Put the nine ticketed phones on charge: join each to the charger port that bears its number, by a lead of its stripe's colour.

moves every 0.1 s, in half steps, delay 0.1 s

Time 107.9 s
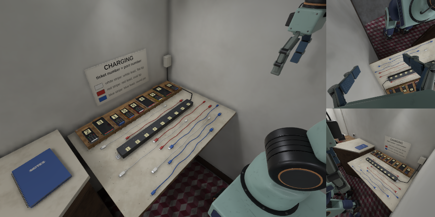C540 R608565379501600500420501440138e618505292

hold
B501498502
B503492506
B507484512
B511477517
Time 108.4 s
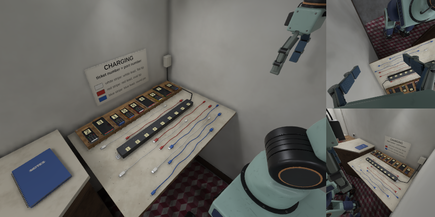C540 R608565381501600501421501439138e619505294

B513472521
B514469524
B515468525
B514469524
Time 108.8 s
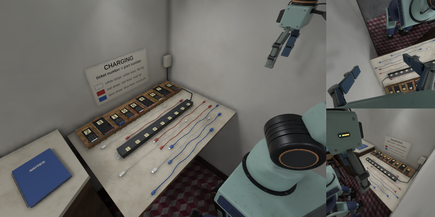C540 R608565395501600501425501434138e625505307

B512473521
B510478518
B508484513
B504492506
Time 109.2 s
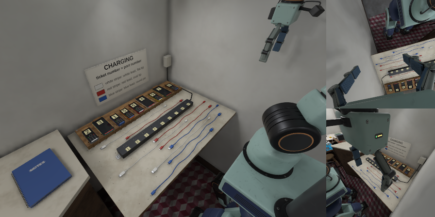C540 R608565408501600500429501430138e630505322

hold
hold
hold
hold
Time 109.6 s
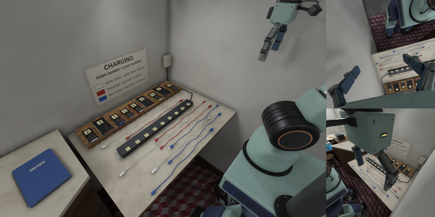C540 R608565409501600500429501429138e631505324

hold
R496502499500500500460
R475512498502498498460
R447526496505496495460
R416540491514490486460
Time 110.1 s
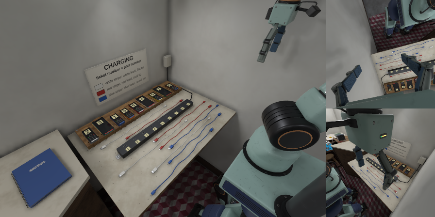C540 R606566409501600501430501429125e630505324

R393550486521482477460e472486492
R384556482524476472460e462482504
R382558484522472472460e446476516
R380558484520468471460
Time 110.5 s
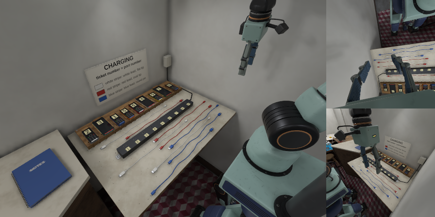C540 R584577406516598515440522423068e623501323

R380560484516468471471
R384558485510468474500
R384560485506466475500
R385558487501466478500
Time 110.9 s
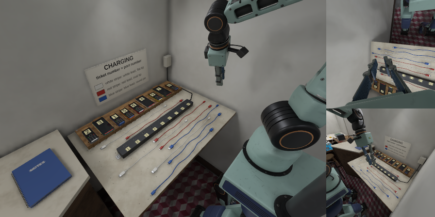C540 R559590403532589532467542415025e600495329

R385558487495466481500
R383556488488466486500
R383554490482466491500
R387552491479466495500
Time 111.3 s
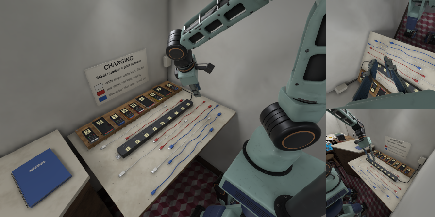C540 R534603400537585538496542409025e569495332

R387552491474466500500
R385552491469466507500
R388550495466466515500
R390548495463466522500
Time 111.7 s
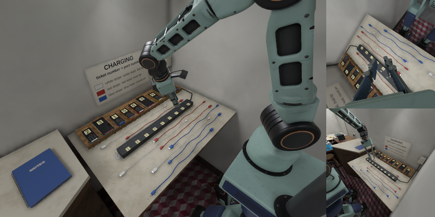C540 R510614397531590530520525405025e549502335

R388546497460466526500
R392544498460466532500
R397542500461468536500
R403542501464470540500
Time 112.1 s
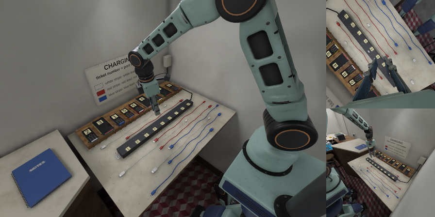C540 R486626396511599508541503409025e540509347

R405546502464470542500
R410552504464472544500
R416562505467474546500
R422574506469476547500
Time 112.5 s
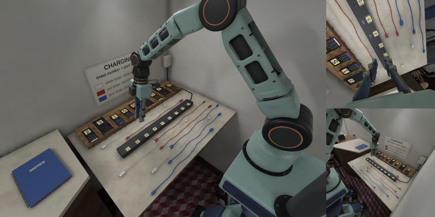C540 R467637395485597480561493421025e537519366

R430580507471478547500
R451564508479486536500e502590581
R471544507489494522500
R484526502
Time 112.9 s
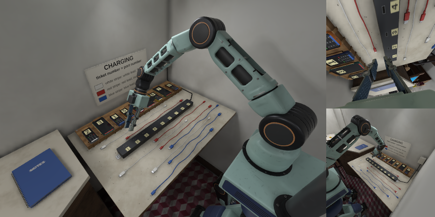C540 R453653396464583457574497433025e536540387

R493514505499500506500
R496504503
hold
hold
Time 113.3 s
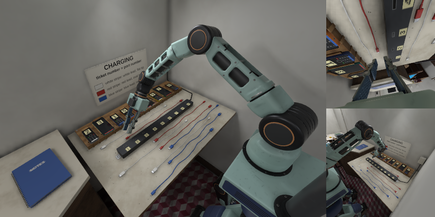C540 R451657396460580455575500433025e536544391

hold
hold
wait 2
R498518500502502500500
R496538501502506500500
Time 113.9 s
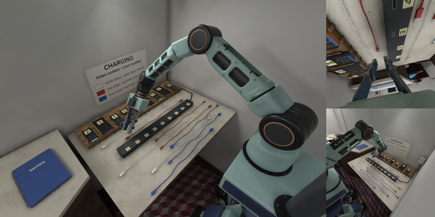C540 R451657396460580455574500433025e536544391

R496550501500508498500
R494548503502506500500
R496542501502504500500
R496532499
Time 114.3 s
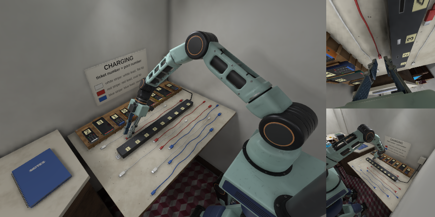C540 R450667396458580458571500430025e534549392

R498516498
hold
R500506500500500500490
R500506500500500500490
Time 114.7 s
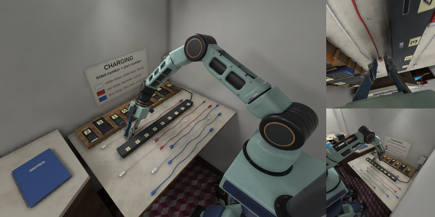C540 R449670396458580458571500430025e533552393

R500506500500500500490
R500506500500500500492
R500506500500500500493
R500504500500500500489
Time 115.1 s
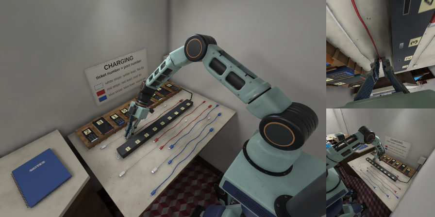C540 R449670396458580458571500430010e534552393

hold
hold
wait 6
R500480500
R500452502
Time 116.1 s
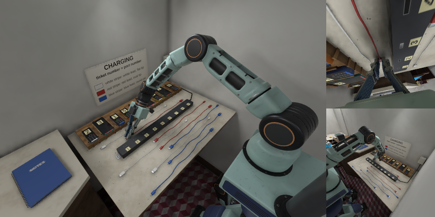C540 R449670396458580458571500430010e534552393

R508420513502502498500
R518410524503504495500
R525420533514518488500
R530438538525534478500
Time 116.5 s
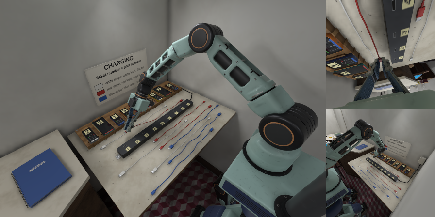C540 R451655398458581460570501428010e537541390

R534456539531542475500
R537468543533546479500
R537482545534550485500
R538490547533552491500
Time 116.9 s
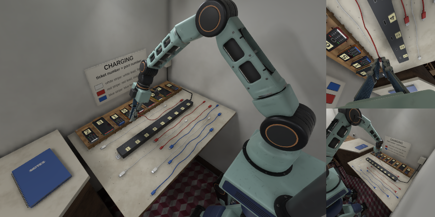C540 R458645407463592489547509412010e538523373

R538498547528554500500
R538502551526556508500
R538504551521554515500
R540506550513554520500
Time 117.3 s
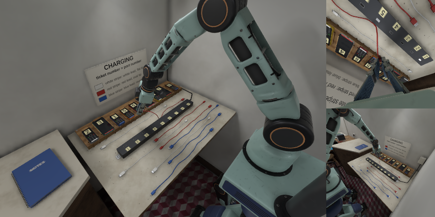C540 R466643417466591523509528404010e535516358

R540508552506554523500
R539508555498552527500
R537510555491550532500
R537510559485548535500
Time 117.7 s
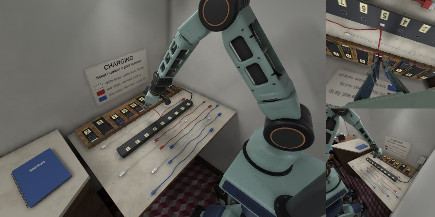C540 R475644428464584542466530411010e537516360

R538512563479544534500
R534516562476538530500
R528518552483524521500
R524520539492510511500
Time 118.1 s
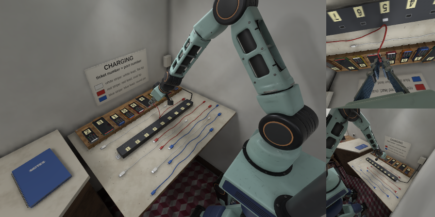C540 R483647441459580543434506425010e552519379

R514514522
R506508511
R503504504500502500500
hold
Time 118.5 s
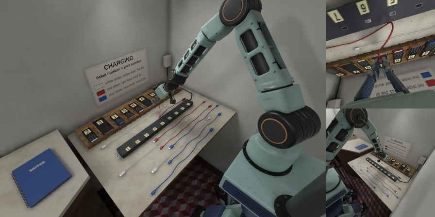C540 R486650447457580542430500428010e558523387

R500500500
hold
hold
hold
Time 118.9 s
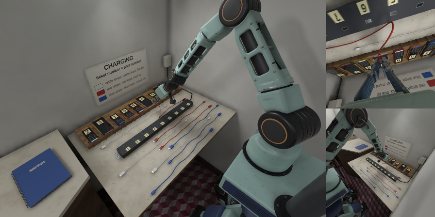C540 R486651448457580542429500429010e558523387

hold
hold
hold
hold
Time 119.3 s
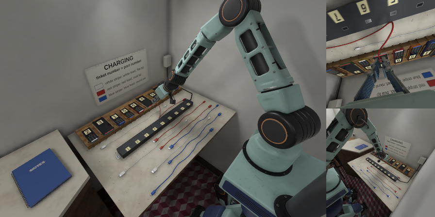C540 R486651448457580542429500429010e558523387

hold
hold
R498516502e505514517
R497534505
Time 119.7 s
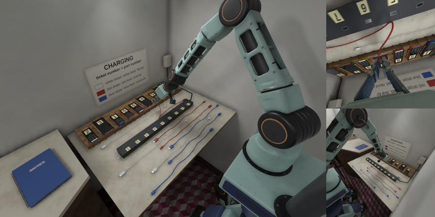C540 R486651448457580542429500429010e558523387

R497542507
R495540505500498500500
R495534509
R494530511
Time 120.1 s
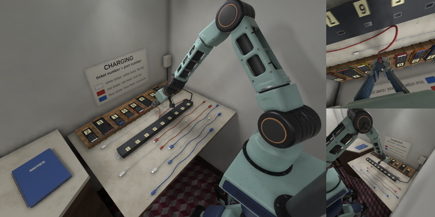C540 R486659449457580542430500429010e558529393

R491518509
R491504509
R491500509
R489500510
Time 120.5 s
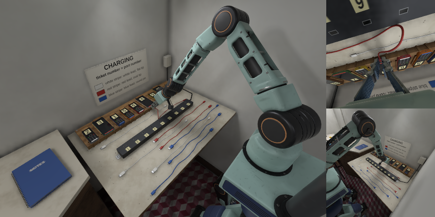C540 R484663451457580542430500429010e556533395

R489500510502500500500
hold
hold
R494500503
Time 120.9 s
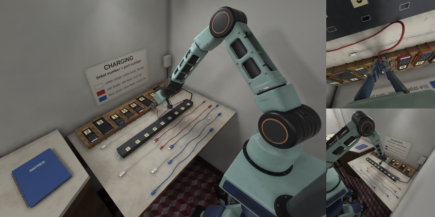C540 R483663452458581542430501429010e554533395

hold
hold
R493500505
R489500508
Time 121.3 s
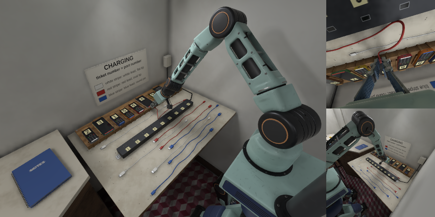C540 R483663452458580542430501429010e554533395

R487500510
R486500512
hold
R487498510
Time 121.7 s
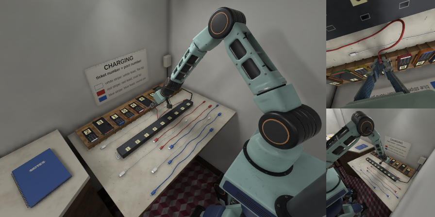C540 R483663452459581541430501429010e552534394

R493498505
R496498503
R496498501
hold
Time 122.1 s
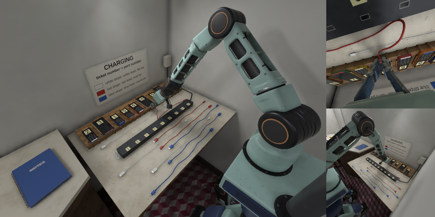C540 R483663452458581542430501429010e553534394

R496498503
hold
hold
hold
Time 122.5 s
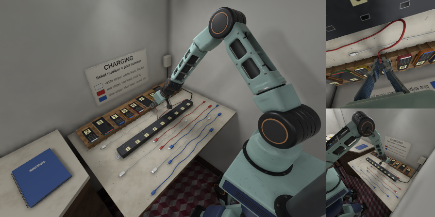C540 R483663452458581542430501429010e553534395

hold
hold
hold
hold
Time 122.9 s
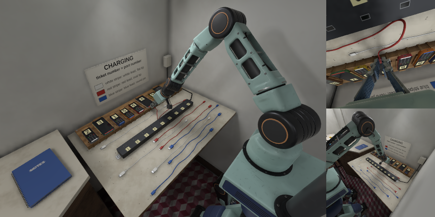C540 R483663452458581542430501429010e553534395

hold
hold
hold
hold
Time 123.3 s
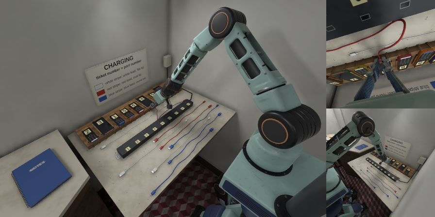C540 R483663452458581542430501429010e553534395

hold
hold
R496498501502500502512
hold
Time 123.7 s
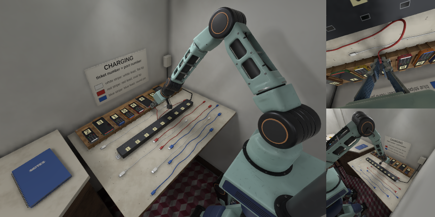C540 R483663452458581542430501429010e553534395

hold
hold
R504492497
R511472490
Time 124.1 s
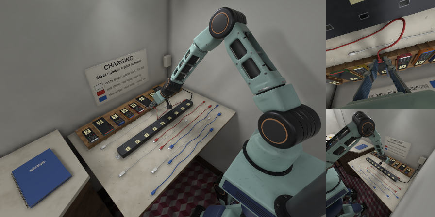C540 R482663452458580543430501429022e554534395

R520450485500498498500
R532434485499492492500
R543434491496484484507
R556452510496474472500
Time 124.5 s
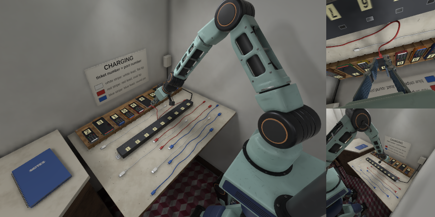C540 R486653450458581542432502427022e556525389

R563472527494466462500
R557486532495464456500
R556490532497464452500
R549492529498464450500
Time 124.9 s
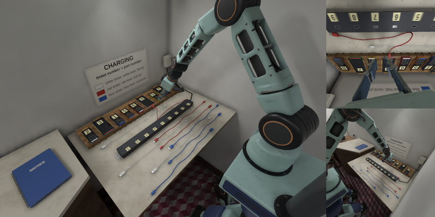C540 R499646454471591531452514414029e550519379

R545494528500466449500
R540498526500468447500
R538498524500470447500
R536500523500470445500
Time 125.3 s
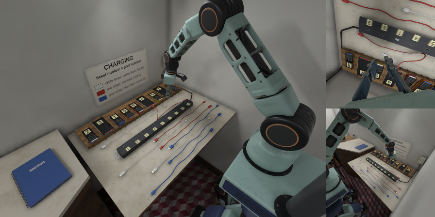C540 R508644459498597526483525405029e539524376

R534504521500470445500
R530510522498470446500
R529514520498472448500
R529520518498472446500
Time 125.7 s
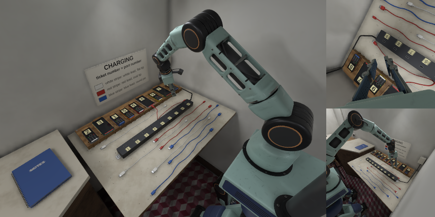C540 R516645464530591527514524404029e528535376

R527526516498472446500e445586496
R527534518498474446500e448594492
R525538516499476452500
R522538513498482464500
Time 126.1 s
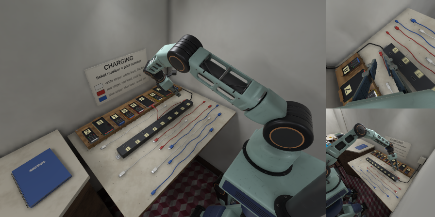C540 R522650468557574534541511409029e517553376

R518534509498490476500
R513522506500494486500
R507512503
hold
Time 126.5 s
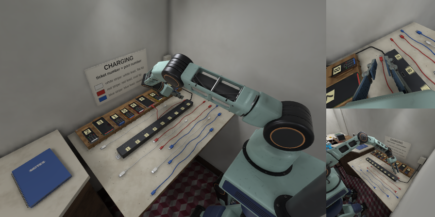C540 R525657470568562539550500413029e513566376

R500502500500500500500
R498500500
hold
hold
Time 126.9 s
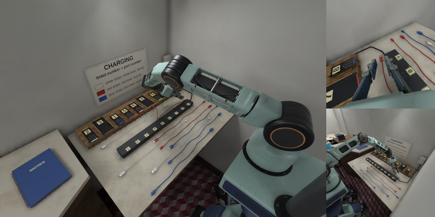C540 R525657470568561540551500414029e512567376

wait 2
R507502507487500518483
R512504512473500537500
R515502516466502544500
R510504515467500546500
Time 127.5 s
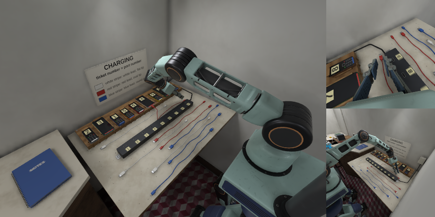C540 R527658471560573533551498414018e518559381

R510504515467500546500
R512504512467500546500
R510508513467502546500
R510512515466502544500
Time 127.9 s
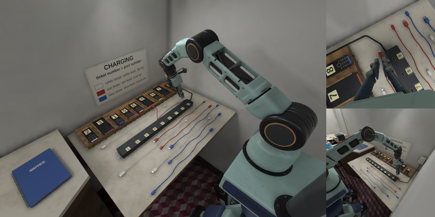C540 R530659474532594512552493415012e537550395

R510520511475500534500
R505526507483500523500
R502530500492500513500
R504532497
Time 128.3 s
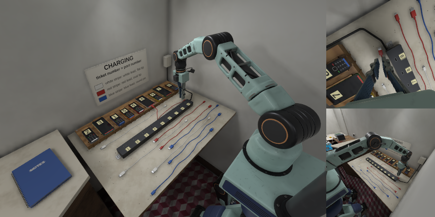C540 R531663476508599493553490416012e553556406

R503526495
R502520498500500500488
R500510500
hold
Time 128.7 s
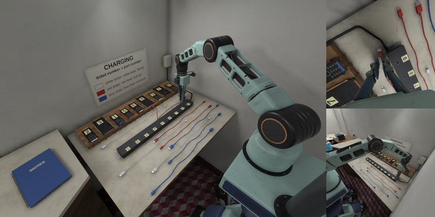C540 R532669476506599492553490416010e554559407

R500502500
hold
R500500500
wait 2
R500500500500500500512
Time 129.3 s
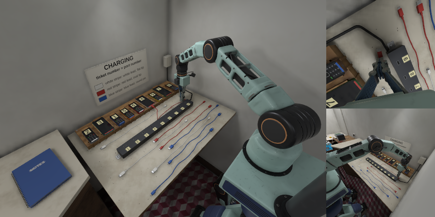C540 R532669476506599492553490416000e554559407

hold
hold
hold
hold
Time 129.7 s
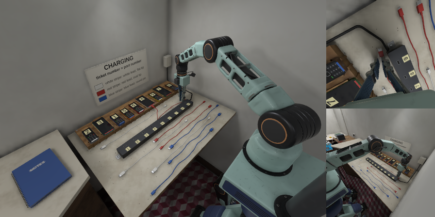C540 R532669476506600492553490416012e554559407

R500500500
R500498502
R498502502
R498508502
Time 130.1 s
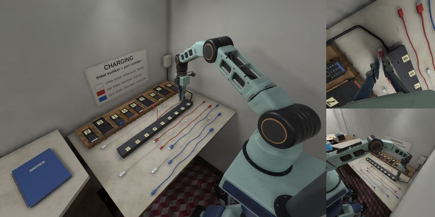C540 R532669476506599492553490416012e554559407

hold
hold
R500506500500500500488
hold
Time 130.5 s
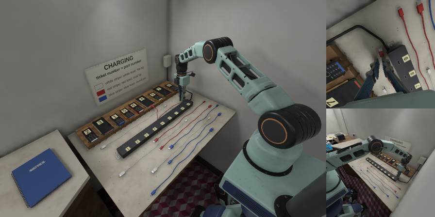C540 R532669476506599492553490416012e554560408

hold
hold
hold
hold
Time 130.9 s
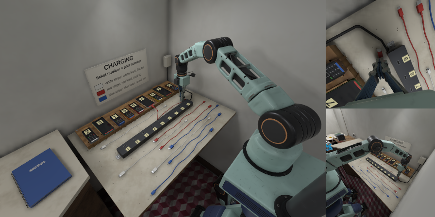C540 R532669476506599491553490416000e554560408

R493492507500492500500
R489484510500484500500
R487494510500482500500
R489510510502482500514
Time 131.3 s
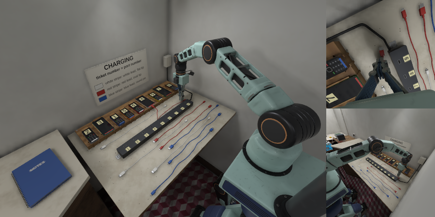C540 R530667477507599492559489420000e554560408

R493514505
R496504503500496502500
R500500500
R502498500502500498500
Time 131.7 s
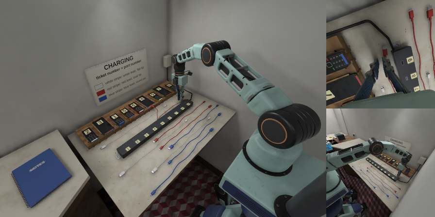C540 R529669478507599493565490425014e553563408

R498484498509502491500
R495470495517504481500
R493468493528504469500
R492476489534504460515
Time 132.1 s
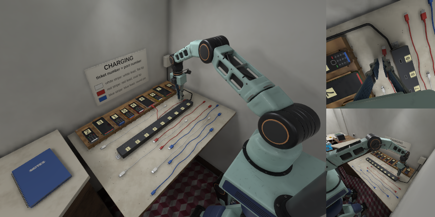C540 R529665477516599501562491422014e549558405

R490482489538506456500
R490484489540506455500e391518426
R488486490540506455500
R486486488538506456500
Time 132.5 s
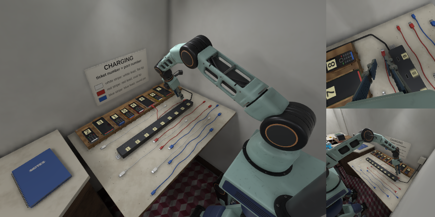C540 R526661475545585526557495418029e529555391

R484486488533504463500
R484488490526502470500
R489490494517502481500
R495496497509502491500
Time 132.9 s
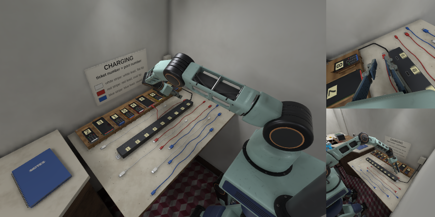C540 R523658473565564541554499416029e514566379

R500498498503500495500
hold
hold
hold
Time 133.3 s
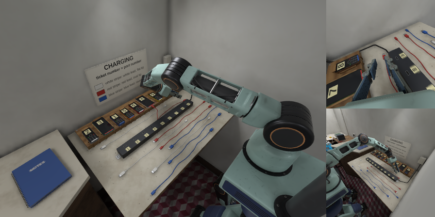C540 R522658472567561543554500416029e512569377

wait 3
R512500488500502500500
R523500478
R518498483
hold
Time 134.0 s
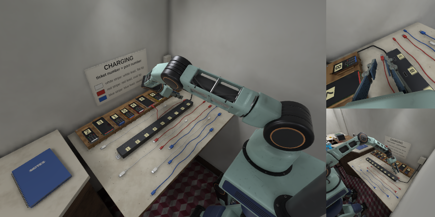C540 R525658470567561542553500415029e512566375

hold
hold
hold
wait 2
R505502507485502519483
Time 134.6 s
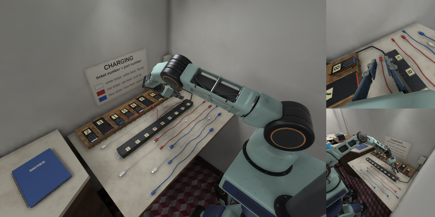C540 R525658470567561542553500415029e512565375

R510504513471502537500
R515502518466502544500
R510502515466500544500
R510502515465500546500
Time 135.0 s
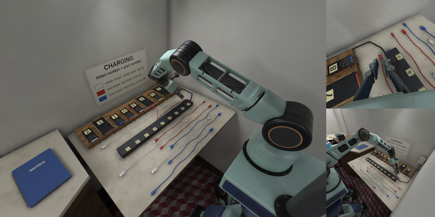C540 R528659472553580529552496415012e522555384

R512504514465502546500
R512508514467502546500
R508512513468502543500
R508518511473500535500
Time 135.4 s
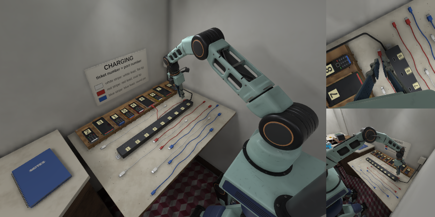C540 R530660475524597506554492416012e543550398

R507526509481500523500
R504532501490500512500
R503530495
R501526496
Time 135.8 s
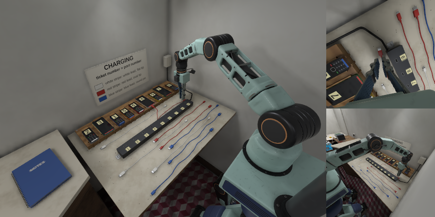C540 R532665476506599492555489417012e554557407

R500522498502500500488
R500512500
hold
hold
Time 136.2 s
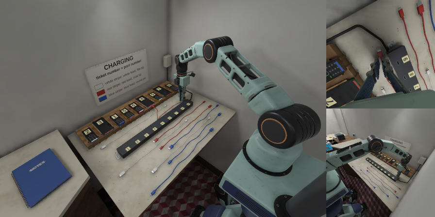C540 R532669475506599492555490417006e554559407

hold
hold
R500502500500500500512
hold
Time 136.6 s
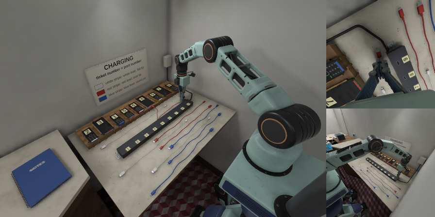C540 R532669476506599492555490417000e554559407

hold
R502502500
hold
hold
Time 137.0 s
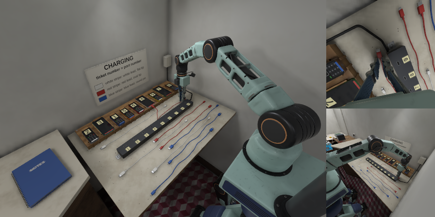C540 R532669476506599492555490417012e554559407

R500498500
R498496502
R498498502
R498506500
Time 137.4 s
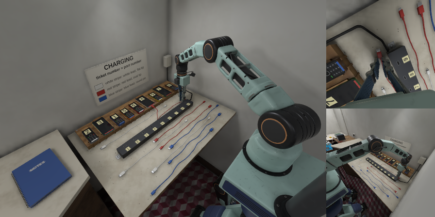C540 R532669476506600492555490417012e554559407

R500508500
hold
hold
R500500500500502500488
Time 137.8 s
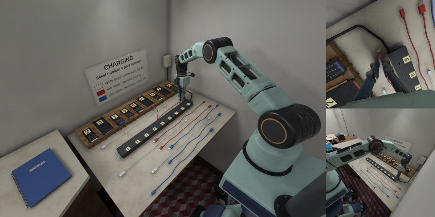C540 R532670476506599492555490417012e554560408

hold
hold
hold
hold
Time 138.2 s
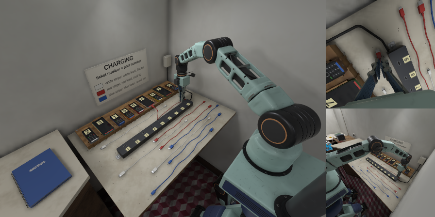C540 R532670476506599492554490417004e554560408

hold
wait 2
R494490503500492500500
R489482508500484500500
R487492510500480500500
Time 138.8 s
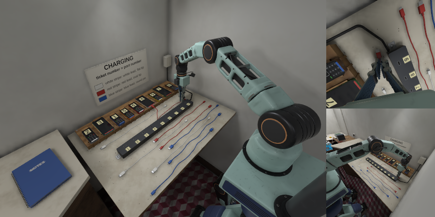C540 R531669476506599492556490418004e554559408

R489510508498482500510
R493514505500490500508
hold
hold
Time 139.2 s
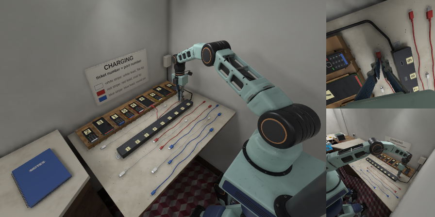C540 R529669478507599492566489425011e553563408

R500498500
R500486498507500491500
R497470496517502481500
R493468491528504471500e427448447
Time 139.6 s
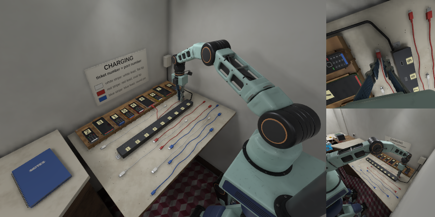C540 R529668478510599495565489425014e552561407

R492476489537506462515e403462432
R490482489538506458500
R488484490540506455500
R488486490540506455500
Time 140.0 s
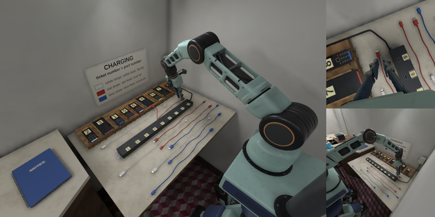C540 R527663476534592517560493421021e534553394

R486486488540504455500
R484486488533504463500
R484486490526504472500
R491490493517502481500
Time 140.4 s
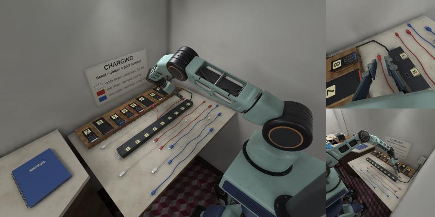C540 R524659473560571538556498417029e516563380

R495496495509500491500
R500498498503500495500
hold
hold
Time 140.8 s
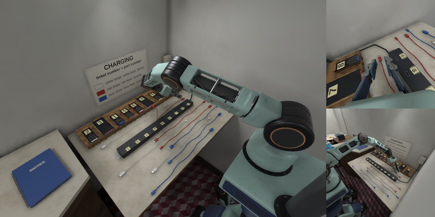C540 R523658472566562543555500417029e512568376

hold
hold
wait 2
R512516510500494500500
R523530521500486500500
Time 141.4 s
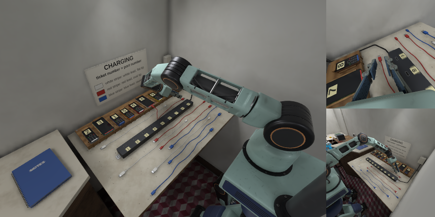C540 R523658473566561544556500417029e512568376

R532540525500482500500
R530540526502480500500
R521538519
R512534510
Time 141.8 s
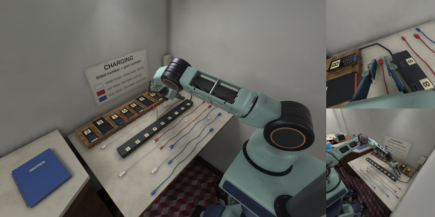C540 R529666478560561552566500424029e512569376

R505522503
hold
R500506500498498500490
R500506500498498500490
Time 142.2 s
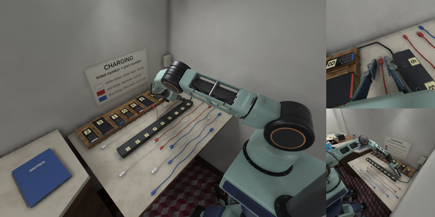C540 R530669479560560552566500425029e512572377

R502506500498500502490
R504506497498502500477
R502506498
R500506500500500500500
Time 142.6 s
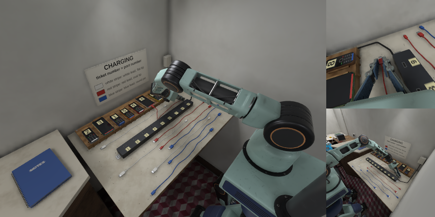C540 R530669479560561552566500425015e512572377

hold
hold
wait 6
R500482500
R500454498498502502500
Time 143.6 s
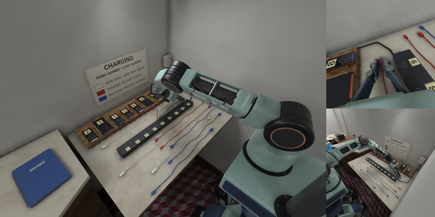C540 R530669479560561553566500425014e512572377

R492422489502506512500
R482408476505514521500
R469414456509522533500e510404460
R456428438511528543500
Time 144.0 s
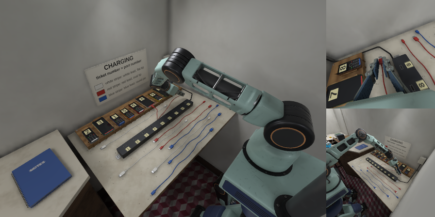C540 R528655476556565551563507422014e513558374

R453450428509530547500
R455468430507530547500
R457482432508530549500
R457488432506530552500
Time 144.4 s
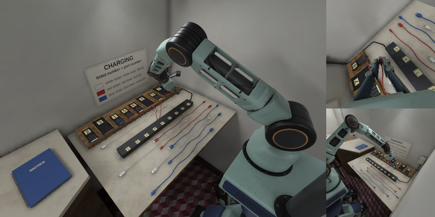C540 R519643462542578547539531413014e517538363

R459490433504530552500
R462492435502528552500
R461494433500528553500
R463494433500528553500
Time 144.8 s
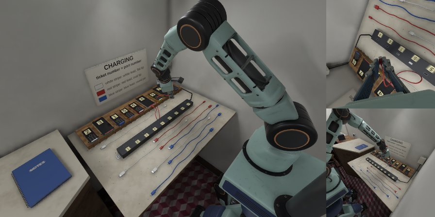C540 R510641448518588544505544410014e525523355

R464496435500526551500
R463498433498526551500
R463498431495528549500
R461500429494528552500
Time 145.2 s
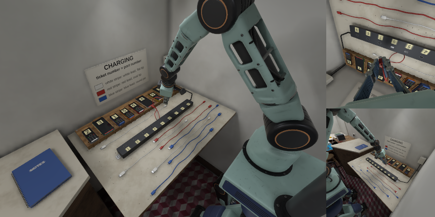C540 R502640433492590543470539413014e535513350

R458506424492528552500
R455514420492528550500
R453528420491528546500
R454542424490524538500
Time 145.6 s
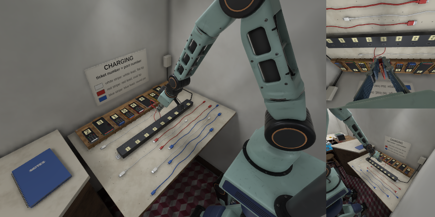C540 R493642417468584543440517422014e545507352

R465544445491516524500
R477538467496506511500
R487524482
R495514491
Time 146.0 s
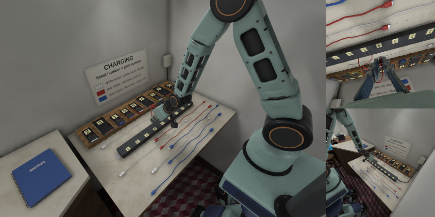C540 R485650405458579544429501430014e541512357

hold
hold
R500500500
hold
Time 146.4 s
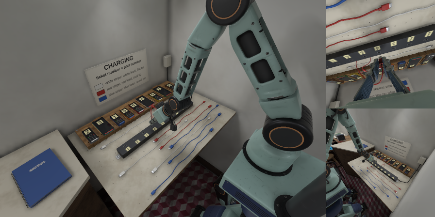C540 R485652404457579544429501430014e539513358

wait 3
R498512502
R497524505502500500500
R497528505
R499520504
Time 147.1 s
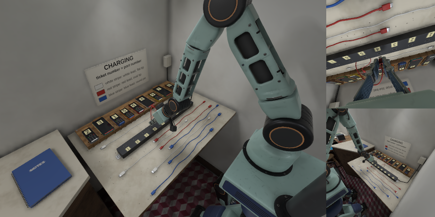C540 R484655404457579544429501430014e537515359

R500516502
R498514502e496512515
R498512500
R500512500
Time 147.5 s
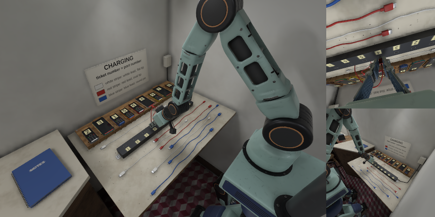C540 R484659405457579545429501430014e535518362

R500510500
R500510500
hold
hold
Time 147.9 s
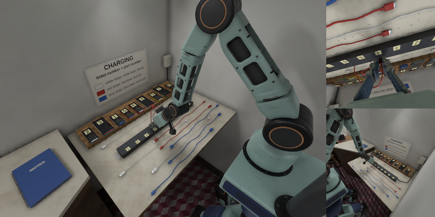C540 R484659405457578545429501430014e535519363

R502510500498494498500
R502510500498490498500
R502508498498492498500
R502508498
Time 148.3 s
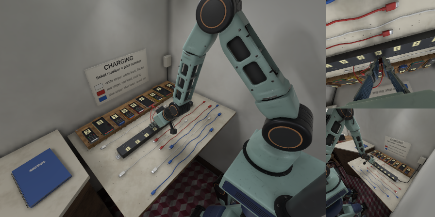C540 R484659405455578543431501427014e536519365

hold
hold
R502516498
R502522498
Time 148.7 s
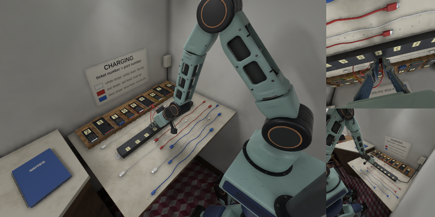C540 R484659405455578543432501427014e536519365

R504524497
R504524497
R504524497
R502518498
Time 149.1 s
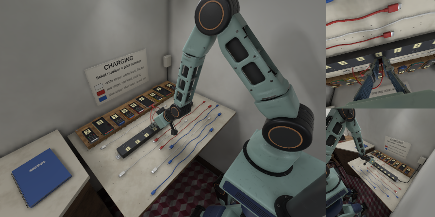C540 R484662405454577544432501426014e535521367

R504506497
R504500497
hold
R502500498
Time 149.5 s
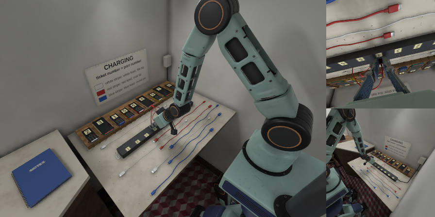C540 R484661405455578543432501426014e535521366

hold
hold
R502498498
R500496498
hold
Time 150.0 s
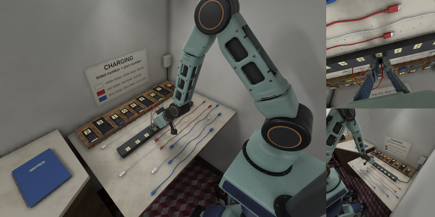C540 R484661405455579542432501426014e535521366

hold
R500496500500500500512
hold
hold
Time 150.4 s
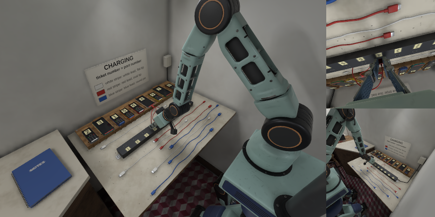C540 R484661405455579542432501426019e535520366

hold
R507490493
R518468483
R527448476
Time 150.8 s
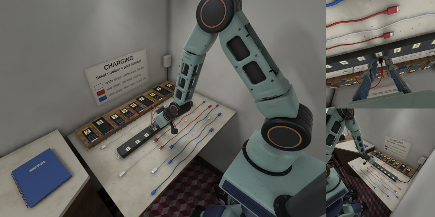C540 R485659404455579542432501426026e536519365

R534440470
R533434479492508503500
R532422499481520507500
R527426530469532507500
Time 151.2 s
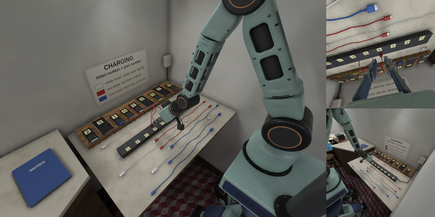C540 R492645399456580541429497429026e547508356

R518444562460540506500
R509466586460546504500
R508482594462548500500
R508492592465550493500
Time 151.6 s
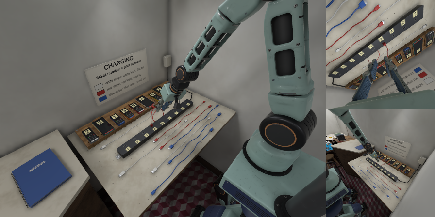C540 R496634413464588530412478458026e561502355

R508498592472552488500
R506500594479554483500
R508500594488556478500
R508502592498556474500
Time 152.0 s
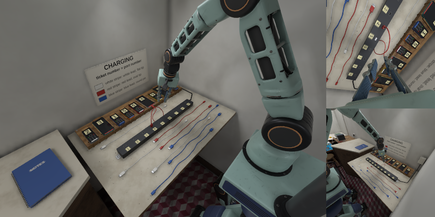C540 R498634433483596522402483499026e548509359

R507508588508554472500
R507520582516552471500
R505540572524552472500
R502562554531550475500
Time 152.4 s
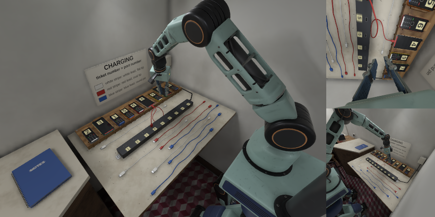C540 R499636452513595529407501538026e527525361

R502582536537546476500
R501580522533536481500
R500570512524524488500
R501548508516512496500
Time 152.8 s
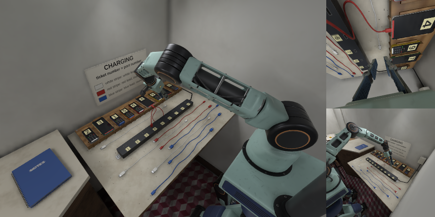C540 R499651459538583542424502565026e508551358

R503528504508504499500
R500514500504502499500
R500506500
hold
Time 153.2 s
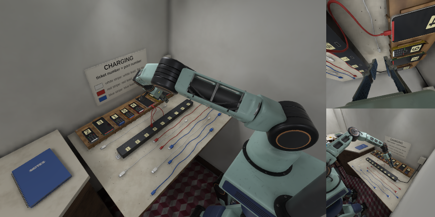C540 R499657459541580544427500568026e504560357

hold
hold
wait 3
R498516502
R498534502
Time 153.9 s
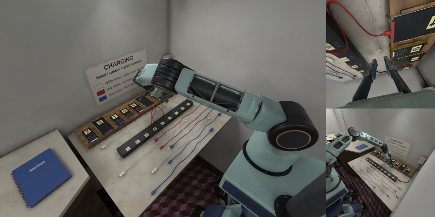C540 R499657459541580545427500568026e504560357

R499546504500502498500
R499546504
R501538504
R502526502
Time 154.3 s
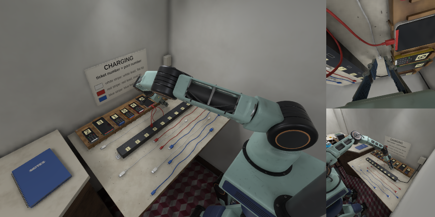C540 R499667460542579544427501569026e504568360

R502514502
hold
R500506500500500500497
R500506500500500500490
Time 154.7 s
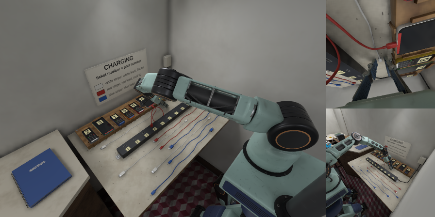C540 R499669460542579544427500568026e503570360

R500506500500500500490
R502506500498500500490
R502506500498500500492
R502504500500500500489
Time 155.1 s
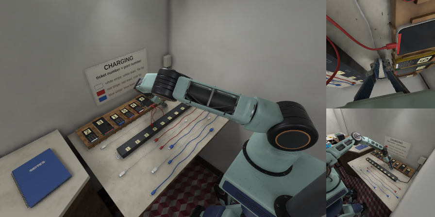C540 R499669460542579544427500568011e503570360

hold
hold
hold
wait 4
R500480500
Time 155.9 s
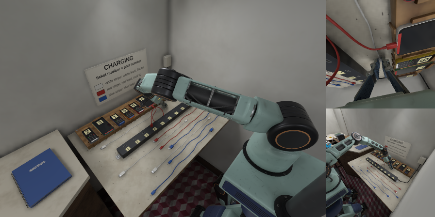C540 R499669460542579545427500568010e503570360

R500456500498500500500
R498442502494494501500
R500448502486484502500
R504464501477470506500
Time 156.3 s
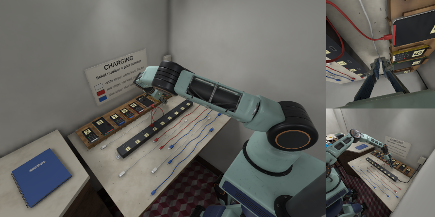C540 R499660461540581543425502566010e504564360

R506476501469458511500
R506482501470450515500
R506482501472446516500
R508484501478446517500
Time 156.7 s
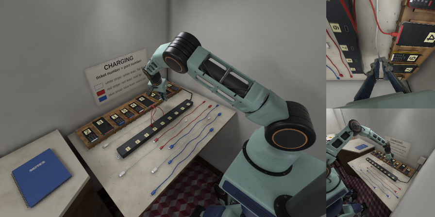C540 R500655461520591535407506537010e514546367

R510486502487446520500
R510488500493444521500
R508488501501442522500
R508490501509442519500
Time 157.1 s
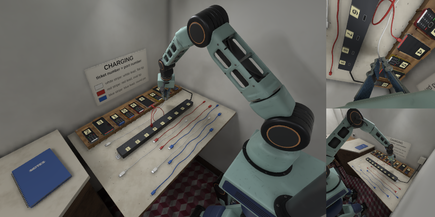C540 R503652461494595531400495497010e533531377

R508492501515442516500
R506494501520444513500
R505496503526448510500
R503498504531448505500
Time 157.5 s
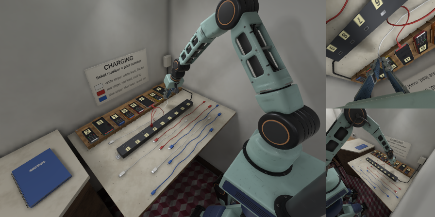C540 R504651462471589535411488456010e555523386

R498498502533452503500
R488498504524466500500
R483496507514482500500
R485498506
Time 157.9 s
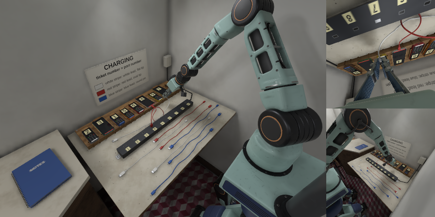C540 R503650462458581542428499430010e570524393

R492498503502498500500
R498500500
hold
hold
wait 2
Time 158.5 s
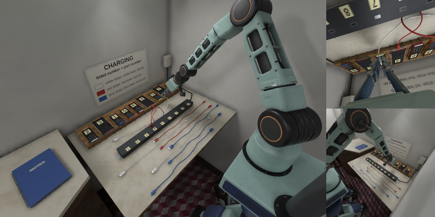C540 R501650463458580542430500429010e569525393

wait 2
R498518502
R497534505
R497542507
R497542507502498500500
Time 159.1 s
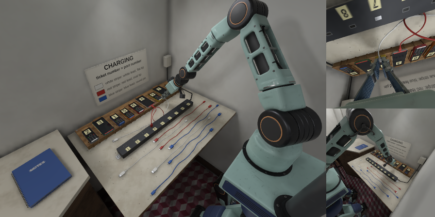C540 R501655464458580542430500429010e568527395

R495536509
R493530509
R491516509
R491504509
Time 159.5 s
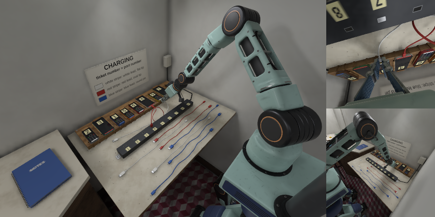C540 R500662466457580542430501428010e566534399

R491500509
R489500510
R489500510
hold
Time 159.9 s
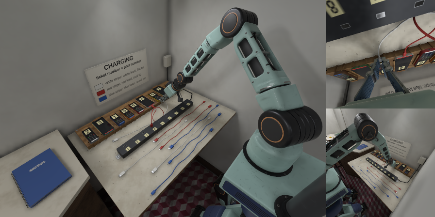C540 R499662467458580542430501428010e565535400

hold
hold
R493500507
R491500509
R489500510
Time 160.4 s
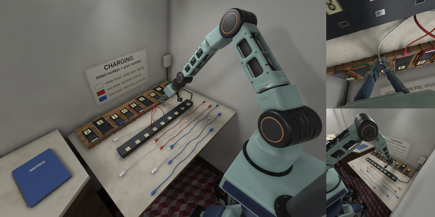C540 R498662467458580542430501428010e564535400

R488498512
R488498512
hold
R493498507
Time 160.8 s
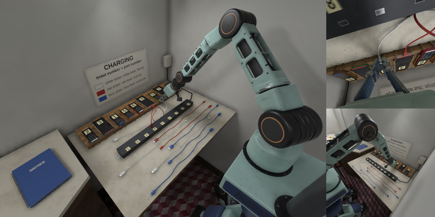C540 R498663467459581541430501428010e563536400

R496498503
R498498502
hold
hold
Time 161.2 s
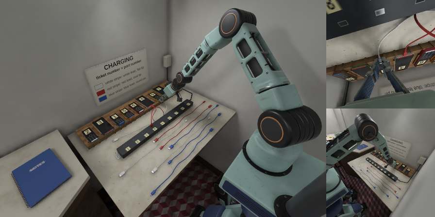C540 R498663467458580542430501428010e564535400

R498498502502500502512
hold
hold
hold
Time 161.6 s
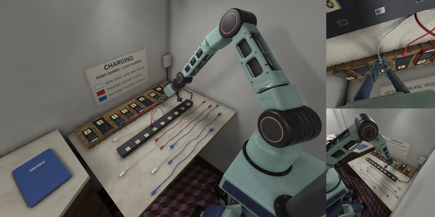C540 R498662468457580543430501429019e564535400

R505488495
R514466486
R521444479
R524436474
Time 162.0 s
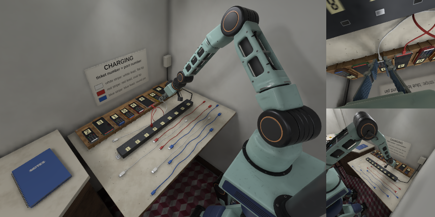C540 R499659466457579543430501429022e566532398

R526434474498500498507
R528432473
R521434468494504501500
R508442462486510504500
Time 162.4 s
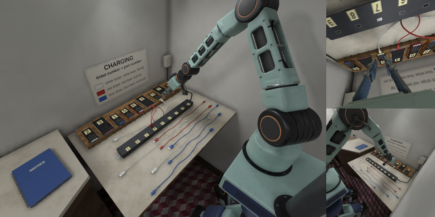C540 R505644461458580543430501429029e572520389

R482462452477516508500
R454486440467522509500
R431500432457528511500
R425500431453530509500
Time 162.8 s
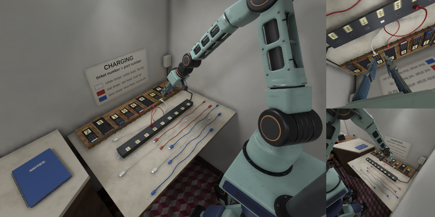C540 R502636450458584534422486438029e573513381

R429496432449532510500
R431494436449532510500
R434496439449532508500
R432496440446530506500
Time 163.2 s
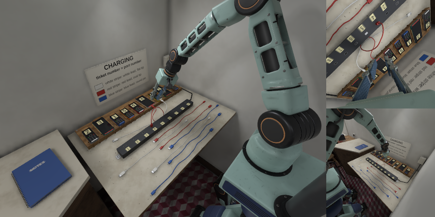C540 R486635436457590513413463468029e564515380

R435496443446530506500
R435494443446530504500
R437496445448530502500
R435496443448532502500
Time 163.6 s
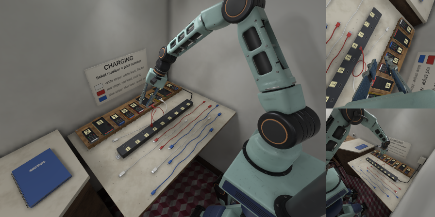C540 R472634423454588487411455506029e557520384

R435498445449532500500
R435498443449532500500
R432510440447532498500
R434526441449532496500
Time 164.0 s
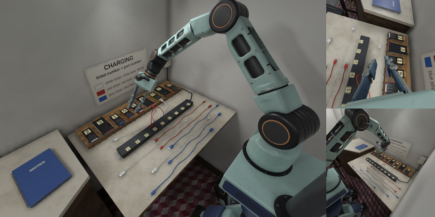C540 R457634411449579466417465543029e550528388

R442554450451534495500
R454586465452534493500
R471594480463528494500
R484578488477518497500
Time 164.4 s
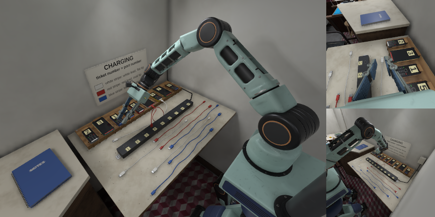C540 R445645400442566452430490571029e543543395

R493546495490510500500
R498526498e506522513
R500512500500502500500e505508507
R502504500500502500500
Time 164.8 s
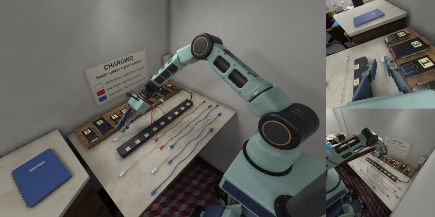C540 R443657398439562450437500577029e541554399

hold
hold
hold
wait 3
R487518492500504500500
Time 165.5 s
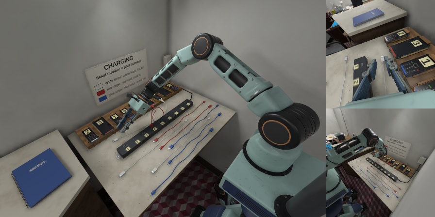C540 R443658398439562451437500578029e541554399

R473534482500508500500
R464544475500510500500
R466544479502510500500
R475542484
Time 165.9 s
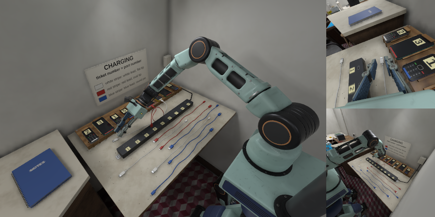C540 R438664395437562453441500581029e539558399

R486536490
R493522495
R498508498
R498506500500500500490
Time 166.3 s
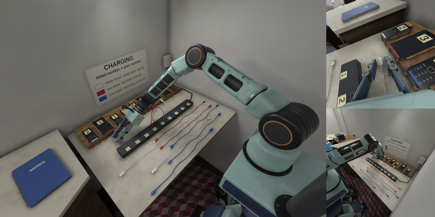C540 R434670392435562456443499582029e536563399

R498506500500500500490
R498506498500500498490
R500506498500500498490
R500506498502500500490
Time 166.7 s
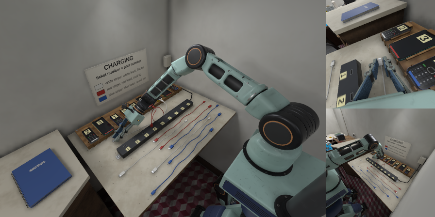C540 R434670392435562455443500582019e536564399

R502506498500500500485
hold
hold
hold
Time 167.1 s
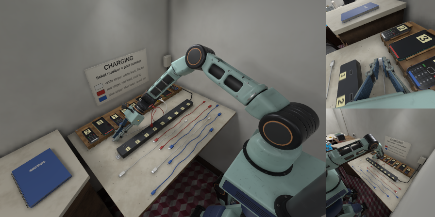C540 R434671392435561456443499582014e536564399

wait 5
R502480498
R504452499502498498500
R507416505508492499500
R516400512514486500500
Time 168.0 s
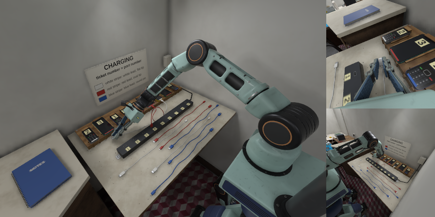C540 R434664392436563456443499582014e537559398

R530392522520476501500
R543396532524470500500
R560412545530466499500
R574430557534462499500
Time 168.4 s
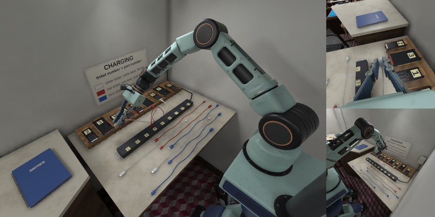C540 R441641398443569456430486570014e541541392

R587456565536458500500
R592476569538456500500
R593488567538456500500
R593492565540456500500
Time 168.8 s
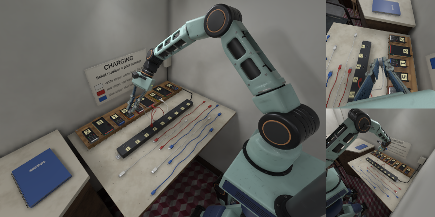C540 R460633412455581462413470539014e548531389

R593496563542456500500
R591496563542454498500
R590496559540456498500
R590496559540456500500
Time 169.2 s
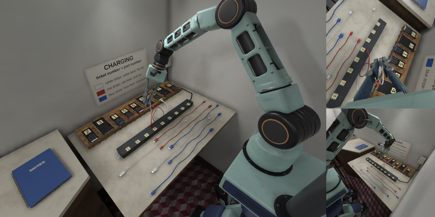C540 R479631425465591475407464498014e555524387

R592496557542456500500
R592496557542456500500
R596498558542456500500
R598498560540456500500e561476489
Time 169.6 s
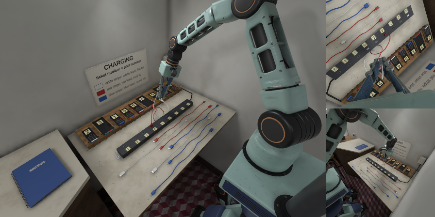C540 R499630438470595494415470457014e565517383

R596500558538458500500e564482492
R596506558536462500500e562488496
R596524558534464499500e564500508
R591544555532466499500
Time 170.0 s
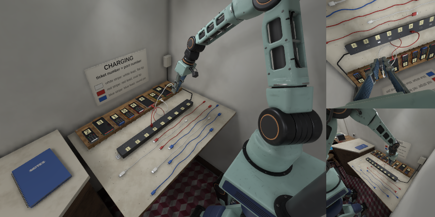C540 R521631451469594512433487427014e578512382

R576568545528468500500
R562580537526472500500
R538568524516484502500
R520550513
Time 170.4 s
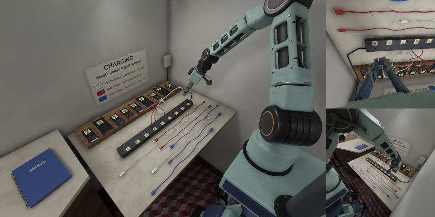C540 R536646460465591523450503413014e592519389

R509530507502500500500
R507514503
R504504499
hold
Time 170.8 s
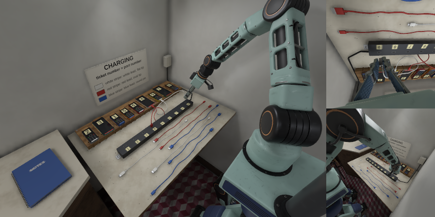C540 R538651461464590524451504413014e595523393

hold
hold
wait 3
R501512504502500500500
R503524506504500497500
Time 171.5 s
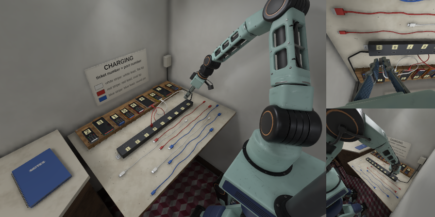C540 R538652461464590524451504413014e595523393

R503528504
R500524502502500498500
R500518502
R500514502
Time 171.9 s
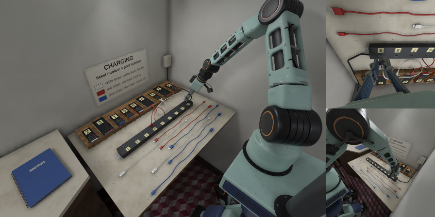C540 R539657462466590526451506413014e594526396

R500514500
R500514500
R500508500
hold
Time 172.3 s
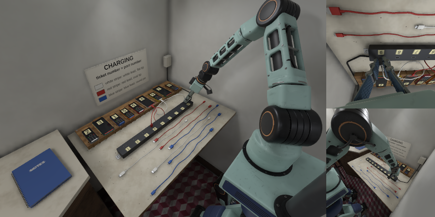C540 R538660462466590526451507413014e594528397

hold
R502510500
R502518500
R502522500
R504526497
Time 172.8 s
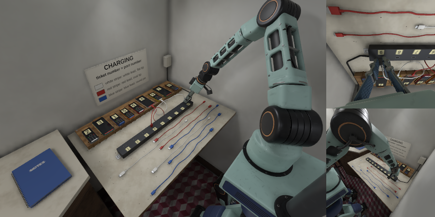C540 R538660462465590527451507413014e594528398

hold
hold
R510512496
R510506496
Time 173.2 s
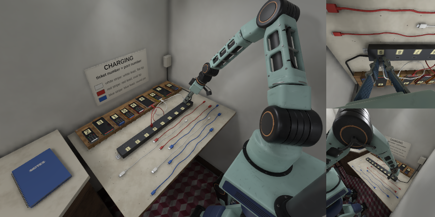C540 R538661462464589527451507413014e594529398

R508504497
hold
R504502499
hold
hold
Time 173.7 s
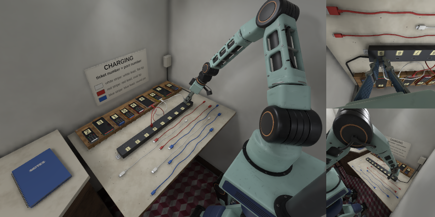C540 R538661462465590526451506413014e594529398

R502498500
R502496500
hold
hold
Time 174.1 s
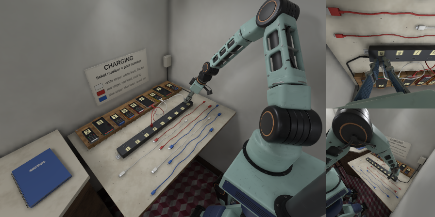C540 R539661462466590526451507413014e594528398

hold
R498472500
R493442495498502500500
R477416481490510500500
R454406467479520497500
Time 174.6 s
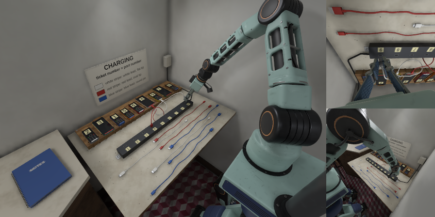C540 R538654462466590526451506413014e593524394

R430416450473528496500
R411438437469532497500
R402466430465534497500
R398482429463536496500
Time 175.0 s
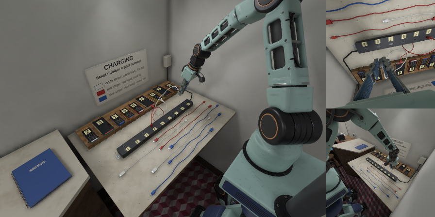C540 R524637451471595515435493424014e579514383

R396492427461538496500
R398496429461540496500
R401498432459540498500
R399498433459540498500
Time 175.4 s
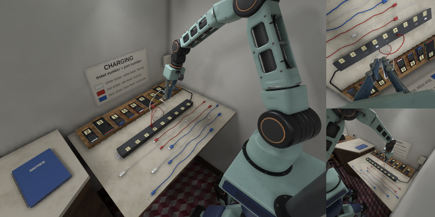C540 R502634436476597495416477451014e563516382

R401498432457542497500
R405498434459542496500
R405498436459542498500
R401498434459542498500
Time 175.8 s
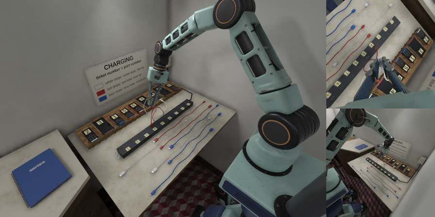C540 R481634421474593473405470487014e551524385

R403498436461540498500
R403498434459542498500
R403502432459542498500
R403512434461540498500
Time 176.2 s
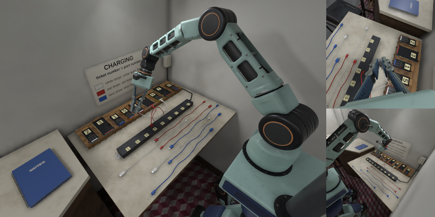C540 R459634407465583456407475526014e542533387

R415542444465538497500
R432574456467536497500
R456600474469534499500
R474616486472530500500
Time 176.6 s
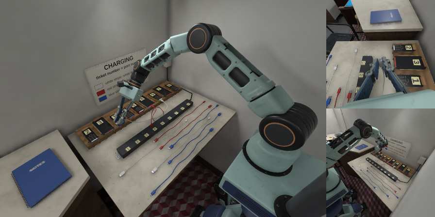C540 R441642394454571446417489555014e534545389

R487610496480522501500
R494592499488516500500
R498560500
R500538500500504500515
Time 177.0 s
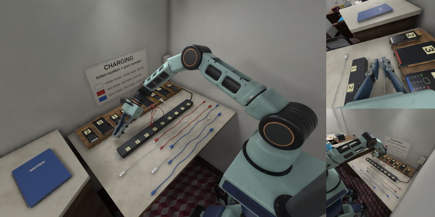C540 R437664392445562443428500569014e532563396

R500518502
hold
hold
R502496502
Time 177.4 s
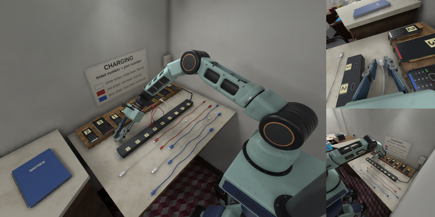C540 R437669392444561444429500571029e531567397

R509474509
R517450518
R526448526
R531462530
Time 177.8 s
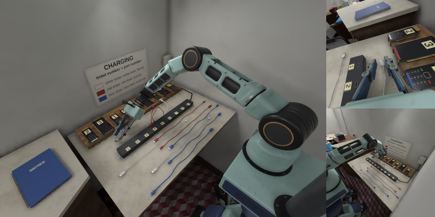C540 R438664394444562444429500571029e533562397

R524478523500498500500
R512490512
hold
R500500502
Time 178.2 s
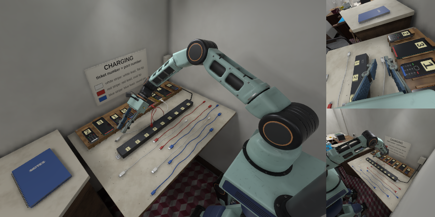C540 R443658398445562444429500570029e537558398

hold
hold
hold
hold
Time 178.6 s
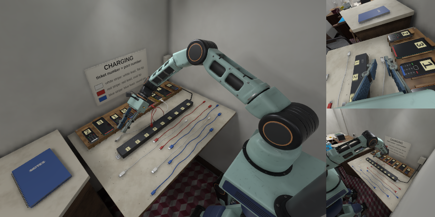C540 R443658399445562444429500570029e537558398

hold
hold
hold
hold
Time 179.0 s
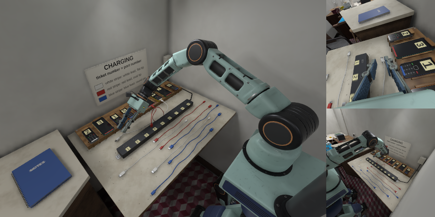C540 R443658399445562444429500570029e537558398

hold
hold
hold
hold
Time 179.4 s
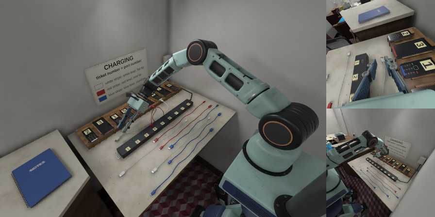C540 R443658399445562444429500570029e537558398

hold
hold
hold
hold
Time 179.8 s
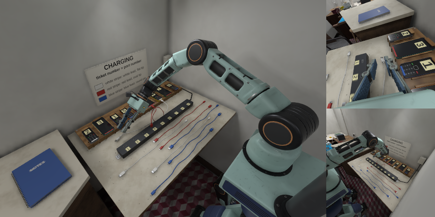C540 R443658399445562444429500570029e537558398

hold
hold
hold
hold
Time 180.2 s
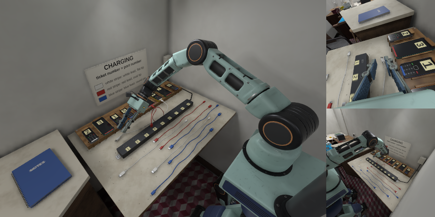C540 R443658399445562444429500570029e537558398

hold
hold
hold
hold
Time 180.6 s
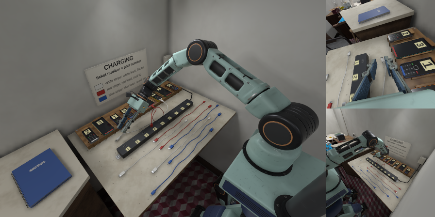C540 R443658399445562444429500570029e537558398

hold
hold
hold
hold
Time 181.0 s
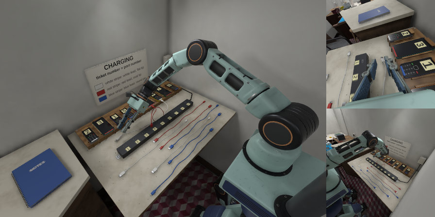C540 R443658399445562444429500570029e537558398

hold
hold
hold
hold
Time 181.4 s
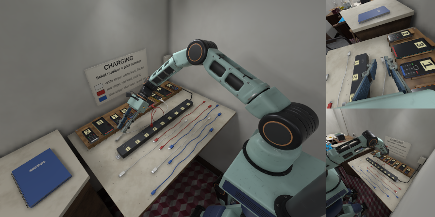C540 R443658399445562444429500570029e537558398

hold
hold
hold
hold
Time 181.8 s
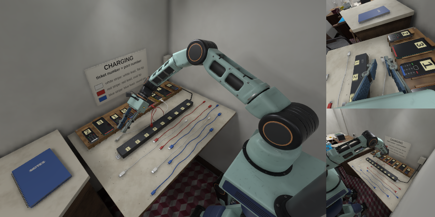C540 R443658399445562444429500570029e537558398

hold
hold
hold
hold
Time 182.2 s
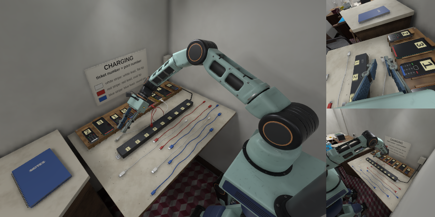C540 R443658399445562444429500570029e537558398

hold
hold
hold
hold
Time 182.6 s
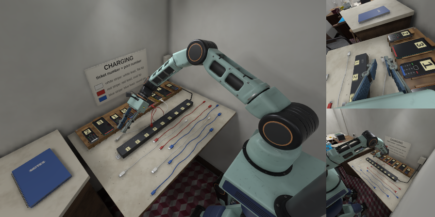C540 R443658399445562444429500570029e537558398

hold
R483508493500492500500
R465520485500482500500
R466540487500476498500
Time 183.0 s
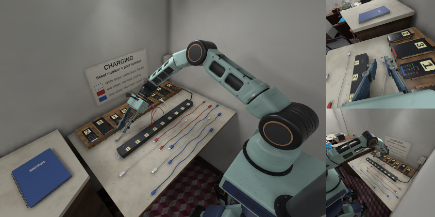C540 R442659398446562443427500569029e535560398

R479552493500476500500
R491550495500486500500
R495540497
R498522498
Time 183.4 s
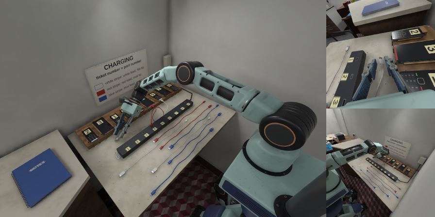C540 R437668396456562435417501556029e527578395

hold
R500506500502500500471
hold
hold
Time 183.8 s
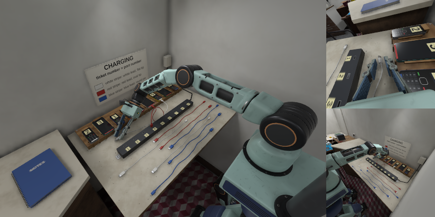C540 R437670396456562435417500556027e526581394

hold
hold
hold
hold
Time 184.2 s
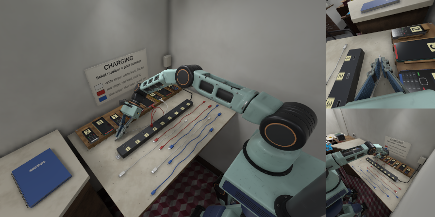C540 R437671396456562435417500556007e526581394

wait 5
R502504500500500500522
hold
hold
hold
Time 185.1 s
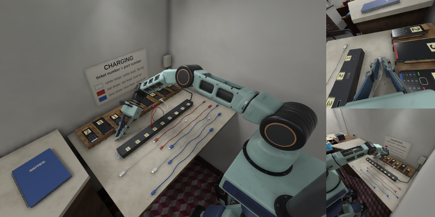C540 R437670396456562435417499556022e526581395

hold
hold
R503490506
R510464515
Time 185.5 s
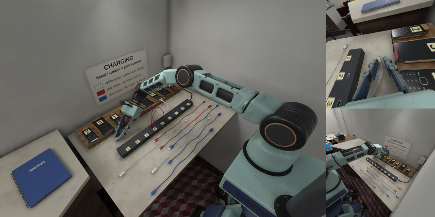C540 R437670396456562435417500556027e526581395

R516446526
R523452533
R523468533
R515482520
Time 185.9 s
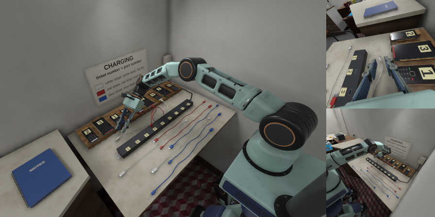C540 R441661402456562436417499556029e529574396

R505492509
hold
hold
R500500500
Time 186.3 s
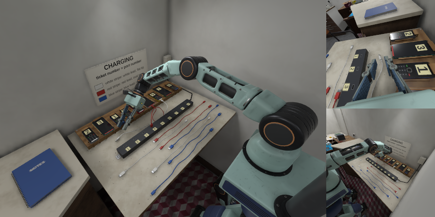C540 R442659404456562435417500556029e530573397

hold
hold
hold
hold
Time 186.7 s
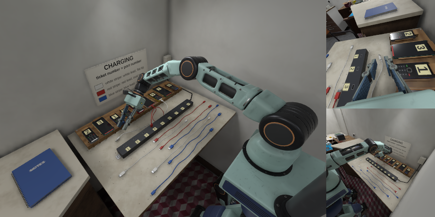C540 R442659404456562435417500556029e530573397

R492514487500494500495
R484530474500488500500
R478540465500486500500
R479540467500486500500
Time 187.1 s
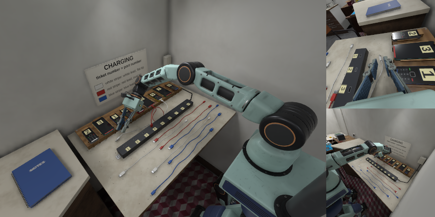C540 R440663400460562433414500551024e528578396

R484536476
R492534487
R497518494
R498506498500500500500
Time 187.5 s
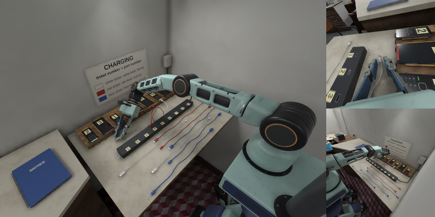C540 R437670395463562431412500547024e524590392

R498506500500500500490
R500506500500500500490
R500506500500500500490
R500506500500500500492
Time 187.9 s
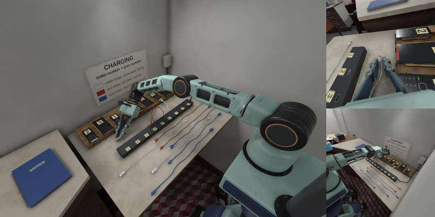C540 R437670395463562430411500546014e524591392

R500506500500500500493
R500506500502500498495
R498504500
hold
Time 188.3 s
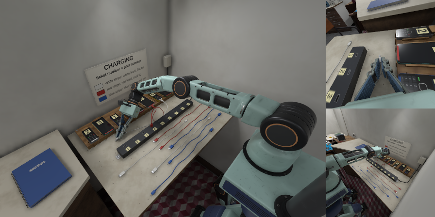C540 R437671395464562430411500546007e523591391

R500504500500502500500
hold
hold
hold
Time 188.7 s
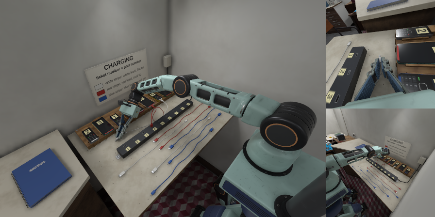C540 R437671395463562431412500547007e524590392

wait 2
R500480500
R500454500
R507420505506500497500
R516404510511500492500
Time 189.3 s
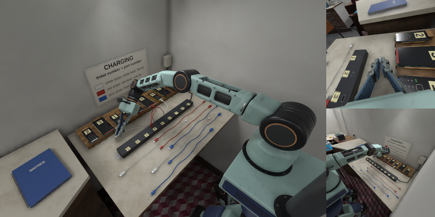C540 R437664395463562431412500547007e524585392

R529392518516502487500
R544398526520504483500
R563408541526504482500
R574426549527504480500
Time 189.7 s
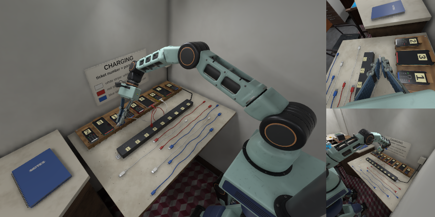C540 R445642400468574441413502550007e528557391

R584452556529504477500
R588472557529504475500
R590486559531504475500
R588490559533504475500
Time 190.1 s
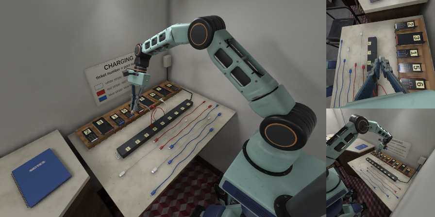C540 R463632412479589460416504554007e534536384

R588492559534506472500
R588494559536506472500
R586496558534506472500
R586496558534506472500
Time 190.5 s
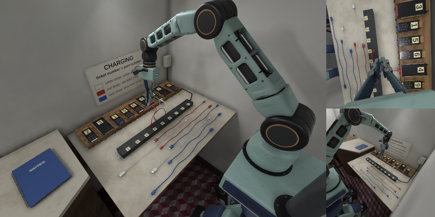C540 R482630425495599485419505559007e537526376

R586498560536506472500
R584498556534506472500
R586498558534506472500
R586502560535506474500e490492475
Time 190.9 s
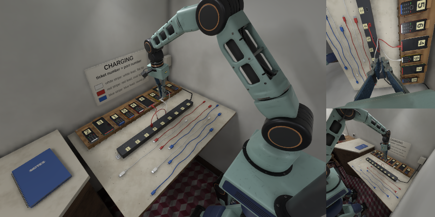C540 R500629437514599509423505564007e537520368

R586506560533504477500
R584512558531504477500
R584530556529506477500
R575548551527506480500
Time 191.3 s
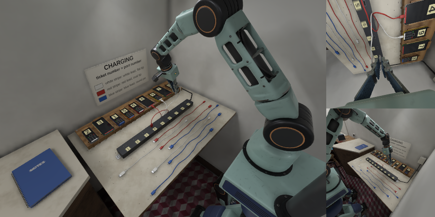C540 R519631450531590531427502568007e534520364

R566572545523504480500
R550584535520502483500
R532570523513502490500
R518552513
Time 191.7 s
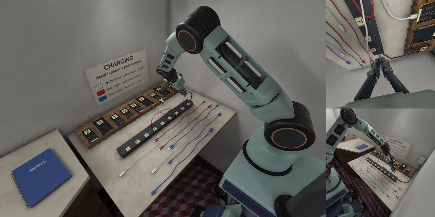C540 R531646459543580542429501570007e524530365

R509530507504500499500
R505516503
R500506500
hold
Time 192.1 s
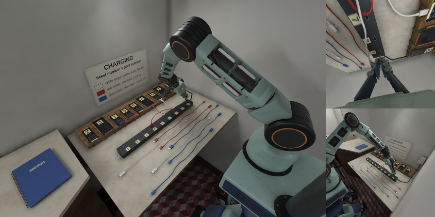C540 R533651460544578544429500571007e520537366

hold
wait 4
R500512502498498498500
R501522504497498496500
R501526506
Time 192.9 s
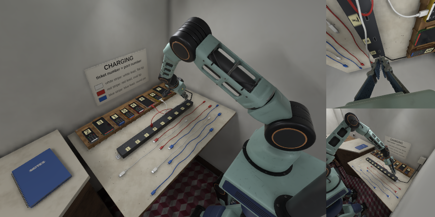C540 R533652460544579544429500570007e519537366

R499522504498500498500
R500516502
R500514500
R500512500
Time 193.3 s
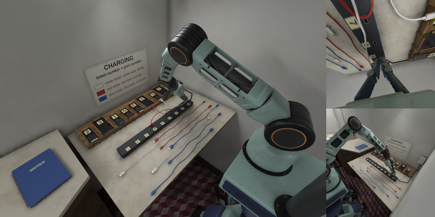C540 R533657461545579543429503570007e518541369

R500512500
R500512500
hold
hold
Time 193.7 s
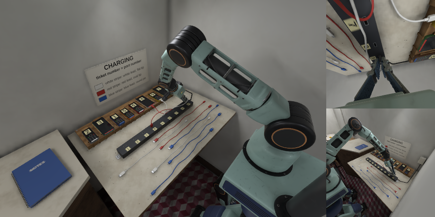C540 R533659461545578543428503570007e517543369

R500514500
R500520500
R500524498
R500526498
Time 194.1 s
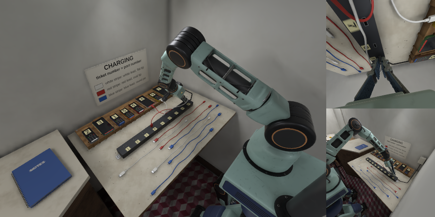C540 R533659461545578543428502570007e517544369

hold
hold
R500510500
R500504500
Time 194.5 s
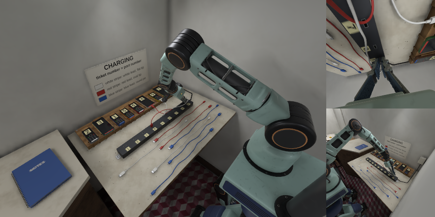C540 R533660461545578544428502570007e516545369

R500502500
hold
hold
R500498500
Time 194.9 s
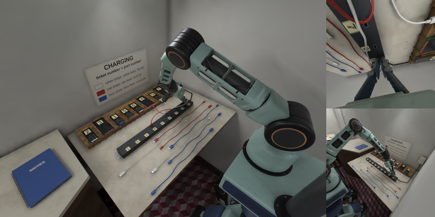C540 R533660461545578543428503570007e517544369

R502496500
hold
hold
R500496500500500500519
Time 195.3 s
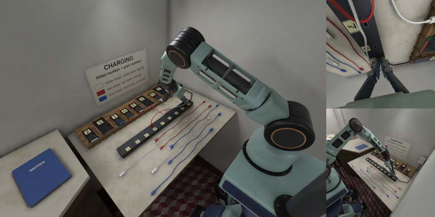C540 R533660461544579543428503570007e517544369

hold
hold
hold
hold
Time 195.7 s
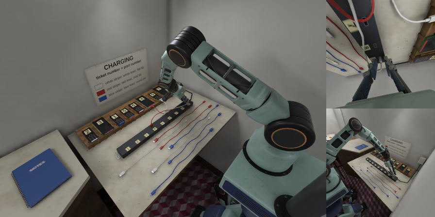C540 R533660461544579543428502570026e517543369

hold
R495490495
R485470484
R476450475
R469442470
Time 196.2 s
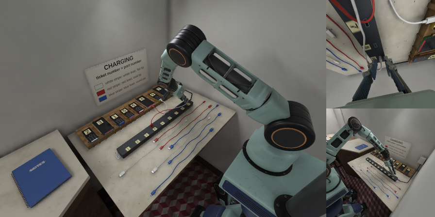C540 R532657460544579543428503570026e517541367

R475438471e515456467
R490432473e522450470
R524438482500500500500e529448477
R564456496500498500500e537452488
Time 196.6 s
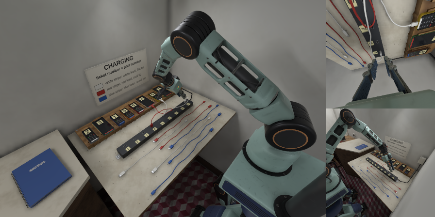C540 R527643453544579543428502570026e521531360

R598474505e542458500
R617486510500498500500
R623496509500498502500
R625500509
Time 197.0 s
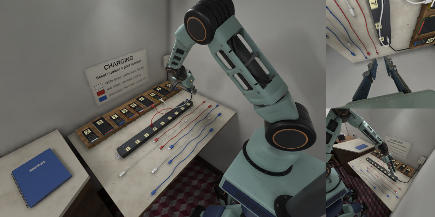C540 R546636454543579544427502568026e529521359

R625512509500498502500
R619530510
R606552508500498502500
R590574506
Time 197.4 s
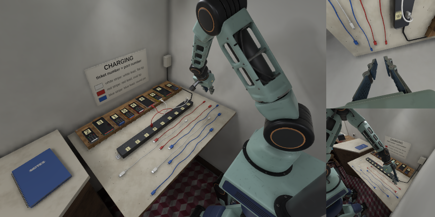C540 R572639456541579545426500567026e536519365

R565576504
R539562504500500500500
R518540501
R508524501
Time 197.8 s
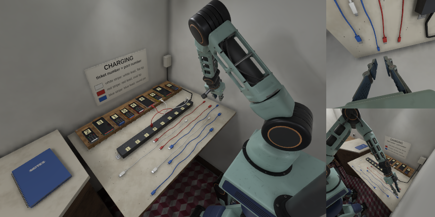C540 R588654457540580545425500567026e533530376

hold
R502502500
hold
hold
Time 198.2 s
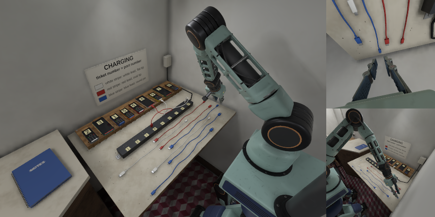C540 R589657457540580545425500567026e532533378

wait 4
R501518504500502500500
R501534508500504500500
R500542510500504498500
R499544508500504498500
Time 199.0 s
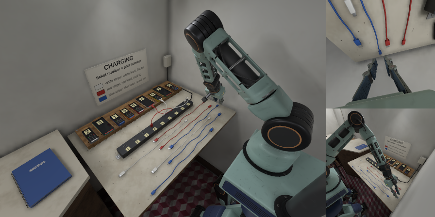C540 R589661458541580544426500568026e531536380

R501538506
R503528504
R502514502
hold
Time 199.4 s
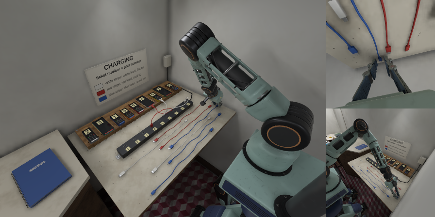C540 R589669460543579543428501569026e528544383

R500504500500500500497
R500504500500500500490
R500504500500500500490
R502504500498500500482
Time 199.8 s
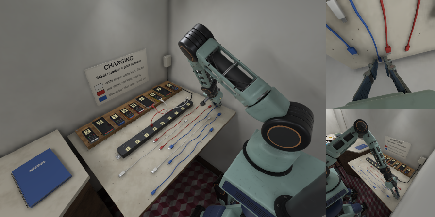C540 R589669460542579544428500569018e527545383

hold
hold
hold
hold
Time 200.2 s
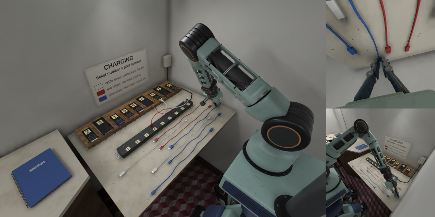C540 R589669460542580543428501569010e528544384

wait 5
R500474500
R496442501500498500500
R485408506502494502500
R474394512505488505500
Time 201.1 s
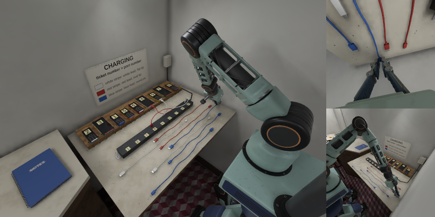C540 R589663460542579544427501569010e530539381

R462396518510474511500
R455412521514458514500
R443434527519446515500e516458461
R436458532520444511500
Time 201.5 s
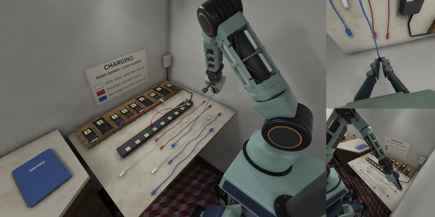C540 R581641463527578556416491553010e539520370

R431480537517442507500
R429492539516440502500
R432498543514440498500
R428502545511440494500e496536541
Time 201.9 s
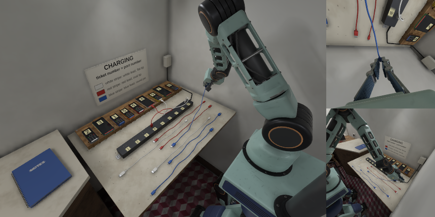C540 R567635470495571570402482512010e538521370

R428500547509440491500e500534540
R426500548504440487500e508528539
R423502550500442484500e510526539
R423508552495444481500e506536542
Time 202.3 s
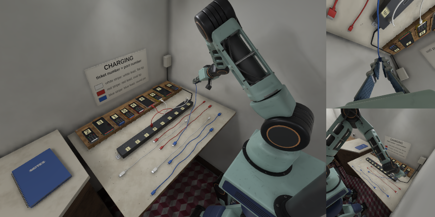C540 R551636480469569566406490467010e538528379

R425530552491446479500e500556551
R434554547489452479500e496574555
R456560531494470487500e495566543
R476546516
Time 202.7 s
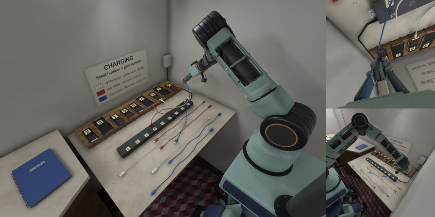C540 R535642491458579545426499433010e538539389

R491526505
R496516503500500500500
hold
hold
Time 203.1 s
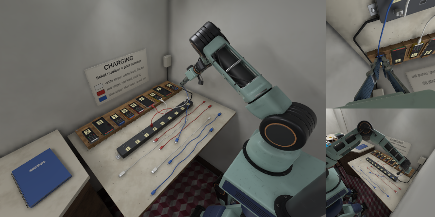C540 R532650493457580543429500429010e538546393

hold
hold
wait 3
R498516502
R497534505
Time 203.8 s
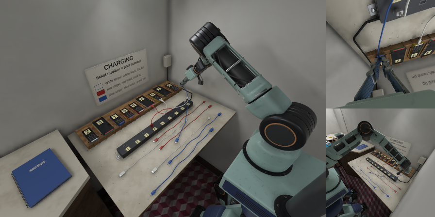C540 R532650493457580542429500429010e538546393

R497544505502500498500
R497542507
R495534507
R491528509500498500500
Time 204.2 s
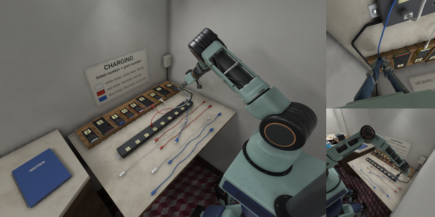C540 R531659494458580543430501429010e537551395

R491516509
R491506509
R491500509
R489500510
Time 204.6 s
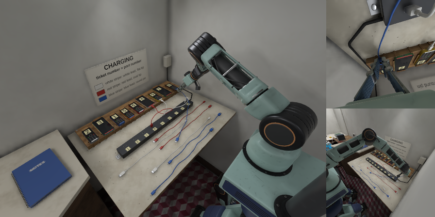C540 R529662496458580542430501428010e538555397

R491498509
hold
hold
hold
R491498507
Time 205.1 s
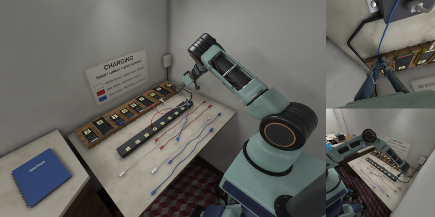C540 R529662497458581542430501428010e538556398

R488498512
R486500514
R488498512
R486498512
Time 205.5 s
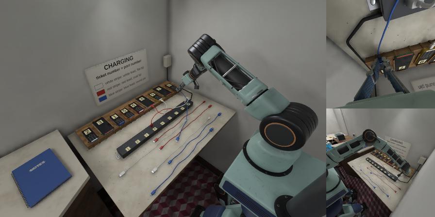C540 R528662498459581541430501428010e538556398

hold
R491498507
R496498503
R496498501
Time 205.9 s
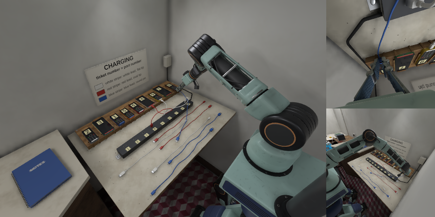C540 R528662498459581541430501428010e538556398

hold
hold
R496498503502500500512
hold
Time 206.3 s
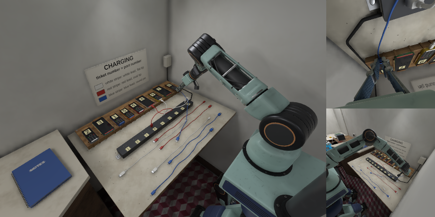C540 R528662497458581542430501429010e537556398

hold
hold
R502498498
R509478491
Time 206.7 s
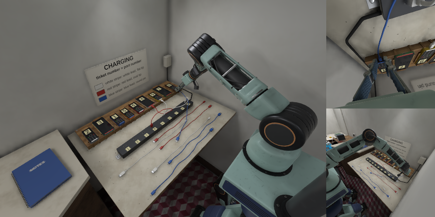C540 R527662498458580543430502429022e537556397

R518454483
R525440476e501452478
R526434474e502450475
R524432472e504448473
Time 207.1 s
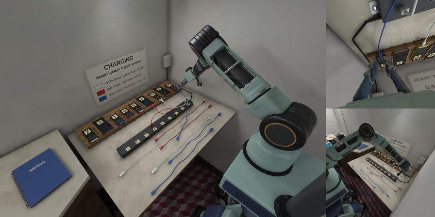C540 R531652494458580543430502429022e538548394

R524434472500502500500e503446467
R519442463505514491500
R512452448511528480500
R495476430516542475500
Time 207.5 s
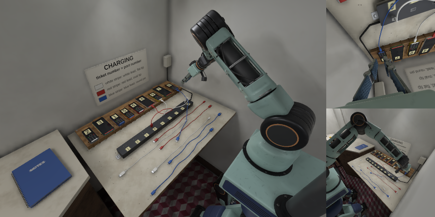C540 R536638487465580548425507434022e537536386

R486502423518548475536e420478375
R484514420518552475500e422498376
R483512418517556479500
R481508416516558485500
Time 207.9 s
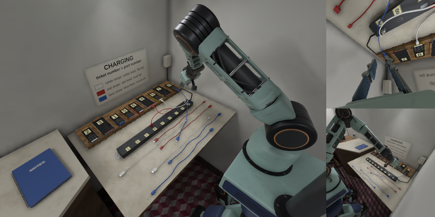C540 R533637471498575566410528466036e522529360

R479504416517558491500
R478502412512560500500
R475502405505560509500
R479500402495556521500
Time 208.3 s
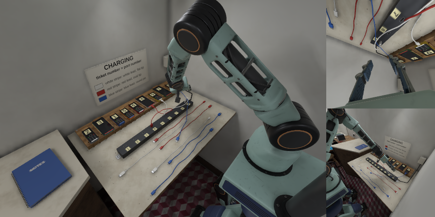C540 R529637452529568567405531510058e521525348

R481498402488548530500
R486496409478540538500
R487494415470532541500
R490490425462524542500
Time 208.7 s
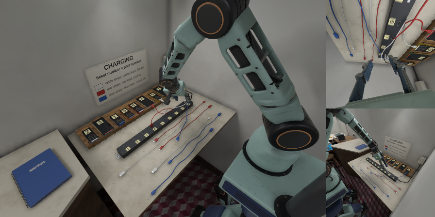C540 R525637432531582549408511538058e530515347

R491492431458516541500
R493494438453510540500
R493498444452508540500
R494506450449506538500
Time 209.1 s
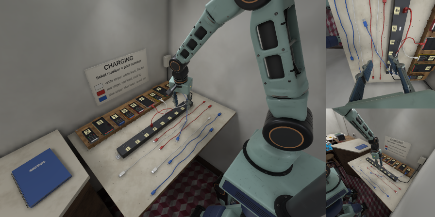C540 R524636418508598519412499547058e552504353

R497514454447502537500
R496522462447498535500
R497528466444498533500
R496534472444496531500
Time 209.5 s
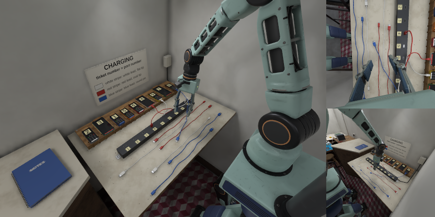C540 R524639408484597481413495549058e564506366

R497540478444494529500e533584620
R497550482443494527500
R500554488447494522500
R500552488458494519500
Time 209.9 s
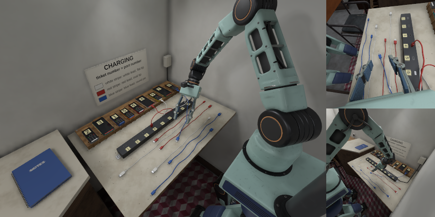C540 R524649404469577444412498547058e570522391

R498544488472494512500
R498528490485496506500
R499516496494500503500
hold
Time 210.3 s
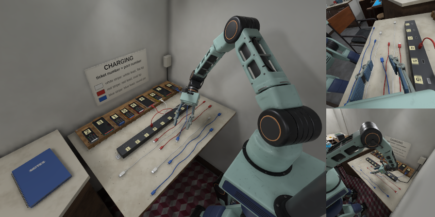C540 R524657401466562429410500543058e571541405

R500502500500500500500
hold
R500500500
hold
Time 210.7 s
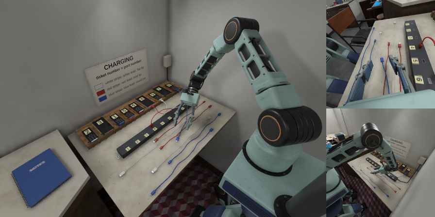C540 R524658401466562429410500544058e571542405

hold
hold
R494514487500500500466
R488526474
R485536466
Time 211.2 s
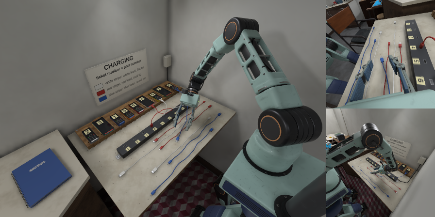C540 R523660399466562429410500544054e571542406

R485536468
R488536478
R494530489
R503522493
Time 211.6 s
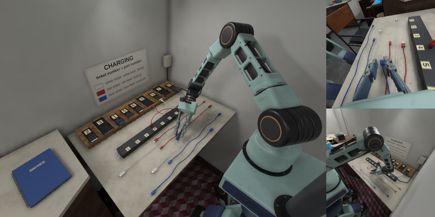C540 R520667394466561429410500544024e569546407

R507514495
R508510497
R504508499
R502506500
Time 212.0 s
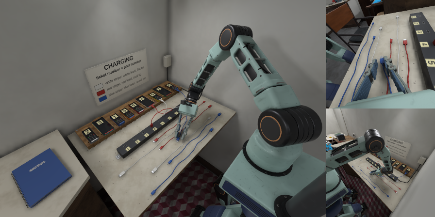C540 R521670393465561429410500544024e569549408

hold
R500504500502500498490
R500504500502500498490
R500504500500500500490
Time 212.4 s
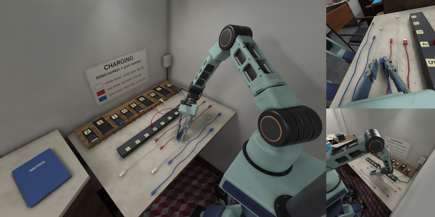C540 R521670393466562429410500544018e569549408

R502504500500500500485
hold
R502504500
hold
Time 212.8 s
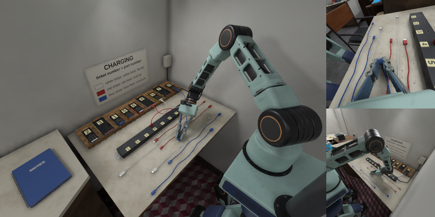C540 R521670393465562429410500544014e569549408

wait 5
R502474502
R503446506502498500500
R499430508516488500500
R495432509528478500500
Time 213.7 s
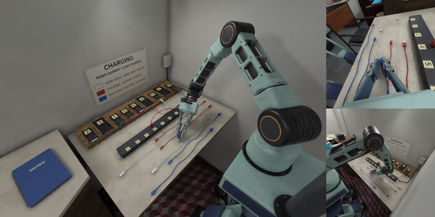C540 R521665394466562430410500544014e569544406

R491436509538468500500
R493442509544464499500
R495448509548462499500
R496450511549462501500
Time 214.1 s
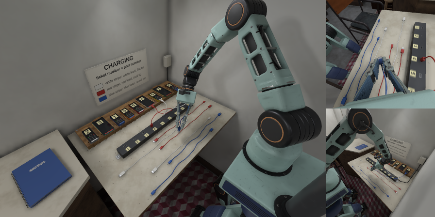C540 R520651396479580443403491522014e565524391

R496454511547462503500
R498460512545462503500
R498464516547460503500
R501466520547460503500
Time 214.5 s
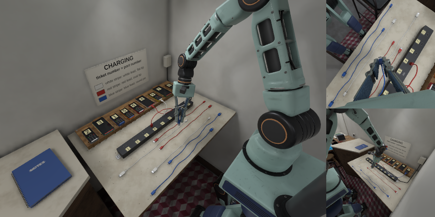C540 R519641398490595471402486489014e565509372

R504470524547460503500
R506476525545460503500
R505482532545460505500
R508488537544460507500
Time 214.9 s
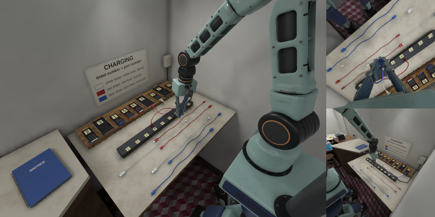C540 R520634403491600503410493456014e568500356

R511494547544460509500
R514498554544460511500
R517502568541462516500
R519506586535466519500
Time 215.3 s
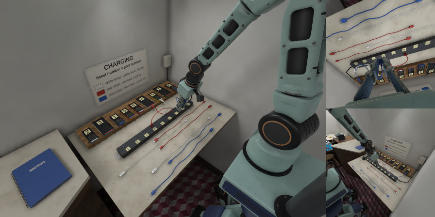C540 R522632413479593531428507431014e571498349

R522518602524480523500e541526593
R521534608510494527500e548544616
R518556602496508527500e546562626
R516572591488520524500e538572618
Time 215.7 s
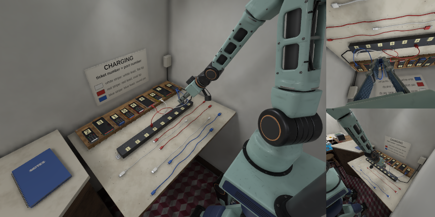C540 R526636433459581542438509422014e579503367

R512568563490518516500e518562588
R507550535497510505500e498542551
R504530516498506500500e490524526
R501518508e492512513
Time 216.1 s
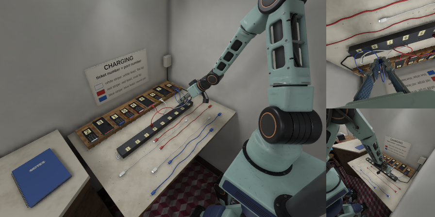C540 R528650447453578541431497428014e585516386

hold
R500502502
hold
hold
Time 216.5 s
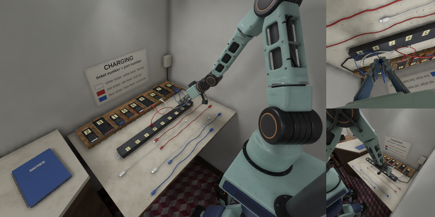C540 R528652448454579541430496429014e584517388

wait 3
R489508496
R478518491
R481526495502500500500
R494528499
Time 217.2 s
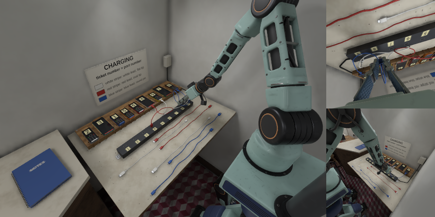C540 R526654447454579541430496429014e581518389

R509520509
R519510515502500498500
R521502519
R521500519
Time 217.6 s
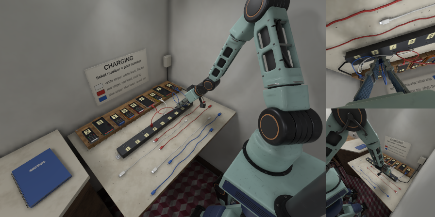C540 R527658448455579542430497429014e579521392

R514500510
hold
R495498493
R492498487
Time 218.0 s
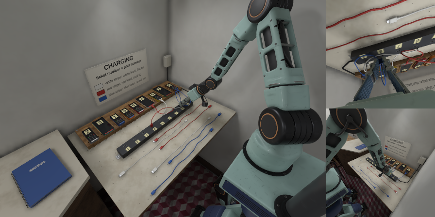C540 R530658451455579542430498429014e582522393

R495498491
hold
hold
hold
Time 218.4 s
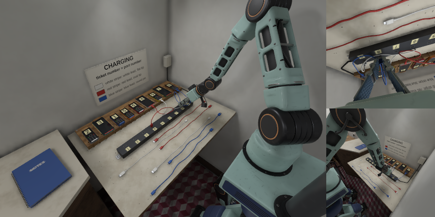C540 R529658449455579542430498429014e580521392

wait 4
R500502498
R500504498
R500508500
R500512500
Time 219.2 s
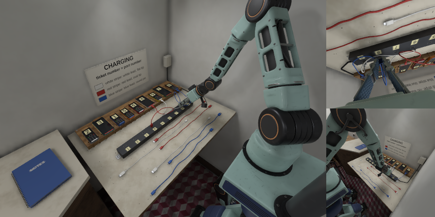C540 R529659449455579542430498429014e580521392

R498512500
R498512500
hold
hold
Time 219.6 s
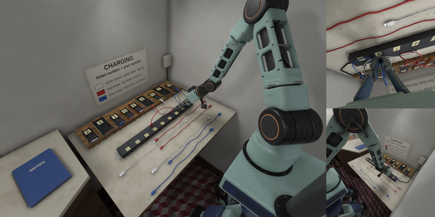C540 R529660449455578542430498429014e579523393

R500514500
R500520500
R502524500
R502526498
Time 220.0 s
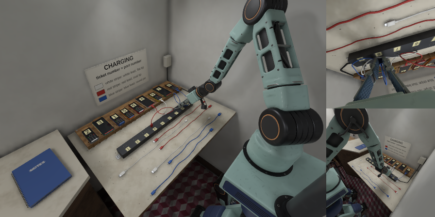C540 R529661449454578543430498429014e579523394

hold
hold
R502510498
R502504498
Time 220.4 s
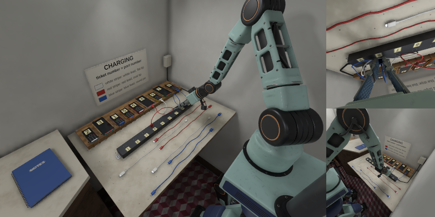C540 R529661449454578544430499429014e578524394

hold
R502504498
hold
hold
R502504498498500500512
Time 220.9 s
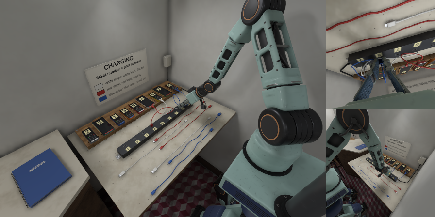C540 R529661449455578543430499429014e578524394

hold
hold
hold
R509494495
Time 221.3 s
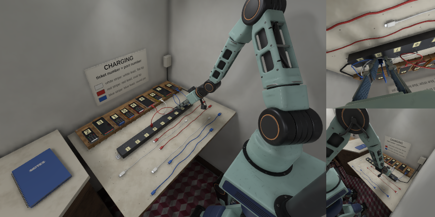C540 R529661449455578542430498429025e578524394

R518474483
R527454476
R532440469
R537436476496510499500
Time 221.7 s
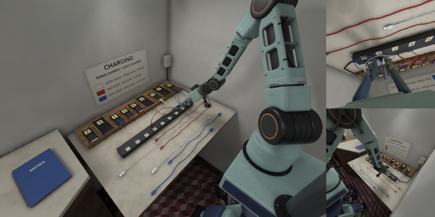C540 R533654445455579542430498429026e582519389

R540432486489524496500
R543434503483538495500
R545450528481548493500
R543468544483554493500
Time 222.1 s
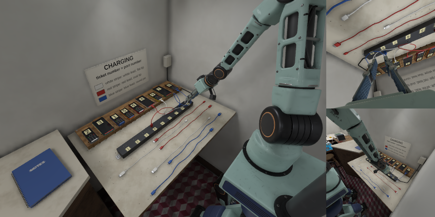C540 R542640444467584544416495446026e588507374

R542482546484558490500
R541490544490558489500
R544496546496558488500e408508494
R545504546500560488500
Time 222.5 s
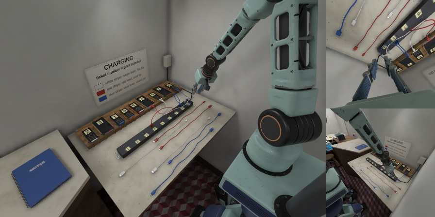C540 R551637453491589544401497485026e577505370

R545514544502560488500
R541526540508558487500
R538538537512560488500
R533550531517560491500
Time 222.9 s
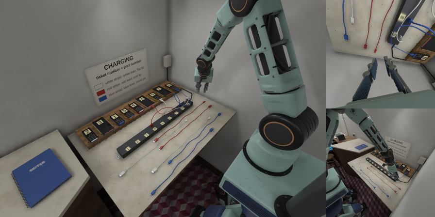C540 R561641462518588544404505528026e557511372

R531560528521558493500
R526562524519546495500
R519556519516530498500
R514538512510516498500
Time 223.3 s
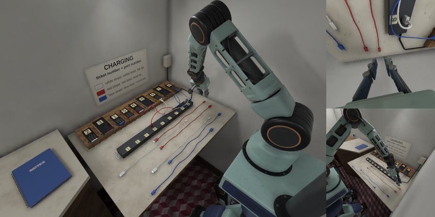C540 R566653467537582544422502562026e534529376

R507524505506508499500
R502512502
hold
R500500500500500500500
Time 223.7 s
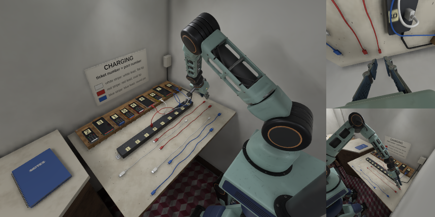C540 R568657468540580545425500566026e529536378

hold
hold
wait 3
R501516504500502500500
R503534508500504498500
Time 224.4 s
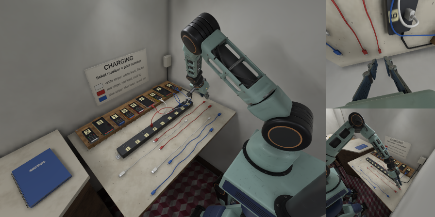C540 R568657468540580545425500566026e528536378

R504544510500506498500
R504544510
R503536508502502500500
R503528504
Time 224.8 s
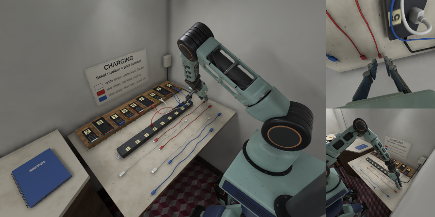C540 R568666470542580543428501569026e526544382

hold
R500506500
R500506500498500500497
R500506500498500500490
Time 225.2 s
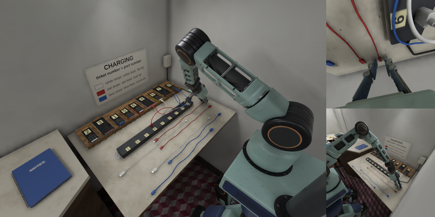C540 R569669471543579544428500569026e525548383

R502506498500500500476
R503504495
hold
hold
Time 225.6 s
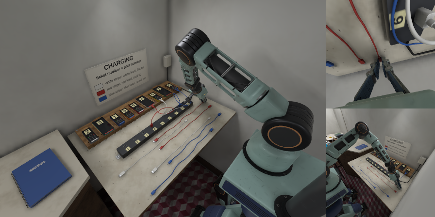C540 R568669471542579544428500569010e525548383

hold
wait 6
R502478498
R500450498498500500500
R492418501
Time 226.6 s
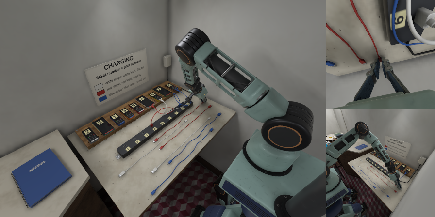C540 R569668471543579544428500569010e525547382

R482404503496494501500
R466402503488476500500
R454408503482456499500
R444424507480444501500
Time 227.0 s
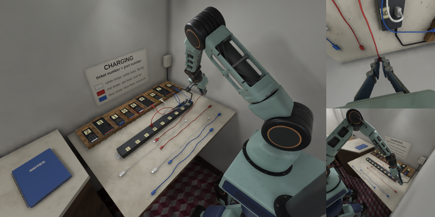C540 R564648471539581544423503563010e533530377

R438442507481442505500
R435460510485440506500
R435474510489440510500
R433486510494440511500
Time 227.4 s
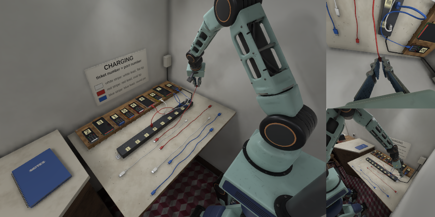C540 R552635472519588545404508525010e552516376

R433496510498440512500
R431500511502440512500
R431502511506440513500
R427512513510440513500
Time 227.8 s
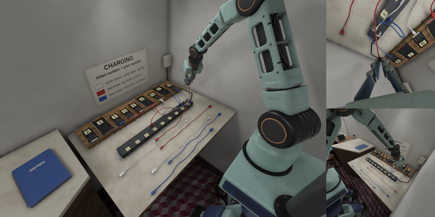C540 R538634474493589545402501481010e568513380

R427522515514440512500
R431546513518442509500
R441566511520448509500
R458566506513468506500
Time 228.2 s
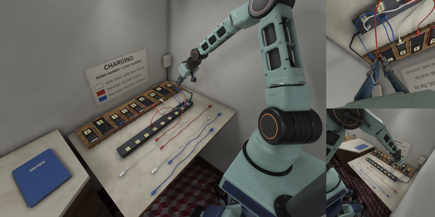C540 R523638477467584544419499441010e582521391

R476554504505486503500
R488534500
R494520499500500502500
hold
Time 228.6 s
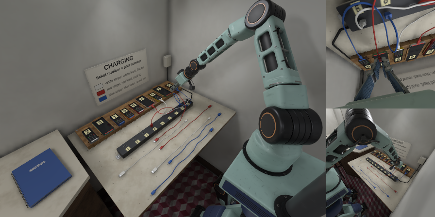C540 R516650478458580543429501429010e585531400

hold
hold
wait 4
R501518504
R499534506
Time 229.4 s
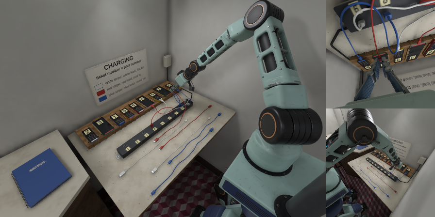C540 R516650478458580543429501429010e585531400

R497544509
R497542509502500498500
R498536510
R493530509
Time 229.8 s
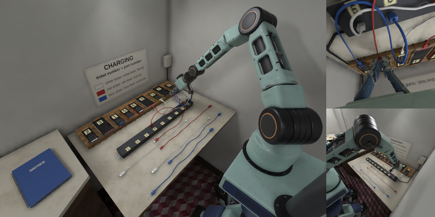C540 R516659480458580543429501429010e582537404

R493516509
R491506509
R489500510
R487500510
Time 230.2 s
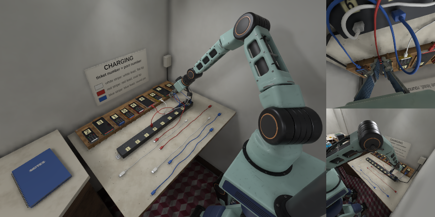C540 R515663482459580543429502429010e580540406

R489500510
hold
hold
hold
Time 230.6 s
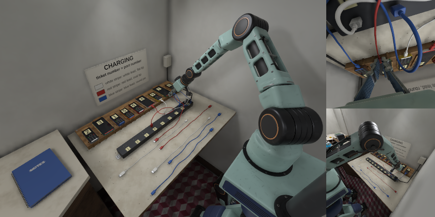C540 R513663482459580543429502429010e579541406

R493500507
R491500509
R490500512
R488500514
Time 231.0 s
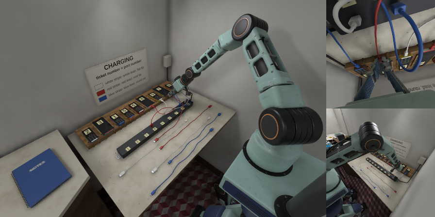C540 R513663483459581543429502429010e579542406

hold
hold
R493498507
R498498502
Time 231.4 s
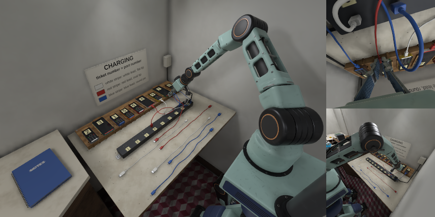C540 R513663483460581542429502429010e579542406

hold
hold
R498496502500500502512
hold
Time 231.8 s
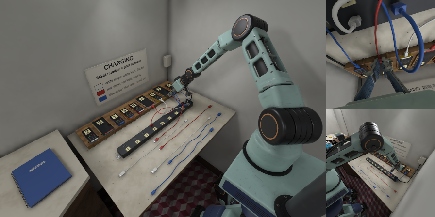C540 R513663483459580543429502429011e579542406

hold
R500502500
R502498498
R509478491
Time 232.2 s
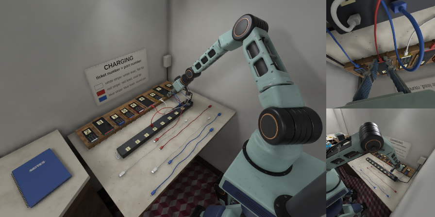C540 R513663483458580543429501429022e580542406

R518456483
R523440476
R524436474500500498507
R524434474
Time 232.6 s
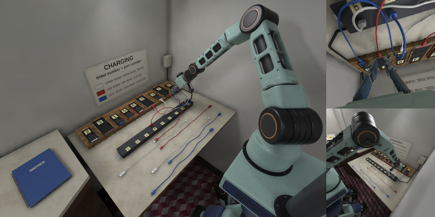C540 R517653479458580544429502429022e583534402

R526434472498500500500
R522438462490506502500
R515442451480514501500
R494466436470520501500e503466467
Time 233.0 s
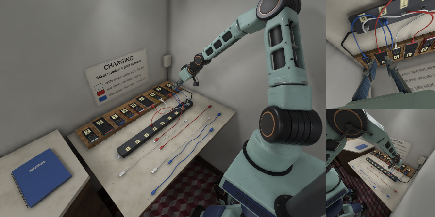C540 R522639472460582542427499432029e589523393

R480488420462526500500e484476476
R472500413456532501500
R468498410452534501500
R471496417452534501500
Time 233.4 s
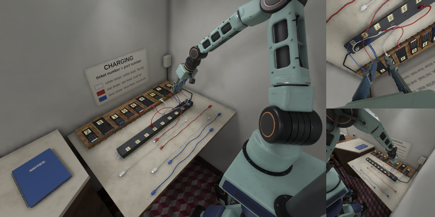C540 R518636455466591525414481452029e587516387

R472496421452534501500
R472496425452536501500
R473496427450536502500
R475498431450534502500
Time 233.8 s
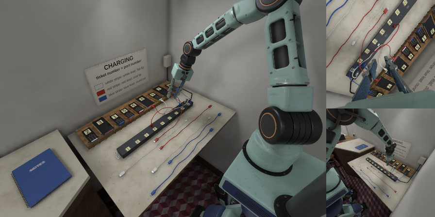C540 R512635438468595500406469486029e583515386

R477498433452534501500
R477498431452536501500
R477498429452536501500e509520521
R477506429452534503500
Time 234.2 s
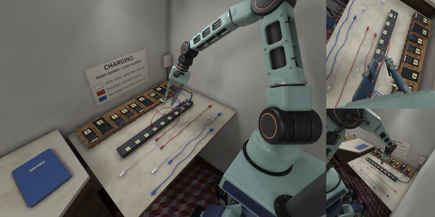C540 R507634423464590476407469522029e582518389

R477516429450534504500
R477532431450536502500
R480548434452536501500
R483568442454534503500
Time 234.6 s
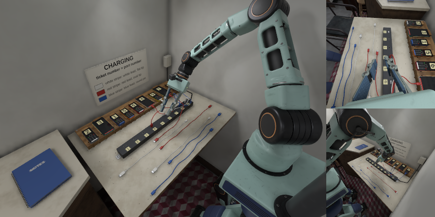C540 R502639408454577456418482555029e584525395

R486582450456532503500
R491572465470522501500
R495554479484514500500
R496530490494506501500
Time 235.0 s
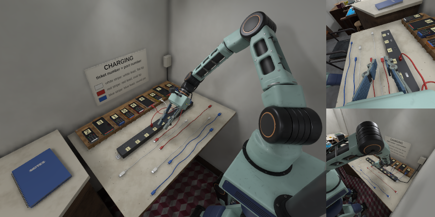C540 R499654398443563447431499572029e587541406

R499518496498502500500
R500506500500502500500
R500502500
hold
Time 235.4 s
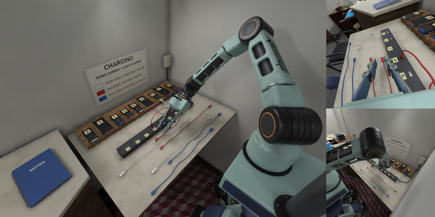C540 R499658397442562447433500574029e587545408

hold
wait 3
R489512492500496500490
R475526482500494500500
R466534479500494500500
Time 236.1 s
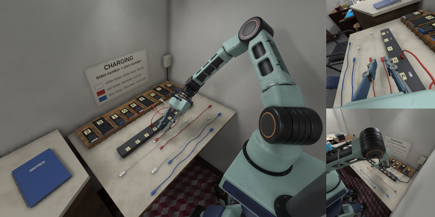C540 R498659397442562447432500573029e586546409

R469536481500496500500
R479534485
R491530491
R496522499502500500500
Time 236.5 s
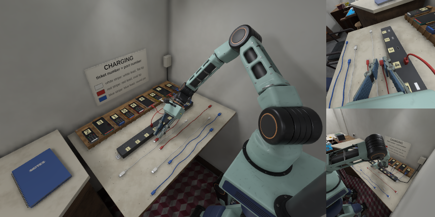C540 R492666392444561444430500571019e580553411

R497516505
R497510505
R498508502e503512504
R500506500
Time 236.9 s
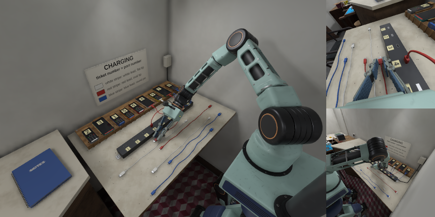C540 R491670393444562445430500571019e579556412

hold
hold
R500504500500500500490
R500504500500500500490
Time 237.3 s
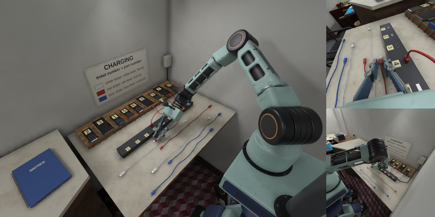C540 R491670393444562445429500571019e580557413

R500504500500500498491
R500504500500500498493
R500504500502500500493
R500504500502502500493
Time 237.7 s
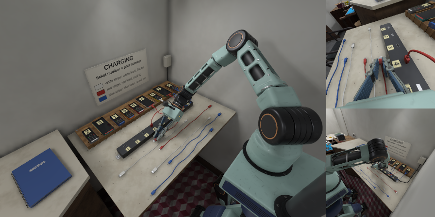C540 R491670393444561444429500571014e579557413

hold
hold
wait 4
R500480500
R500454502502498500500
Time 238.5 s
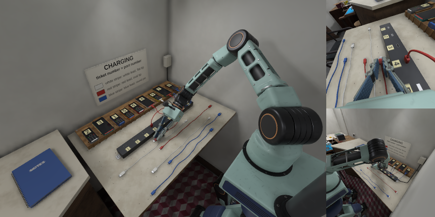C540 R491670393444562445430500571014e580557413

R503424506512492502500
R506414511523484505500
R509414519535476507500
R512422524546470507500
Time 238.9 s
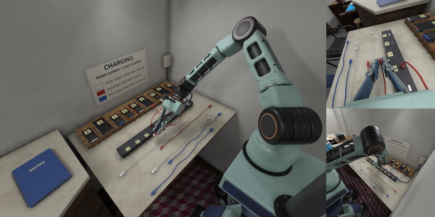C540 R492656394446566448426492567014e581542407

R517434530550468507500
R519444533549470505500
R520454539549470503500
R523462541551470502500
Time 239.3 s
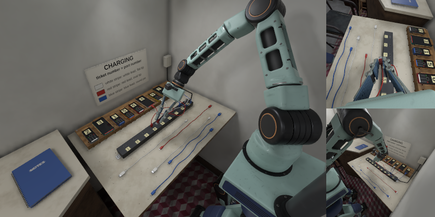C540 R495641401452580463415468542014e582523393

R524472541551470500500
R526480540551472500500
R525488543550472498500
R527492542552472498500
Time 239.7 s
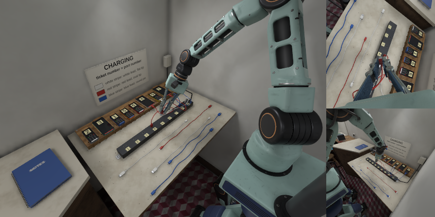C540 R500634410457589486410458508014e583512381

R527496542550470496500
R529500544550470494500
R529506546551470492500
R529512546551470492500
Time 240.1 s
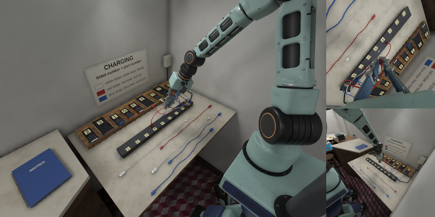C540 R506633419460591511411464472014e583507373

R531524546549470490500
R532536548547470491500
R529554546547468489500
R529566542543470487500
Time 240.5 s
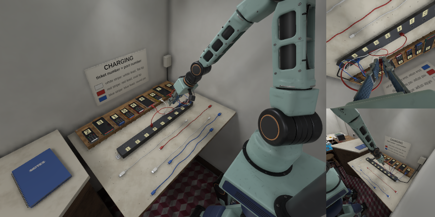C540 R512638429460585534420485442014e576506371

R523560533529480491500
R516546522
R510528513504500497500
R503514506
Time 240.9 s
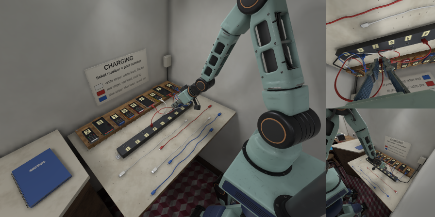C540 R517650436458579545430503429014e565513378

R502506502
hold
hold
hold
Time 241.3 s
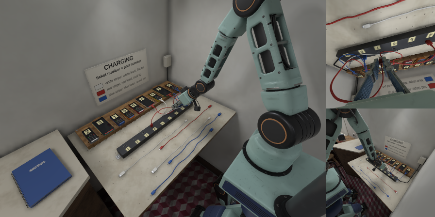C540 R517652437459579546429504429014e564514379

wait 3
R507512495
R513524492
R506526499
R497522507500500498500
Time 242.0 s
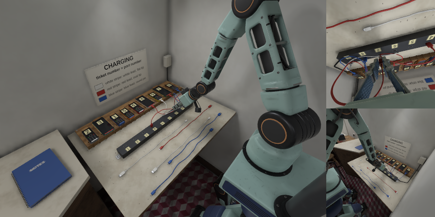C540 R519654436459579546429504429014e564515381

R492514511
R491510509
R495508507
R498508502
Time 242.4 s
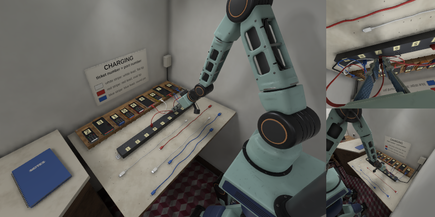C540 R517658437459579546430505429014e561518384

R500514500
R500518498
R500516498
hold
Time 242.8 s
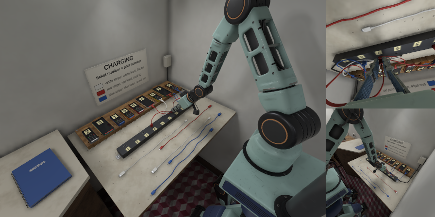C540 R517659438459578547430505429014e560520385

hold
hold
R502514498
R502520498
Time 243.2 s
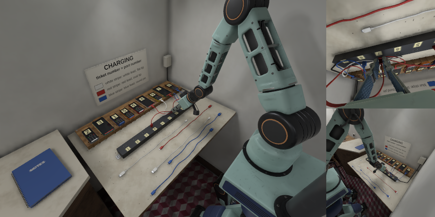C540 R517660438459578546430505429014e560520385

R502524498
R502526498
hold
hold
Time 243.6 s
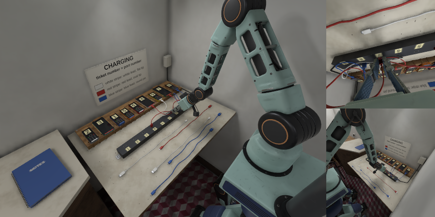C540 R517662438458578547429505429014e559522387

R502510498
R502502498
hold
R502502498
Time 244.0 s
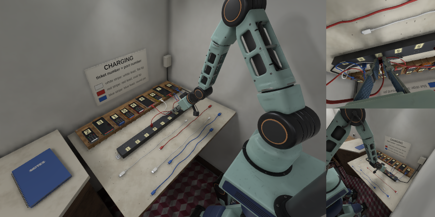C540 R517662438459579546430505429014e560521386

hold
hold
R502502498500500500512
hold
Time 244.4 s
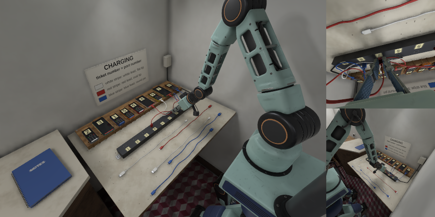C540 R517662438459579546429505429015e560521386

hold
hold
R503490493
R514472484
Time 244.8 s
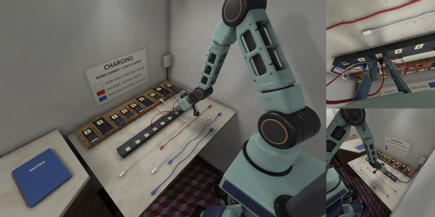C540 R518662438459579546429505429026e560521386

R521454477
R526444472
R524448474493502497500
R521460479485508492500
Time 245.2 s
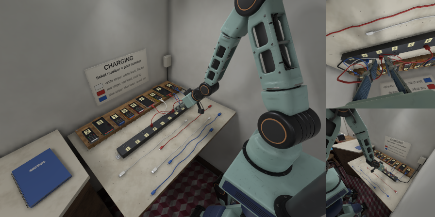C540 R522651432459579546429505429026e565513379

R514472488476516486500
R507480495468524479500
R502486498463530473500
R502490498463534471500
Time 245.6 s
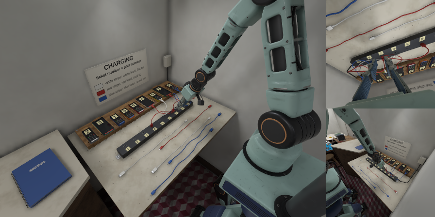C540 R525645430475591534420501439026e569506369

R501494496467536469500e445514500
R505498495474538465500
R507508495483540466500
R505514493493544467500
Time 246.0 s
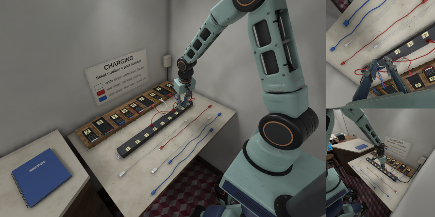C540 R526644429504599516408510462026e558509368

R507520491505546469500
R507520491516548475500
R507520491528544484500
R508518489535542493500
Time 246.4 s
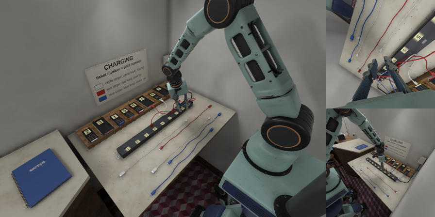C540 R528648427529595515405530497026e542516367

R508516487538540500500
R510516488543538505500
R510518486544536509500
R510518484547534515500
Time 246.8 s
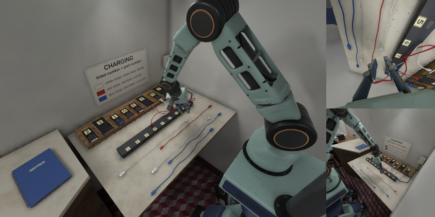C540 R529652424535588533409524533026e529520354

R510520486541528516500
R508522489528520514500
R507522491518512509500
R503512495509506505500
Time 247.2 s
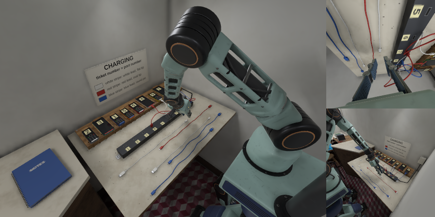C540 R531656422533581549415503553026e516527337

R502506498504502501500
hold
hold
hold
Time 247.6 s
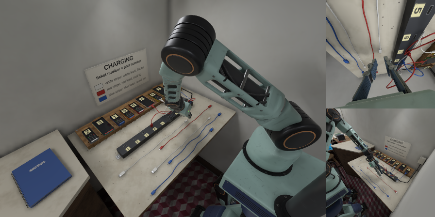C540 R531657421532580551416500554026e513530333

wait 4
R499516504500512500500
R497534509502524500500
R496544511502528498500
R495544509500524498500
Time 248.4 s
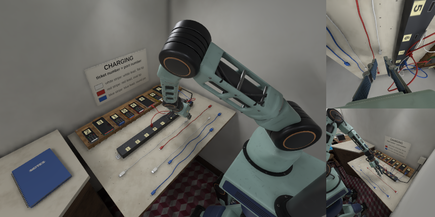C540 R531661422537580548421500561026e511534336

R499536506500514500500
R501528504
R500514500
hold
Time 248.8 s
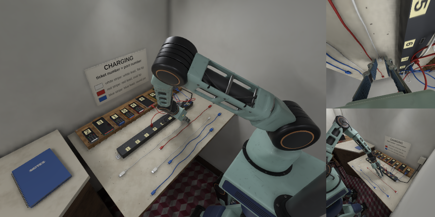C540 R531669424543579544428500570026e507542341

R502506500498500500490
R502506500498500500490
R502506500500500500490
R502506498500500500479
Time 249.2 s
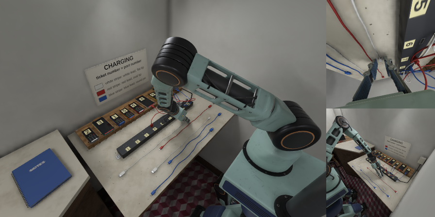C540 R530669424542579544428500570021e507542341

hold
hold
hold
hold
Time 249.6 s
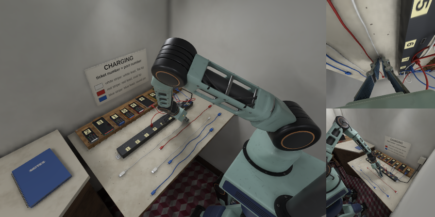C540 R531669423543579544429500570010e507543341

hold
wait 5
R496474501e517472503
R492442501498498500500e530446497
R484408502496496501500e547424493
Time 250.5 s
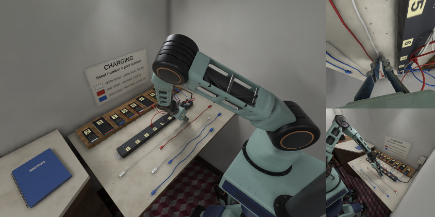C540 R530665424542579544428500570010e508541341

R470394503492488499500
R457396507484472498500
R447406508476454500500
R439430509474446502500
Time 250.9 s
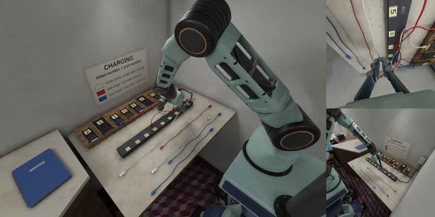C540 R523644424536583542418506558010e521523340

R433448510477444506500
R425468512481442509500
R427484511486442514500
R425492512492440515500
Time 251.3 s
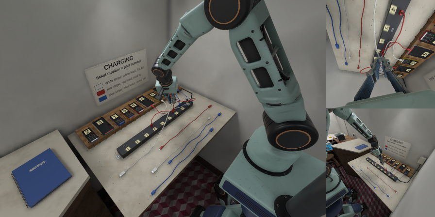C540 R508634426515591539402508518010e536511346

R425496514498440516500
R425500512505442517500
R425502512509442517500
R423508512515440516500
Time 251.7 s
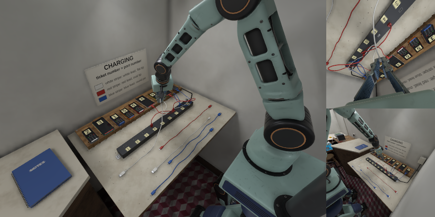C540 R492633429488591539403498474010e543509353

R421522512518442513500
R425546512524444512500
R432568508526450510500
R456568505517468505500
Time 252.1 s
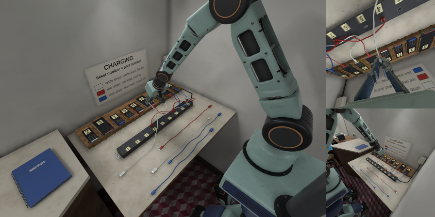C540 R476640432463583542423497437010e542512360

R474554502509486503500
R490530502
R496516501
R498508498
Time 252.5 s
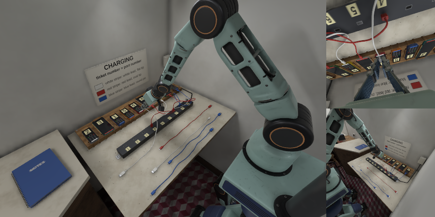C540 R471649433457580543430500429010e532521362

hold
hold
hold
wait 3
R499516504
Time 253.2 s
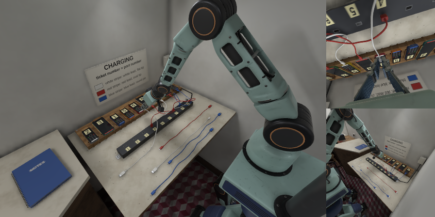C540 R471650432457580543430500429010e531521362

R497534507
R495542509502498500500
R495542509
R493536509
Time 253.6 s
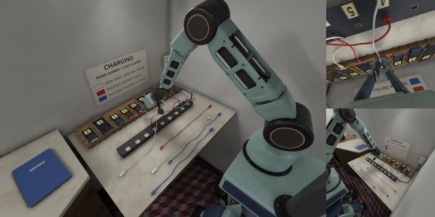C540 R470656433457580542430501429010e528526364

R491526509
R491514509
R491506509
R490500512
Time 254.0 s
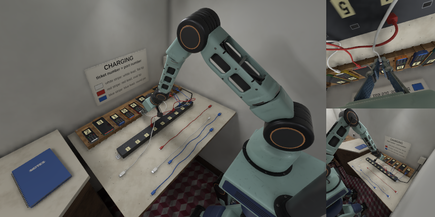C540 R469662435457580543430501428010e524531366

R490500512
R489500510
R491500507
hold
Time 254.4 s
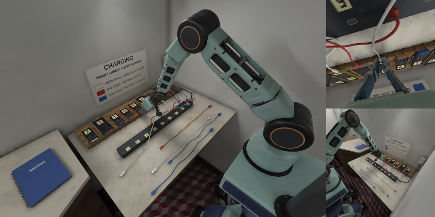C540 R467662437458580542430501428010e525532368

hold
R493500507
R489500508
R488500512
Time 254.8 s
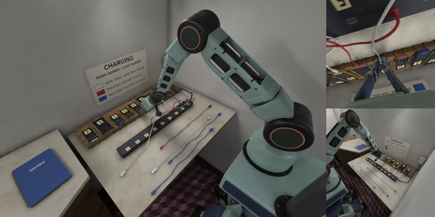C540 R467662437458580542430501428010e525532368

R484500515
hold
R486498512
R491496507
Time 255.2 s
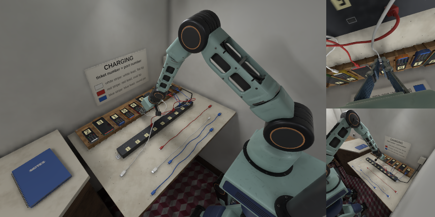C540 R467663437459581542430501428010e525532369

R494496503
R496498503
hold
hold
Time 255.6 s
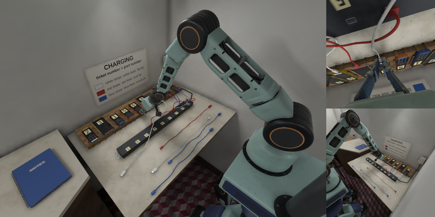C540 R467662437458580542430501428010e525532368

hold
R496498503500500502512
hold
R498498502502500500500
hold
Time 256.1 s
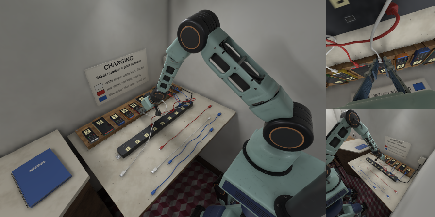C540 R467662437457580542430501428022e525532368

R503490493
R512468486
R521444479
R527434476
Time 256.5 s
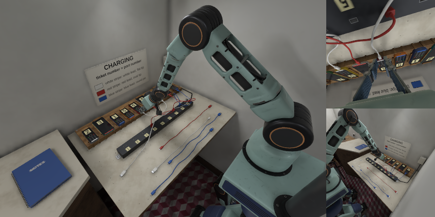C540 R468657436458580543430501428022e526529366

R528432473500500500507
R526432474
R523436466494502499500
R518444457483508497500
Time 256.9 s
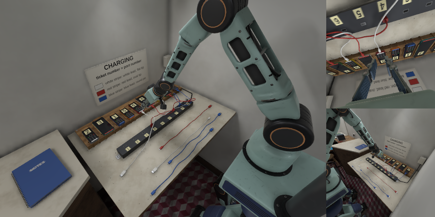C540 R474642430457580543430501429029e535517359

R507460442473516496500
R490482421463524496500
R477498406454528493500
R473500405450530492500e519506533
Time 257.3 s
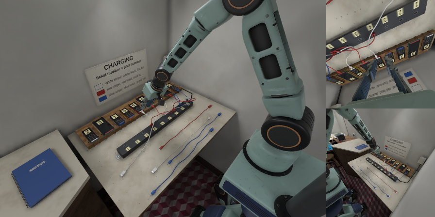C540 R475635415465589530420489440029e548509359

R475498407448532494500
R476494413446532494500
R475494415444532494500
R478496420446532494500
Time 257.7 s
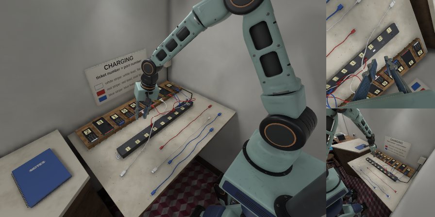C540 R470635396474596502408476468029e550510365

R477496419446534494500
R478496420446532494500
R480500422446532494500
R480506420444534494500
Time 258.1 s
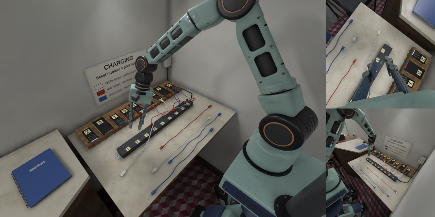C540 R465634379475593472403474501029e549515372

R480520422446534494500
R480536424446532494500
R481558430446532494500e492578576
R484580438449532496500e493602588
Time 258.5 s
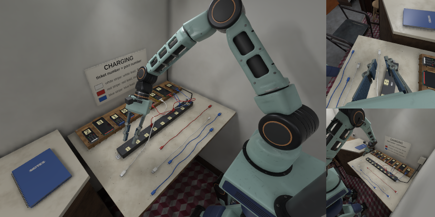C540 R461640362469578445407486533029e547524381

R488584451459528496500e493604576
R493568471473518498500
R496546484488510500500
R499526492494504501500
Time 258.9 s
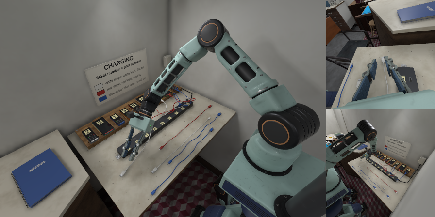C540 R459655353461563433413499550029e545543396

R499512496498502500500
R500504500
hold
hold
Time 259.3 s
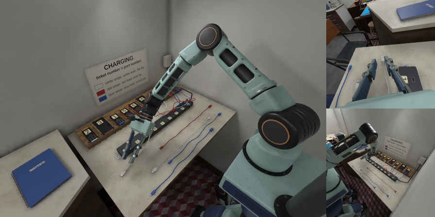C540 R459658352460562432414500551029e545547398

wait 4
R492516489500502500500
R484534478500506500500
R480544473500508500500
R480544475500508500500
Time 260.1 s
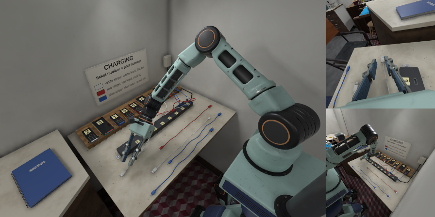C540 R457661350458562433415500553029e543550399

R485540484500506500500
R491534491
R495520497
hold
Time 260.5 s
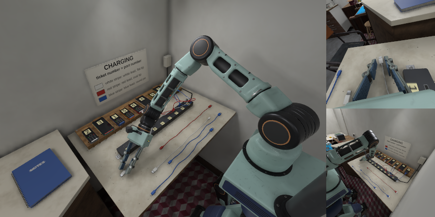C540 R454670346456561435417500556029e540558400

hold
R500504498502500498490
R500504498502500500490
R500504500500500500490
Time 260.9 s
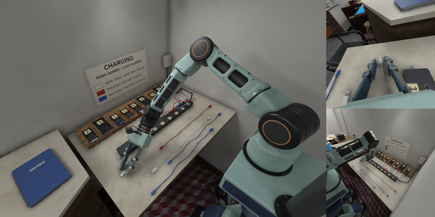C540 R454670346456562435417500556028e540558400

R500504502500500500479
hold
hold
hold
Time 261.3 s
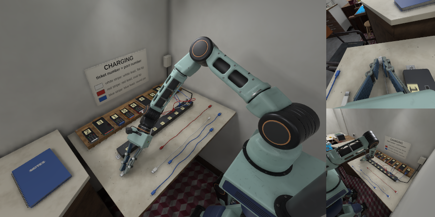C540 R454670346456562435417500556014e540558400

hold
hold
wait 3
R502476502
R505444505502498500500
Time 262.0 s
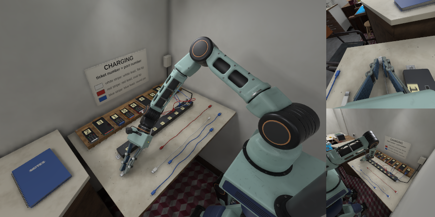C540 R454670346456562435417500556014e540559400

R510410515510492502500
R516394528521486507500
R525394543530480510500
R535402555538476510500
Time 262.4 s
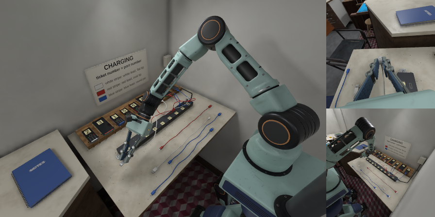C540 R456651350457567439414490550014e544541394

R543424570542472510500
R549446583548470511500
R554470585550470510500
R554484587552472508500
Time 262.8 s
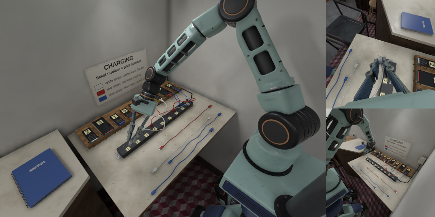C540 R466635366461581456408470525014e554520381

R553492583552472506500
R553494579554472506500e534462458
R553494579556472506500
R552496577553474504500
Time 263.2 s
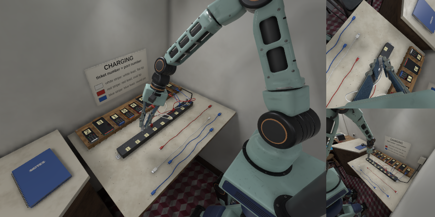C540 R477633384463591482408461492014e562510372

R552498577553474502500
R555498579555472500500
R557500580555472500500
R557506582554472498500
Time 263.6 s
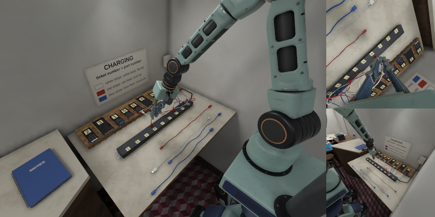C540 R489632400462592511414469459014e567504363

R558520584552474498500
R555536581546476497500
R549558569542478496500
R544574560538480494500
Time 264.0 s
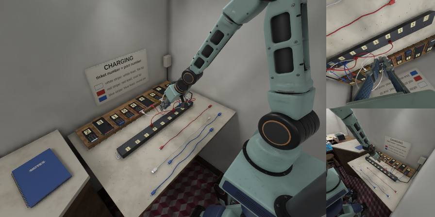C540 R501638418458584535424489435014e565503361

R531568542524488496500
R518548524510496496500
R510530513
R503516506
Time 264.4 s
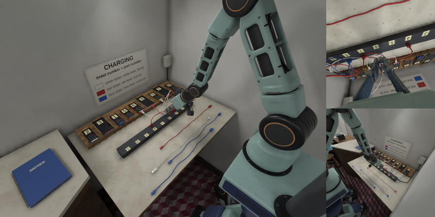C540 R506651425457579544430501429014e553511369

hold
hold
hold
R500502500
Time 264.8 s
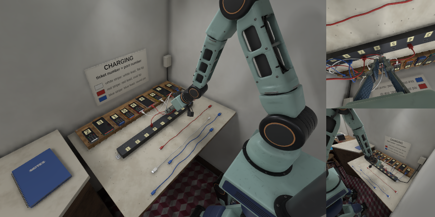C540 R507652426457579544430501429014e552513371

hold
hold
hold
R507512495
R513522494
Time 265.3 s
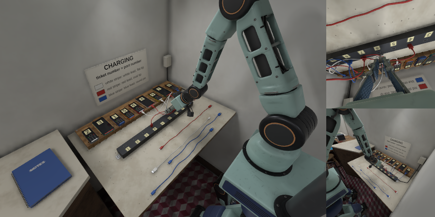C540 R507652426457579544430501429014e552513371

R506524499
R495520507
R489514510
R491510509
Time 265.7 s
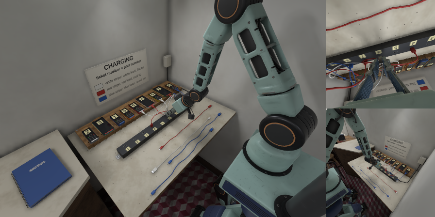C540 R508657426457579544430501429014e549516374

R495508505
R498508502
R500510500
R500512500
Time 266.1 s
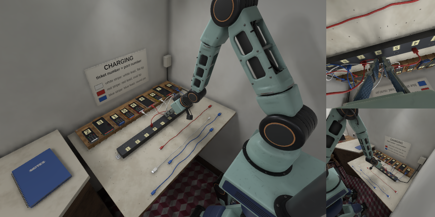C540 R506659427457579544430501429014e548518375

R500512500
hold
hold
R502514500
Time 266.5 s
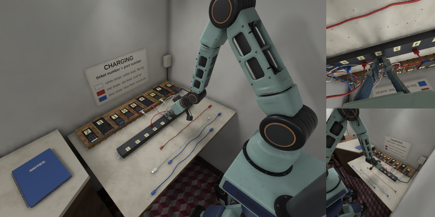C540 R506660427457578544430501429014e547519376

R502520498
R502524498500500498500
R502526498
R502518498
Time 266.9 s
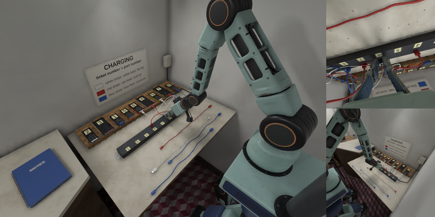C540 R506661427456577546430502429014e546521377

hold
R502510498
R502504498
R502502498
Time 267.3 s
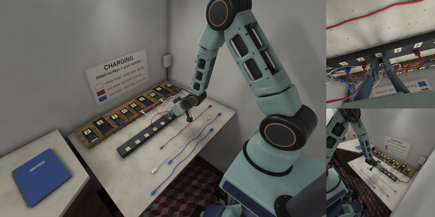C540 R506661427456578545430502429014e545521377

hold
hold
R502504498498500498512
hold
hold
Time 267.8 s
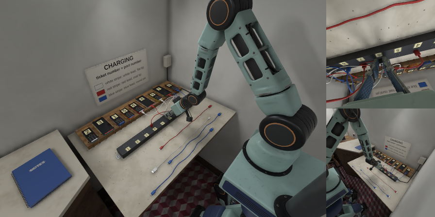C540 R506661427457578545430502429015e546520377

hold
R505488495
R516468485
R525452476
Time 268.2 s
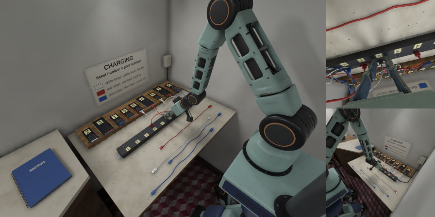C540 R507661426457579544430502429026e547520376

R528444469
R526436462501494494500
R523426450502484484500
R506432434500474474500
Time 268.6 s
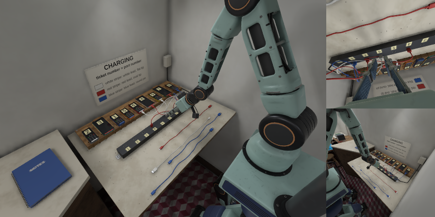C540 R513649420458579544431503428026e555509366

R486450419497466466500
R472470407494460462500
R464486400490456463500
R464496398487454468500
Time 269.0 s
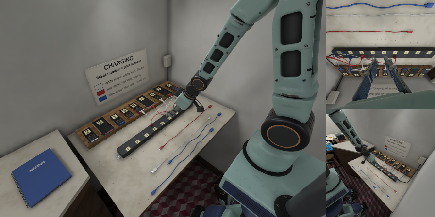C540 R511637403468589534452515414026e563499347

R466502396483450470500
R468506396478450477500
R467512394476448486500
R467518394473446494500
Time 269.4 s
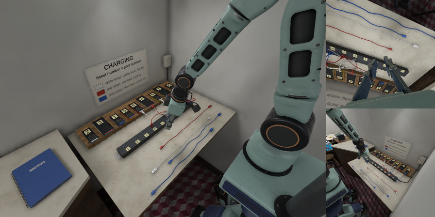C540 R504637381480597514488512401026e565498346

R470524395472446502500
R472532399471448511500
R475536401472450518500
R477538402476450526500
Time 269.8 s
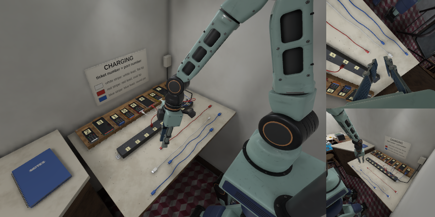C540 R498642359480597488527493404026e562502357

R479540400481452533500
R479542400483454537500
R477542400486458539500
R479536414489468534500
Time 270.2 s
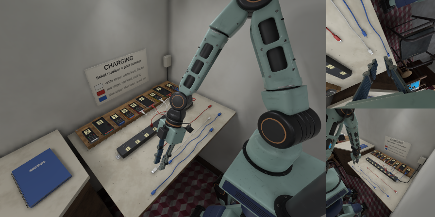C540 R493651337469588466561491421026e560515379

R484526436493480523500
R491516455498488512500
R494508477499496506500
R496504490
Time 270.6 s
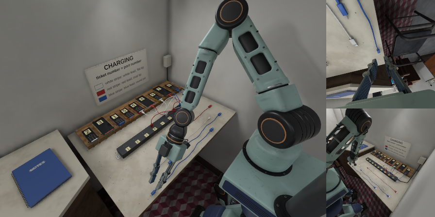C540 R490657323461581456574499433026e554529391

hold
hold
hold
hold
hold
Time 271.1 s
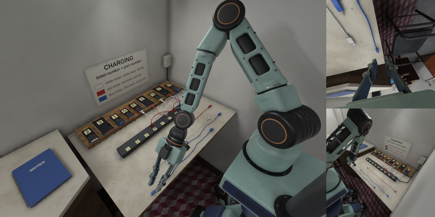C540 R490657322460580455574500433026e553530391

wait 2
R496524501500502500500
R492546503500506502500
R490550502
R494540501500502500500
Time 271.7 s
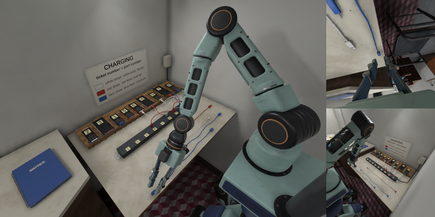C540 R488664322458580456573500431026e550535393

R494528503
R493516507
R495510505
R498508502
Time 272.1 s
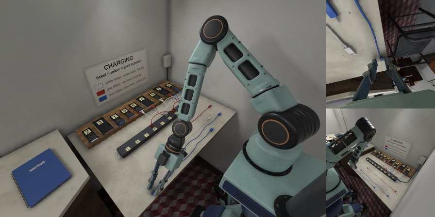C540 R487669323458580456572500431026e546541395

hold
R500504500500500500497
R500504500500500500490
R500504500500500500490
R498504502500500500490
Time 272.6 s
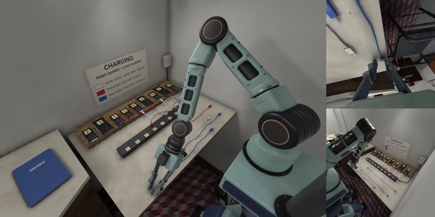C540 R487670323458579456573500431022e545542396

R498502502500500500492
R498502502500500500492
R500502500500500500489
hold
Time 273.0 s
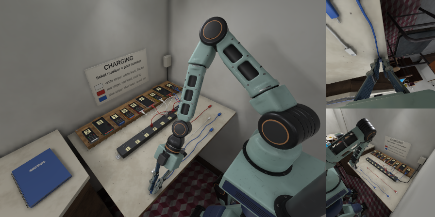C540 R487670323458579456573500431010e546542396

hold
hold
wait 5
R499474504
R494446513
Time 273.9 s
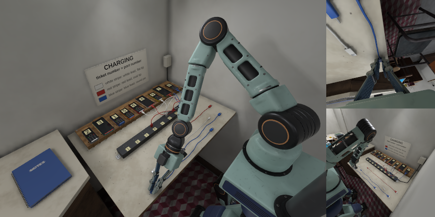C540 R487670323458579456573500431010e546542396

R485426535500502498500
R476420554499508494500
R470414567496520488500
R470418567493532483500
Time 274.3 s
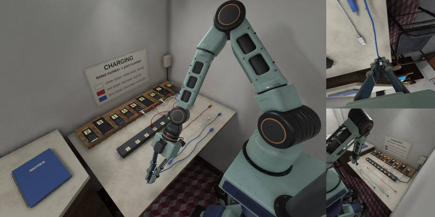C540 R484655330458580458570499429010e556529392

R465426572495542479500
R460436579496548476500
R456450584499552478500
R455462586503554481500
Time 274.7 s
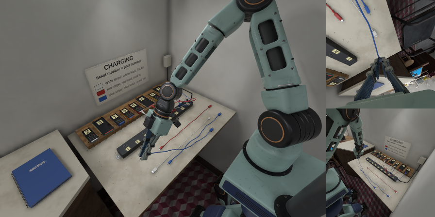C540 R477639346460585467546487412010e563514379

R453476588508556487500
R453488588513558490500
R451496590515558494500
R453500588518556499500
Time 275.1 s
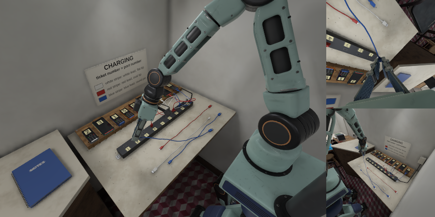C540 R467633365460591486505487401010e556507364

R452502592519558505500
R452504592520556509500
R450510593518554513500
R451520590517550518500
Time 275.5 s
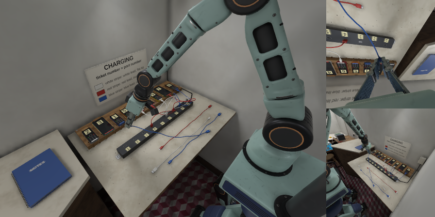C540 R457634385459590514465498407010e543508351

R458546581515544520500
R464568568513538520500
R478566544510522513500
R493550521
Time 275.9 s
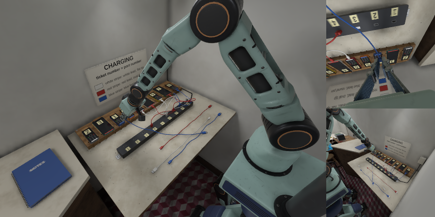C540 R447642402455582536436499423010e526518342

R500530510
R501518506
R500508500500500500500
hold
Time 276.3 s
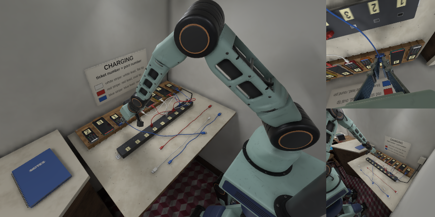C540 R446649405455580540434500425010e520524342

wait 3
R500500500
hold
hold
R496516503
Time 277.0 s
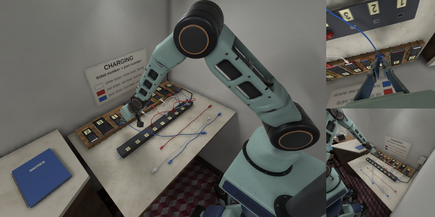C540 R446650405455580540434500425010e520524342

R495534507502500500500
R493544509
R493538507
R493532507
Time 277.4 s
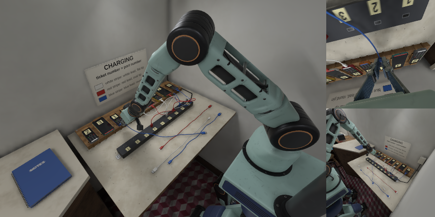C540 R444657406455580541434501425010e516529343

R491528509
R490516512
R491504509
R491500509
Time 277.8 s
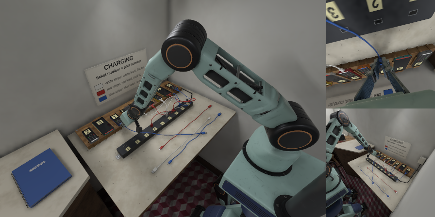C540 R443661408455580541434501425010e513534345

R489500510
R491500507
hold
hold
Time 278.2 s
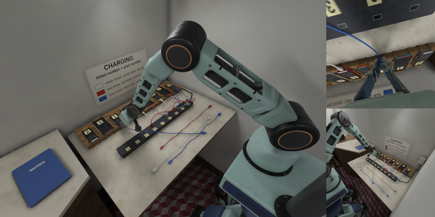C540 R442661409456580540434501425010e513535346

R491500507
R488500512
R486500514
R486500512
hold
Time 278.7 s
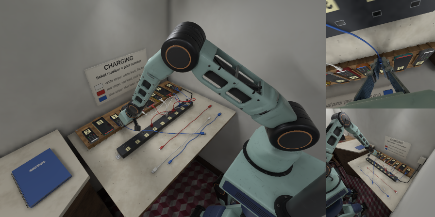C540 R441662410456581540434501425010e513535347

hold
R493498505
R498498500
hold
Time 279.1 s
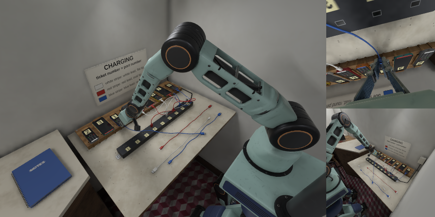C540 R441662410456581540433501425010e513535347

R498498500
hold
hold
R498498500502500500512
hold
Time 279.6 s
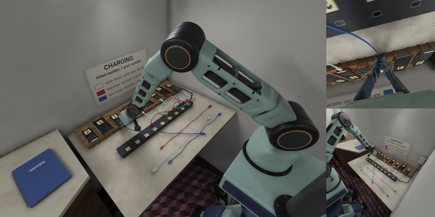C540 R441662410456580540433501425010e513535347

hold
hold
R505490495
R514468488
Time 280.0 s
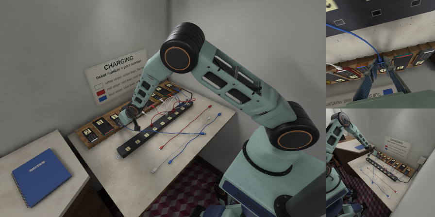C540 R441661410456580541433501425022e512535346

R521448481
R525438478
R527438478
R527436476
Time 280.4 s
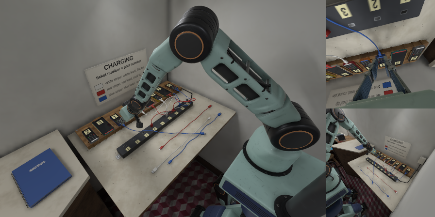C540 R445650406455579541434501425022e518527342

R533436475497498496500
R537438476495496491500
R552454482493494483500
R569482487490492475500
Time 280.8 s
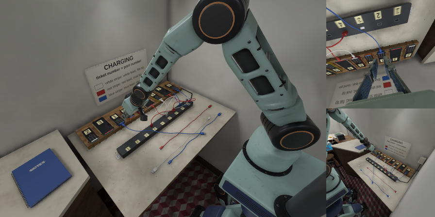C540 R453636401458582538435502424022e528515337

R586500495487488468536
R605500500481484458500
R611496499479482453500e529486528
R609494497478482449500e511496521
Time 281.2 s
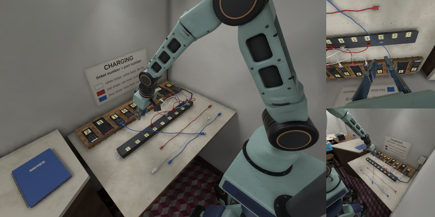C540 R473635400478594526444510418033e538509342

R603496496478482449500
R603496500480482446500
R601496501480482446500
R597498499478482447500
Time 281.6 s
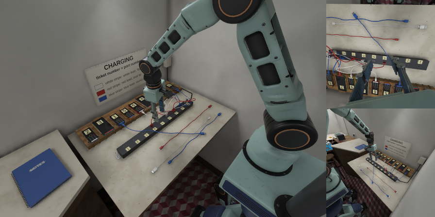C540 R496634399512599510461514409058e540509346

R597504499478482447500
R599512499478482447500
R597528499480482448500
R595546498480482448500
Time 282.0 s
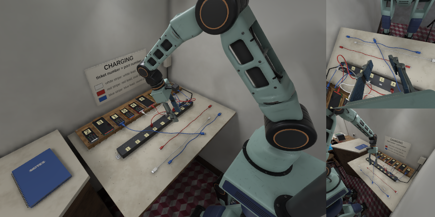C540 R517635399548588499478511403058e533515352

R590568496480482450500
R575582499483486458500
R557576499487490470500
R538558498493494483500
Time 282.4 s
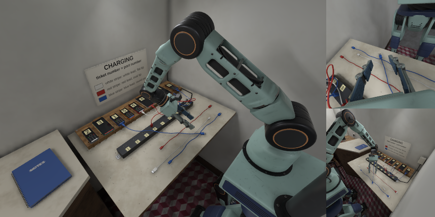C540 R534650398574567495491502400058e519532359

R526538498497496492500
R512520498500498498500
R504508499
R502502500500500500500
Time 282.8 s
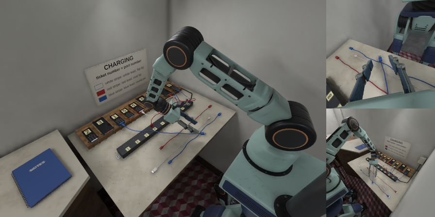C540 R539658398578562495494500400058e515541362

hold
hold
hold
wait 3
R516512502500496500464
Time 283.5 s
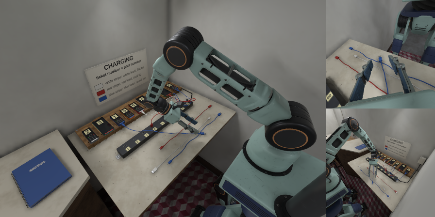C540 R539658398578562495494500400058e515541362

R533526503500494498500
R539536502500494498500
R537538502500494500500
R525534502
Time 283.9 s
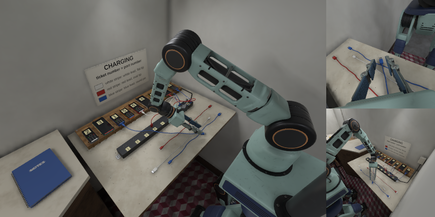C540 R546664399579561498498500400028e514543363

R510528500
R502518500
hold
hold
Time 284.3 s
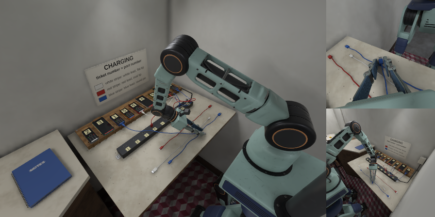C540 R548669399579561499499500400022e512547364

R500498500500498500492
hold
R500500500
hold
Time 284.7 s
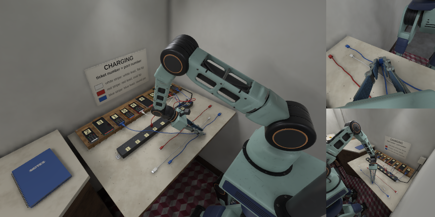C540 R548668399579561500500500400015e512547364

R500500498
R499500492
R500500484
R501500480
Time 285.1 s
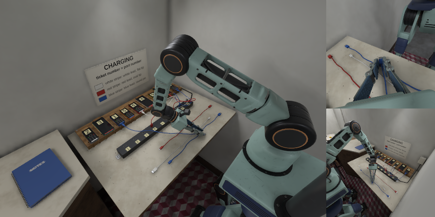C540 R548669398579561500500500400015e512547364

R501500480
R500506488
R499510496
R500512500
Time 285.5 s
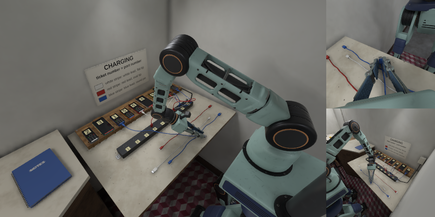C540 R548669394579561500500500400015e512546362

R500510500
R500510500
hold
R500506500
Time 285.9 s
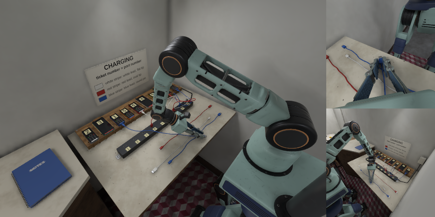C540 R548670394580560500500500400015e511547362

R500504500500500502492
R500502500500500502492
R500502500500500502492
hold
hold
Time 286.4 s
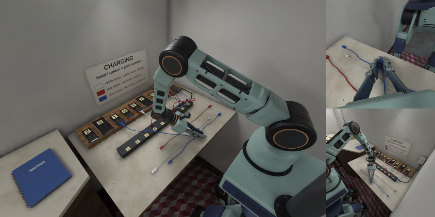C540 R548670394579561500500500400015e511547362

hold
hold
hold
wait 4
R492476499
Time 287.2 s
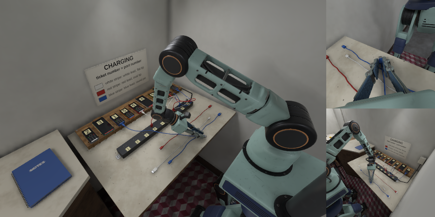C540 R548670394579561500500500400014e511547362

R479448497500500502500
R450432492506504511500
R421430486514510522500
R408426480519512533500e545412449
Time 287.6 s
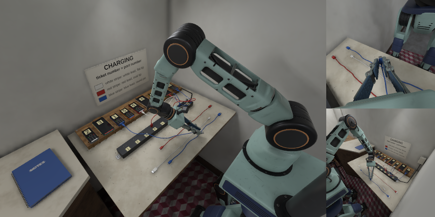C540 R540659393575566501498504400014e515538358

R408426480523514541500e558404442
R410428478523516547500
R410434480524518551500
R411442477524518551500
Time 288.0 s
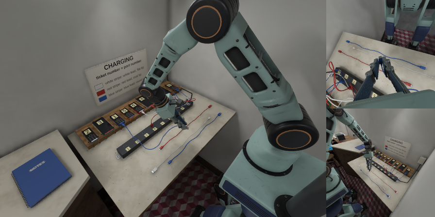C540 R520643388550586507483518403014e527518347

R407450476524518553500
R405464476522518553500
R403476474521518555500
R401486473520518554500
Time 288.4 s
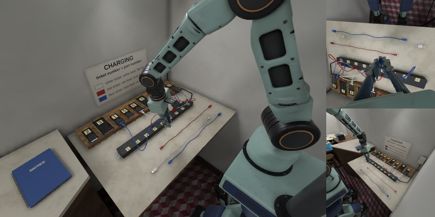C540 R500633383515597519462523411014e542505337

R401494473520516552500
R397500473518516550500
R397506473516518548500
R397522473513518545500
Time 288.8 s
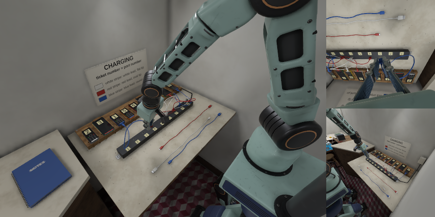C540 R478632377482593532443517420014e546503328

R399540475510516541500
R410562480510514537500
R427576485509512531500
R450568492507508519500
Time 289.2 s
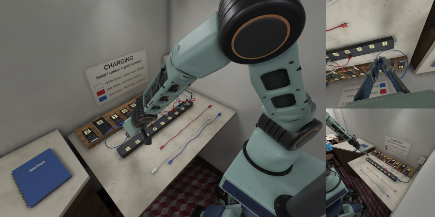C540 R458642372461582542431504428014e531513310

R473550496
R490532500
R496518501
R498506498
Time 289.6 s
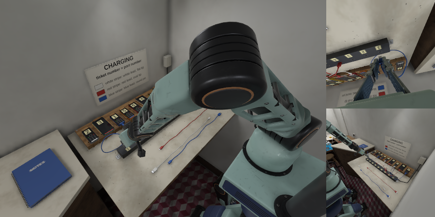C540 R452651371458579544429502430014e521527300

hold
hold
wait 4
R497520505502498502500
R493536507
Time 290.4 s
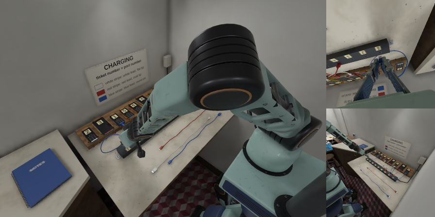C540 R452652370458579544429502429014e520527300

R493532505
R498518500
R502514502
R500512502
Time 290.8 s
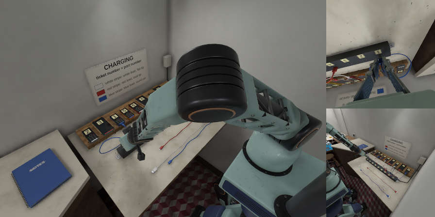C540 R451658371457578545430502429014e516533298

R500510502
hold
hold
R500514500
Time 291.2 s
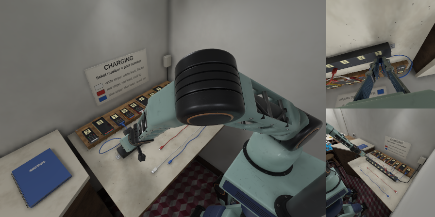C540 R451659371456578545430502429014e516534298

R502520500
R502524500
R502526500
hold
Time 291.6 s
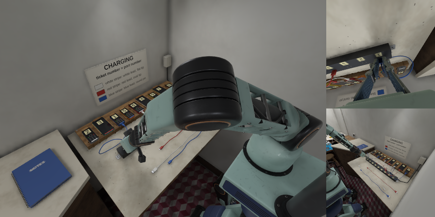C540 R451660371456577545430501429014e515536297

R502516500497498496500
R502510500
R502504500
R502502500
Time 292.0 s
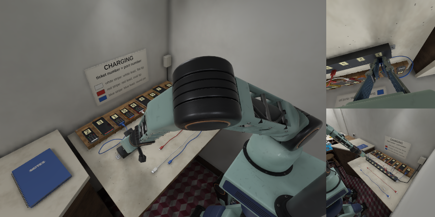C540 R451660371455577545430501428014e515536297

hold
hold
R502502500500500498512
hold
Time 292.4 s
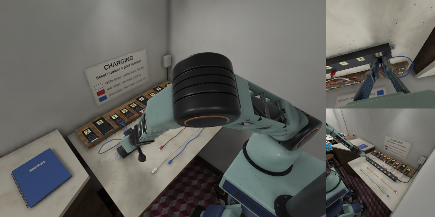C540 R451660372456578544430501428014e515536298

hold
hold
R505490493
R516472483
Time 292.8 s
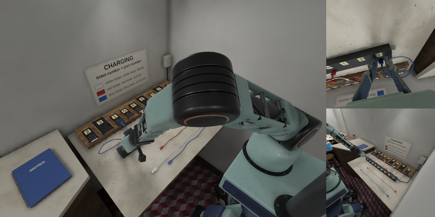C540 R451660371456578544430502428026e515535298

R525454476
R528446471
R532442471502494500500
R539438476508482501500
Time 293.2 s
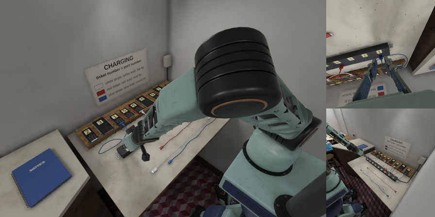C540 R456650366456578544431502428026e523527295

R544442485514468500500
R548452499516456498500
R550468512516450496500
R551480518516446496500
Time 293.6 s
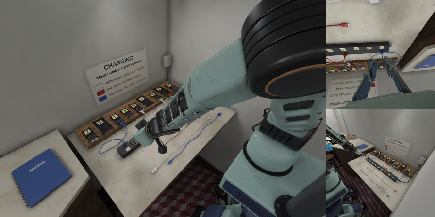C540 R466638364446575539452510413026e535517293

R551488518513446494500
R551494518509446493500
R549500519505446491500e499478583
R549504519500444490500e493488584
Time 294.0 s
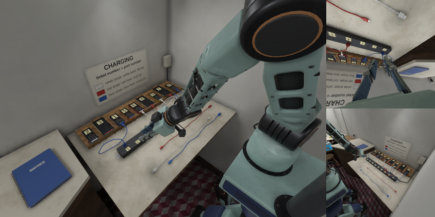C540 R478636368437575521491520402026e537511305

R545510519498446488500e480502582
R544520522496446488500e462518581
R540532520492446489500e444540582
R535540519488446490500e434556583
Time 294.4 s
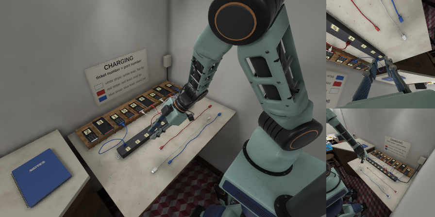C540 R488639372440580495532518407026e533511322

R531548519484446490500e433570587
R529556520482448491500e435584593
R527554516483458495500e450578583
R522548511488472498500
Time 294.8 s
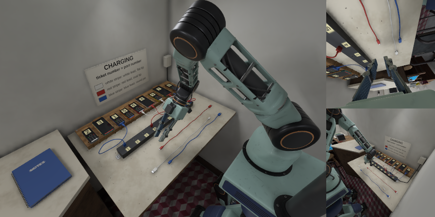C540 R495651376454581464567504426026e519525341

R515536506494484499500
R507520503498492498500
R502508502
hold
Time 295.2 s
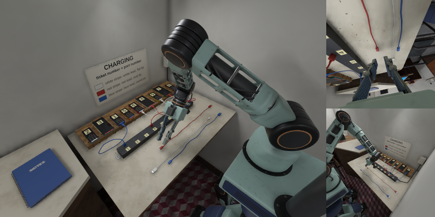C540 R498657377460580455575500434026e514535351

hold
hold
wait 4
R500518502500504500500
R499536504500508500500
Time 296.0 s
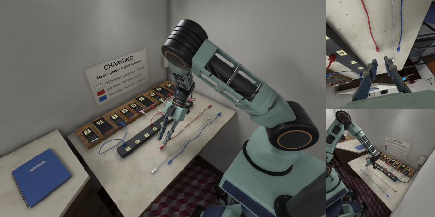C540 R498657378460580455575500433026e514536351

R499546504502508500500
R498546502502508500500
R498540500
R498528500e488524504
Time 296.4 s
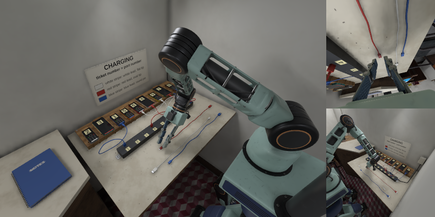C540 R498666378458580458571500429026e511541355

R500516498
hold
R498506498500500500490
R498506498500500500490
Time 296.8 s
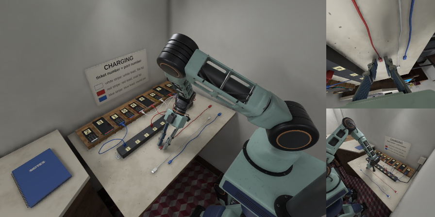C540 R497669378457580458570500429026e510544355

R498506498502500498490
R498506500502500498491
R500504500500500500492
R500504500500500500495
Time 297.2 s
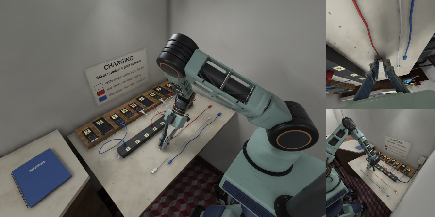C540 R497670378457580458570500429010e510544355

R500504500500500500495
R500504500500500500495
hold
hold
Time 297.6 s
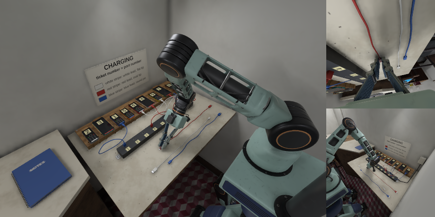C540 R497670378457580458570500429010e510545355

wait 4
R498474500
R494442501
R484408502502504502500e528430459
R475396506503510506500e537422450
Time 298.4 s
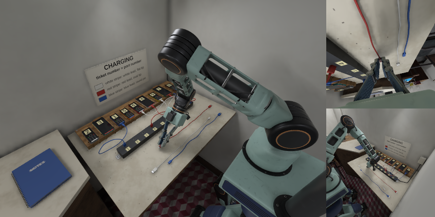C540 R497664378457580459570501429010e512539353

R462400506506528511500
R453412507509544519500
R441434509510554523500
R431456513505558521500e534458446
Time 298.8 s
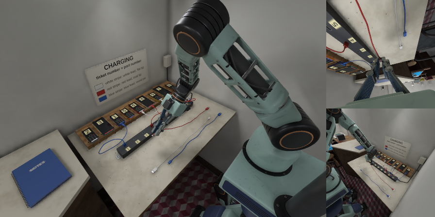C540 R489643380444578473554510417010e522521341

R425478514501558518500e512482448
R421490514498558514500e498496446
R419498514494560511500e491504443
R415502515491560509500
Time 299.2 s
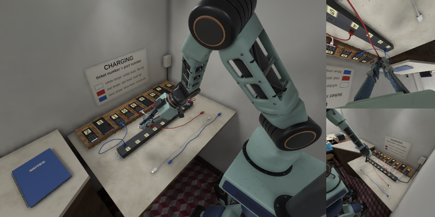C540 R473636383428569502513516402010e527516330

R413502515488560504500
R409502516486560500500
R405504517483560495500
R403514517482556491500
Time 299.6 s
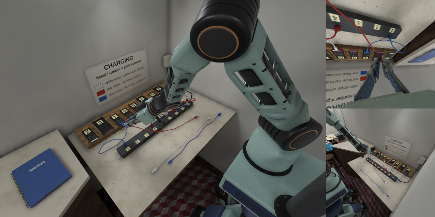C540 R454636386432568528468507405010e525518320

R401534517482556487500
R414556517483550484500
R443558513490530489500
R471548509495512497500
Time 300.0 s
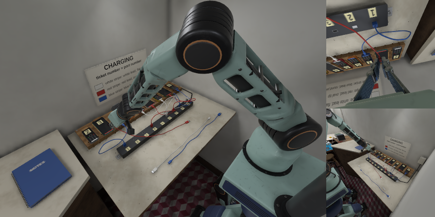C540 R434643389454578542433501425010e517525324

R488530504
R494514501
R496506501
hold
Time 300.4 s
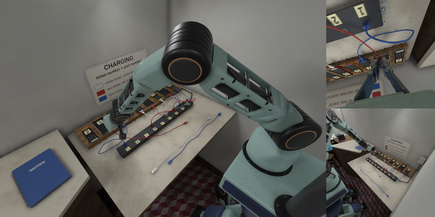C540 R430650390457580543429500429010e512532326

R500502502500500498500
hold
hold
hold
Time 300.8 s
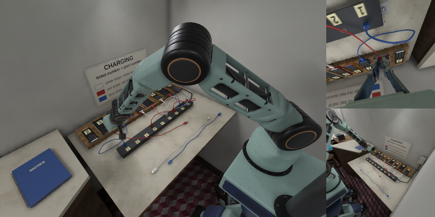C540 R430651391458580543430500429010e512532326

hold
R496516503
R495532505
R493542507
R493540507
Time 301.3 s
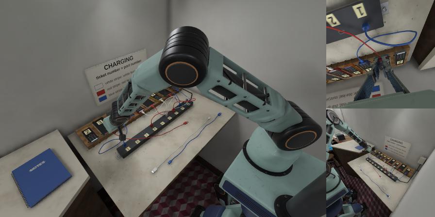C540 R430654391458580543429500429010e510534326

R493534509
R491526509502498502500
R491516509
R491504507500500500500
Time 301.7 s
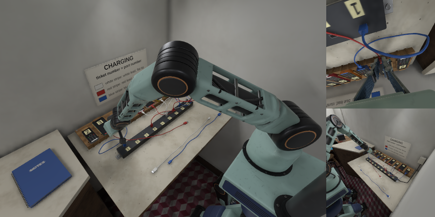C540 R428662393457580543430501429010e506541327

R490500512
R488500512
hold
R493500507
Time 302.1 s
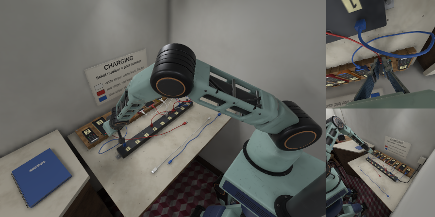C540 R427662394458580543430501429010e506542329

hold
hold
R493500507
R491500509
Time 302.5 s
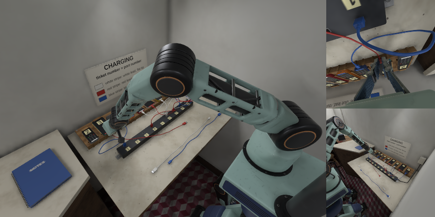C540 R426662395458580543430501429010e506542330

R489500510
R486500512
R486500514
R488498512
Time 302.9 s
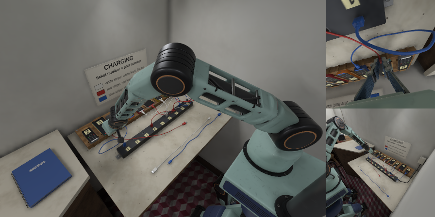C540 R426663395459581542430501429010e506543331

R493498507
R496498503
R498498502
hold
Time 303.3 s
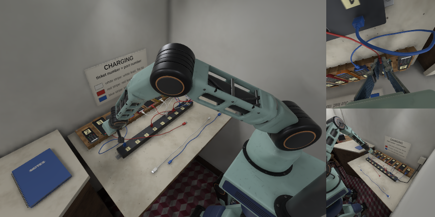C540 R426663395458580542430501429010e506542331

hold
R498498502500500502512
hold
hold
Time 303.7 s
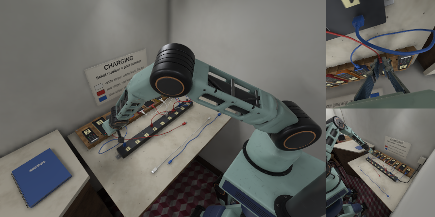C540 R426662395457580542430500429016e506542330

R500500500
R505488495
R512468488
R519448479
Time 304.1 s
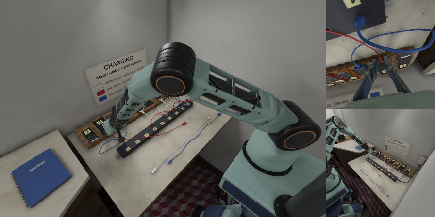C540 R426661395457580542430500429022e506542330

R525438476
R526436474
R526434474
R531436475503498493500
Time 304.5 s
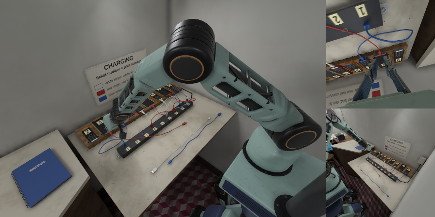C540 R431647389457579542430500429022e513530325

R539438480506492485500e551444500
R553454490509486476500e547450515
R570482509511484468500e536466523
R584500519512480460536
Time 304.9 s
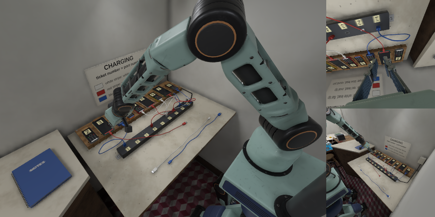C540 R441636386463582544436512424022e523519325

R593502526513476451500
R593498526512476448500
R589496527510478446500
R585496525508478444500
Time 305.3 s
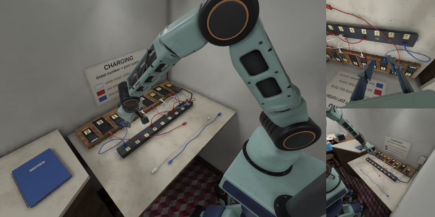C540 R461636391486587548459539417056e529514331

R581496524504480445500
R581496524500480445500
R579496526497480444500
R579496526495480444500
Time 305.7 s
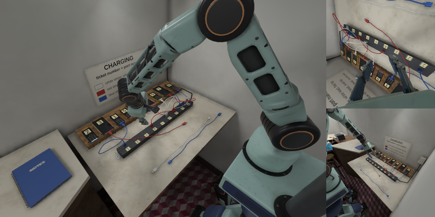C540 R479635397513586549491551414058e529514336

R579498526493480444500
R579502524490480447500
R581506526486480448500
R581520528484478448500
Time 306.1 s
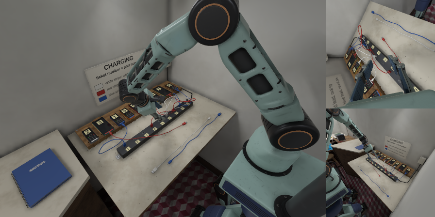C540 R496634402540578548524542412058e526518341

R577538527482478450500
R572560523479476453500
R562580521477476457500
R547582515480478465500
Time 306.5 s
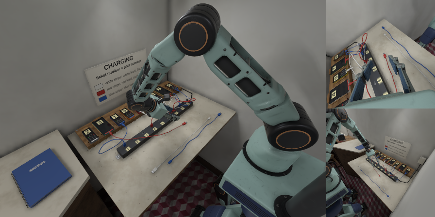C540 R513644408558567546550515415058e520526348

R528564510489486479500
R515542504495494491500
R507522503
R502510502498498500500
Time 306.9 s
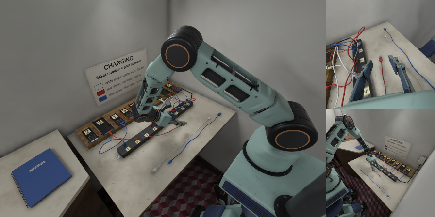C540 R518657410564561546558500419058e513538353

hold
hold
hold
hold
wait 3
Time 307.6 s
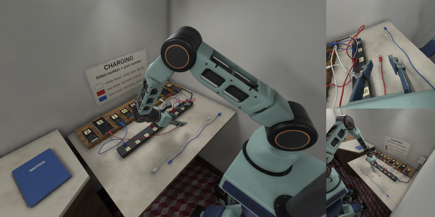C540 R519658410563562546559500419058e513538353

R512516510500502500471
R523532521
R529540530502504498500
R527540528
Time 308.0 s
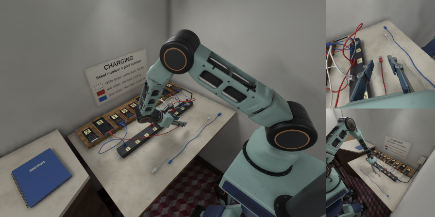C540 R522662413564562546558500419045e512541355

R521540521
R512536510
R505520503
hold
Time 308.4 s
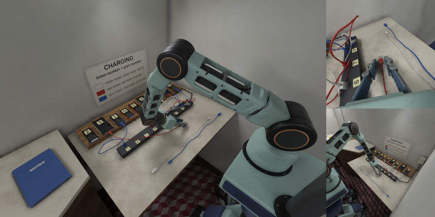C540 R526669417565560546557500418029e510548358

R502506500498500502490
R500506500498500502490
R500506500498500500490
R500506502500500500490
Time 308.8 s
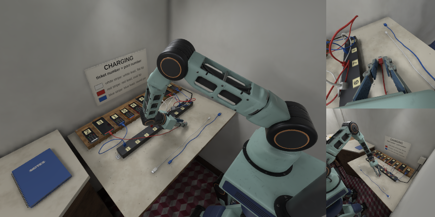C540 R526670417565561545557500418020e510548358

R500506500500500502490
R500506500498500502491
R498504500498500500493
R498504500498500500493
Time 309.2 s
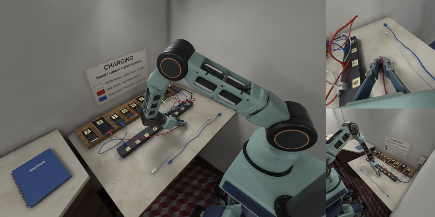C540 R526670417565561545557500418014e509548358

R498504500500500502493
hold
hold
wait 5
R496478501
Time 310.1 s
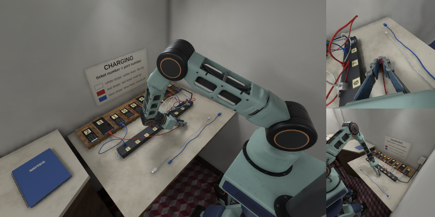C540 R526670417565561545557500418014e509548358

R494450499499500504500
R489422496500506516500
R487414492505512530500
R481416493505518544500
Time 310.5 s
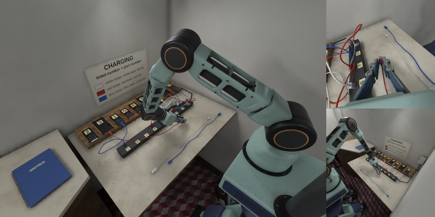C540 R525660416562564544556503417014e514538357

R481428493504520550500
R476436491504522552500
R474444488504524552500
R470452486502524552500
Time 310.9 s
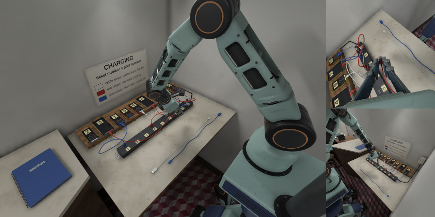C540 R520644415541582540538524411014e533516353

R467460485500522551500
R463470481500524551500
R458476480500524553500
R457484480498526553500
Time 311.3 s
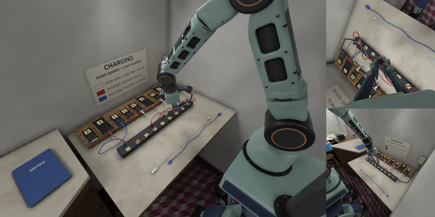C540 R513635411514592536510535407014e549504348

R454490479496526553500
R452496477495526549500
R447500474495528549500
R443504470493532548500
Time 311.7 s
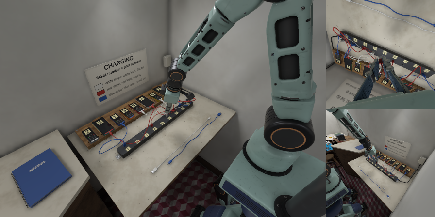C540 R503632407484592535479531407014e557500344

R434510468493534546500
R428524465492536542500
R423538463494536537500
R426556467497536531500
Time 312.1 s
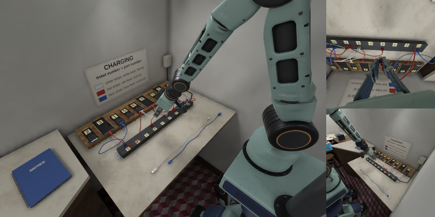C540 R489635400463585537448514416014e550502338

R435570472497532523500
R455566481500520512500
R476550488501508504500
R489528494
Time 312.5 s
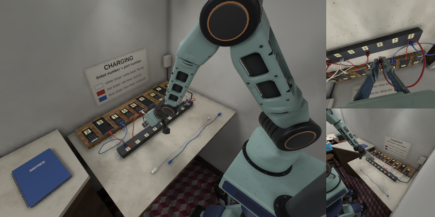C540 R475648394457579544430502429014e528515327

R495514497
R498506498
hold
hold
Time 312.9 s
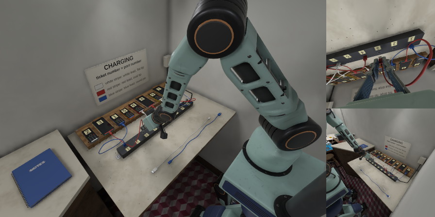C540 R474652393457579545429502429014e524518327

hold
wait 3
R498512502
R497522505498498502500
R497526505
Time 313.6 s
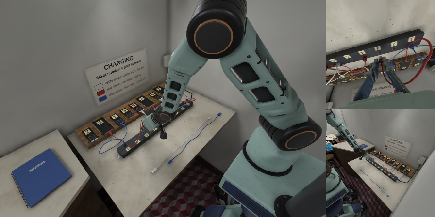C540 R473653393457579544429502429014e524519327

R499522504
R498516502
R500512500
R500512500
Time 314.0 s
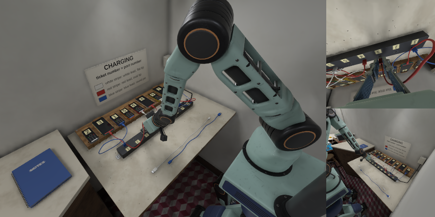C540 R473657394456579544430500429014e520522330

R500514500
hold
hold
hold
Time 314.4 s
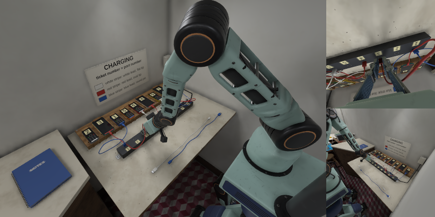C540 R473659394456578544430500429014e519524330

R500514500
R500520498
R502524498
R502524498
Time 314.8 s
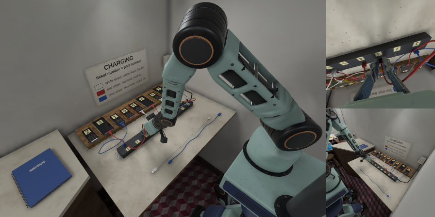C540 R473660394455578544430500429014e518525330

R502518498
R502516498
R502510498
R502504498
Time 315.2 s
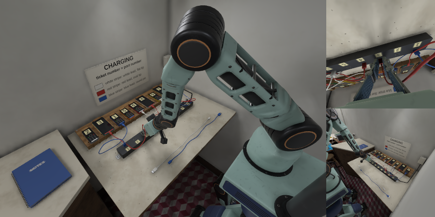C540 R473661394455577545430500429014e517526330

R502502498
hold
hold
R502502498500500498512
hold
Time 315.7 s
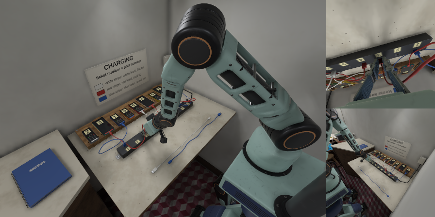C540 R473661394456578544430500429014e518525331

hold
hold
hold
hold
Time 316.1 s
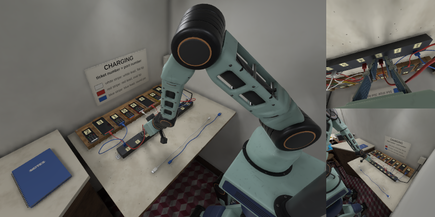C540 R473661394456579544430501429026e518525330

R505490495
R516472485
R525454476
R528446471
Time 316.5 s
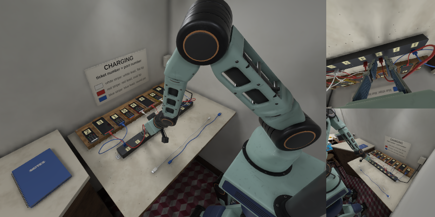C540 R475657391456579544430501429026e520522329

R530444469499494494500
R528446469500486484500
R524450470500476474500
R520458471499466466500
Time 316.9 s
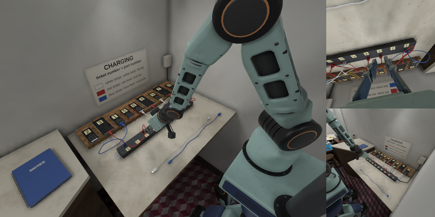C540 R481645385459582541435506424026e533511324

R518466471495460464500
R520472471491456465500
R524478470489452467500
R525484468486452472500
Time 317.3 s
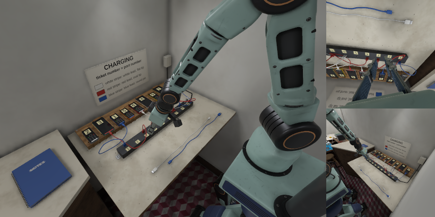C540 R486638378472592526464515408026e548502331

R525494466481452479500
R527504463477450485500
R529514463475448494500e519504558
R529524465474448500500
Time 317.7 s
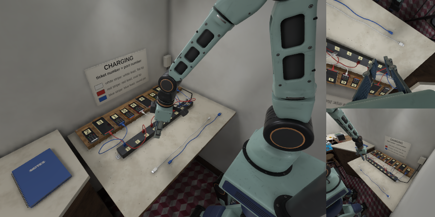C540 R492637371480598505501505400026e557500343

R528532469473448508500
R528534473474450516500
R528534473477452524500
R528536473482454527500
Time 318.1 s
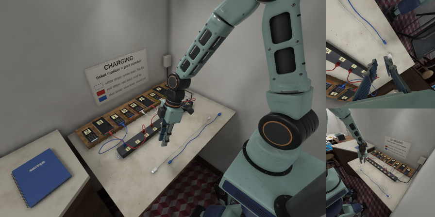C540 R498644364476595479538489408026e561503359

R529538475485456533500
R529538477487458536500
R527536478491464534500
R523534478496476525500
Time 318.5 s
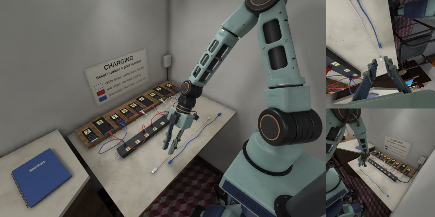C540 R505652359464584460568494426026e574515384

R515526481498486514500
R508516489499494506500
R503508495498498502500
hold
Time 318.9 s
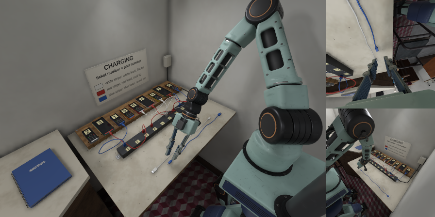C540 R508657356460580455574500433026e582527397

hold
hold
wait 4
R501524506500504502496
R500546510502510502500
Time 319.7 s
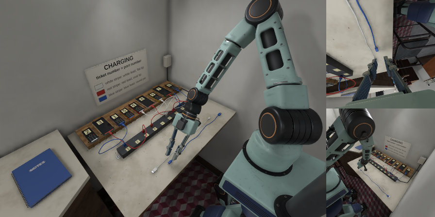C540 R508657356460580455574499433026e583527397

R497550509
R496540503500504500500
R499528496
R505516495
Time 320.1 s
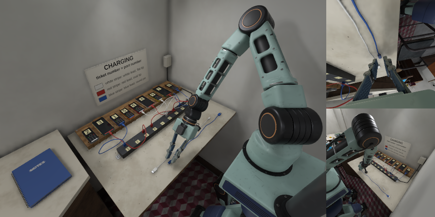C540 R507667357457580457571500430022e582537404

R505510495
R504510497
hold
hold
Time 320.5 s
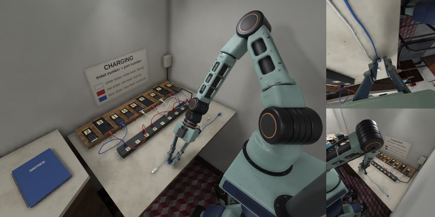C540 R508670356457580457571500429022e582540406

R502504500500500500490
R502504500500500500490
R502504498500500500490
R498504502502500500484
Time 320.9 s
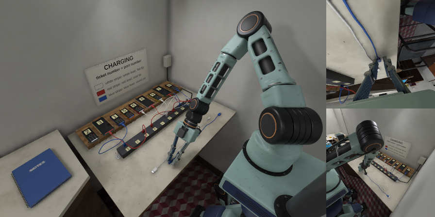C540 R508670356457579457571500429015e583541406

hold
hold
hold
hold
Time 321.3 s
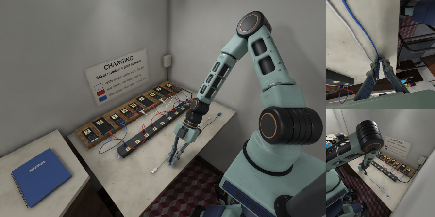C540 R508670356457580457571501430010e583540406

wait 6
R497476505
R493448509
R485422521500502498500
R474410538497508494500
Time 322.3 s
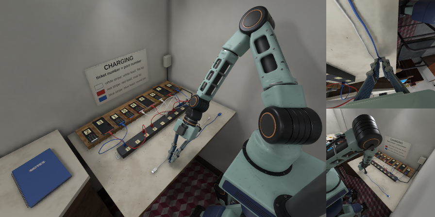C540 R508664357457580458571501429010e584535402

R465406550494522487500
R462408552493538481500
R456422555494548477500
R451438562497552478500
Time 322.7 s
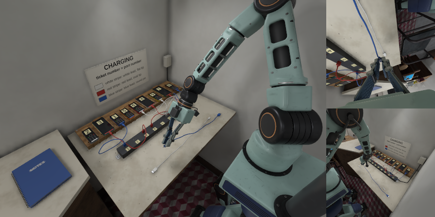C540 R501645367458583463558493419010e581515385

R446454567501556480500
R448470567505554483500
R444482567508556487500
R445494565511556490500
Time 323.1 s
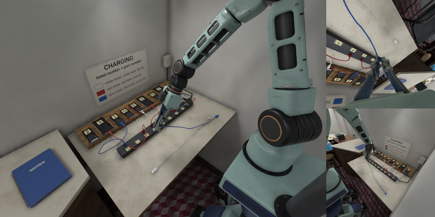C540 R490634380460589479520487403010e571505369

R445498565515558494500
R443500565516558498500
R442500568517558503500
R444504569518556509500
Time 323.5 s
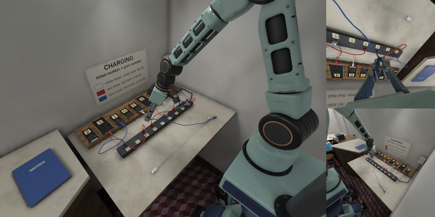C540 R478633394461592503479495402010e558505361

R440512572518556513500
R440522572519554515500
R444546567517550520500
R454566556515542520500
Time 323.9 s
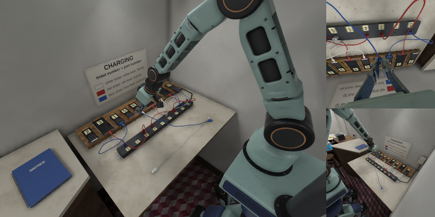C540 R465636409460587530442501419010e540510351

R474566538510526513500
R489550520505512505500
R497530509
R500518502
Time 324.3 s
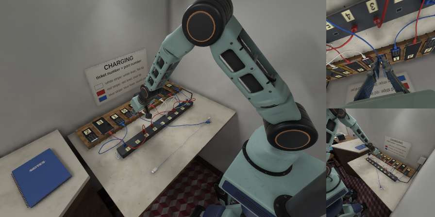C540 R458648418460580545426500433010e525521349

R500508500
hold
hold
hold
hold
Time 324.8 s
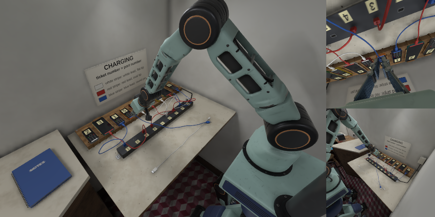C540 R458650418460580545426500433010e524523350

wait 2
R499516504
R497534507
R495544509
R493540507
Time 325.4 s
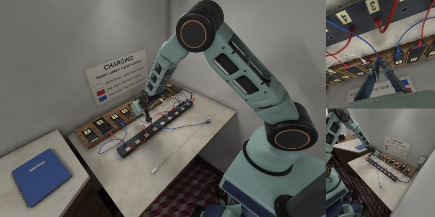C540 R458655419460580545426500433010e522525352

R493534509502498500500
R489528510
R491516509
R491504509
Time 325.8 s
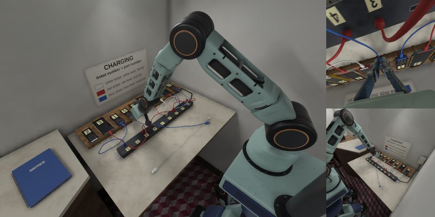C540 R456662421460580545426501432010e519531356

R491500509
R490500512
R491500509
R493500507500500502500
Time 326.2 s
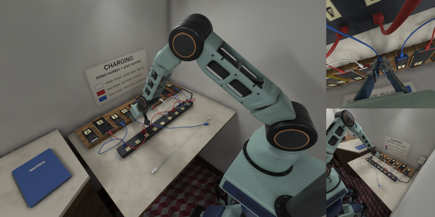C540 R455662423460580545426501432010e518532357

hold
hold
R491500509
R488500514
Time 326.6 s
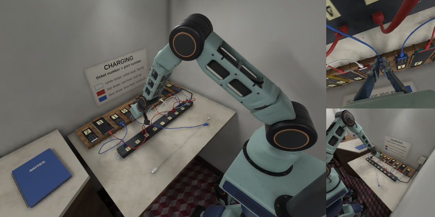C540 R455662423460580544426501432010e518532357

R486500514
R486500514
hold
hold
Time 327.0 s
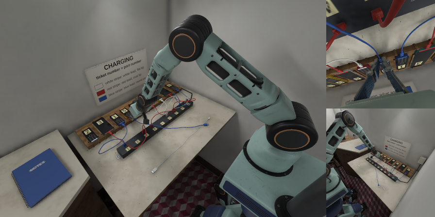C540 R454662423461581543427501432010e518533358

R493500507
R497498505
R498498502
hold
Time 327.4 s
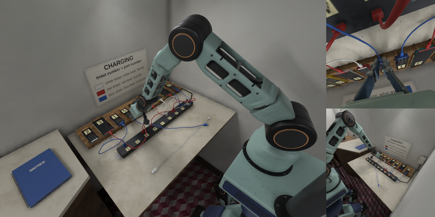C540 R454662423460580544427501432010e518533358

hold
R497498505502500502512
hold
hold
hold
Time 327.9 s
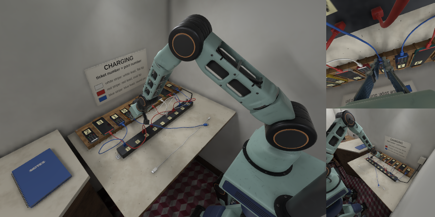C540 R453662424459580545427501432017e518533358

hold
hold
R503490493
R512468486
R521448479
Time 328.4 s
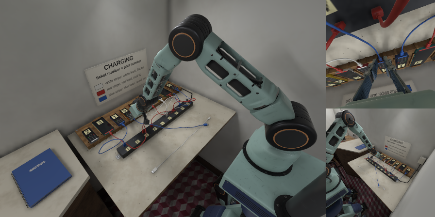C540 R454661423459579545427501432022e518532357

R524438474
R524434472
R524434474
R530438473497498494500
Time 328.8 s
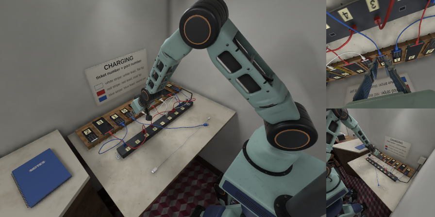C540 R459648418459579545427501432022e525521350

R538440474494496487500
R556456481493490479500
R575482490491486471500
R593500500488482461536
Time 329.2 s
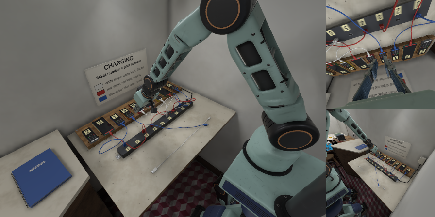C540 R467636413464584541430504429022e534511342

R605500500483476454500e517490503
R609496501482474450500e509496505
R606496502482474448500
R600496503482474448500
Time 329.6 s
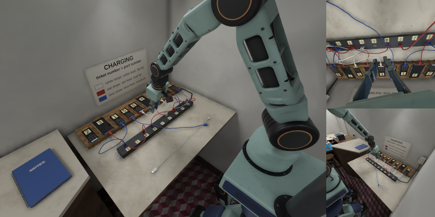C540 R489635412486595527445516418022e539508342

R598496503482474446500
R593496502484474448500
R593498502484474446500
R593502502482474448500
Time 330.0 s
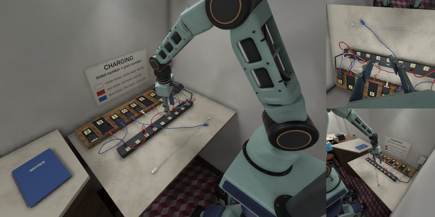C540 R509634413519597515469521407058e536511345

R595506501482474446500
R593520500484474448500
R591538500484474448500
R587564499484474450500
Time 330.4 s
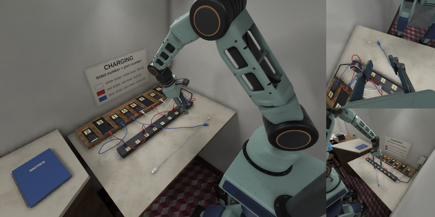C540 R529635413551585510495515401058e528518348

R573584499485476454500e422600516
R554584498488482463500
R534568499493488479500
R518542499497494492500
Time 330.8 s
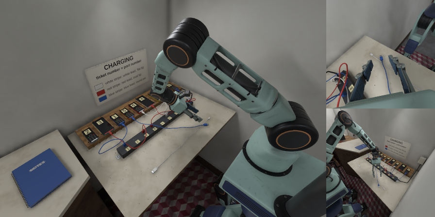C540 R545652413575565513515502401058e513537352

R508522499
R502510500500500500500
R500504500500500500500
hold
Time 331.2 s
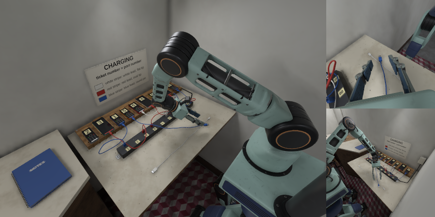C540 R548658412578562513517500401058e510543354

R500500500
hold
hold
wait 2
R515512506500500500464
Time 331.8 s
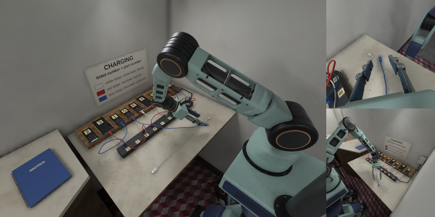C540 R548658412577562514517500402058e510543354

R532524511
R539534514500502498500
R534536513
R521534507
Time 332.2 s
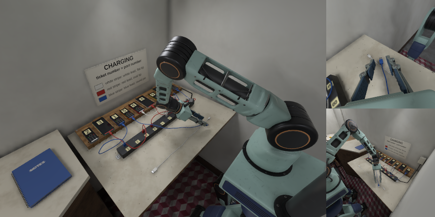C540 R554663415578561513516500401034e510546357

R512528502
R504516499
R500506500
hold
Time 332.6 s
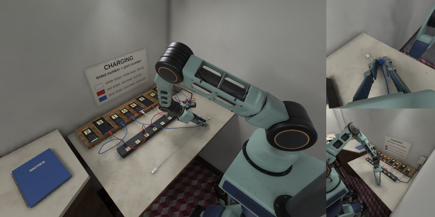C540 R557668415578561513516500401022e509551359

R498500500500500500492
hold
hold
hold
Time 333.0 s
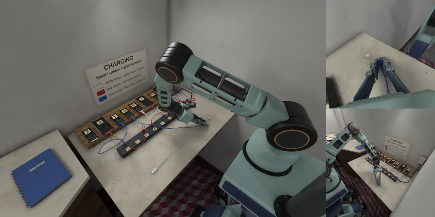C540 R556668415578561513516500401015e509551359

R502500498
R501500494
R502500488
R503500483
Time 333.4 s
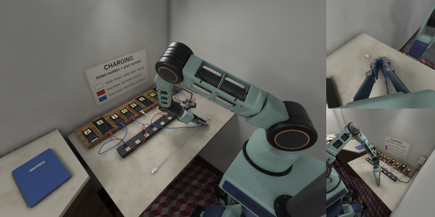C540 R557668415578561513516500401015e508551359

R503500483
R500504490
R499510496
R500512498
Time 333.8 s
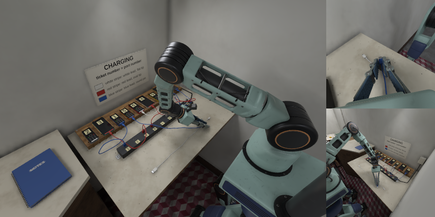C540 R557669412578561513517500401015e508550357

R500512500
hold
hold
R502506500
R502504500500500502492
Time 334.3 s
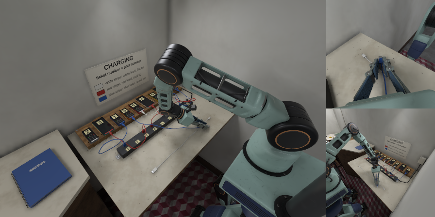C540 R557670412579560513516500401015e507551357

R502502500500500502492
R502502500498500500493
hold
hold
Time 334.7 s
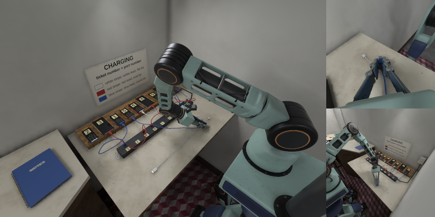C540 R557669412578561513516500401014e508551357

hold
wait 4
R496478501
R488450502502502502500
R468428503510506515500
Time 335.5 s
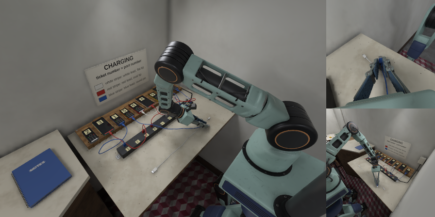C540 R556666412578561513516500401014e508550357

R452420503518510528500e538406458
R448422502524514537500e551400452
R452432501527514542500e561402452
R454438501529514546500e572406453
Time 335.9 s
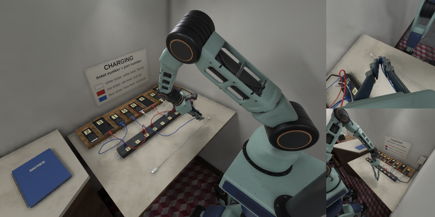C540 R546650412564575518507517402014e517530349

R454446501527516546500e574418456
R452452501524514549500
R451458499522514549500
R449466500522514549500
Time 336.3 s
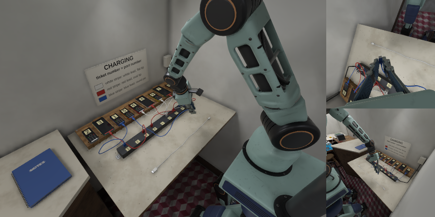C540 R536638413536589528487535407014e533512340

R443474501520514552500
R441482501516514552500
R438488502512514555500
R434496504510514553500
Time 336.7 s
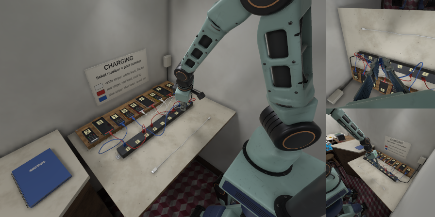C540 R524633413504592539462537415014e547503334

R430504505508516553500
R426518505504518552500
R428530507499516549500
R432550506497516545500
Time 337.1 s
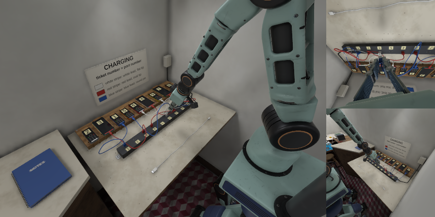C540 R509635414474586545440523423014e552501339

R436570504494518541500e451546589
R452568501494512525500
R470552501496504511500
R486532498
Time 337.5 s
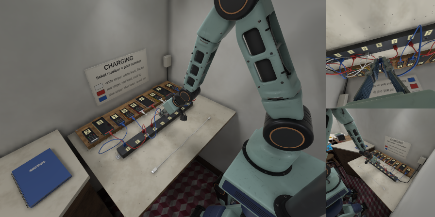C540 R497648415460579546429504430014e543509355

R494516499
R498508498500500500500
hold
hold
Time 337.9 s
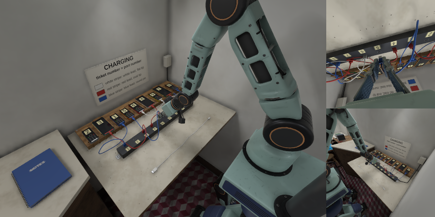C540 R495651415459579546429504430014e540513358

hold
hold
R500500500
hold
hold
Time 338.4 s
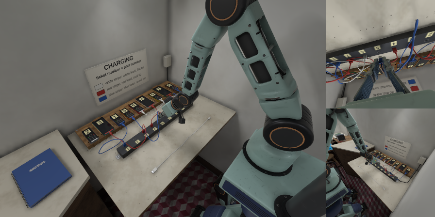C540 R495652415459579546429504430014e540513358

hold
hold
R498512502
R499522506
R499526506500498502500
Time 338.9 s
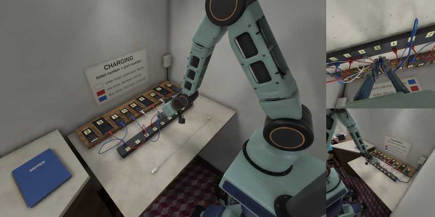C540 R495652415459579546429504430014e539513358

R499522504
R500516502500500500500
R498512500
R500514500
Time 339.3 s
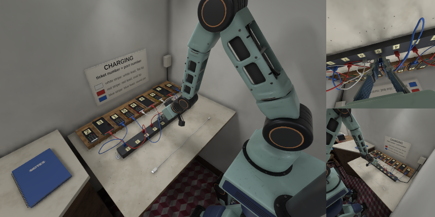C540 R495657416458579545430503429014e536517362

R500514502
hold
R500508500
hold
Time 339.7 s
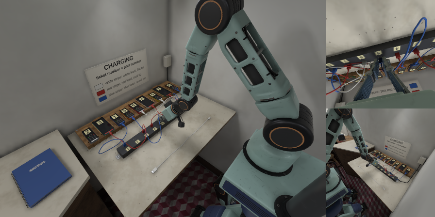C540 R495659416458578546430503429014e535519363

hold
R502514500
R502520500
R502524498
R504524497
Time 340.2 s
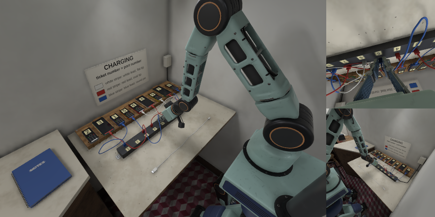C540 R495660416457577546430503429014e534520364

R502518498
R504516497
R504510497
R504502497
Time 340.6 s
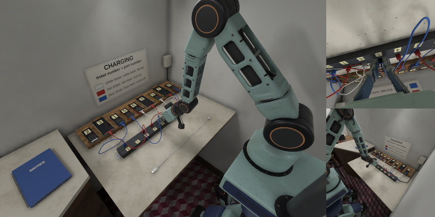C540 R495661416457577547430503429014e533521364

hold
R502502498
hold
hold
R502502498498500498512
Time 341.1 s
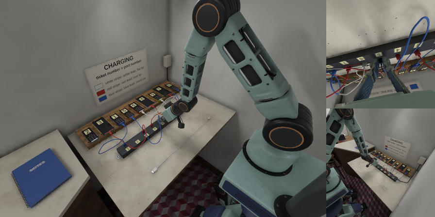C540 R495661416458578546430503429014e534520364

hold
R500500500500500500500
hold
R505488495
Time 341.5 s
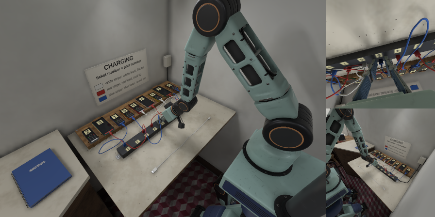C540 R495661416458579545430503429026e534520364

R514470486
R524452474
R528444469
R536436472494506501500
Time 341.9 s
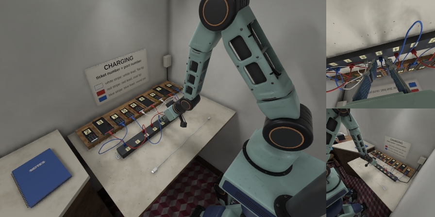C540 R498655413458579545430503429026e538515360

R545430479484516500500
R556434493475528498500
R567450512469540497500
R573470527467546493500
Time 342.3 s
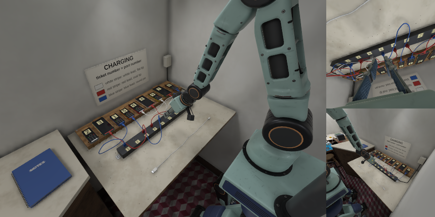C540 R508641408463583542422497437026e556502351

R576484533468548491500
R580492532474552488500
R582498530479554485500
R579504526487554482500
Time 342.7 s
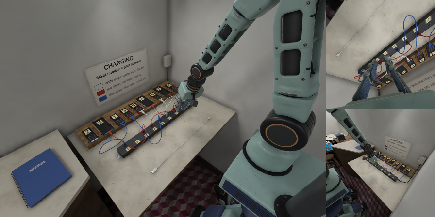C540 R524636414481593532405491471026e565499349

R577510527495554481500
R577520527503556479500
R577528525511554480500
R574536521519554481500
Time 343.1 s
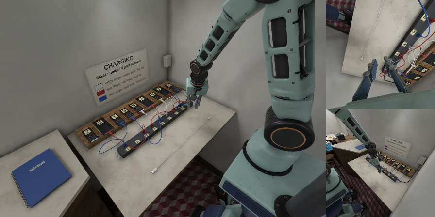C540 R541638420506596529401503511026e555501348

R569540518524552484500
R568548518530550487500
R568558518535546489500
R561556513531538491500
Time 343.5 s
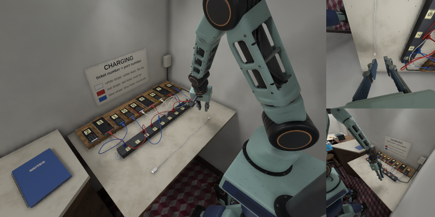C540 R556647424528589537413508549026e532513346

R544542511522522497500
R530528508514512498500
R517518505
R507508503502502500500
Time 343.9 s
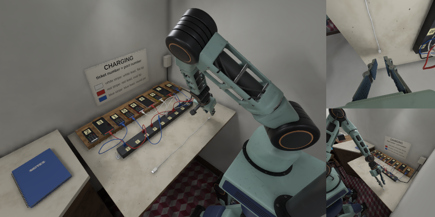C540 R567656426540580544425501566026e515531345

hold
hold
hold
hold
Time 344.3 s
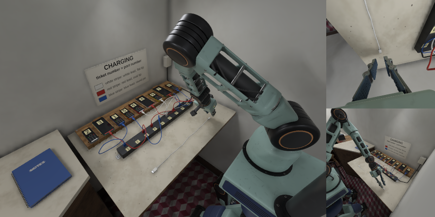C540 R567657426540580545425500567026e515532346

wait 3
R500518502502504500500
R499534506502508500500
R497542509502510498500
R499542508500510498500
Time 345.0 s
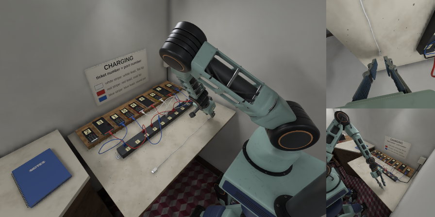C540 R567662427542579544428500569026e512536348

R501536506500506500500
R503526504
R502514500
hold
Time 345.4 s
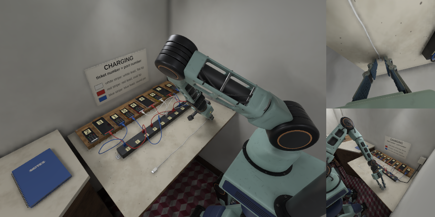C540 R568669428544579542431500572026e509544352

R500506500500500500490
R500506500500500500490
R500506500498500500490
R498504502498500500482
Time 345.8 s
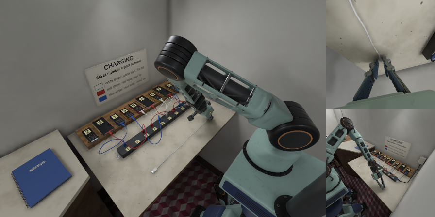C540 R568669428544579542431500572016e508544351

hold
hold
hold
hold
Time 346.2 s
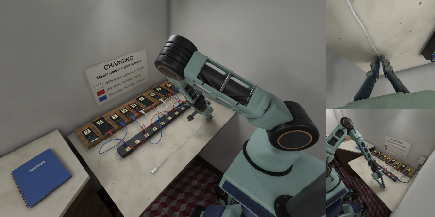C540 R567669429544579542431500572010e509544352

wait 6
R494476499
R480450501500496500500
R452432503500488500500
R426432505500476500500
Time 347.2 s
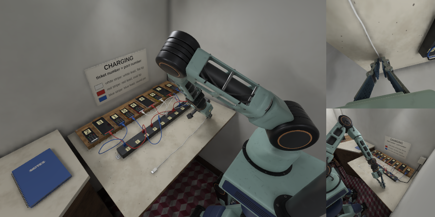C540 R565664429544579543430500572010e510540349

R413434503500466500500
R411436502500456500500
R408442496500450500500
R403448491500446500500
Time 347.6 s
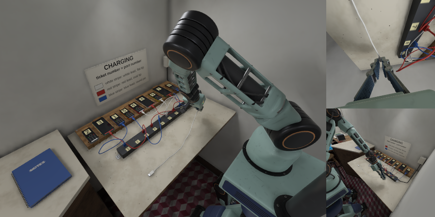C540 R548649429532580551415500553010e516528335

R404458482500444500500
R401466475500440500500
R402476467500438502500
R405486460500440502500
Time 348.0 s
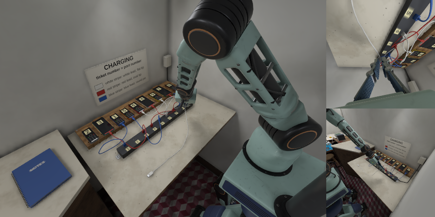C540 R527639425509580560401501514010e525517325

R404492458500440502500
R406496456498442500500e525480502
R402496456498444500500e522482511
R400496455498444502500e521484521
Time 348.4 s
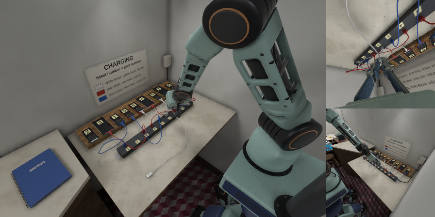C540 R507637416482580558405501470010e531512323

R400496457500448502500e518488526
R401496459498456502500e514492526
R396496457498466500500e503498520
R396496455500478500500e493504509
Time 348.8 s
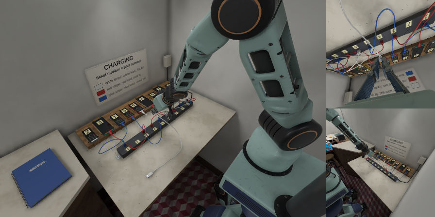C540 R485636407462580547422500437010e534510327

R394494454500488502500e483512495
R391496452e476518486
R396498453
R393496452500500500500
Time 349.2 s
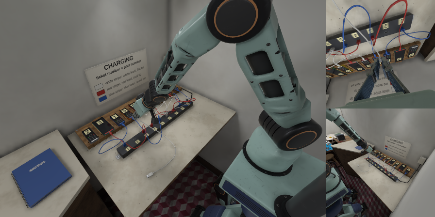C540 R462636397457580542430500429010e531512326

R391496450
R391496450e465532497
R394502454e462536500
R396510457
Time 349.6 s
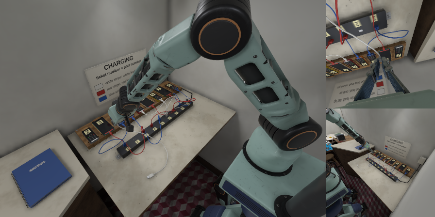C540 R438635386458580542430500429010e524518324

R404536458
R422560466
R450562479
R476550488
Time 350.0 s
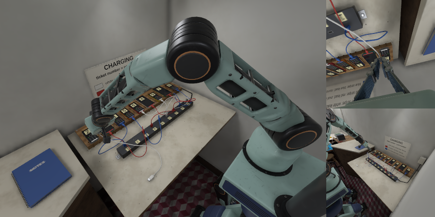C540 R418642377458580543429501429010e513531323

R493528495
R496512499
R498504500
R500502502
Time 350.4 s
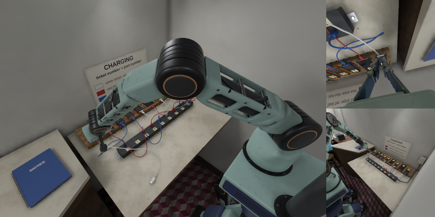C540 R415649375457580542430500429010e509537321

hold
hold
hold
hold
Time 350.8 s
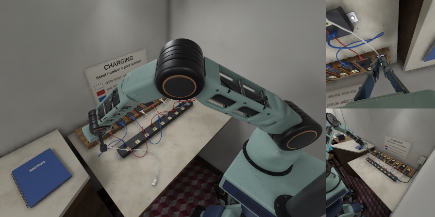C540 R415650375457580542430500429010e508537321

hold
hold
hold
hold
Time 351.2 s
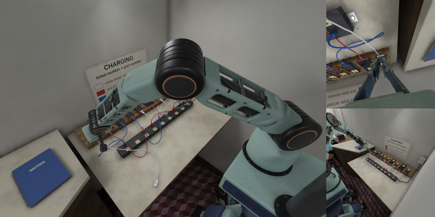C540 R415650375457580542430500429010e508537321

hold
R498516502
R495532505
R493542505
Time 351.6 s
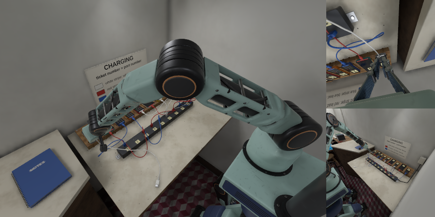C540 R415651376457580542430500429010e508538321

R493540505
R491536507
R489528510
R489514510
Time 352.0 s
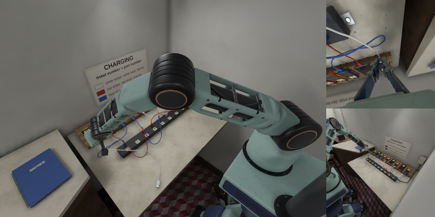C540 R413659377457580542430500429010e504545322

R493506507
R491500509
R490500512
R490498512
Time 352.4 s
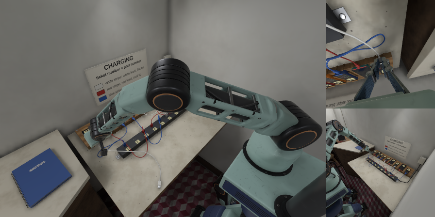C540 R411662379457580542430500429010e503548324

R491500507
hold
hold
hold
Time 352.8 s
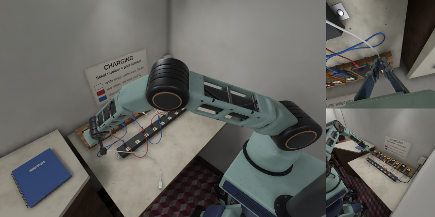C540 R410662379458580542430500429010e503548325

R495498505
R491498507
R489500510
R488500514502498502500
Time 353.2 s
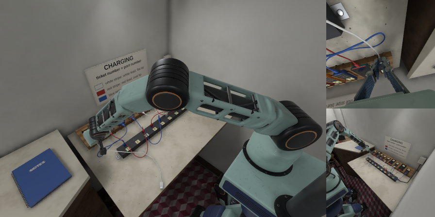C540 R410662379458580542430500429010e503548326

hold
R488498512
R493498507
R498498502
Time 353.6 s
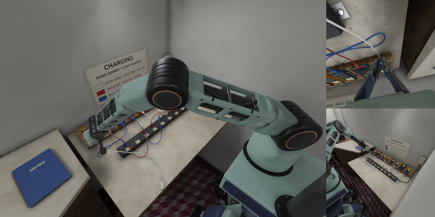C540 R410662380458581542430501428010e503549327

hold
hold
hold
R498498502500502502512
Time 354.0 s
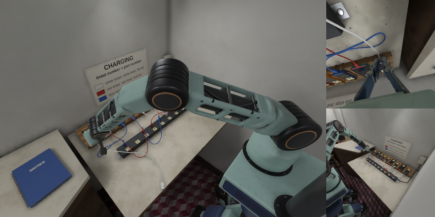C540 R410662380457580542430501428010e503548325

hold
R498500502
hold
R502496498
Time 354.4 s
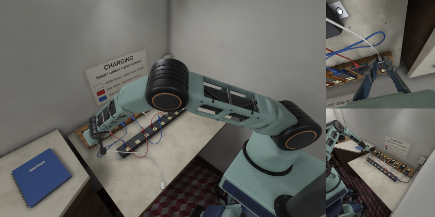C540 R410662380457580542430500429022e503549325

R509476491
R517454481
R525438476
R526434474
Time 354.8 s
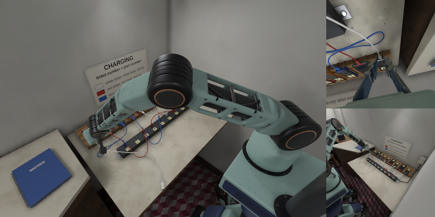C540 R412656378457579543430500429022e505544323

R526432474
R530432473499500496500
R538438470491504491500
R547450466480508487500
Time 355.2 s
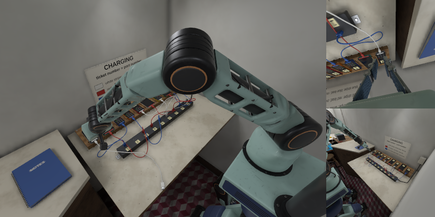C540 R418642372457580542430500429022e513531319

R567472465467512481500
R585494463458516476536
R591498462453518473500
R589496460449520471500
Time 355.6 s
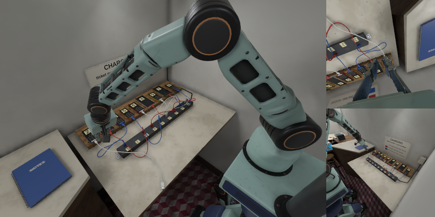C540 R432635365471592527423494436022e523519331

R589494460447522472500
R588494464445522472500
R586494467445524472500
R586498467445524474500
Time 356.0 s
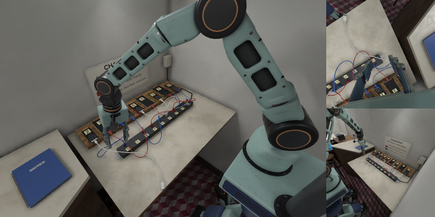C540 R451634357491599494413490452058e529516345

R588508466446524476500
R592520468446524476500
R592538468446524476500e509536584
R592556468444524478500
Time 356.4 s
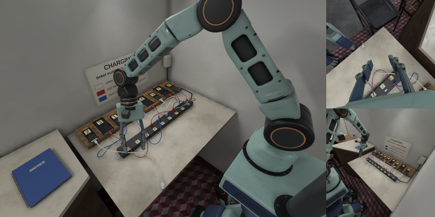C540 R470636350504590458404491472058e533517358

R588572470447522482500
R581578471455520485500
R563570476470514488500
R540548486485506494500
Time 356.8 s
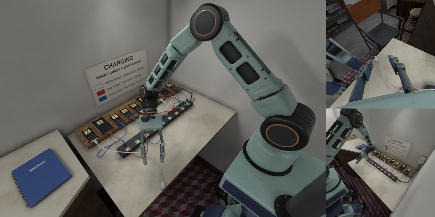C540 R489650343505568427400498491058e534530378

R523526492493502497500
R512514496
R506506499500500500500
hold
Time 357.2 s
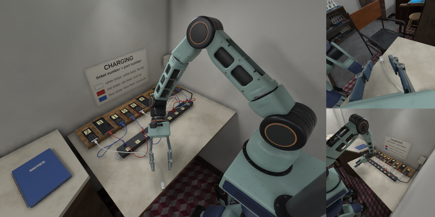C540 R495658341505562421400500494058e533537383

hold
hold
hold
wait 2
R498516486500496500467
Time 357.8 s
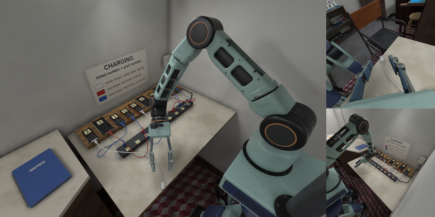C540 R496658341505562422400500494058e533537383

R498532472500492500500
R498542464500490500500
R499542468500490500500
R500540476
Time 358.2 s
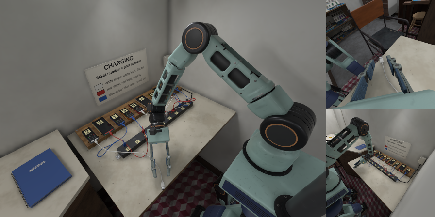C540 R495664336509562422401500489038e529541383

R498534488500498500500
R501520496
hold
hold
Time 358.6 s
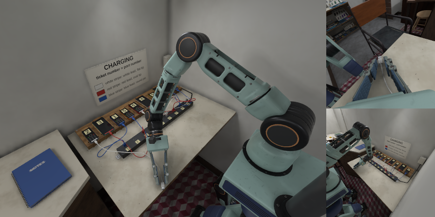C540 R495670332511561422401500486025e525547383

R500502500502500500490
R500502500502500500490
R500502500500500500490
R502502500500500500484
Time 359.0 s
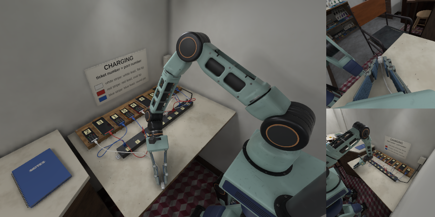C540 R495670332511562422401500486016e525547383

hold
hold
hold
hold
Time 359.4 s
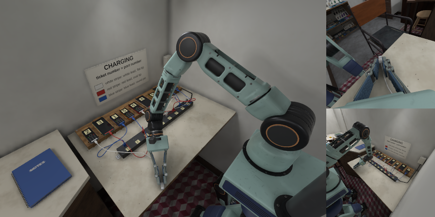C540 R495670332511561422401500486014e525547383

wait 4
R497476507
R494450515501500504500
R483434533501498518500
R475436548501494534500
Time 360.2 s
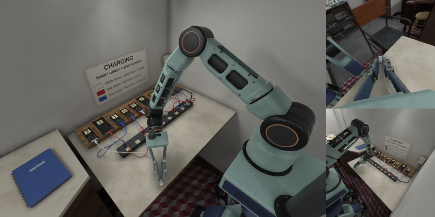C540 R494663335509562422401497486014e527543382

R474442555503494546500
R478446554506496554500
R479450550511500555500
R479450550516504554500
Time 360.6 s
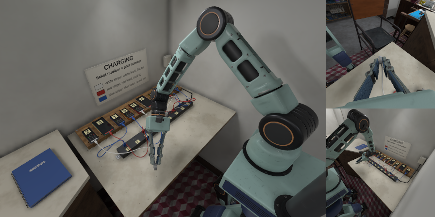C540 R489651346489566425409464481014e541532386

R479452550524506551500
R479454550529510546500
R475458550537512541500
R475464550544514534500
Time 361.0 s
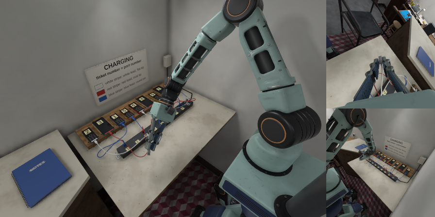C540 R484640357460570440426437476014e560521386

R473470549548514523500
R471478547553514514500
R468486543556512508500
R468496539557510501500
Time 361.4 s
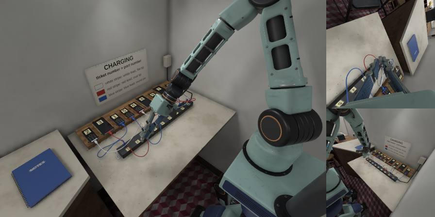C540 R478634368444578473433438459014e570511377

R465506538558506497500
R467514533558504493500
R466524531557502489500
R466534528556500485500
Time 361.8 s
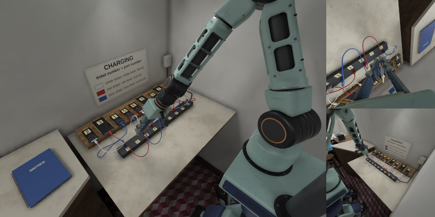C540 R471636375446584510430462439014e564507369

R467546523556496481500
R472556518554494482500
R478554516536496486500
R486542512
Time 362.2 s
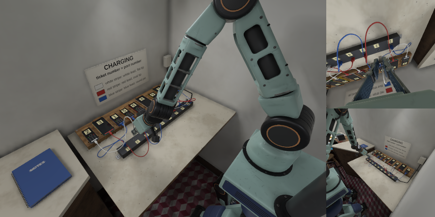C540 R464646380456580541430497429014e542513361

R493528509502500500500
R497516505
R498508500
hold
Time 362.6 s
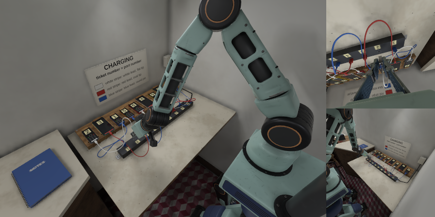C540 R463651382456579543429500429014e535519363

R500500500
hold
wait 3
R498512502502498500500
R497524505
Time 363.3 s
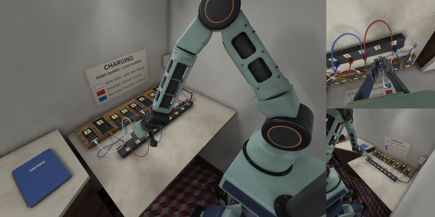C540 R463651382456579543430500429014e535519363

R495528505
R496522503e489522518
R500518500
R500514500
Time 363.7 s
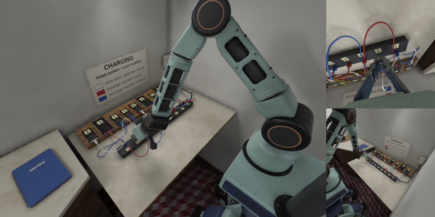C540 R462657383456579544430501429014e532523366

R500512500
R500514502
hold
R500508500
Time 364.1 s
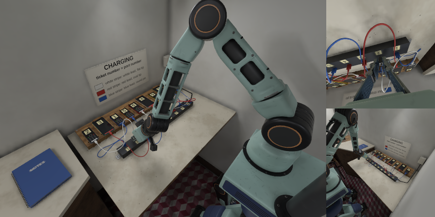C540 R462659383456578544430501429014e530526368

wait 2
R500514500
R502520498
R502524498
R502526498
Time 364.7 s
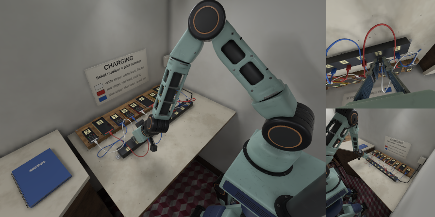C540 R462660383455578545430501429014e529527368

hold
hold
R502508498
R502502498
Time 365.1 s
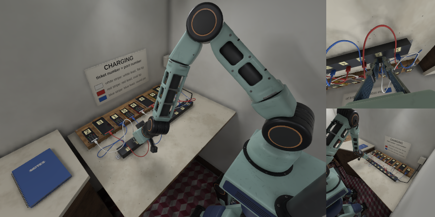C540 R462661383455577545430501429014e529528369

hold
R502502498
hold
hold
R502502498500500498512
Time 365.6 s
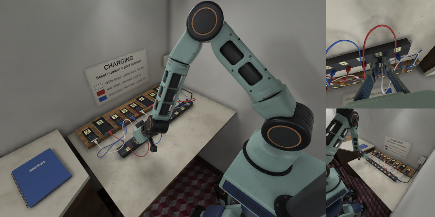C540 R462661383456578544430501429014e529527368

hold
hold
hold
R506488497
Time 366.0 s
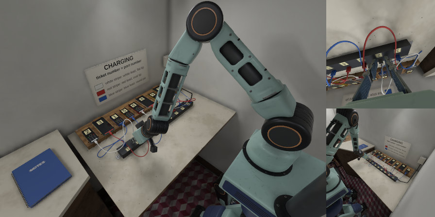C540 R462661382456579544430501429026e529527368

R516468485
R526450474
R532440469
R543434477
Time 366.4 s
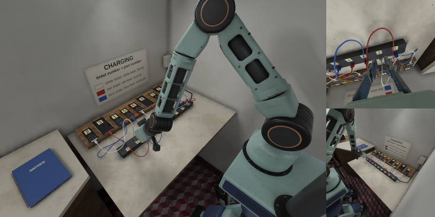C540 R466653379456578544430501428026e533521364

R558426493
R571424517e597430459
R583428542
R579442553500500498540
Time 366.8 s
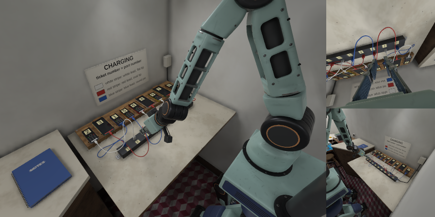C540 R479637379456578544430501428026e549506355

R562458545500500498540
R537476527500500498540
R516490514500502500540
R505498505500502500540
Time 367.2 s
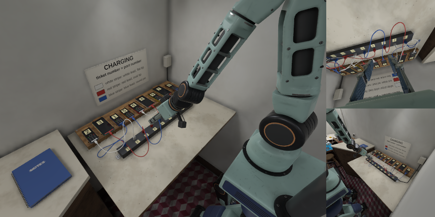C540 R491629387456579543430501428060e565498347

R500502500500500500540
R500500500502500500540
R500500500502500500540
R500500500500500500528
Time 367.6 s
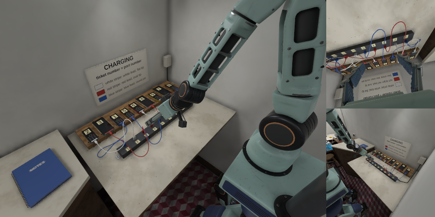C540 R491629387456579544430501428116e566498346

hold
R500500500
hold
hold
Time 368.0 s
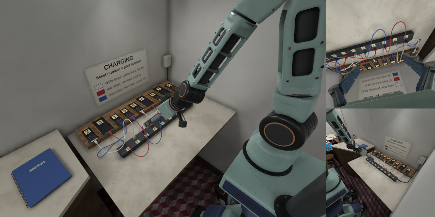C540 R491629387456579544430501428137e566498346

hold
hold
hold
hold
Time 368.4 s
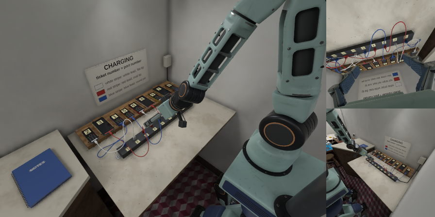C540 R491629387456579544430501428137e565498346

hold
hold
hold
hold
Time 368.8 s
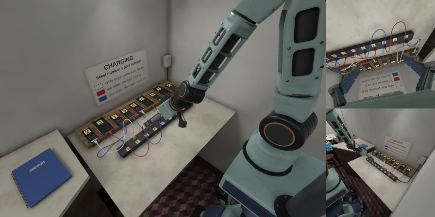C540 R491629387456579544430501428137e565498346

done
